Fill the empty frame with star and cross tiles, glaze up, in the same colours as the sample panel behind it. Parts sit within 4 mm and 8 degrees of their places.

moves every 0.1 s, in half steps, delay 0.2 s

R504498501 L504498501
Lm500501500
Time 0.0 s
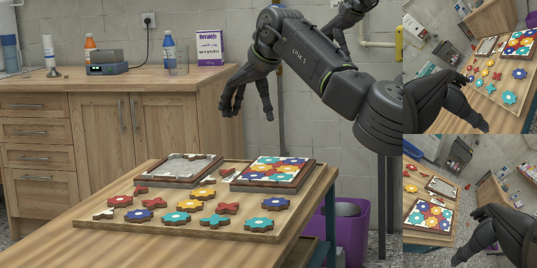C513 R580560674500600500431500572081t513490603i518589604m503590605r489590602l476588586e665499688 L522571576500600500569500428081t513510603i518411604m503410605r489410602l476412586e571560501

Li498500500m500516499r500509501l500502501
Li497500500m500537488r500536496l502520506
L502498498i496500500m501547468r502553473l505545497
Li497500500m502535463r502543457l506551473
R502500498 Lm501515474r502520462l503531461
Ll502510471
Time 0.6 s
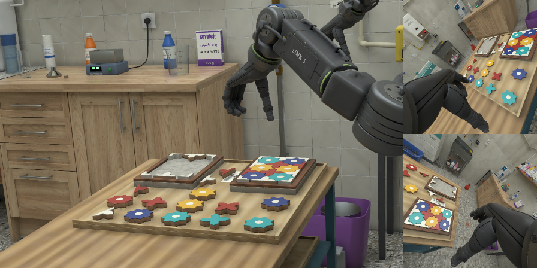C513 R580560674500600500431500572081t513490603i518589604m503590605r489590602l476588586e665499688 L522571576500600500569500428065t513510603i514411604m504456584r490458587l479447589e571560501

Lm500501495r500500495l500500486
Lm500500496r500499496
Ll500499498 B501501497
Lr500500498l500500499 B502505488
Lr500500499 B505509475
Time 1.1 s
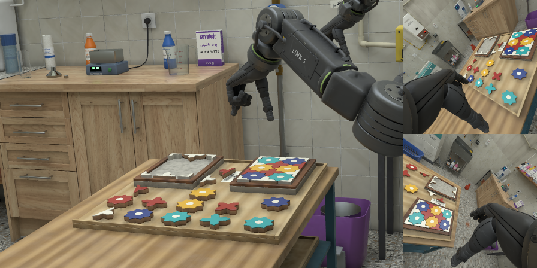C513 R580560674500600500431500572081t513490603i518589604m503590605r489590602l476588586e664499688 L521571576500600500569500428061t513511603i513412604m505463563r491466557l482468551e571560501

B507514463
B510518452
B511522442
B513524434
B515526428
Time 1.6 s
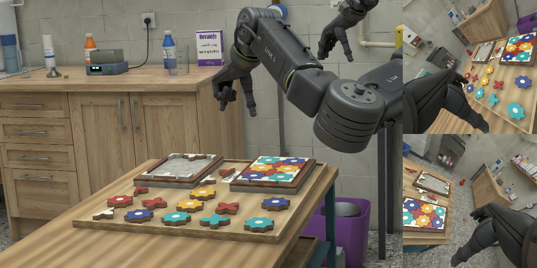C513 R583560680500600500439500579081t513490603i518589604m503590605r489590602l476588586e668499685 L515571589500600500561500421061t513511603i513412604m505463563r491466555l482468550e557560510

B516528424
B516529422
B517529422
B516528424
B515527428
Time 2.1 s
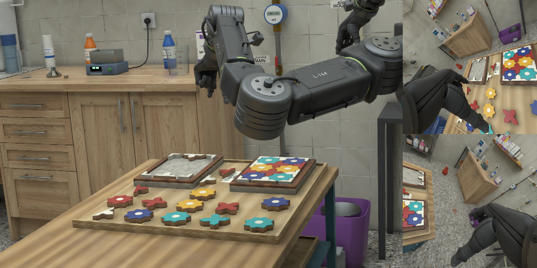C513 R597560696500600500465500594081t513490603i518589604m503590605r489590602l476588586e678499678 L505570629500600500535500406061t513511603i513412604m505463563r491466555l482468550e523560538

B514524434
B512521441
B509517451
B507514462
R501498496 B505510474
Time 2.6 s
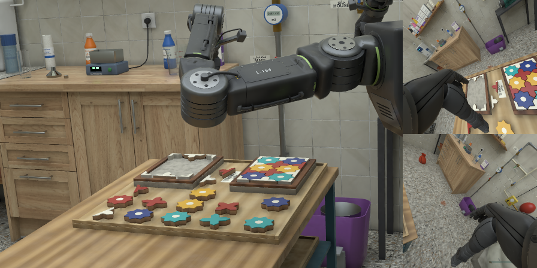C513 R610560707500600500489500599081t513490603i518589604m503590605r489590602l476588586e685499668 L504571665500600500511500401061t513511603i513412604m505463563r491466555l482468550e500560572

B503505487
hold
hold
hold
hold
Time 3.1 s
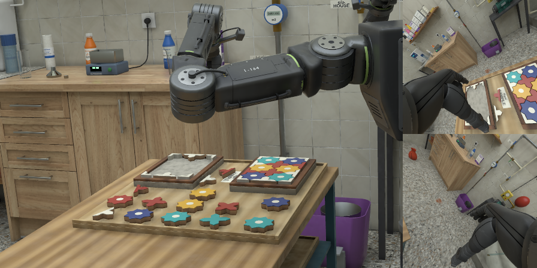C513 R613560709500600500495500600081t513490603i518589604m503590605r489590602l476588586e687499665 L505571674500600500505500400061t513511603i513412604m505463563r491466555l482468550e494560585

hold
L488512498t500497501i500503501l501500500
L475526495500502500500t500491501i500509501e506522493
L453550490t500489501i500512501e512542484
L431572488500504500500t500488500i500512500
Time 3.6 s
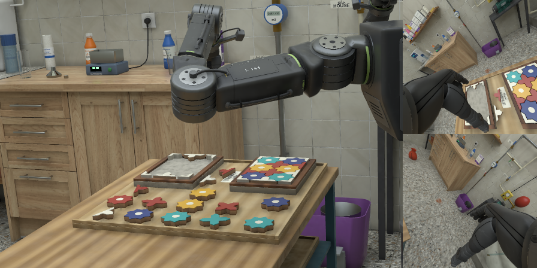C513 R613560709500600500495500600081t513490603i518589604m503590605r489590602l476588586e686499665 L504572674500600500505500400058t513509604i513414605m505463563r491466555l482468550e494560584

L411592487500506500500t500489500i500511500
L399604487t500488500i500511500e517546475
L393610486502506502500t500494500i500505500e516542483
L391612483502506502500t501483498i501516498m500500498r500500498l500499498e514542493
L391614483502508502500t500498500i500502500m501500500r500500501l500499500e511542504
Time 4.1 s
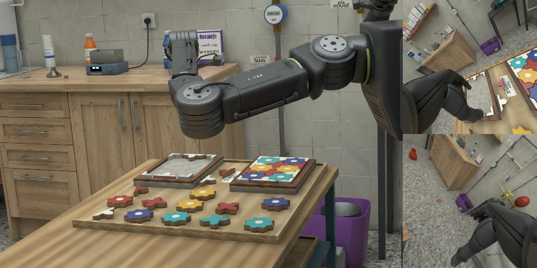C513 R613560709500600500495500600081t513490603i518589604m503590605r489590602l476588586e686499665 L489588672501600500502500400030t513490605i513433606m505463563r491466555l482467550e497568580

L391616483t500495499i500506499r500500501
L393618486500506502500t499504501i499494501m500500501r500500501l500500501
L397618487500506502500i499496500
L405616486
L415610486502504502500t500501500
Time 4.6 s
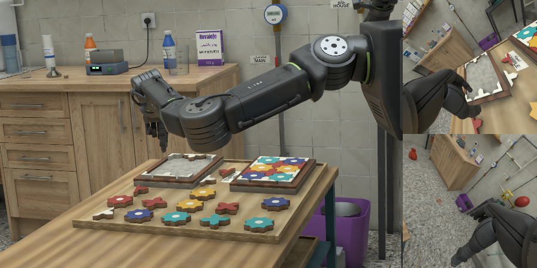C513 R613560709500600500495500600081t513490603i518589604m503590605r489590602l476588586e687498665 L469608669501600500497500400020t513484604i513439605m506463563r491466556l482467550e499576581

L435590488
L457566491501502504500
L477538493
hold
hold
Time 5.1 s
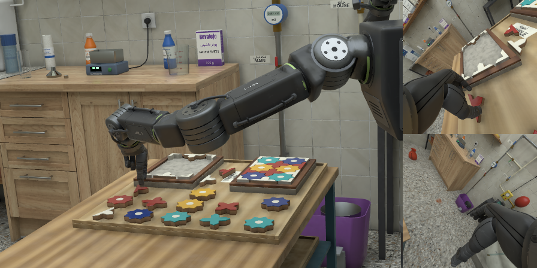C513 R613560709500600500495500600081t513490603i518589604m503590605r489590602l476588586e687498665 L453630667501600500494500400025t513486605i513435605m505463563r491466556l482467550e497578588

hold
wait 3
L502496498
L505494497
hold
hold
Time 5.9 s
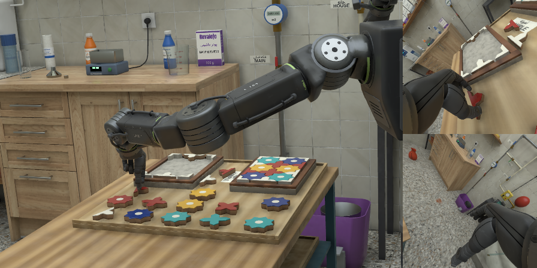C513 R613560709500600500495500600081t513490603i518589604m503590605r489590602l476588586e687498665 L452631667500600500494500400025t513486605i513435605m505463563r492466556l482467550e497579589

L502498498
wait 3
L502500498t500499500i500501500
L502504498t501489498i501509499m500500499r500500499l500500499
L504508499500502500500t500497500i500502500m500500499r500499500l500501500
L504512499t500494499i500506499r500500499
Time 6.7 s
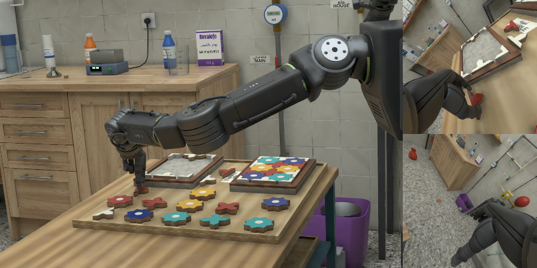C513 R613560709500600500495500600081t513490603i518589604m503590605r489590602l476588586e687498665 L452631667500600500494500400024t513486605i513435605m505463563r491466556l482467550e497579589

L504512501t500502501i500499501m500500501r500500501
L502514500
L502512500e496498507
L502514498t500501500
L503514496
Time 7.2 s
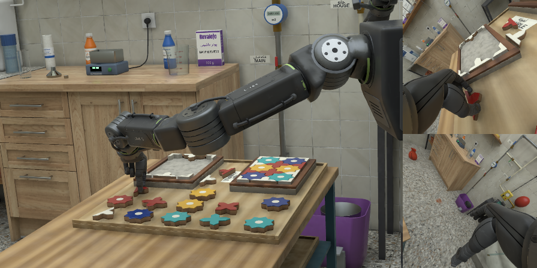C513 R613560709500600500495500600081t513490603i518589604m503590605r489590602l476588586e687498665 L453634667500600500493500400018t513482605i513439606m505463562r492466556l482468550e498579590

L503514496
L502514498
L502498498
hold
Li499500500
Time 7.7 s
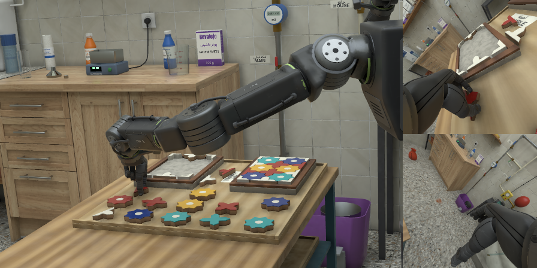C513 R614560709500600500495500600081t513490603i518589604m503590605r489590602l476588586e687499665 L453636668500600501493501400019t513482605i513439606m505463563r492466556l482468550e497580590

hold
hold
hold
L503496495t500496500i500505500
L501494494498500500500t500495500i501506500
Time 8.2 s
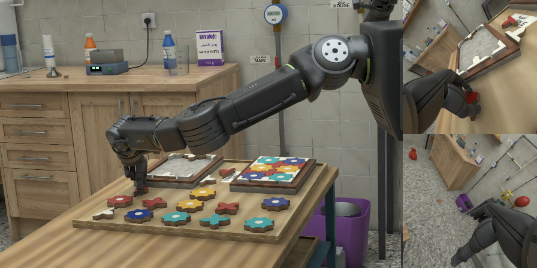C513 R614560709500600500495500600081t513490603i518589604m503590605r489590602l476588586e687499665 L453636668500600500493500400018t513482605i512439606m505463563r492466556l482468550e497580590

Lt500495500i501507500
L503494496500502500500t500495500i501506500
Lt500496500i500506500
L502498498500500500500t500498500i500503500
L502498498t500496499i500506498m500500499r500500499
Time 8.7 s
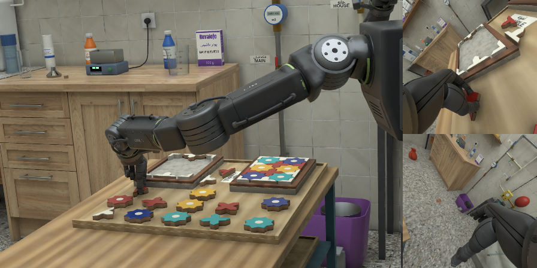C513 R613560709500600500495500600081t513490603i518589604m503590605r489590602l476588586e687499665 L453635667500600500493500400009t513477605i513446606m505463563r492466556l482468550e497579590

Lt501490497i502511496m500500497r500500497l501499498
Lt501486496i502514495
Lm500500497l501499498
Lt501485495i502514495m500500497r500500498l501500498
Lr500500498
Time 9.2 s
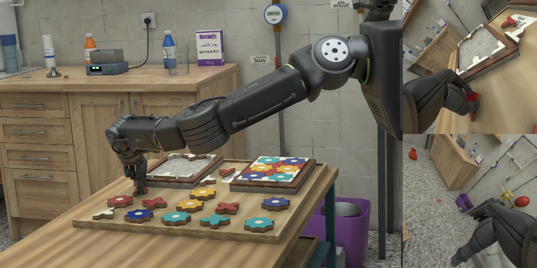C513 R613560709500600500495500600081t513490603i518589604m503590605r489590602l476588586e687499665 L453635667500600499493499400008t513476605i513449605m505463560r492466553l482467548e497579590

L502494498t501486496m500500497r500500498l500500498
L502482498
L504462501502502500500m500500497r500500498l500500498
L508436520502506500500
L515420544502512500500
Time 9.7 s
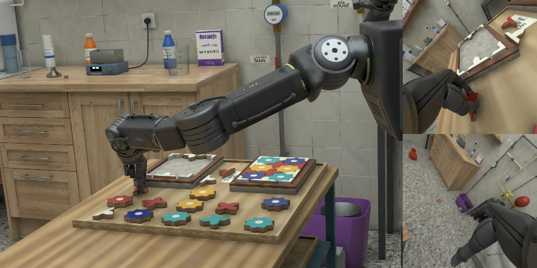C513 R613560709500600500495500600081t513490603i518589604m503590605r489590602l476588586e687499665 L453635667500600499493499400007t513476604i513449605m505463556r492466551l482467546e497579590

L523432574500518500500m500499498r500499498l500499499
L529456596500522500500e473442578
L531480605500524500500e474434597
L525492595502522500500e484454595
L518498579502520502500r500499499l500499499
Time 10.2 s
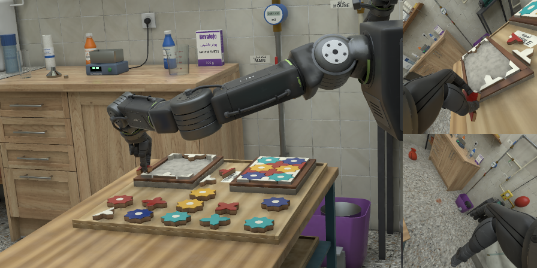C513 R614560709500600500495500600081t513490603i518589604m503590605r489590602l476588586e687499665 L456623679501600500483500402008t513476604i513449605m505462553r492466548l482466544e494573596

L514500572502518502500
L517506567502516502500
L519514563502514500500
L518516549502512500500
L512510529
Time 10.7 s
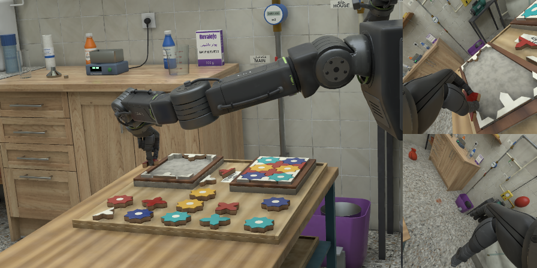C513 R613560709500600500495500600081t513490603i518589604m503590605r489590602l476588586e687498665 L459624695500600500470500405008t513476604i513449605m505462553r492465547l482465543e493571613

L507504514
hold
hold
hold
hold
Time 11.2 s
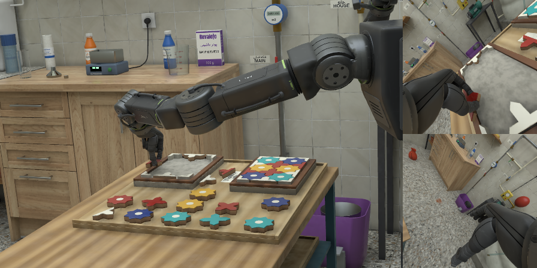C513 R613560709500600500495500600081t513490603i518589604m503590605r489590602l476588586e687498665 L461626701500600500466501406008t513476604i513449605m505462553r492465547l482465543e496576621

L505502497500498502500
L505510495
L505518495
L503524496
L503522496
L502516498
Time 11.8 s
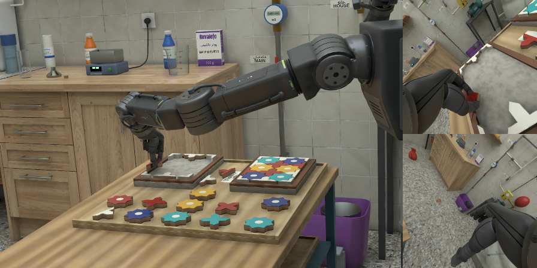C513 R613560709500600500495500600081t513490603i518589604m503590605r489590602l476588586e687498665 L461627700500600500467500406008t513476604i513449605m505462553r492465547l482465543e496576621

L503508496
hold
hold
hold
L502498498
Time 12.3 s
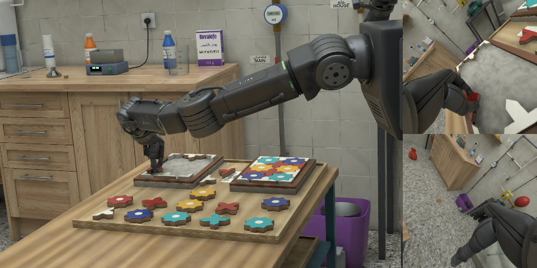C513 R613560709500600500495500600081t513490603i518589604m503590605r489590602l476588586e687498665 L461631700500600500467500406008t513476604i513449605m505462553r492465547l482465543e497578622

hold
Lt500493498i501507498
Lt500499500i500500501
Lt500501500i500499500
Lt500502500i500499500
Lt500502500i500498499
L503496496t500502500i500497500
L503486496t500507500i500491500m500501503r500501502l500501502
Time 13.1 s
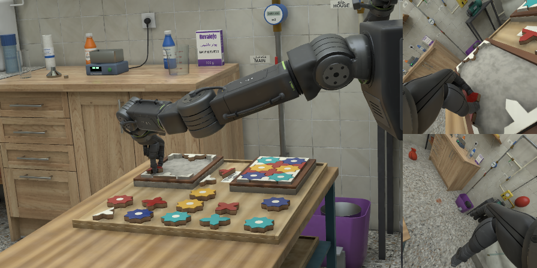C513 R613560709500600500495500600081t513490603i518589604m503590605r489590602l476588586e687498665 L461631700500600500467500406011t513478605i513447606m505462553r492465547l482465543e497578622

L503472496498500500500t500512500i500486500r500501505
L501458484498494500500t500512500i500487500m500502506l500502505
L500448461500486500500t500507500m500501506l500501503e471448441
L501444439500480498500m500500505r500500502l500500503e463396413
Re498502502 L508452434502482498500m500499503r500500503l501500503e466334430
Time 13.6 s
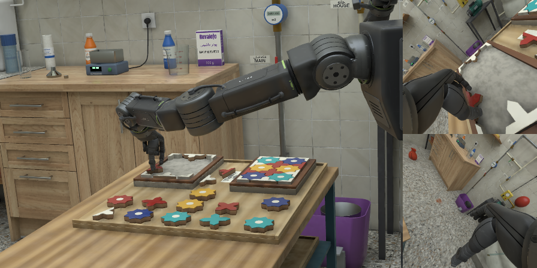C513 R613560709500600500495500600081t513490603i518589604m503590605r489590602l476588586e687498665 L461628699500600499468499405030t512490605i513432606m505464558r492466552l482467547e496576621

L514470442500482498500
L513488446498480498500m500500501l500500501
L508496444498478500500
L501498439498476500500
L497496434498478500500
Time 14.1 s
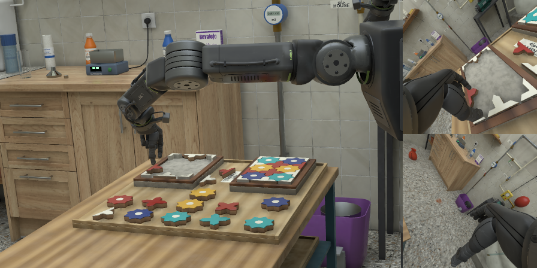C513 R614560709500600500495500600081t513490603i518589604m503590605r489590602l476588586e687499665 L462621689500600500480500402032t512491605i513430606m505463562r492466555l482467550e491549609

L500496414498472500500l501501500
L502496384500462500500
L504498356500450500500
L506500336500444500500
L508512332498442500500e536466379
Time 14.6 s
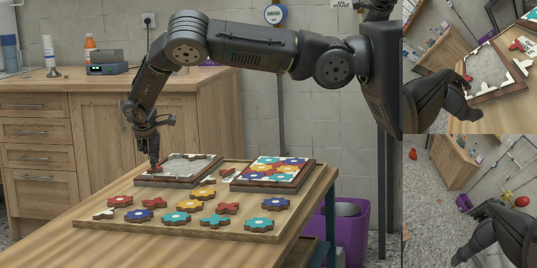C513 R613560709500600500495500600081t513490603i518589604m503590605r489590602l476588586e687499665 L462621673500600500499500400032t512491605i513430606m505464562r492466555l482467550e493534603

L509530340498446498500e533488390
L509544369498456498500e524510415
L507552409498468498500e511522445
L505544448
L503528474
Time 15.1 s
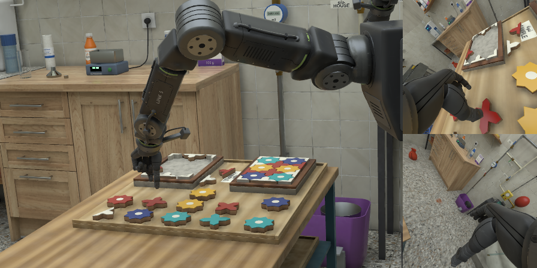C513 R614560709500600500495500600081t513490603i518589604m503590605r489590602l476588586e687499665 L463625644500600500535500406032t512491605i513430606m505464562r492466555l482468550e499528580

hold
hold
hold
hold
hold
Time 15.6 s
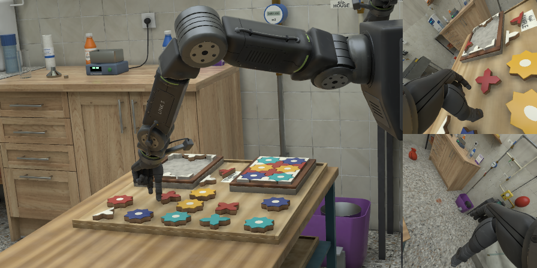C513 R613560709500600500495500600081t513490603i518589604m503590605r489590602l476588586e687499665 L463630639501600500540499408032t512491605i513430606m505464562r492466555l482468550e500531577

L502480500502504500500
L504464503502512502500
L509458508502538502500e513524458
L514464513500564502500
L517476518500586500500
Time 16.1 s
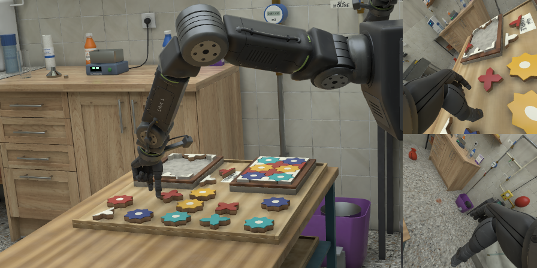C513 R613560709500600500495500600081t513490603i518589604m503590605r489590602l476588586e687498665 L463628639500600500538500407032t512491605i513430606m505464562r492466555l482468550e500530576

L518486520500600500500
L519494524500606500500
L521498525500608500500
L523504525500608500500
L523510525500608498500
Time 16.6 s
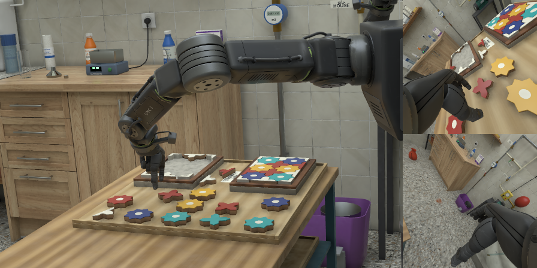C513 R613560709500600500495500600081t513490603i518589604m503590605r489590602l476588586e687499665 L466624644499600500477500403032t512492605i513430606m505464562r492466555l482468550e500543570

L521518525500606498500
L520526523500600498500
L517528518500582500500
L514524513500560500500
L509516506500536500500
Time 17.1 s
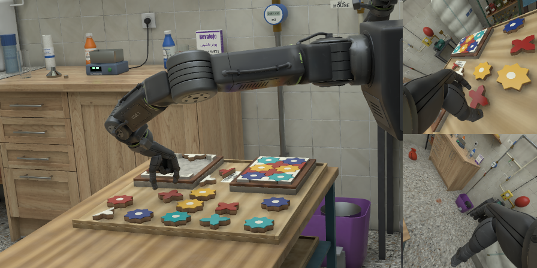C513 R613560709500600500495500600081t513490603i518589604m503590605r489590602l476588586e687499665 L470626648500600500423500436032t512491605i513430606m505464562r492466555l482468550e494552585

L506508501
hold
hold
L502498498
hold
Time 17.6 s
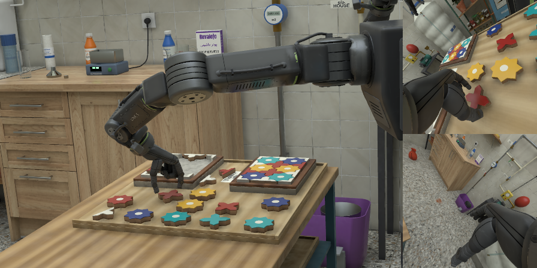C513 R614560709500600500495500600081t513490603i518589604m503590605r489590602l476588586e687498665 L471630650500600500408500460032t512491605i513430606m505464562r492466555l482468550e492553593

L504500499t500497500i500502500
L507508504500500502500t500495500i500504500
L511518506
L509526506t500496500i500505500
L507528504t500496500i500505500
L504520501t500496500i500506500
Lt500496500i500506500
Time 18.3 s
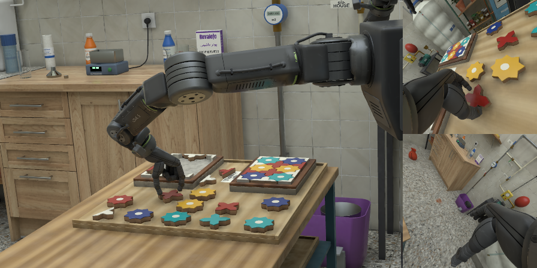C513 R614560709500600500495500600081t513490603i518589604m503590605r489590602l476588586e687499665 L472632651500600500408500460025t513487605i513435606m505464562r492466555l482468550e491554595

Lt500496500i500507500
Lt500499500i500503500
Lt500494499i500507498m500500499
Lt501488498i501511497m500500497r500500497l500500498
Lt501485497i502514496
Lm500500497l501500498
L502496498t501485496i502515496m500500497r500500498l501500498
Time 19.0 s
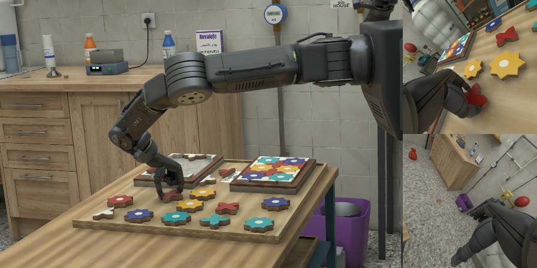C513 R614560709500600500495500600081t513490603i518589604m503590605r489590602l476588586e687498665 L472635651499600500408499460018t512483605i512442605m505463561r492466554l482468549e491554596

L502482498r500500498
L502466500500498500500m500500497r500500498l500500498
L501440515500484500500
L504422531500466498500t501486497m500500498r499500498l500500498
L503430554500442498500m500500498r499500498l500499498
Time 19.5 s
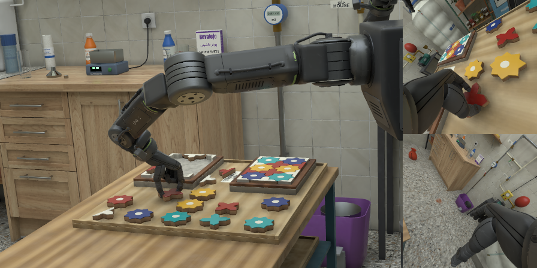C513 R613560709500600500495500600081t513490603i518589604m503590605r489590602l476588586e687498665 L472633652500600500409499460017t513482604i512442605m506463557r492466551l483468546e491554595

L505450575500422500500
L506472589500408500500
L505486595502402500500m500499499r500499499l500499499
L504492597502398500500
L505496595502398500500
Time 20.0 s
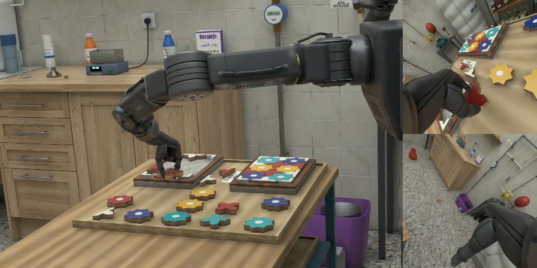C513 R614560709500600500495500600081t513490603i518589604m503590605r489590602l476588586e687499665 L473623662500600499430499429017t513482604i512442605m506463554r491466549l482467544e492552591

L507498595502398500500
L508502598504398501500r500499499l500499500
L509508596506404501500
L510514590506412501500
L507518573506428501500
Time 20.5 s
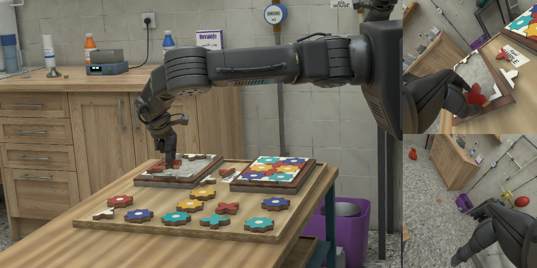C513 R613560709500600500495500600081t513490603i518589604m503590605r489590602l476588586e687498665 L472622679500600497485497401017t513482604i512443605m506462553r492465548l482466543e492550594

L505520554505446503500
L504514531504466503500
hold
hold
hold
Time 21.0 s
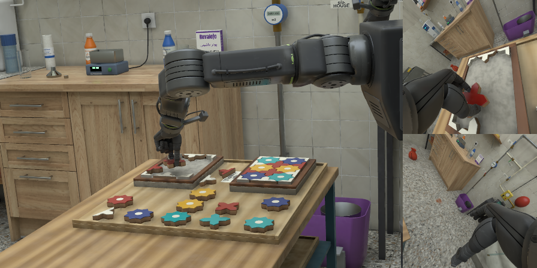C513 R613560709500600500495500600081t513490603i518589604m503590605r489590602l476588586e687498665 L473626695501600500538499407017t513482604i512443605m506462553r492464547l482465543e491553604

hold
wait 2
L500498498
L500502498
L500508498
L502516498
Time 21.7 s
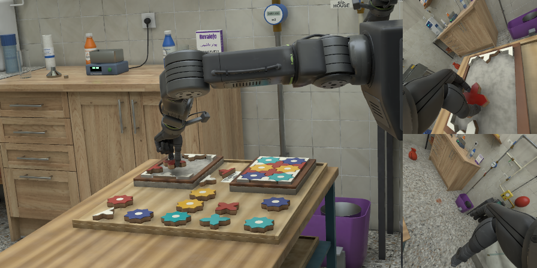C513 R613560709500600500495500600081t513490603i518589604m503590605r489590602l476588586e687498665 L473626696500600500540500409017t513482604i512443605m506462553r492464547l482465543e491553605

L502524498
L502524498
L502520498t500485497r500499500
hold
hold
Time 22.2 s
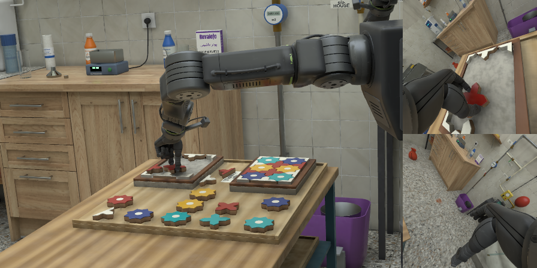C513 R613560709500600500495500600081t513490603i518589604m503590605r489590602l476588586e687498665 L473630696500600500540500409017t513482604i512443605m506462553r492464547l482465543e491554606

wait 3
Lt500493499i501508499
Lt500499500i500500501
Lt500501500i500499500
Lt500501500i500499500
Lt500502500i500498499
L500496498t500503500i500497500
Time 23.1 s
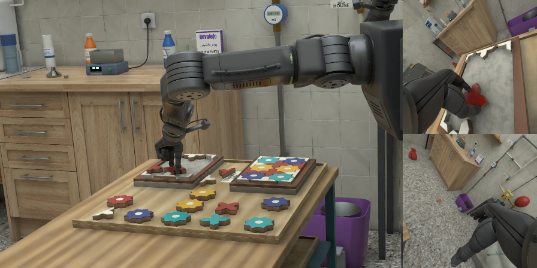C513 R614560709500600500495500600081t513490603i518589604m503590605r489590602l476588586e687498665 L473631696500600500540500409019t511483605i512441606m506462553r492464547l482465543e491555607

L502480498t501505500i501493500m500501503r500502502l500501502
L499462494502496502500t501503500i500495500m500501506r500501503
L488442471502478502500t501500500m500501506r500502505l501502505
L473434441500456500500m500500505r500500504l500500503
L456446409500428500500i500501500m500500504r500500502l500500503
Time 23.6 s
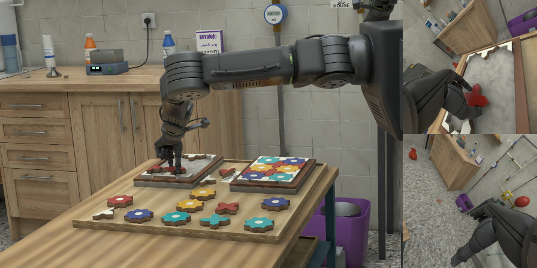C513 R613560709500600500495500600081t513490603i518589604m503590605r489590602l476588586e687498665 L473630696500600500541500409026t512488605i513435606m506463556r492465549l481466544e491554606

L444466388500408500500r500500502
L434484374500396500500
L431492369500392500500r500500502l500500501
L430496367500390502500e509486457
L430498365500388502500r500500501e507494465
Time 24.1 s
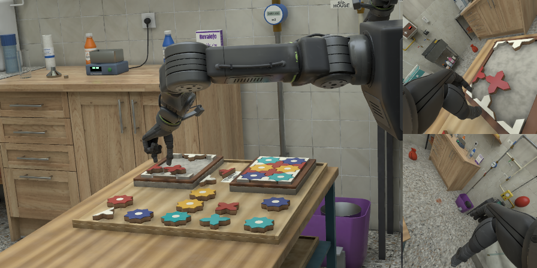C513 R614560709500600500495500600081t513490603i518589604m503590605r489590602l476588586e687498665 L465621679500600500577500436025t512487605i512435606m506464562r492466554l482466548e492548595

L429498363500388502500r500501501l501501501
L429498363500388502500
L431500363498388500500
L433504363498390500500e501484504
L435520370498394500500e497480526
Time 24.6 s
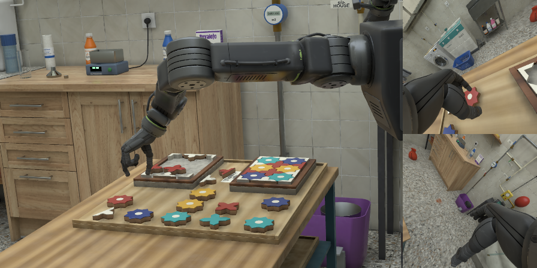C513 R613560709500600500495500600081t513490603i518589604m503590605r489590602l476588586e687499665 L451621653500600501600500506025t512487605i512435606m506464562r492466555l482467550e493545587

L439538381498402502500e494488540
L454550409498424502500
L470552439500448502500
L485536466500472502500
L493520482
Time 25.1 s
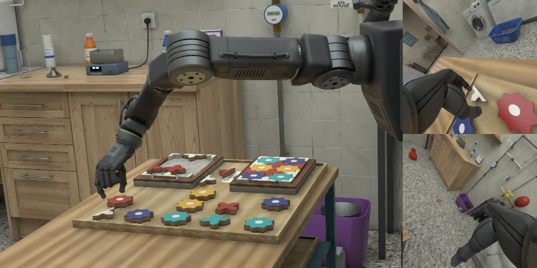C513 R614560709500600500495500600081t513490603i518589604m503590605r489590602l476588586e687499665 L438625629500600500574500568025t512487605i512435606m506464562r492466556l482467550e493543591

hold
hold
hold
hold
hold
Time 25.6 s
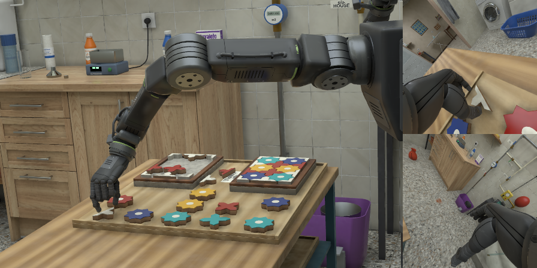C513 R614560709500600500495500600081t513490603i518589604m503590605r489590602l476588586e687499665 L436630625499600500565500576025t512487605i512435606m506464562r492466556l482467550e492545593

hold
L503508496t500495500i500506500
L501518494500500498500
L501524496t500495500i500506500
L501524496t500495500i500507500
L500518498t500496500i500507500
L502510498t500496500i501507500
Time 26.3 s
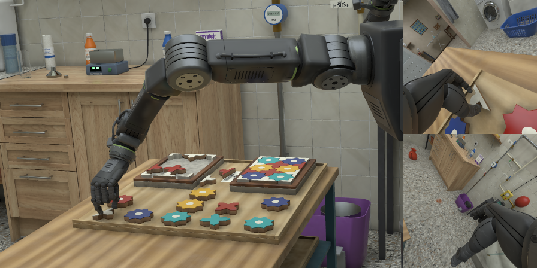C513 R614560709500600500495500600081t513490603i518589604m503590605r489590602l476588586e687499665 L436633625500600500565500576017t513482605i512441606m506464562r492466556l482467550e492546594

Lt500495500i501507500
Lt500495500i501507500
Lt500497499i500505498
Lt500492497i501510496m500500498r500500498l500500499
Lt501486496i502514494m500500497l500500498
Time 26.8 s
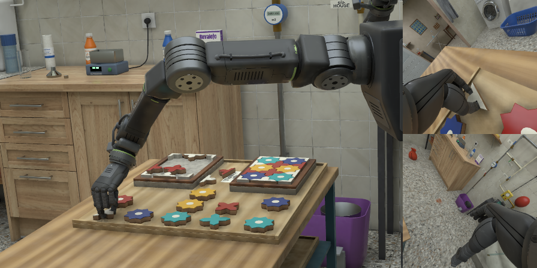C513 R613560709500600500495500600081t513490603i518589604m503590605r489590602l476588586e687499665 L436635625500600500565500576009t513478605i513448606m506464562r492466556l482467550e492547595

Lt501485496r500500497l501500498
L502494498i502513495m500500497l501500498
L502480498r500500498l501500498
L504462501500502500500t502485496m500500497r500500498l500500498
L512432511498514500500r500500498l500500498
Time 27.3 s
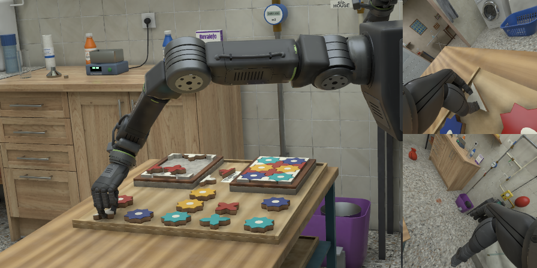C513 R613560709500600500495500600081t513490603i518589604m503590605r489590602l476588586e687499665 L436635625500600500565500576008t512477604i513451605m506463559r492466553l483467548e492547595

L523412525498532500500
L539420547500558502500m500500497r500500498l500500498e514450460
L554442564500580502500e516450464
L563468579500596500500
L568486584500604498500m500499499r500499499l500499499
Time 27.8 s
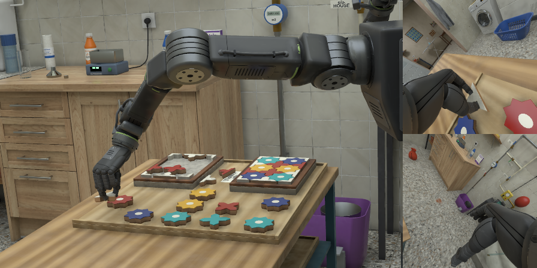C513 R613560709500600500495500600081t513490603i518589604m503590605r489590602l476588586e687499665 L438624628500600499575500566008t513477604i513450605m506463556r492467550l482467545e493541590

L570496586500606498500
L570498586500606498500
L570498586502606498500m500500499r499499499l500499499
L572498585502608498500
L572500585502608498500
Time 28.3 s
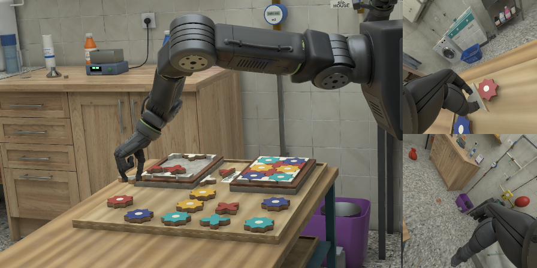C513 R613560709500600500495500600081t513490603i518589604m503590605r489590602l476588586e687498665 L450620644500600499600500505008t513477604i513450605m506462553r492466548l482466544e495534586

L572500585500608498500
L570500586500606498500r500499499
L570500586502606498500
L568498586502604498500e491500543
L566498583502604498500e488512547
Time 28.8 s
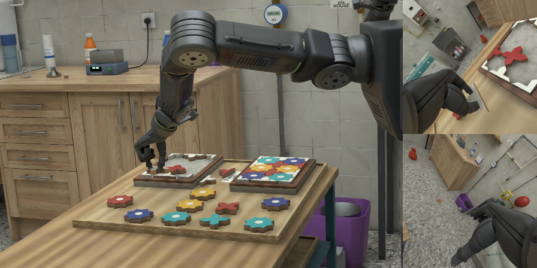C513 R613560709500600500495500600081t513490603i518589604m503590605r489590602l476588586e687498665 L464620662500600498578499437008t513477604i513450605m506463552r491465547l482465543e496533587

L565500581502600498500e486526548
L561502580504598499500
L561510580504596499500
L561518580504594499500
L555526569504582499500
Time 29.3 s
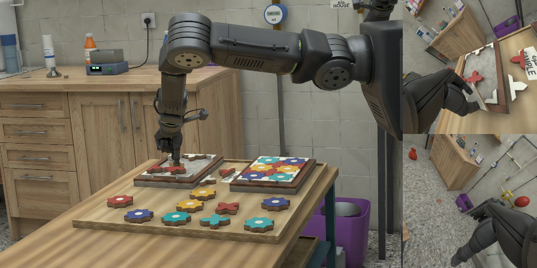C513 R614560709500600500495500600081t513490603i518589604m503590605r489590602l476588586e687499665 L476621678500600497520497402008t513477604i513450605m506463552r491464547l482465543e493536595

L544530552504564499500
L530526533504542499500
hold
hold
hold
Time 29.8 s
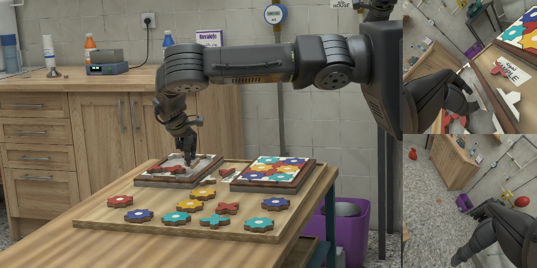C513 R613560710500600500495500600081t513490603i518589604m503590605r489590602l476588586e687499665 L485626691500600499469499405008t513477604i513450605m506463552r491464547l482465543e491550604

hold
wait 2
L503504496
L505510495500500502500
L505520495
L503524496
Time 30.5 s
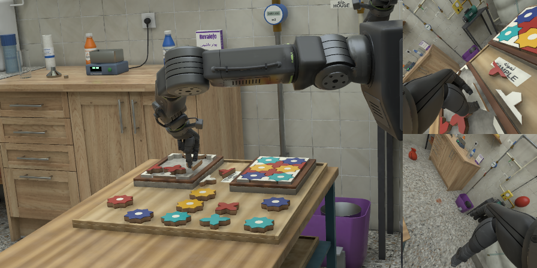C513 R613560709500600500495500600081t513490603i518589604m503590605r489590602l476588586e687499665 L486627692500600500465500406008t513477604i513450605m506463552r491464547l482465543e491551605

L502522498
L502516498
hold
hold
hold
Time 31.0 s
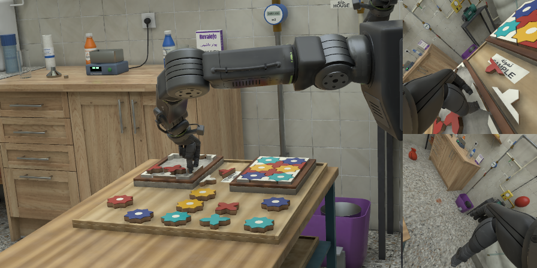C513 R613560709500600500495500600081t513490603i518589604m503590605r489590602l476588586e687499665 L487631691500600500465500406008t513477604i513450605m506463552r491464547l482465543e491553606

hold
Lt502489497i502510497
Lt501496499i501503499
Lt500501500i500499500
Lt500501500
L502498498t500502500i499499500
L502494498t500502500i499498500
L502482498t500506500i499492500m500500502r500501501l500500501
L506468499500502500500t500510500i500486500r500502503l501502502
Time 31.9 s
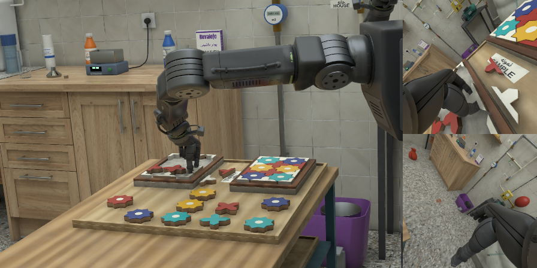C513 R613560709500600500495500600081t513490603i518589604m503590605r489590602l476588586e687499665 L487632691500600500465500406012t513480604i513448606m506463552r491464547l482465543e491553606

L534454503500510498500t500507500i500489500m500500504r500501505l500501504
L566452508500520498500t500502500m499500505r500501504l500501503
L600474513500528498500m499500505
L611502515500532500500m500500505r500500502l500500503
L596526512500526500500m500501504r500500502
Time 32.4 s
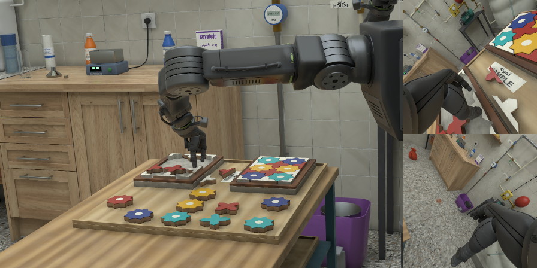C513 R613560709500600500495500600081t513490603i518589604m503590605r489590602l476588586e687499665 L492625692500600500460500408026t512487604i513435606m505463558r492466552l482467546e491551605

L568536508500520500500
L538528504r500500502l501500501
Ll501500501
hold
hold
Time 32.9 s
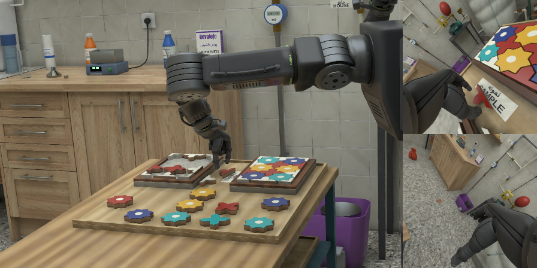C513 R613560709500600500495500600081t513490603i518589604m503590605r489590602l476588586e687499665 L507630695500600499447500415025t512486605i513435606m505464562r492466554l482467549e491555608

hold
hold
L504508501t500497500i500504500
L504518501502498500500t500495500i500506500
L504526501t500495500i500506500
L502526500t500495500i500507500
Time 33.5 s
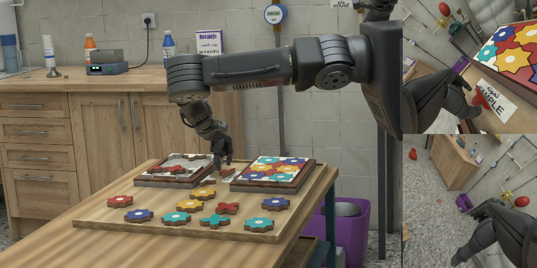C513 R613560709500600500495500600081t513490603i518589604m503590605r489590602l476588586e687499665 L508631695500600500446500416022t513485605i513437606m505464562r492466555l482467550e491556609

L502518500t500496500i500507500
L502510498t500496500i500507500
Lt500495500i500507500
Lt500495500i501507500
Lt500499500i501504499
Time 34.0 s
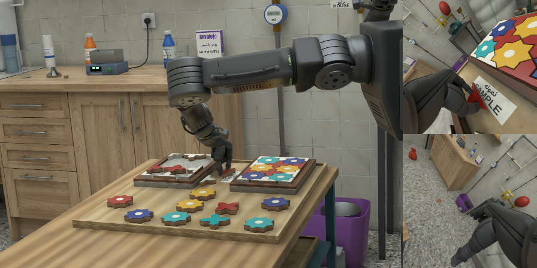C513 R613560709500600500495500600081t513490603i518589604m503590605r489590602l476588586e687499665 L508635695500600500447500415011t513478605i513447606m505464562r492466555l482467550e491558610

Lt500495498i501508497m500500499
Lt501489496i502512495m500500498r500500498l500500498
L502498498t501485496i502513495m500500497
L502496498t502485496r500500497
L502482498m500500497l501500498
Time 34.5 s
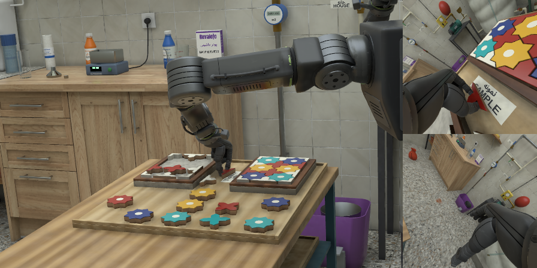C513 R613560709500600500495500600081t513490603i518589604m503590605r489590602l476588586e687499665 L508635695500600500447500415009t512478604i513450605m505464561r492466555l482467549e491558610

L500464502r500500498
L487440514500494500500m500500497r500500498l501500498
L470424528500486500500
L444438552500476500500m500500497r500500498l500500498
L427468566498468500500
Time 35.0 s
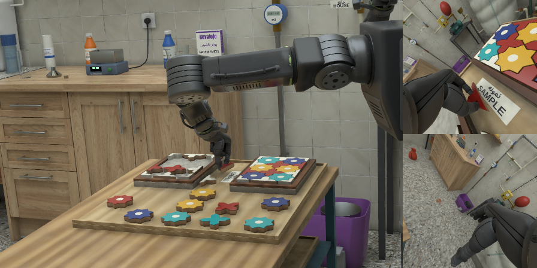C513 R613560709500600500495500600081t513490603i518589604m503590605r489590602l476588586e687499665 L507630696500600500448500415008t513477604i513450605m505463557r492466551l483467546e491556610

L430498563500468500500
L445514548500476500500m500499498r500499498l500499499
L468514528
hold
L498502502502496502500
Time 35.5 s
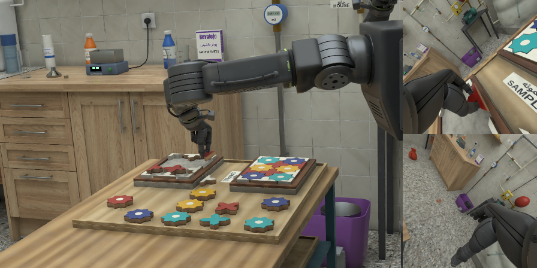C513 R613560710500600500495500600081t513490603i518589604m503590605r489590602l476588586e687499665 L494626707501600499464500407008t513477604i513450605m505463554r492466548l482466544e492560615

hold
Lr500499499l500499499
hold
L502500498
L500504498
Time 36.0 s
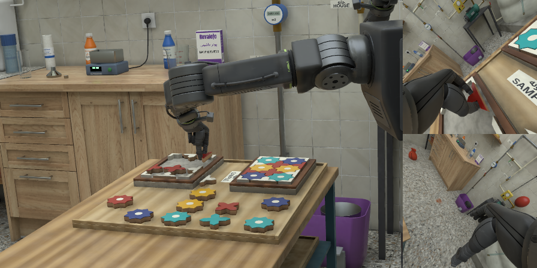C513 R614560709500600500495500600081t513490603i518589604m503590605r489590602l476588586e687498665 L493626708500600500466500406009t513477604i513450605m505462553r492465548l482465543e492561616

L500510498
L500518498
L502524498
L502522498
L502516498
hold
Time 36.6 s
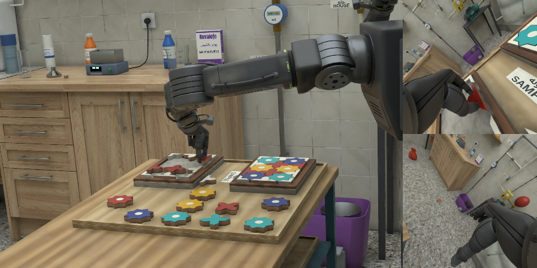C513 R613560709500600500495500600081t513490603i518589604m503590605r489590602l476588586e687498665 L493629708500600500466500406009t513477604i513450605m505462553r492465547l482465543e492562617

hold
L502500498
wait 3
Lt501489497i501509497r500499500
Lt500496499i500503499r500499500
Lt500501500i500499500r500501500
Lt500501500i500499500r500501500
Lt500502500i500498500
L502494498t500502500i500498500
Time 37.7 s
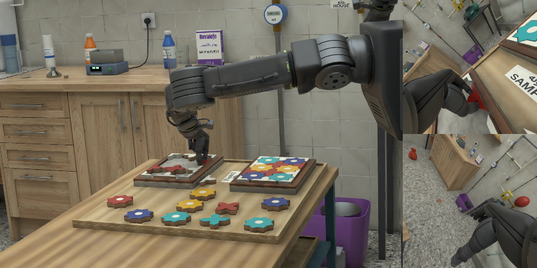C513 R614560709500600500495500600081t513490603i518589604m503590605r489590602l476588586e687499665 L493632708500600500466500406011t513479604i513449605m505462553r492465547l482465543e492563617

L502482498t500506500i499493500m500500501r500500501l500501501
L502468492500502500500t500509500i499487500m500501504r500502502
L506454471t500506500i500489500r500501505l500502504
L510446443500504500500t500502500m500501507r500501504l500501503
L516458405500504500500m500500505l501502503
L519476377500506500500m500500504r499499503l501501502
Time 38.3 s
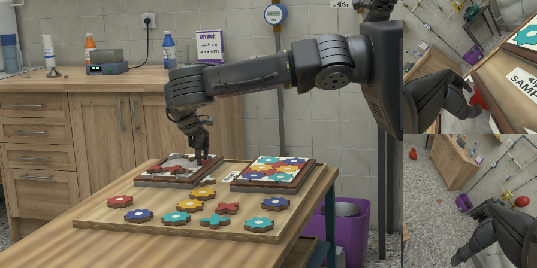C513 R613560709500600500495500600081t513490603i518589604m503590605r489590602l476588586e687498665 L493628707500600500466500406024t512487604i512437605m505463556r492466549l482466544e492561616

L522504366498506498500r499499503l501500503
L520524373498506498500m500500501
L516536403l500500501
L510538435r500501501l500500501
L505528464498502500500
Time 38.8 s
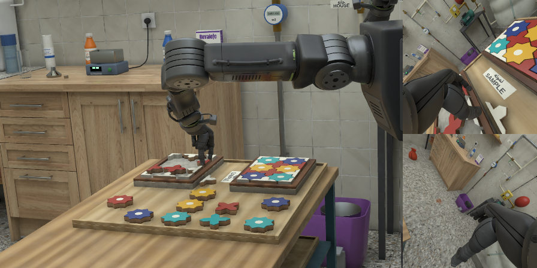C513 R614560709500600500495500600081t513490603i518589604m503590605r489590602l476588586e687499665 L496624689500600500463500407025t512486604i513435605m505464562r491466554l482467549e491546600

L504516482
hold
hold
hold
hold
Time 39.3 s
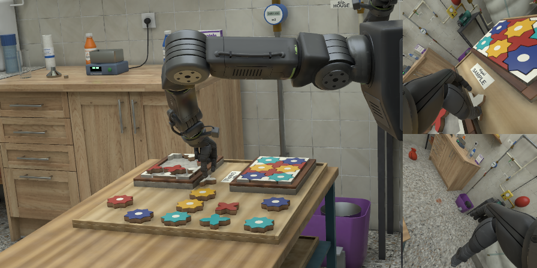C513 R613560709500600500495500600081t513490603i518589604m503590605r489590602l476588586e687499665 L497630678500600500461500408025t512486604i513435605m505464562r491467555l482467550e492543598

L504508501502500500500t500497500i500503500
L504520501t500495500i500505500
L504528501t500495500i500505500
L504528501t500496500i500505500
L502518500t500496500i500505500
L502510498t500496500i500505500
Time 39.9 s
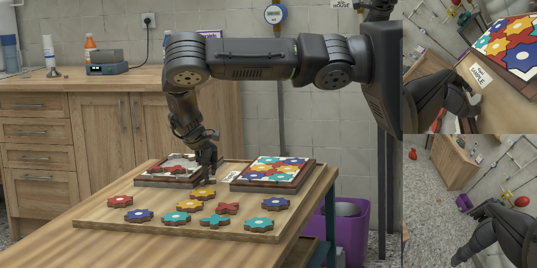C513 R613560709500600500495500600081t513490603i518589604m503590605r489590602l476588586e687499665 L498633678501600500461500408019t512483604i513439605m505464562r491467555l482467550e491545598

Lt500496500i500506500
Lt500496500i500506500
Lt500496500i500506500
Lt500500499i500502500
Lt501495499i501506498
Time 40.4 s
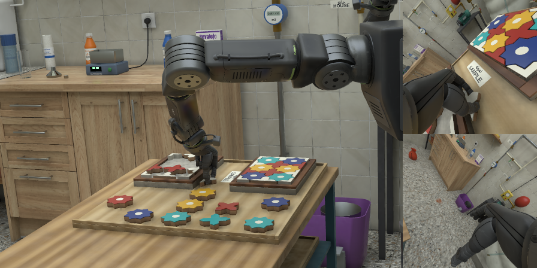C513 R613560709500600500495500600081t513490603i518589604m503590605r489590602l476588586e687499665 L498635679500600500461500408010t513477605i513447606m505464562r491467555l482467550e491546599

Lt501490497i502511496m500500498r500500498l500500498
Lt501485496i502513495m500500497l501500498
Lr500500497
L502494498500498502500m500500497l501500498
L502480498r500500498
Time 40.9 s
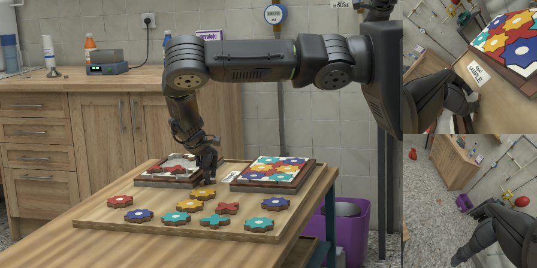C513 R613560709500600500495500600081t513490603i518589604m503590605r489590602l476588586e687499665 L498635679500600500461500408008t513477604i513449605m505463560r491467554l482467549e491546599

L500462502i502513496m500500497r500500498l500500498
L486434518
L471416541m500500497r500500498l500500498
L444428574
L419452604500498500500m500500498r500499498l500499498
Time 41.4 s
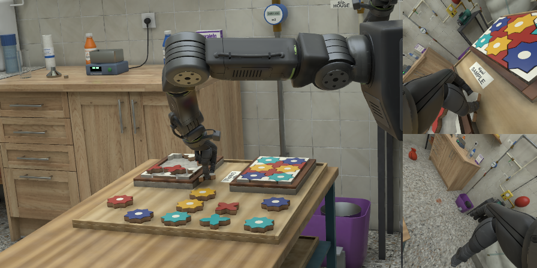C513 R613560709500600500495500600081t513490603i518589604m503590605r489590602l476588586e687499665 L497631679500600500462500408008t512476604i513449606m505463557r492467551l482467546e491544598

L402476625
L397492634500496500500t502486496i502513495m500499498r500499498
L399504630502496500500e525604644
L410514620
L431522594502496502500
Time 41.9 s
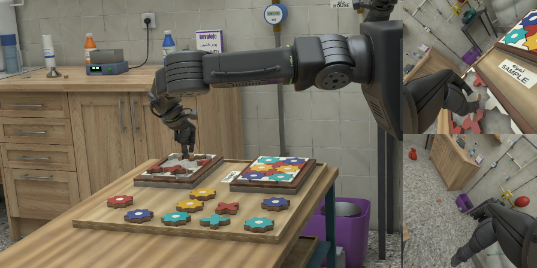C513 R613560709500600500495500600081t513490603i518589604m503590605r489590602l476588586e687499665 L484622696500600500462500407008t512476604i513449606m506463554r492466549l482466544e491556610

L456528566
L478522536
hold
hold
hold
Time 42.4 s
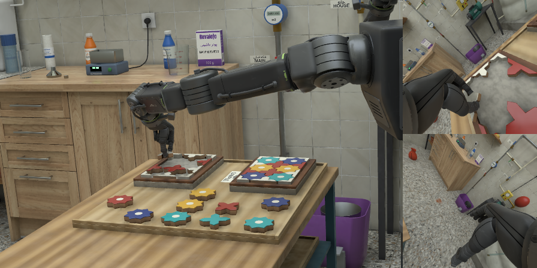C513 R614560710500600500495500600081t513490603i518589604m503590605r489590602l476588586e687498665 L467626717501600500464500407008t513476604i513450605m506462553r492466548l482466544e499569636

hold
hold
L504504499500502500500
L504510499
L504520499
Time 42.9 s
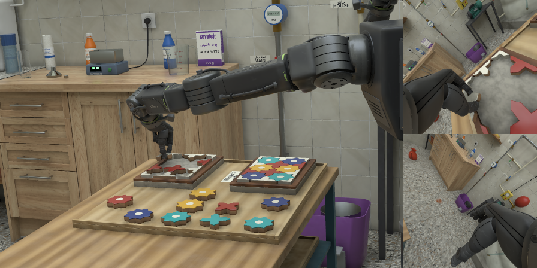C513 R613560709500600500495500600081t513490603i518589604m503590605r489590602l476588586e687498665 L467626718500600500464500407008t513476604i513450605m506462553r492466548l482466544e500569638

L503526496
L505524497
L503516496
hold
hold
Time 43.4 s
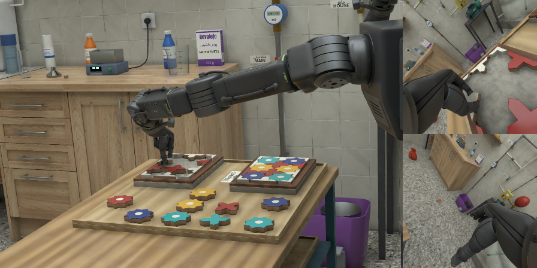C513 R613560709500600500495500600081t513490603i518589604m503590605r489590602l476588586e687498665 L467631718500600500464500407008t513476604i513450605m506462553r492466548l482466544e501571640

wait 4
Lt501493498i501506498r500499500
Lt500499500i500500501r500500499
Lt500501500i500499500r500501500
Lt500502500i500499500r500501500
Lt500502500i500498499
L503494496t500503500i500497500
L503480496t500508500i499490500m500501504r500500502l500500501
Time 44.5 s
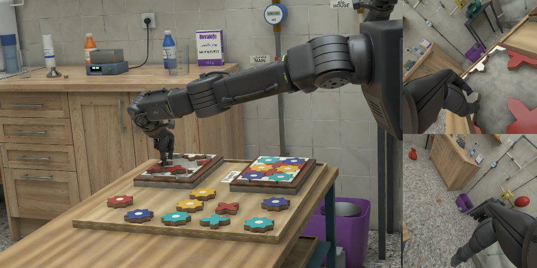C513 R613560709500600500495500600081t513490603i518589604m503590605r489590602l476588586e687498665 L467632718500600500464500407011t513478604i513448606m506462553r492466548l482466544e502572641

L506462493500502500500t500513500i499485500r500499504l500501504
L514438470500512500500i500486500m500500505r500500504
L524424442500524500500t500506500m500500505
L541436400500540500500m500500505r500500502
L554460366498554500500r500500502l501500501
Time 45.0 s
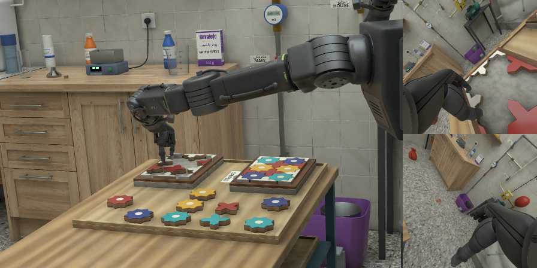C513 R613560710500600500495500600081t513490603i518589604m503590605r489590602l476588586e687498665 L468626716500600500461500408031t512491604i512432606m506463557r492466552l482467547e500570637

L565480344498564498500m500500502l501500501
L571490335498568498500r500500502l500500501
L572494333498570498500l500500501
L572496331498570498500l500500501e497408407
L572498331498570498500l500500501e505418417
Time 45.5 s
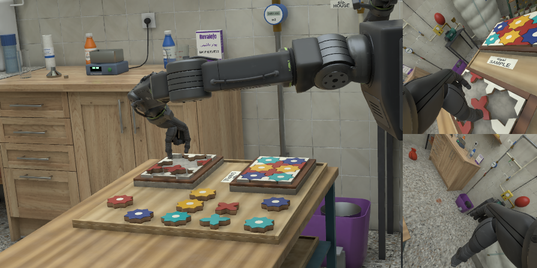C513 R613560709500600500495500600081t513490603i518589604m503590605r489590602l476588586e687498665 L478619690499600500430499428033t512492605i513430606m506463562r492466554l482467549e491558613

L570498331499570496500
L570498331499570496500
L570498331497570495500
L570498333498570498500
L569502335498568498500
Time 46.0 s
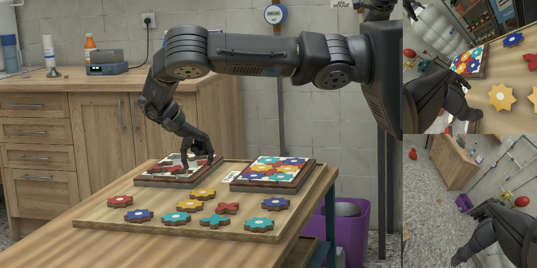C513 R613560709500600500495500600081t513490603i518589604m503590605r489590602l476588586e687498665 L492619658499600500405499468033t512492605i513430606m506463562r492466555l482467550e492540595

L565522344498564498500
L558544361498558498500
L542556396498544498500
L528554434498528498500
L516540464
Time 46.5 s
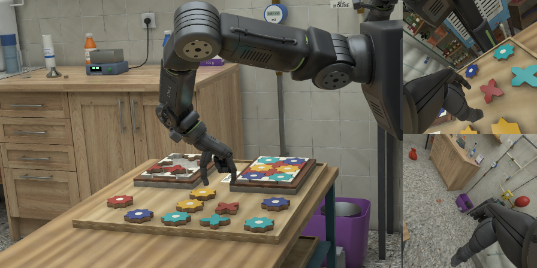C513 R614560709500600500495500600081t513490603i518589604m503590605r489590602l476588586e687498665 L504622630499600500400499507033t512492605i513430606m506463562r492466555l482467550e498529583

L508522483498506500500
hold
hold
hold
hold
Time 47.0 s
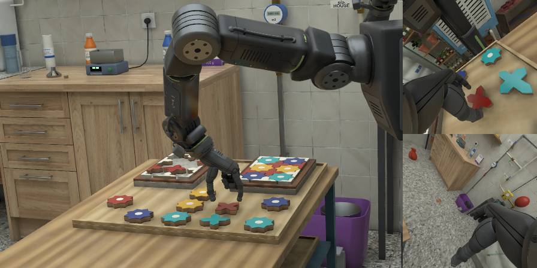C513 R613560709500600500495500600081t513490603i518589604m503590605r489590602l476588586e686498665 L507630622500600500402500519033t512492605i513430606m506463562r492466555l482467550e497530584

hold
L502498498
L504504499t500495500i500504500
L504516499
L506526499502500500500t500495500i500504500
L504530499t500496500i500505500
L502526498t500496500i500505500
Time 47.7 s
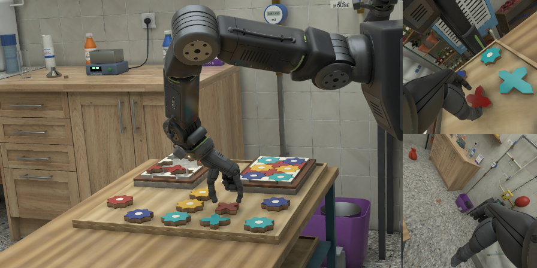C513 R614560709500600500495500600081t513490603i518589604m503590605r489590602l476588586e687498665 L507631622500600499402500519028t512488605i513433606m506463562r492466555l482467550e497531584

L502516498t500496500i500506500
Lt500496500i500506500
Lt500496500i500507500
Lt500499499i500503499
Lt501494499i501507498m500500499
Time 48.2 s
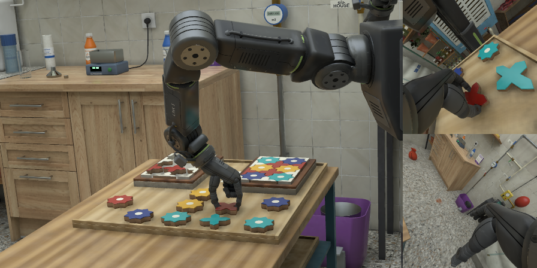C513 R613560709500600500495500600081t513490603i518589604m503590605r489590602l476588586e687498665 L507635622500600500402500519020t513484605i513440606m506463562r492466555l482467550e496533586

Lt501488498i502511497m500500497r500500498l501500498
Lt501485497i502513496
Lm500500497r500500497
L502490498i501514497m500500497l501500498
L502474498r500500498
L498446508500494500500m500500497r500500498l500500498
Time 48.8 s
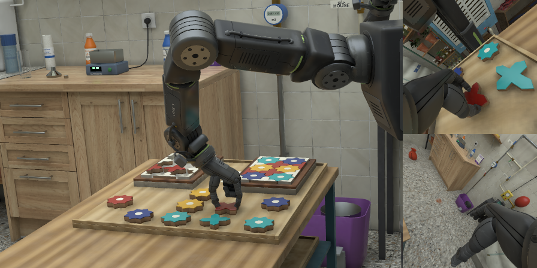C513 R613560709500600500495500600081t513490603i518589604m503590605r489590602l476588586e687498665 L507635622500600500402500519017t513482604i513442605m506463559r492466553l483467548e496533586

L495416523500482500500
L485410554500460500500i502514496m500500498r500500498l500500498e518464481
L475428593500434500500m500500498r500500498
L464456623500412500500
L458480644500400498500
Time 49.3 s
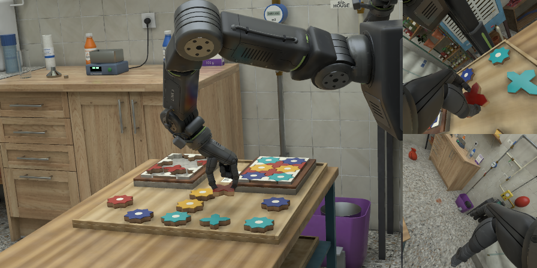C513 R614560709500600500495500600081t513490603i518589604m503590605r489590602l476588586e687498665 L506623627500600500400500507017t513482604i512442606m506463555r492466550l482467545e498528582

L456492652500394498500t501486497i502513496m500499499r499499499l500499499
L456496654502392498500
L456496654502390500500
L458496655502390500500
L458498655502390500500r500499499l500499500
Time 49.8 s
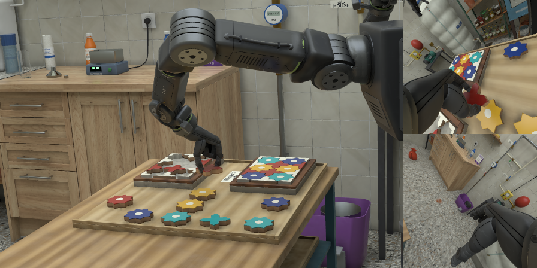C513 R613560709500600500495500600081t513490603i518589604m503590605r489590602l476588586e686499665 L497620655500600499417499444017t513482604i513443605m506462553r491466548l482466543e496532587

L456498654504390503500e487512581
L456498650504394503500
L462498641504400501500e494510595
L473500631506410499500e493536580
L480502604508428500500e491564553
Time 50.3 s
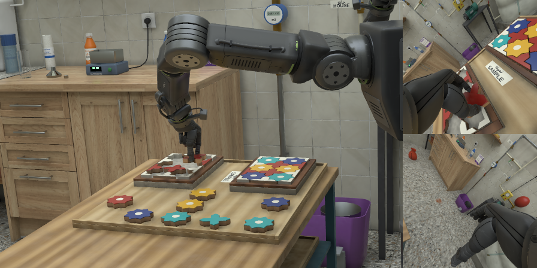C513 R613560709500600500495500600081t513490603i518589604m503590605r489590602l476588586e687499665 L487620685499600497476497403017t513482604i513443605m506462553r491465547l482465543e493535601

L475504570508444502500e488592516
L472506545506456501500e491626494
Re500502502 L479508541504464503500e499638496
L487512542504468503500
L495512546502472502500
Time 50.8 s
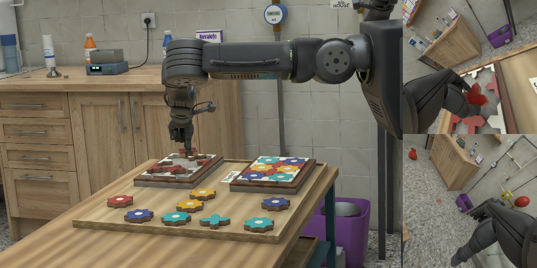C513 R613560709500600500495500600081t513490603i518589604m503590605r489590602l476588586e687498665 L482621702501600499518499402017t513482604i513443605m506462553r491465547l482465543e491547610

L499516545502474502500
L496524540500474502500
L495528532500478502500
L498522520502484500500
hold
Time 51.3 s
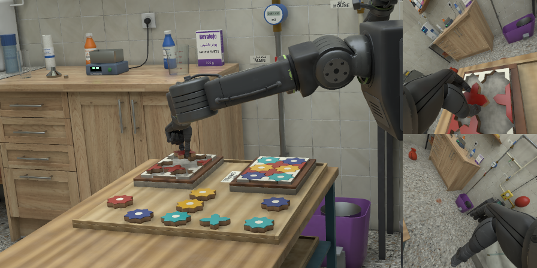C513 R614560710500600500495500600081t513490603i518589604m503590605r489590602l476588586e687499665 L480624710501600500535499406017t513482604i513443605m506462553r491465547l482465543e493569613

hold
hold
L502498498500500502500
hold
hold
hold
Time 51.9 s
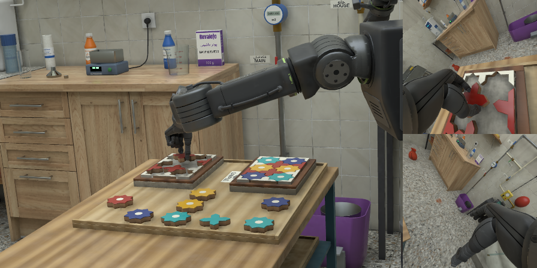C513 R613560709500600500495500600081t513490603i518589604m503590605r489590602l476588586e687498665 L480627712500600500541500409017t513482604i513443605m506462553r491465547l482465543e495574616

L501502496
L501508496500502500500
L501516496
L503522496
L502520498
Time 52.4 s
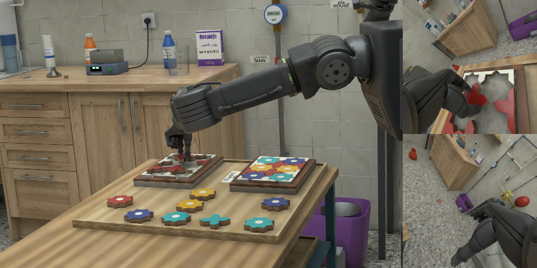C513 R613560709500600500495500600081t513490603i518589604m503590605r489590602l476588586e687498665 L479628712500600500541500409017t513482604i513443605m506462553r491465547l482465543e495574616

L502514498
L502506498
hold
hold
hold
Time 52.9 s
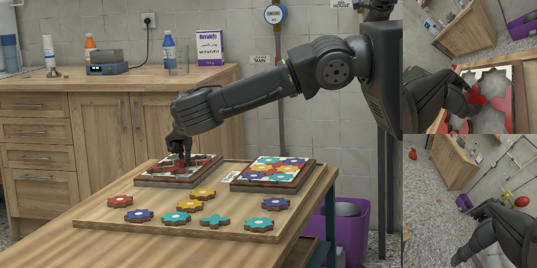C513 R613560709500600500495500600081t513490603i518589604m503590605r489590602l476588586e687498665 L480631712500600500540500409017t513482604i513443605m506462553r491465547l482465543e495576617

Lt500493499i501507499
Lt500501500i500501500
Li500499500
Lt500501500i500499500
Lt500502500i500498500
L502494498t500503500i500497500
L503480496t500509500i500489500m500501503r500501502l500500501
L504464493t500513500i500485500m500500505r500501505l501502503
L510440471502508500500t500516500i500483500m500500505l500501504
L520428445502518500500t500510500m500500505
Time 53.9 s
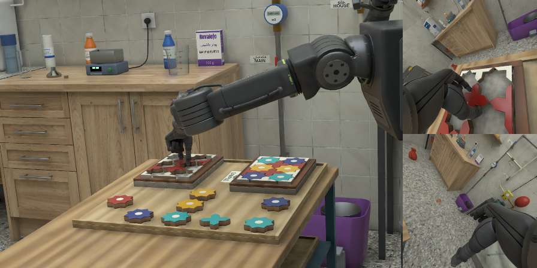C513 R613560709500600500495500600081t513490603i518589604m503590605r489590602l476588586e687498665 L480630712500600500541500409029t512490605i512434606m506463554r492465549l482466544e495576617

Re500502502 L535438409502532500500m500501504r500500502l500500502e474294448
L552460380500542500500m500501504
L559482353496548497500r500500502l500500501
L561494337496548497500l500500501e546288485
L555496336496546497500r500500502l500500501e565312520
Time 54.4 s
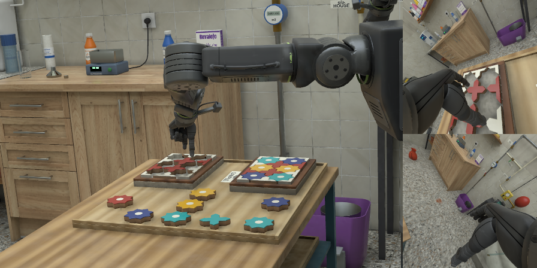C513 R613560709500600500495500600081t513490603i518589604m503590605r489590602l476588586e687499665 L485620699498600501524502403048t512502605i512420606m506464562r492466553l482467548e491549608

L553496342498546498500e568346535
L557496344498546498500l501500501e562380533
L564498342498548498500e553414521
L565498336498552498500
L563498333498554498500
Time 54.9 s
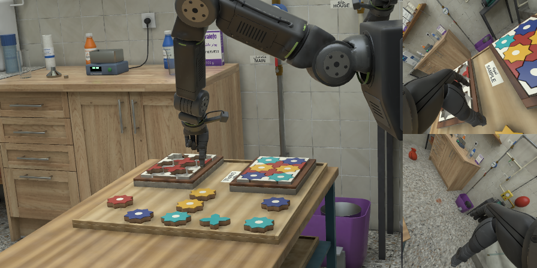C513 R613560709500600500495500600081t513490603i518589604m503590605r489590602l476588586e687499665 L495619669499600501492501400048t512502605i512420606m506464563r492466555l482467549e501514608

L563498333498554498500
L563498333498554498500
L563498333498554498500e513482497
L563498333498554498500
L563500335498554500500
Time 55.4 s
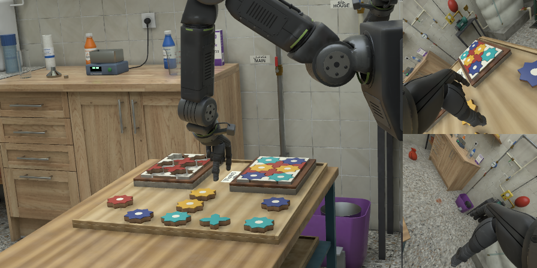C513 R613560709500600500495500600081t513490603i518589604m503590605r489590602l476588586e687499665 L507619637499600501458501409048t512502605i512420606m506464563r492466556l482467550e507504606

L563502335498554500500
L559514343498552500500
L555534354496548497500
L545548385496538497500
L531554419496526497500
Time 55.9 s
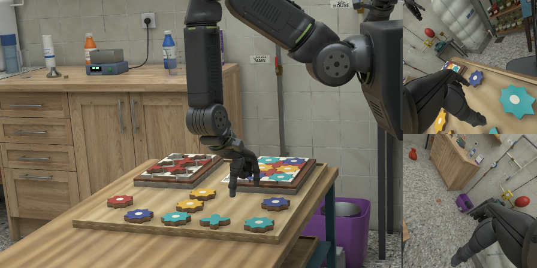C513 R614560709500600500495500600081t513490603i518589604m503590605r489590602l476588586e687499665 L519621606499600501429500430048t512502605i512420606m506464563r492466556l482467550e508504604

L520544453498516500500
L511528476
hold
hold
hold
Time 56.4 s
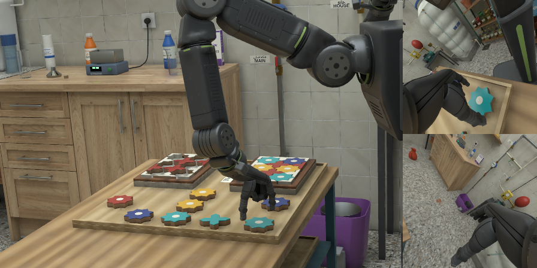C513 R613560709500600500495500600081t513490603i518589604m503590605r489590602l476588586e687499665 L524629593500600500419500441048t512502605i512420606m506464563r492466556l482467550e501514600

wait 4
L500500498
hold
hold
hold
L502510498t500497500i500502500
L504520499t500496500i500504500
L504528499t500496500
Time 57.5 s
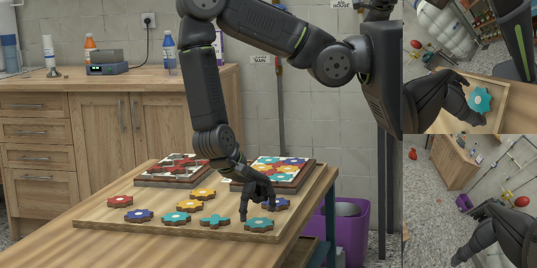C513 R613560709500600500495500600081t513490603i518589604m503590605r489590602l476588586e687499665 L523630593500600500419500441048t512502605i512420606m506464563r492466556l482467550e501515600

L502528498t500496500i500503500
Lt500496500i500503500
L502510498i500503500
L502502498500500500500t500497500i500503500
Lt500497500i500503500
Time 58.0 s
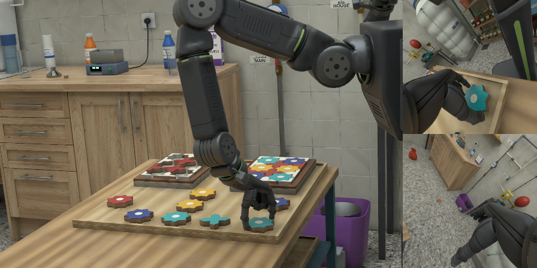C513 R613560709500600500495500600081t513490603i518589604m503590605r489590602l476588586e687499665 L524634593500600500419500441040t512496605i513425606m506464563r492466556l482467550e499519598

Lt500497500i500503500
L502500498t500497500i500503500
Lt500499500i500502500
Lt501493500i501507500m500500498r500500498l500500499
Lt501488499i501512499m500500497l500500498
Lt501487499i501512499r500500497
L502496498t501486499i501514499m500500497l501500498
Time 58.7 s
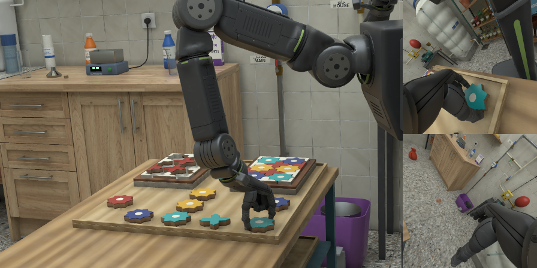C513 R613560709500600500495500600081t513490603i518589604m503590605r489590602l476588586e687499665 L524635593500600500419500441034t513493605i513429606m506464561r492466555l482467549e498519598

L500482498t501486499m500500497r500500498l501500498
L500462500500498500500r500500498
L493432515500494500500m500500497r500500498l500500498
L484410536500488500500
L466420575500478500500m500500497r500500498l500500498
L448446610500466500500
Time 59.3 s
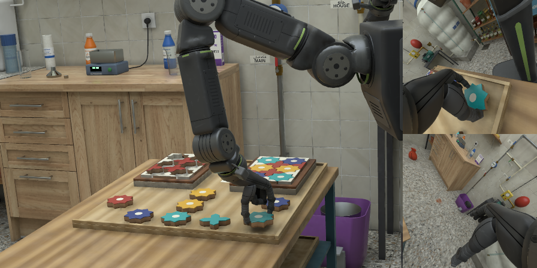C513 R613560709500600500495500600081t513490603i518589604m503590605r489590602l476588586e687499665 L523630594500600500420500440033t513492605i513430606m506464557r492466551l483467546e501515599

L435472636500458500500
L428488648502454500500m500499499r500499498l500499499e510488531
L425494652502452500500
L427496654504452501500
L427496656504450501500
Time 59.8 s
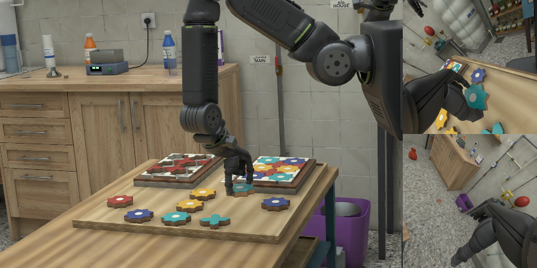C513 R614560709500600500495500600081t513490603i518589604m503590605r489590602l476588586e686499665 L513620614500600499434499425033t513492605i513430606m506463554r492466549l482467544e508504607

L426496658504450501500
L424496658502450500500
L424498658502450500500e486528540
L425498656504450503500e486532548
L425498656504450503500e487536554
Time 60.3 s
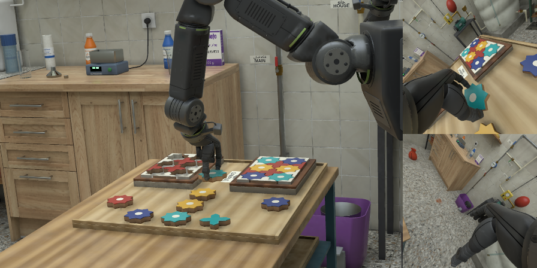C513 R614560709500600500495500600081t513490603i518589604m503590605r489590602l476588586e687499665 L498620644501600499461499408033t513492605i513430606m506463553r492465548l482466543e507506612

L430506649504452503500
L435518638504456501500
L449528606504466501500
L463532572504476501500
L480524539
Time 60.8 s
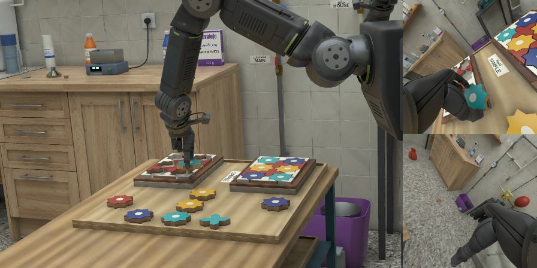C513 R614560709500600500495500600081t513490603i518589604m503590605r489590602l476588586e687499665 L484621674501600499492499400033t513492605i513430606m506463553r492465548l482466543e504513624

L490512516502492502500
L497504505
hold
hold
hold
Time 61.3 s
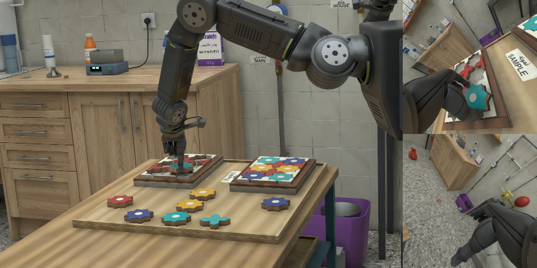C513 R613560709500600500495500600081t513490603i518589604m503590605r489590602l476588586e687499665 L479625683500600500502500400033t513492605i513430606m506463553r492465548l482466543e501520628

L502500498502498500500
L502504498
L502506498
L502510498
L502510498
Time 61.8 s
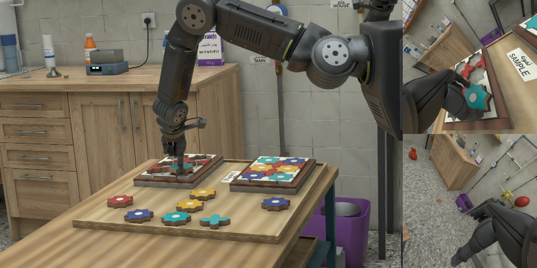C513 R613560709500600500495500600081t513490603i518589604m503590605r489590602l476588586e687499665 L478626684500600500503500400033t513492605i513430606m506463553r492465548l482466543e501520627

L502508498
L502504498
hold
hold
hold
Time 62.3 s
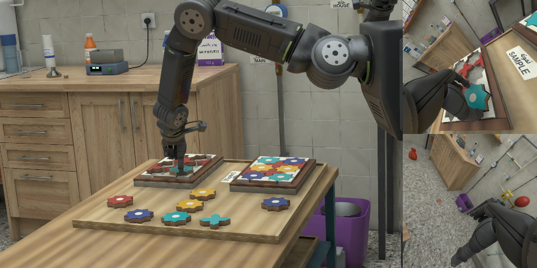C513 R613560709500600500495500600081t513490603i518589604m503590605r489590602l476588586e687499665 L478628684500600500504500400033t513492605i513430606m506463553r492465548l482466543e500522626

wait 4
Lt500493500i500507500
Lt500501500i500501500
Li500499500
Lt500501500i500498500
L503496496t500502500i500498500
L503492496t500503500i500497500
L503482496t500508500i500492500m500501504r500501503l500500501
L502470492500498500500m500501506l500501504
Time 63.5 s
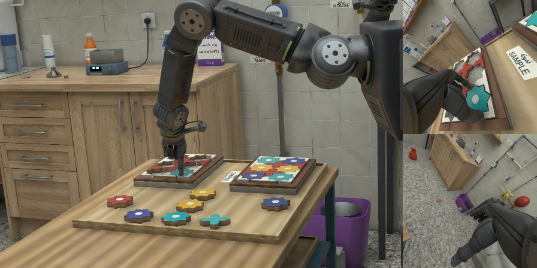C513 R613560709500600500495500600081t513490603i518589604m503590605r489590602l476588586e687499665 L479628684500600500504500400037t513495605i513427606m506463553r492465548l482466543e499523626

L492460468500492500500m500501506
L480458439500484500500m500500505r500500505e514456470
L466466401500476500500
L457480375500470500500l500500501
L452492359500466500500m499500501l500500501
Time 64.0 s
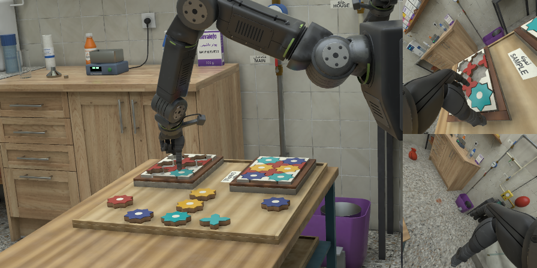C513 R614560710500600500495500600081t513490603i518589604m503590605r489590602l476588586e687499665 L477623680500600500507500400048t513502605i513420606m506464560r492466552l482467547e501517624

L449498351498462500500r500500501l500500501e501482435
L450500349498462500500m500500501l500500501e504484450
L450500349498462502500l501500502e504488460
L448502348498462502500e503494468
L448506350498462502500l500500501
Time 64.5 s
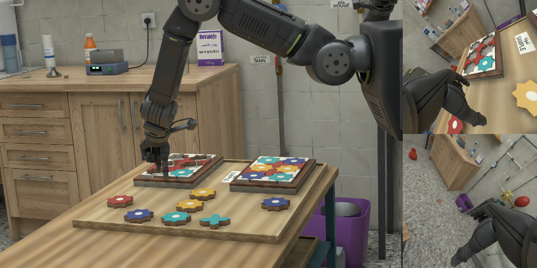C513 R613560709500600500495500600081t513490603i518589604m503590605r489590602l476588586e687499665 L467621651500600501532501405048t513502605i513420606m505464562r492466555l482467549e502512610

L451520361498466500500
L458534377498470500500
L470544410500478500500
L480544441500484502500
L490532467
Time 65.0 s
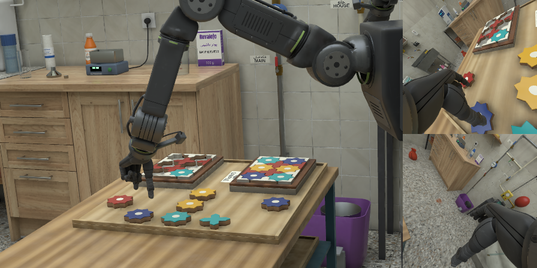C513 R613560709500600500495500600081t513490603i518589604m503590605r489590602l476588586e687499665 L457624625501600501553500415048t513502605i513420606m505464562r492466556l482467550e501514604

hold
hold
hold
hold
hold
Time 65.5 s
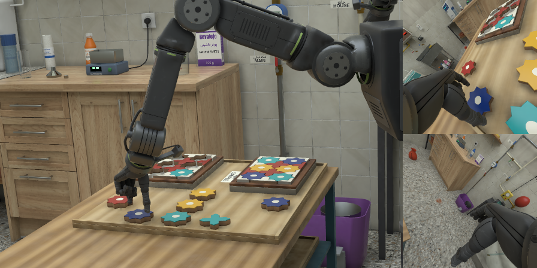C513 R614560709500600500495500600081t513490603i518589604m503590605r489590602l476588586e687499665 L455629619500600500557501418048t513502605i513420606m505464562r492466556l482467550e498519602

L502510500498500500500t500496500i500504500
L502520500
L500528500t500496500
L500528500t500497500i500503500
L500520500500502500500t500497500i500503500
L502510498t500497500i500503500
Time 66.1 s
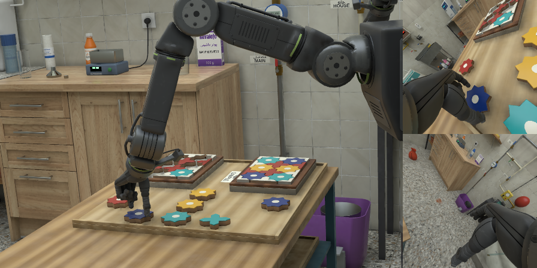C513 R613560709500600500495500600081t513490603i518589604m503590605r489590602l476588586e687499665 L455632619500600500557500418042t513498605i513424606m505464562r492466556l482467550e497521602

Lt500497500i500503500
L502500498500500500500t500497500i500503500
L502498498t500497500i500503500
Lt500497500i500503500
Lt500498500i500502500
Lt500493500i500507500m500500498r500500498l500500499
Lt501488499i501512499m500500497l501500498
Lt501487499i501513499r500500497
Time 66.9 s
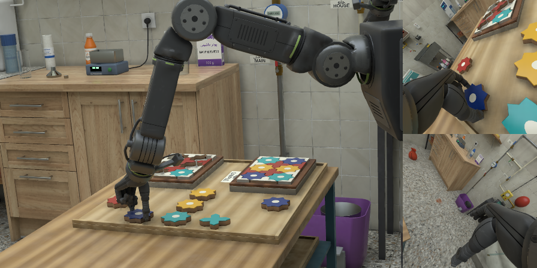C513 R613560709500600500495500600081t513490603i518589604m503590605r489590602l476588586e687499665 L455634619500600499556499417035t513494605i513428606m505464562r492466555l482467550e496523602

L502496498t501486499i501514499m500500497l501500498
L502482498m500500497r500500498l500500498
L502464500r500500498l500500498
L505436517502504500500m500500497r500500498l500500498
L506418538502510500500
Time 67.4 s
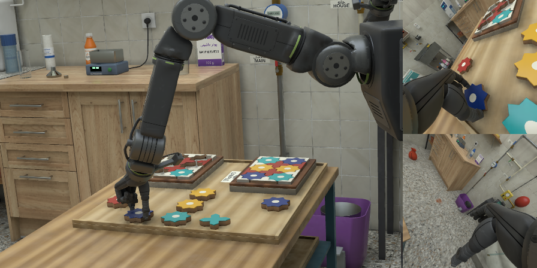C513 R613560709500600500495500600081t513490603i518589604m503590605r489590602l476588586e687499665 L455633619500600499557499418033t513492605i513430606m505464558r492466552l482467547e497523602

L510426580502520500500i501514498m500500497r500500498l500499498
L514448617500528500500e517470538
L516474646500534500500e504494550
L518488659500536500500t500485499m500499499r499499498l500499499e498508559
L519494663502538500500e494520566
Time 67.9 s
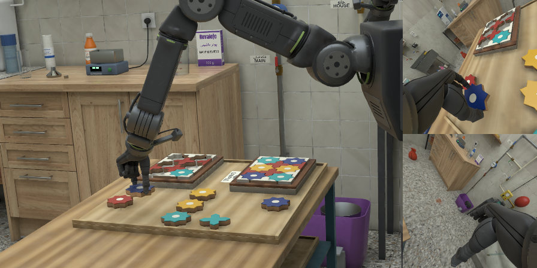C513 R614560709500600500495500600081t513490603i518589604m503590605r489590602l476588586e687499665 L456621633500600500547500412033t513493605i512431605m506464554r492466549l482466544e501514605

L519496663502538500500
L521496662502540500500
L521500662502538500500
L519506655502536500500r500499499l500500499
L517514643502534500500e508556600
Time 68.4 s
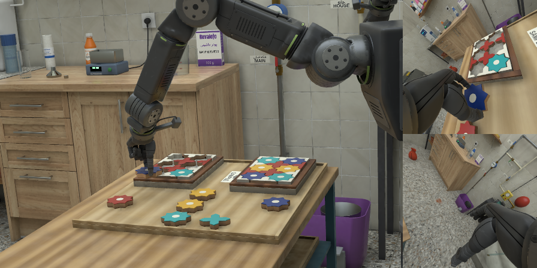C513 R613560709500600500495500600081t513490603i518589604m503590605r489590602l476588586e687499665 L459621665500600499523499403034t512492605i512431605m506463553r491466548l482465543e501516618

L516522612502526500500e506556581
L513528576502518498500
L508522540502510498500
hold
hold
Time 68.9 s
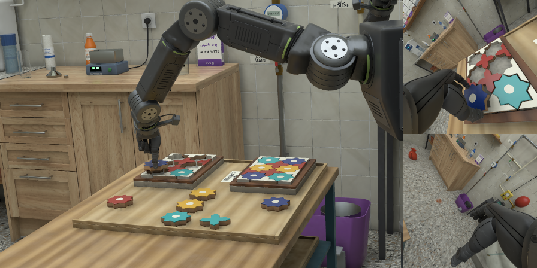C513 R613560710500600500495500600081t513490603i518589604m503590605r489590602l476588586e687499665 L462624689500600499504499400033t512492605i512431605m506463553r491465547l482465542e502526636

L502498500
hold
hold
L502500498
L504502499502500502500
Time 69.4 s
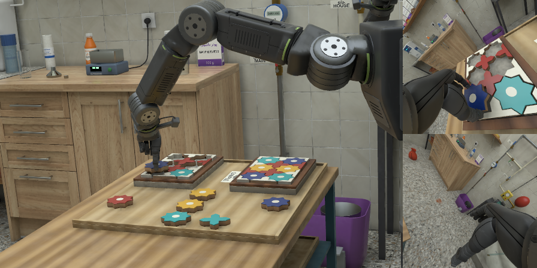C513 R613560709500600500495500600081t513490603i518589604m503590605r489590602l476588586e687499665 L462626690500600500503500400033t512492605i512431605m506463553r491465547l482465542e501528637

L504506499
L504508499
L502508498
L502508498
hold
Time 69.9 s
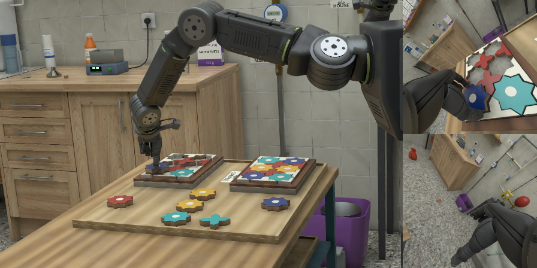C513 R613560709500600500495500600081t513490603i518589604m503590605r489590602l476588586e687499665 L462627690500600500503500400033t512492605i512431605m506463553r491465547l482465542e501529637

hold
L503498496
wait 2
Lt501493500i501507500
Lt499500500i500501500
Lt500501500i500499500
Lt500501500i500498500
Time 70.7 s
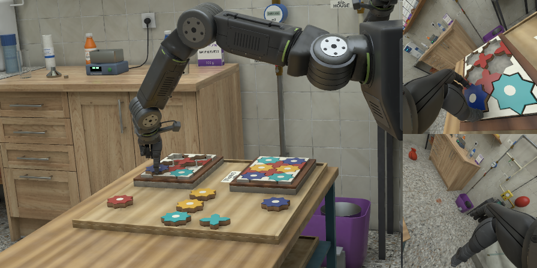C513 R613560709500600500495500600081t513490603i518589604m503590605r489590602l476588586e687499665 L462628690499600500503500400034t512493605i513430605m505463553r491465547l482465542e501530636

Lt500502500i500498500
L502492498t500503500i500498500
L503480496498500500500t500508500i500491500m500501504r500501503l500500501
L504466491t500506500i500492500m500501506l500502504
L516460461498502500500m500501506r500501506l500501503
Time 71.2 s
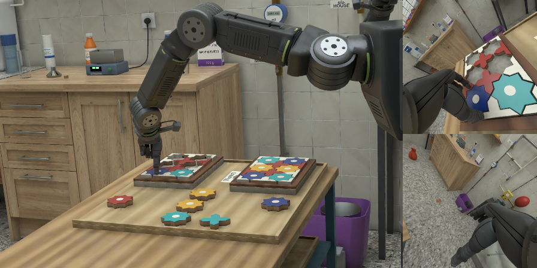C513 R613560709500600500495500600081t513490603i518589604m503590605r489590602l476588586e687499665 L462628690499600500503500400038t512495605i512428605m506463553r491465547l482465542e501530636

L530460423500504500500m500500505l501501505
L547470383500506500500e499434418
L557482357500508498500m500499502r500500502l501501503
L561492343498508498500r500500502
L565498338498508498500m500500501l500500501
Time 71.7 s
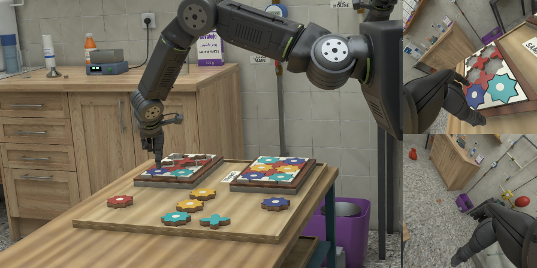C513 R613560710500600500495500600081t513490603i518589604m503590605r489590602l476588586e687499665 L464622684499600500502500400048t512502605i512420605m506464561r492466553l482467547e501521629

L566500338498508500500r500500501l500500501e510460412
L566504338498510500500
L563516346
L556530360498508498500
L544542395
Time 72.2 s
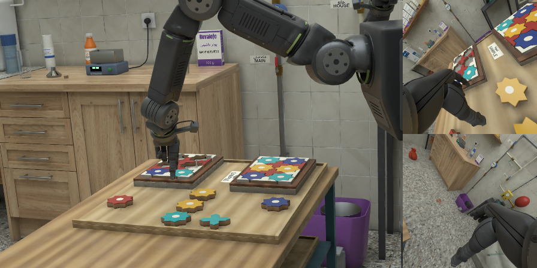C513 R613560709500600500495500600081t513490603i518589604m503590605r489590602l476588586e687499665 L477621651499600500496500400048t512502605i512420605m505463562r492466555l482467550e502511610

L529546428
L518534461
L510520482
hold
hold
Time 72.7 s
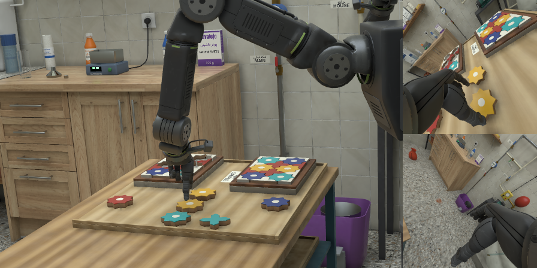C513 R613560709500600500495500600081t513490603i518589604m503590605r489590602l476588586e687499665 L485628631500600500492500400048t512502605i512420605m505464562r492466555l482467550e501514601

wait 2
L500498498
hold
L500504498502502502500t500496500i500505500
L500516500
L500526500i500504500
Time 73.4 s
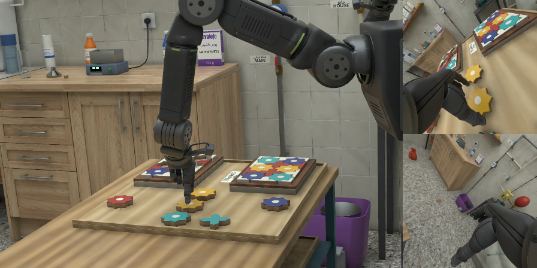C513 R613560709500600500495500600081t513490603i518589604m503590605r489590602l476588586e687499665 L485629631500600499492499400048t512502605i512420605m505464562r492466555l482467550e501515601

L502530500502502500500t500497500i500505500
L502526498i500505500
L502516498t500497500i500505500
Li500505500
Lt500498500i500505500
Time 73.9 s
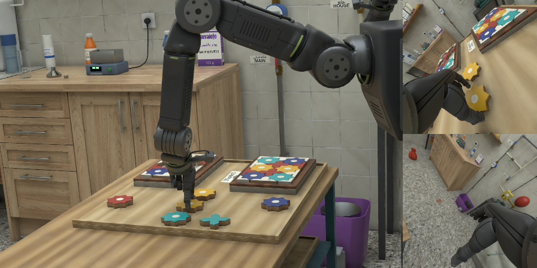C513 R613560709500600500495500600081t513490603i518589604m503590605r489590602l476588586e687499665 L485633631500600500491500400040t512497605i513427605m505464562r492466555l482467550e499519600

Lt500501500i500501500
Lt501495500i501505500m500500499l500500499
Lt501489500i501510499m500500497r500500498l500500498
Lt501486500i501513499l501500498
Lm500500497r500500497l501499498
L502490498t501485499i501514498m500500497l501499498
L502476498r500500498
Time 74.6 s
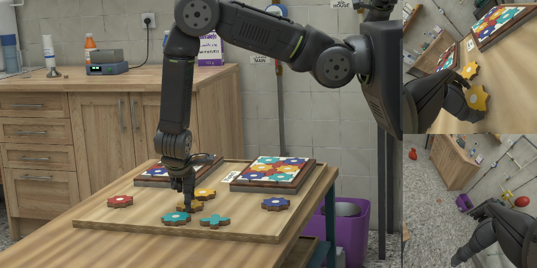C513 R613560709500600500495500600081t513490603i518589604m503590605r489590602l476588586e687499665 L485634631500600501491500400034t512494605i513432605m506463560r492466553l482467548e498520600

L500452508m500500497r500500498l500500498
L501424525498498500500
L502420558m500500497r500500498l500500498
L504438599498494500500e524458540
L505464634500494500500r500499498l500499498e509486545
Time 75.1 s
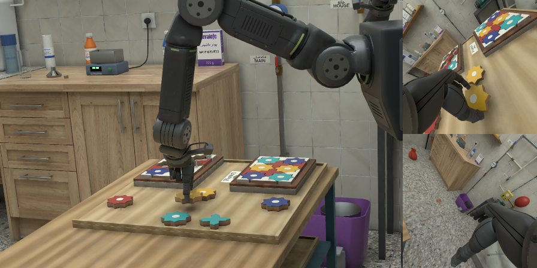C513 R613560709500600500495500600081t513490603i518589604m503590605r489590602l476588586e687499665 L485629632500600500491500400034t513494605i513432605m506463556r492466551l482467546e501515600

L503482652500492500500m500499499e496510550
L503492660502492500500e489522555
L503494662502490500500
L505496664r500499499l500499499
L505496664502490500500
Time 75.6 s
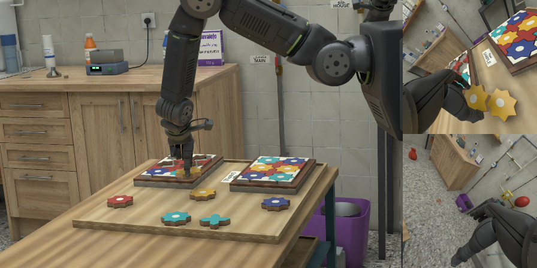C513 R613560709500600500495500600081t513490603i518589604m503590605r489590602l476588586e687499665 L485621656500600498495498400034t513494605i513432605m506463553r492465548l482466543e503511609

L503502660504490501500
L503508652504490501500
L502518627
L503524595
L504524558502496500500
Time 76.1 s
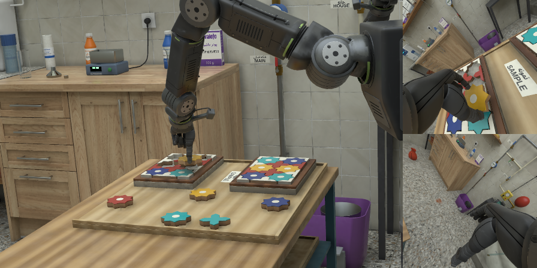C513 R614560709500600500495500600081t513490603i518589604m503590605r489590602l476588586e687499665 L485622691500600499501499400034t513494605i513432605m506462553r492465547l482465542e503516628

L502514529
L500506510502498500500
hold
hold
L502498498
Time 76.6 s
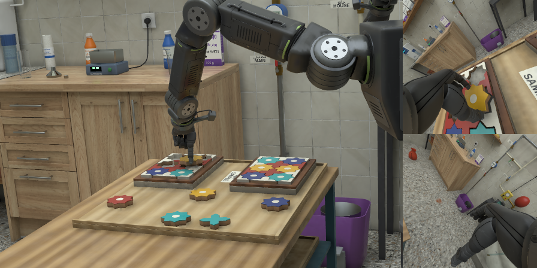C513 R613560709500600500495500600081t513490603i518589604m503590605r489590602l476588586e687498665 L485625701500600499503499400034t513494605i513432605m506462553r492465547l482465542e504522638

hold
hold
L502502498502500500500
L502504498
L502508498
L503508496
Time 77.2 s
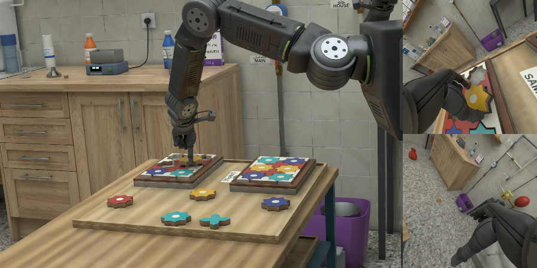C513 R614560709500600500495500600081t513490603i518589604m503590605r489590602l476588586e687499665 L485626701500600500503500400034t513494605i513432605m506462553r492465547l482465542e504523638

L503508496
L502506498t500486499r499499499
hold
L502500498
hold
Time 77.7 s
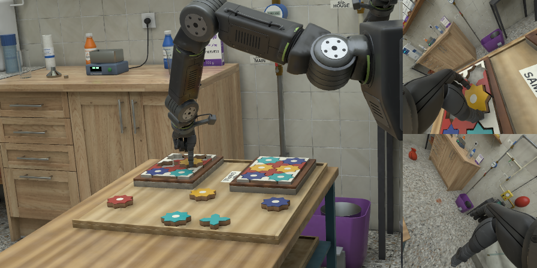C513 R613560709500600500495500600081t513490603i518589604m503590605r489590602l476588586e687499665 L485628701500600500503500400034t512494605i513432605m506462553r491464547l482465542e502525637

hold
Lt500493500i500507500
Lt501500500i500500501
Lt500501500i500499500
Lt500502500i500499500
Lt499502500i500498499
L503492496t500503500i500498500
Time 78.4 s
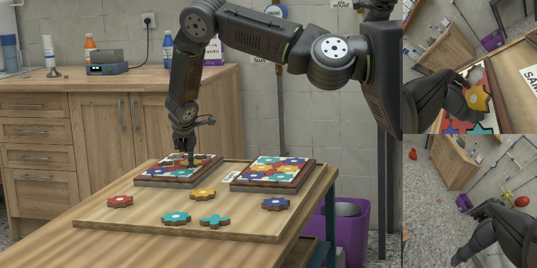C513 R613560709500600500495500600081t513490603i518589604m503590605r489590602l476588586e687499665 L485628701500600500503500400036t512495605i512431606m506462553r491464547l482465542e502525637

L503480496t500508500i500489500m500501504r500500501l500501501
L502464490t500506500m500501506r500502505l500502504
L498454461500496500500t500502500m500501506r500501504l500501503e511454476
L494450421500492500500m500500505r500501506l501501505e499448436
L489462377500488500500
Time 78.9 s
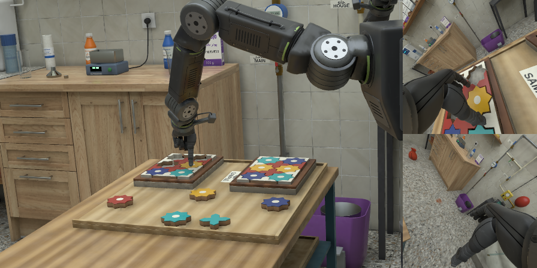C513 R613560709500600500495500600081t513490603i518589604m503590605r489590602l476588586e687499665 L485626701500600500503500400049t512503605i512421606m506463557r491465548l481466544e503523637

L487478348500484500500m500500502r500501504l500500502
L490492330498484500500l500500501
L495502327498484500500l500500501
L498504326498484500500
L498506326498484498500
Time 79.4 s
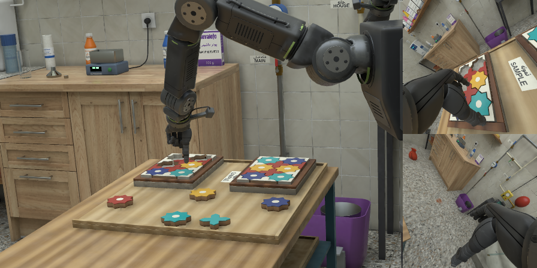C513 R613560709500600500495500600081t513490603i518589604m503590605r489590602l476588586e687499665 L482619679499600501512501401048t512502605i512419606m506464562r491466555l482467548e500516614

L496504323498484498500l501500501
L494504323498484498500e541462429
L490502322498484500500e541458449
L490506324498484500500
L490520334498484500500
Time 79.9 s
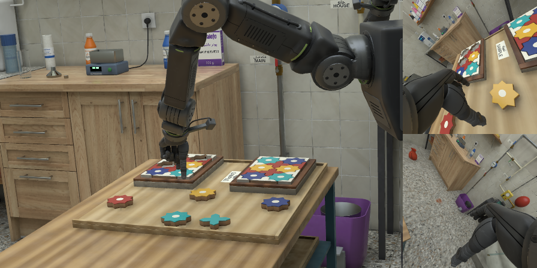C513 R614560709500600500495500600081t513490603i518589604m503590605r489590602l476588586e687499665 L480619646500600501522501402048t512502605i512419606m506464562r491466556l482467550e504514586

L490538351498486500500
L493550388498488500500
L495550425
L498536461
L500520482
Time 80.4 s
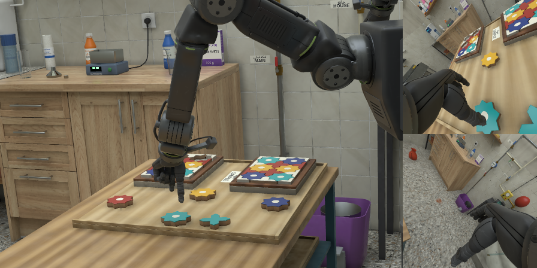C513 R614560709500600500495500600081t513490603i518589604m503590605r489590602l476588586e687499665 L478624615500600501532501405048t512502605i512419606m506464562r491466556l482467550e508513578

hold
hold
hold
hold
hold
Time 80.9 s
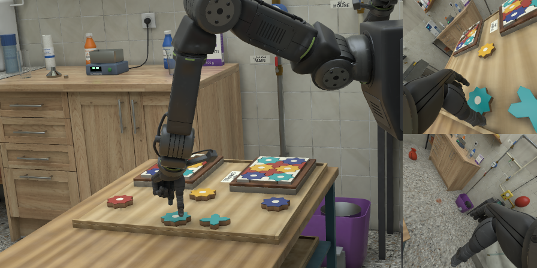C513 R614560709500600500495500600081t513490603i518589604m503590605r489590602l476588586e687499665 L478629611500600500533500406048t512502605i512419606m506464562r491466556l482467550e506516577

hold
L502510500t500496500i500504500
L502520502
L500528502i500504500
L500528500t500497500i500504500
L502520498
Lt500497500i500504500
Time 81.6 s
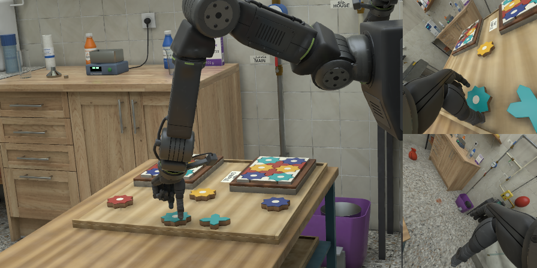C513 R614560709500600500495500600081t513490603i518589604m503590605r489590602l476588586e687499665 L477632611500600500533500406042t512498605i512423606m506464562r491466556l482467550e505519576

L502502498i500503500
Lt500498500i500504500
Lt500498500i500504500
Lt500498500i500504500
Lt500499500i500501500
Lt501494500i501506500m500500499r500500498l500500499
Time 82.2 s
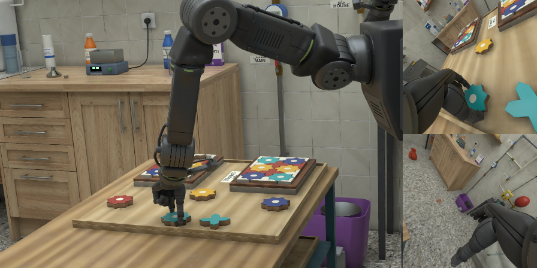C513 R613560709500600500495500600081t513490603i518589604m503590605r489590602l476588586e687499665 L477634611500600500533500406036t512495605i512430606m506464562r491466556l482467550e504521576

Lt501488500i501511499m500500497l500500498
Lt501487500i501512499r500500497e504504489
Lt501486499i501514498m500500497l501500498e509506475
Lm500500497r500500498l501500498e510510469
Lr500500498
L502496498m500500497r500500498l500500498
L502482498
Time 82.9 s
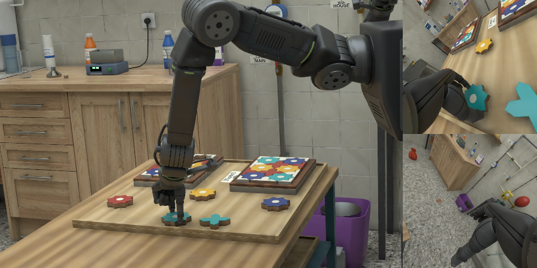C513 R613560709500600500495500600081t513490603i518589604m503590605r489590602l476588586e687499665 L477634611500600500533500406034t512494605i513432605m506464557r491466552l482467547e505522573

L502462502m500500498r500500498l500500498
L501432516500496500500
L502412539500494500500m500499498r500499498l500499498
L502420580500490500500
L501446621500486500500
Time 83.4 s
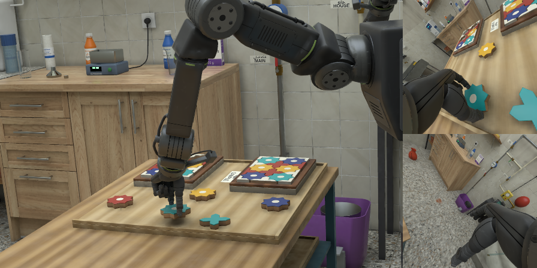C513 R613560709500600500495500600081t513490603i518589604m503590605r489590602l476588586e687499665 L477628612500600500534500406034t512494605i513432605m506464554r492467549l482467544e507518573

L501474649500484500500e488582438
L501488662500482500500r500499499l500499499
L498490667502480500500
L495490669502478502500
L495490673502478502500
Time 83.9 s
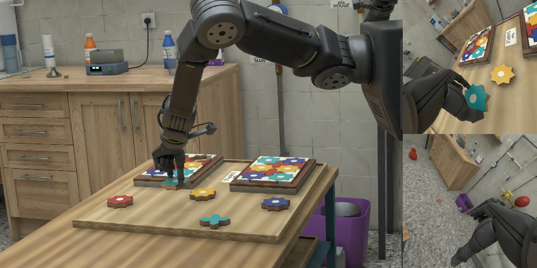C513 R613560709500600500495500600081t513490603i518589604m503590605r489590602l476588586e686499665 L477621637501600499543499410034t512494605i513432605m506463553r492465548l482465543e508521568

L497492673502478502500
L499494671502478502500r500499499
L499496669502478502500
L499498669502478502500
L501500670502478502500
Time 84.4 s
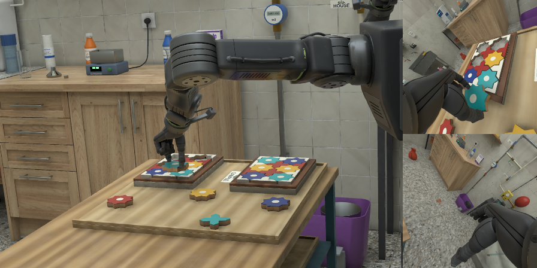C513 R613560710500600500495500600081t513490603i518589604m503590605r489590602l476588586e687499665 L475619671501600499556499417034t513494605i513432605m506463553r492464547l481465542e496543581

L501500670502478502500
L501504670500480502500
L503512662500480500500
L504522648500482500500e535546656
L503532613502486502500
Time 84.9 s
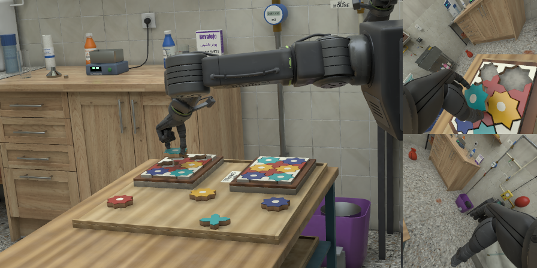C513 R613560709500600500495500600081t513490603i518589604m503590605r489590602l476588586e687499665 L474619705500600499567499426034t513494605i513432605m506463553r492464547l481465542e491555610

L502536576
L502528539502496502500
hold
hold
hold
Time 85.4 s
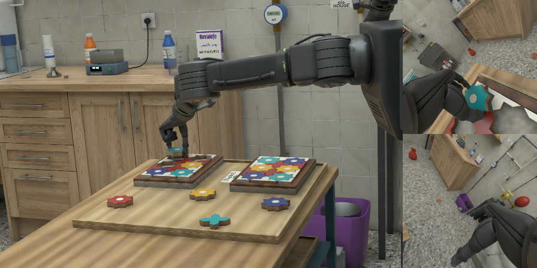C513 R614560710500600500495500600081t513490603i518589604m503590605r489590602l476588586e687498665 L474625724500600499573499431034t513494605i513432605m506463553r492464547l481465542e496562633

L502500498
hold
hold
L502500498500500502500
L502504498
L502508498
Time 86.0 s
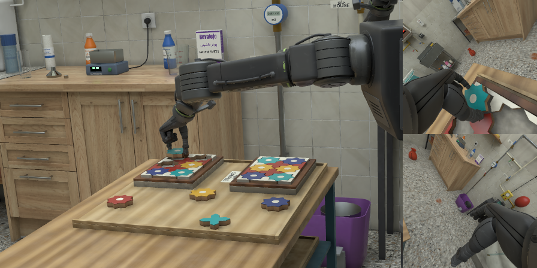C513 R613560709500600500495500600081t513490603i518589604m503590605r489590602l476588586e687498665 L474626724500600500573500431034t513494605i513432605m506463553r492464547l481465542e497562634

L502508498
L502508498
L502508498
hold
hold
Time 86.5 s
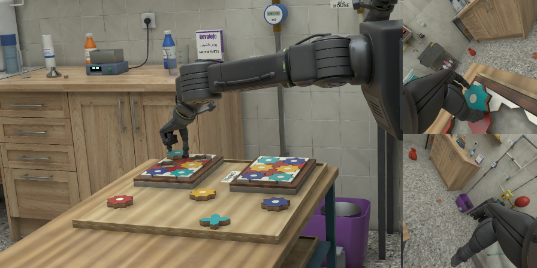C513 R613560709500600500495500600081t513490603i518589604m503590605r489590602l476588586e687498665 L474627724500600499573500431034t513494605i513432605m506463553r492464547l481465542e497563635

hold
Lt500489499i501509499
Lt500496500i500503500
Lt500501500i500499500
Lt500501500i500499500
Lt500502500i500498500
L502492498t500502500i500498500
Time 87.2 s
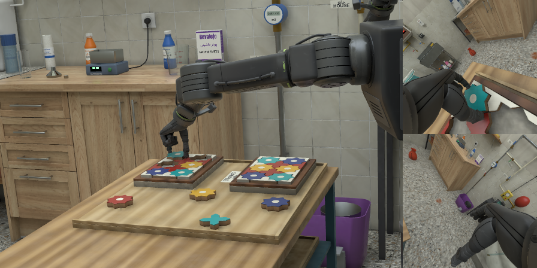C513 R613560709500600500495500600081t513490603i518589604m503590605r489590602l476588586e687498665 L474628724500600499573500431036t512495605i513430605m506463553r492464547l481465542e497563635

L503480496502500500500t500505500i500492500m500500501r500501501l500500501
L504466491502504500500t500507500i500490500m500501505l501502502
L510456461502514500500t500504500m500501506r500500504l500501503
L518454424500526498500m500501506r500501503l501502505
L528466383500540498500m500500505r500501506
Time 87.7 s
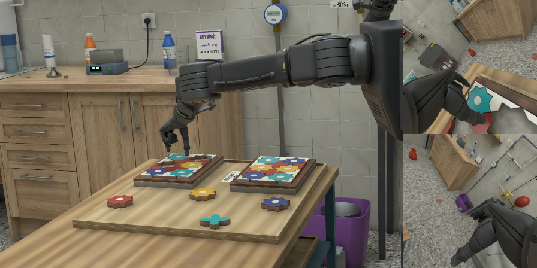C513 R613560709500600500495500600081t513490603i518589604m503590605r489590602l476588586e687498665 L474626724499600500572500431045t512500605i513423605m506463555r492465547l482465543e497563634

L535480354500550500500l500500503
L540492339500558500500r500500504l500500502
L543496333498560500500
L545498332498562498500r500500501l500500501e510440347
L546500330498562498500e523440350
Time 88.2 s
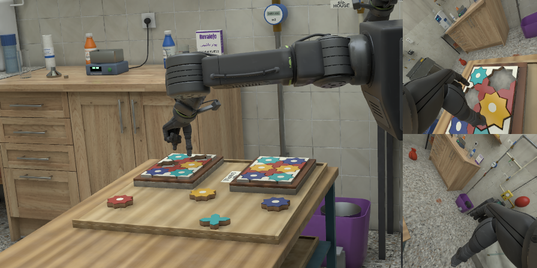C513 R613560709500600500495500600081t513490603i518589604m503590605r489590602l476588586e687498665 L480621700499600501549501413048t512502605i513419605m506464562r492466555l482467549e491555611

L546500330498562498500
L543504331500560498500
L539518343500556498500e544452395
L533534360500550500500e542484409
L526546395500536500500
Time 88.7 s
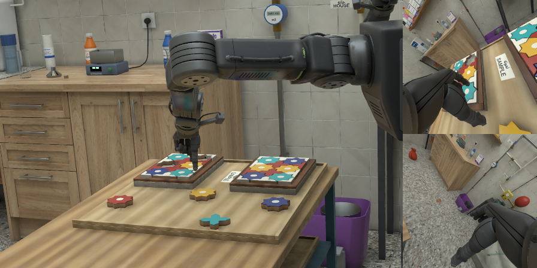C513 R613560709500600500495500600081t513490603i518589604m503590605r489590602l476588586e687499665 L488621668499600500509500400048t512502605i513419605m506464562r492466555l482467550e495542582

L518548432500524498500
L512534464
hold
L504506493
hold
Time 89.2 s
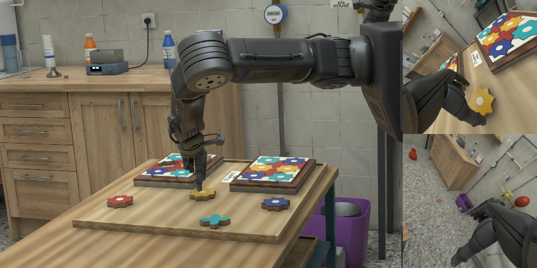C513 R613560709500600500495500600081t513490603i518589604m503590605r489590602l476588586e687499665 L492629651500600501489501401048t512502605i513419605m506464562r492466555l482467550e501542569

hold
hold
L504510499500502502500t500498500i500503500
L504520499498502502500t500496500i500505500
L504526499t500496500i500505500
L502526498t500496500i500505500
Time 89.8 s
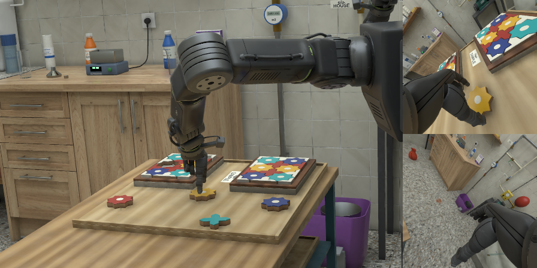C513 R613560709500600500495500600081t513490603i518589604m503590605r489590602l476588586e687499665 L492630651500600501488501401047t512501605i513420605m506464562r492466555l482467550e501543569

L502518498t500496500i500505500
Li500505500
Lt500497500i500505500
L502500498t500497500i500505500
Lt500501500i500501500
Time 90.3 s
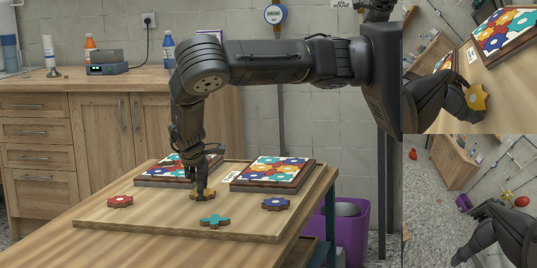C513 R613560709500600500495500600081t513490603i518589604m503590605r489590602l476588586e687499665 L493634651500600500488500401036t512495605i513429605m506464562r492466555l482467550e499544571

Lt500495500i500506500m500500499r500500499
Lt501489500i501511499m500500497r500500497l501500498
Lt501486500i501513499
Lm500500497
Lt501485499i501514499m500500497r500500498l500500498
L502496498r500500498
L502482498i501514498m500500497r500500498l500500498
L500464502
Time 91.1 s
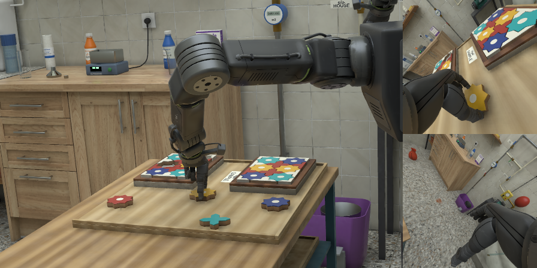C513 R614560709500600500495500600081t513490603i518589604m503590605r489590602l476588586e687499665 L493634651500600499488499401034t512494605i513431605m506464558r492466552l482467547e499544572

L492436519502498500500m500500498r500500498l500499498
L483418543502496500500
L468428583502494500500m500499498r500500498l500499498
L453452617500490500500
L442476643500488500500
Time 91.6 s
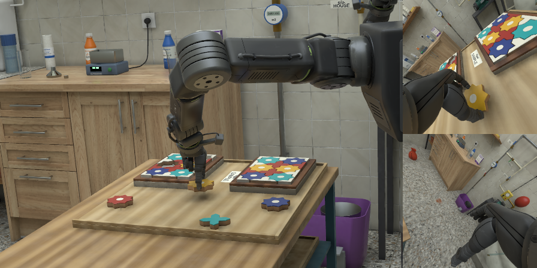C513 R613560709500600500495500600081t513490603i518589604m503590605r489590602l476588586e687499665 L491627653500600500488500401034t513493605i512432605m506464555r492466549l482466544e500542570

L437490654502488500500r499499499l500499499
L436494658502488500500
L439498657502486500500
L440502651502486500500
L444510640502488502500t500486499r500499499
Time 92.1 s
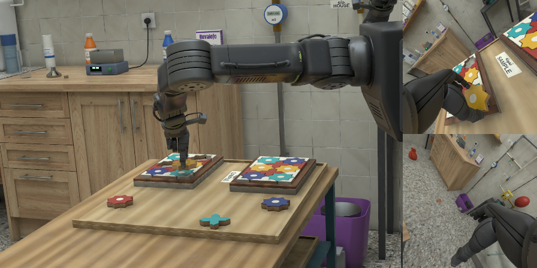C513 R613560710500600500495500600081t513490603i518589604m503590605r489590602l476588586e687499665 L480621680500600500495500400034t513493605i512432605m506463553r491465547l482465543e492547590

L456520611502490502500
L470524577
L483520541e507514555
L492510519e506504530
hold
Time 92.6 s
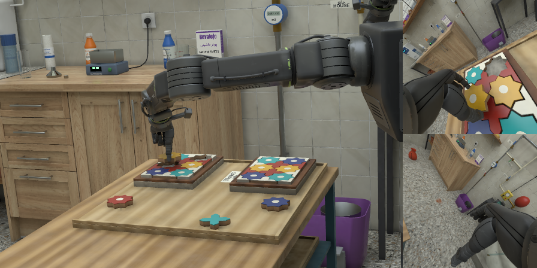C513 R613560710500600500495500600081t513490603i518589604m503590605r489590602l476588586e687499665 L470623704501600499502499400034t512494605i512432605m506463553r491465547l482465543e491557615

hold
hold
hold
L502500498
L503502496500498502500
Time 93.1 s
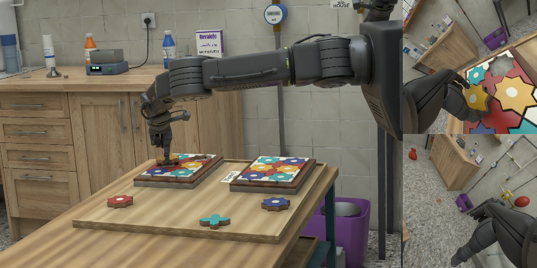C513 R613560709500600500495500600081t513490603i518589604m503590605r489590602l476588586e687499665 L468625708500600500503500400034t512494605i512432605m506463553r491464547l482465543e492558618

L503506496
L503510496
L502510498
L502508498
L502504498
hold
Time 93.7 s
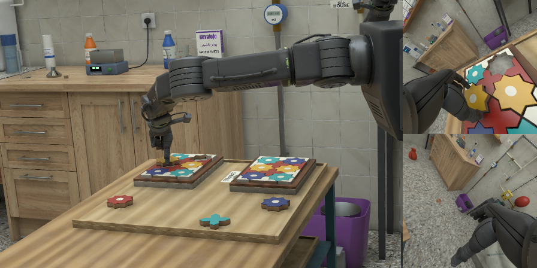C513 R613560709500600500495500600081t513490603i518589604m503590605r489590602l476588586e687499665 L468627707499600500504500400034t512494605i512432605m506463553r491464547l482465543e492558618

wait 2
Lt500490499i501510499
Lt500496500i500503500
Lt500501500i500499500
Lt500501500i500499500
Lt500502500i500498500
L502492498t500502500i500498500
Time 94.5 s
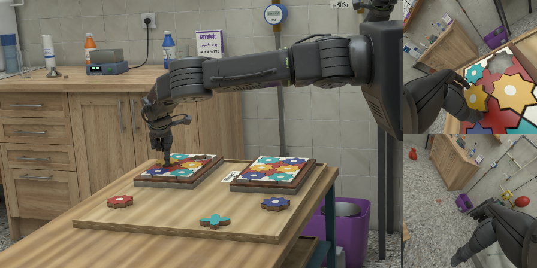C513 R613560709500600500495500600081t513490603i518589604m503590605r489590602l476588586e687499665 L468628707499600500504500400035t512494605i512431605m506463553r491464547l482465543e492559619

L503478496t500505500i500493500m500500501r500501501l500501501
L508464491500502498500t500507500i500491500m500501505r500501503
L527452467500512498500t500504500m500501506r500501506l500502504
L552450435500524498500m500501506r500501505
L578460402500536500500t501500500m500500504l501501505
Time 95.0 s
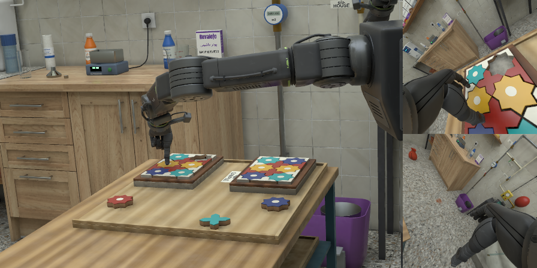C513 R613560709500600500495500600081t513490603i518589604m503590605r489590602l476588586e687499665 L468626707500600500504500400045t512500605i512423605m506463555r492465548l481465543e492558618

L597474379500546500500m500500503r500500502
L608488365500552500500r500500502l501500503
L613496358500554498500
L615498359498554498500r500500502l500500501
L616500357498554498500
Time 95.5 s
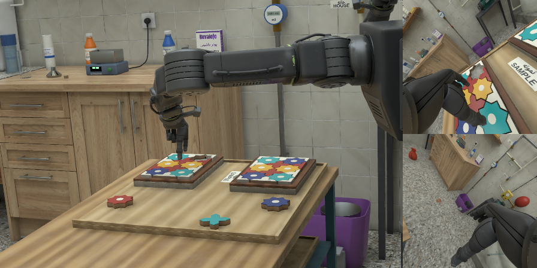C513 R613560709500600500495500600081t513490603i518589604m503590605r489590602l476588586e687499665 L480619693499600500485500401048t513502605i512420605m506464561r492466553l482467549e491551599

L616500357498554498500
L616498357498554498500e540480398
L616498357498554498500
L616498357498554498500
L616500357498554498500
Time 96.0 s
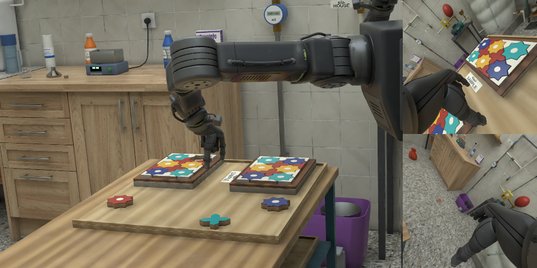C513 R613560709500600500495500600081t513490603i518589604m503590605r489590602l476588586e687499665 L502619666499600501451500413048t513502605i512420605m506464562r492466556l482467550e497544577

L615504361498554498500
L609520370498552498500
L598540382498546498500
L574552411498534498500
L549552441498522498500
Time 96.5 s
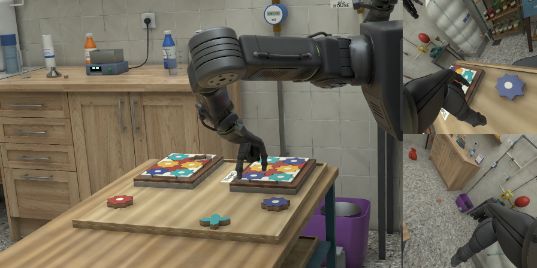C513 R614560709500600500495500600081t513490603i518589604m503590605r489590602l476588586e687499665 L526620636499600501421500438048t513502605i512420605m506464562r492466556l482467550e508539560

L527538467
hold
L506508493500504500500
L503500496500502500500
hold
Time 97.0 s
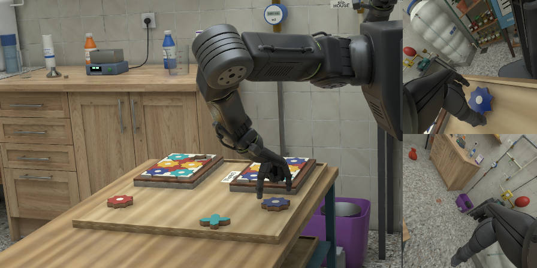C513 R613560709500600500495500600081t513490603i518589604m503590605r489590602l476588586e686499665 L536629624500600500413500452048t513502605i512420605m506464562r492466556l482467550e509539558

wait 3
L502500498
hold
hold
L500500498
hold
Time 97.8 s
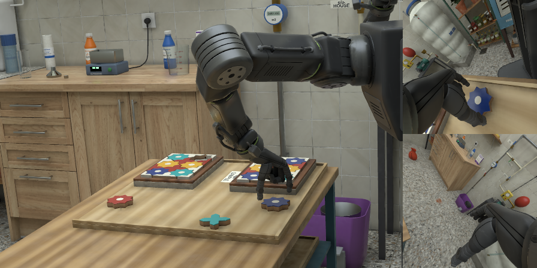C513 R613560709500600500495500600081t513490603i518589604m503590605r489590602l476588586e686499665 L536629624500600500412500452048t513502605i512420605m506464562r492466556l482467550e509539558

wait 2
L504510501t500496500i500505500
L506520501
L506528501t500496500i500505500
L502528500t500496500i500505500
L502520498t500496500i500505500
L502512498i500505500
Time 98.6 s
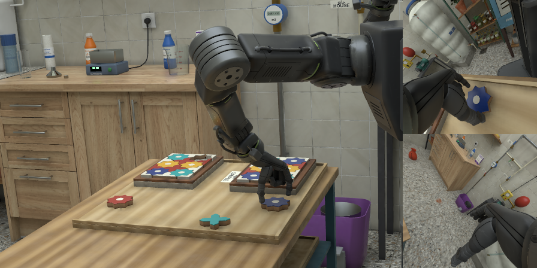C513 R614560709500600500495500600081t513490603i518589604m503590605r489590602l476588586e686499665 L536632624500600500412500452041t513498605i512425605m506464562r492466556l482467550e507540560

Lt500497500i500505500
Lt500501500i500501500
Lt500495500i501505500r500500499l500500499
Lt500489500i501510499m500500498r500500497l500500498
Lt500486500i501513499m500500497l501500498
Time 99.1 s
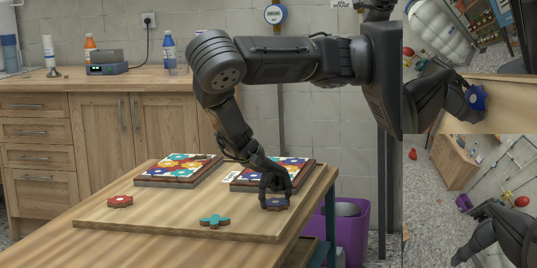C513 R614560709500600500495500600081t513490603i518589604m503590605r489590602l476588586e687499665 L536635624500600500412500452036t513496605i512430605m506464562r492466556l482467550e506542561

Ll501500498
L502496498t501485499i501514499m500500497r500500498l501500498
L500482498r500500498
L500462502i501514498m500500497r500500498l500500498e517488477
L492430517500498500500t501486499r500500498l500500498e524484472
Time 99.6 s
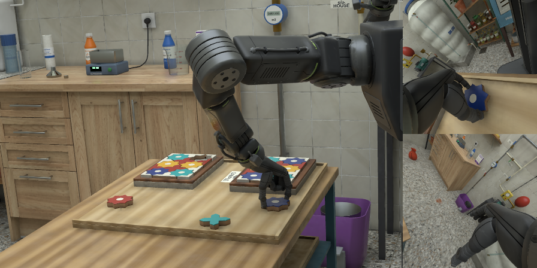C513 R613560709500600500495500600081t513490603i518589604m503590605r489590602l476588586e686499665 L536634624500600500412500452034t512493605i512431606m506464558r492466552l483467547e506542561

L484408539500496500500
L466420577500492500500m500500498r500500498l500499498
L448446612500488500500
L436472640500486500500
L429486655500484500500m500499499r500499499l500499499
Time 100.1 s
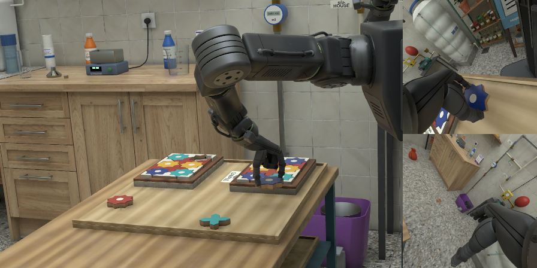C513 R614560709500600500495500600081t513490603i518589604m503590605r489590602l476588586e686499665 L532621632500600500413500450033t513493605i512432605m506464555r492467549l482466544e508539559

L430492661502484500500
L430496661502484500500
L430496659502484502500
L430498661502484502500m500499499r500499499
L428498661502484502500
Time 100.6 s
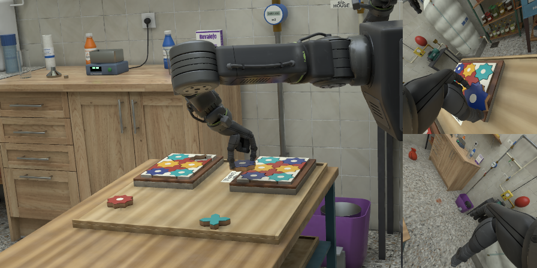C513 R613560709500600500495500600081t513490603i518589604m503590605r489590602l476588586e687499665 L518619661501600499419500442034t513493605i512432605m506463554r492466548l482465543e495546580

L428498661504482503500
L428496661504482503500
L430498659504484503500
L431506653502484502500e521532652
L438518640502486502500
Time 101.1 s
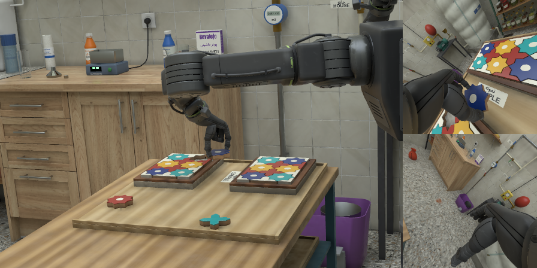C513 R613560709500600500495500600081t513490603i518589604m503590605r489590602l476588586e687499665 L503619693501600499426500433034t513493605i512432605m506462553r492465547l482465543e491554606

L451528608502488502500
L468534575
L484526539
L492516517
L497504504502498502500
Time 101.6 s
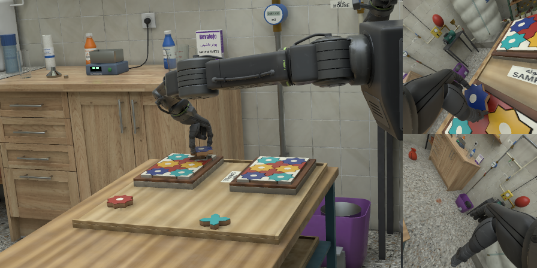C513 R613560710500600500495500600081t513490603i518589604m503590605r489590602l476588586e687498665 L492624716501600499431500428034t513493605i512432605m506462553r492465547l482465543e496560632

L500500500
hold
hold
L504502499
L506504501502502500500
L506508501
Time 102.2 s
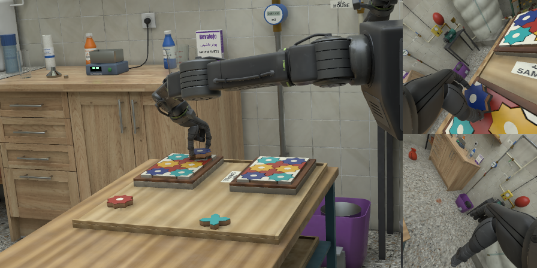C513 R613560709500600500495500600081t513490603i518589604m503590605r489590602l476588586e687498665 L491625718500600500432500427034t513493605i512432605m506462553r492465547l482465543e497561635

L504508499
L502510498
L502508498
L502506498
hold
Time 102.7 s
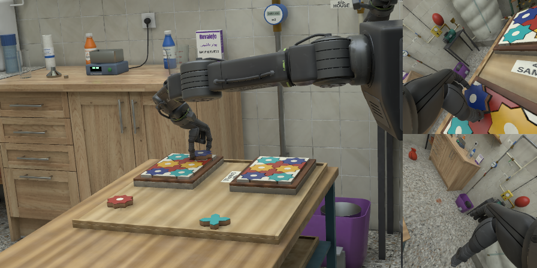C513 R613560709500600500495500600081t513490603i518589604m503590605r489590602l476588586e687498665 L492627718500600501431500428034t513493605i512432605m506462553r492465547l482465543e497562636

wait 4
L503496496
hold
hold
L503496496
hold
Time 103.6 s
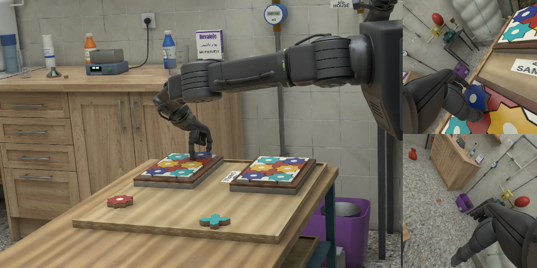C513 R613560709500600500495500600081t513490603i518589604m503590605r489590602l476588586e687498665 L492628718500600501431500428034t513493605i512432605m506462553r492465547l482465543e497563636

hold
Lt500490499i501510499r500499500
Lt500497500i500504500
Lt500501500i500499500r500501500
Lt500501500i500498500r500501500
Lt500501500i500498500
L503494496t500502500i500498500
L503482496t500505500i500493500m500501502r500500502l500500501
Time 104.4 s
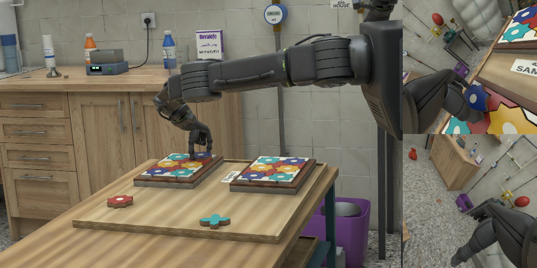C513 R613560709500600500495500600081t513490603i518589604m503590605r489590602l476588586e687498665 L492628718500600501431500428037t513495605i512430605m506462553r492465547l482465543e497563636

L500466498t500509500i500489500m500501505r499499504l501502502
L491442496t500506500r500501504l500501504
L477422495m500500505r500501502l500501503
L451410488498500500500m500500505r500500502
L430408485r500500502l500500501
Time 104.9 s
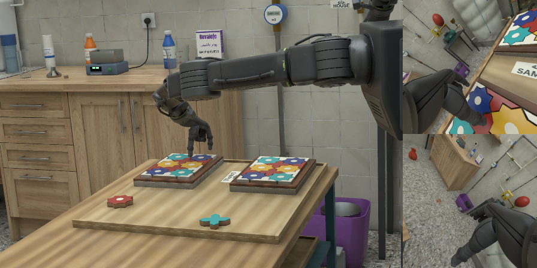C513 R613560709500600500495500600081t513490603i518589604m503590605r489590602l476588586e687498665 L491624718500600501431500428050t513503605i512419605m506463557r492465551l482467545e497561635

L416414482l500500501
L414422482m500500501r500500502l500500501
L430438483l500500501
Re500502502 L450454485r500500502l500500501e521476545
L471472490l501500502
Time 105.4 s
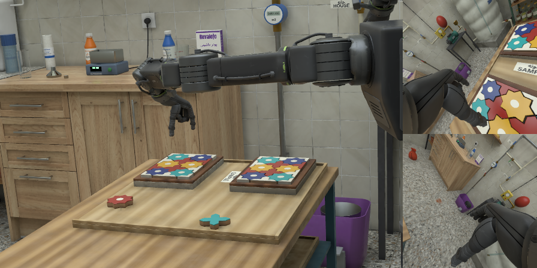C513 R613560709500600500495500600081t513490603i518589604m503590605r489590602l476588586e687498665 L478608715500600500431500428051t513504605i512418605m506463562r492466553l482467548e497557637

L485482493500500502500
hold
hold
hold
hold
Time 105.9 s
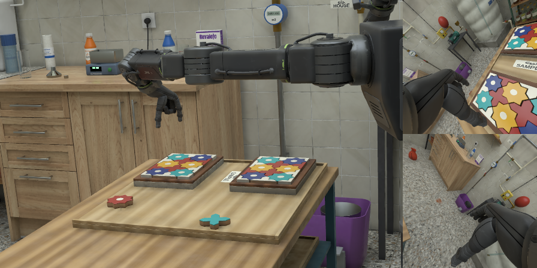C513 R614560709500600500495500600081t513490603i518589604m503590605r489590602l476588586e687499665 L471602714500600500431500428051t513504605i512418605m506463562r492466555l482467550e500554642

hold
hold
hold
hold
hold
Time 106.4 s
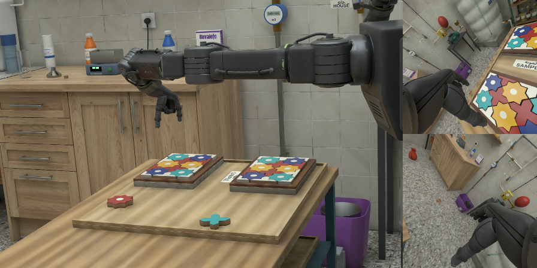C513 R613560709500600500495500600081t513490603i518589604m503590605r489590602l476588586e687499665 L471602714500600500431500428051t513504605i512418605m506463562r492466555l482467550e500554642

hold
hold
hold
hold
hold
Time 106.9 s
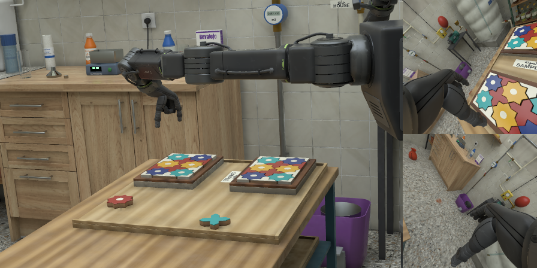C513 R613560709500600500495500600081t513490603i518589604m503590605r489590602l476588586e687499665 L471602714500600500431500428051t513504605i512418605m506463562r492466555l482467550e500554642

done
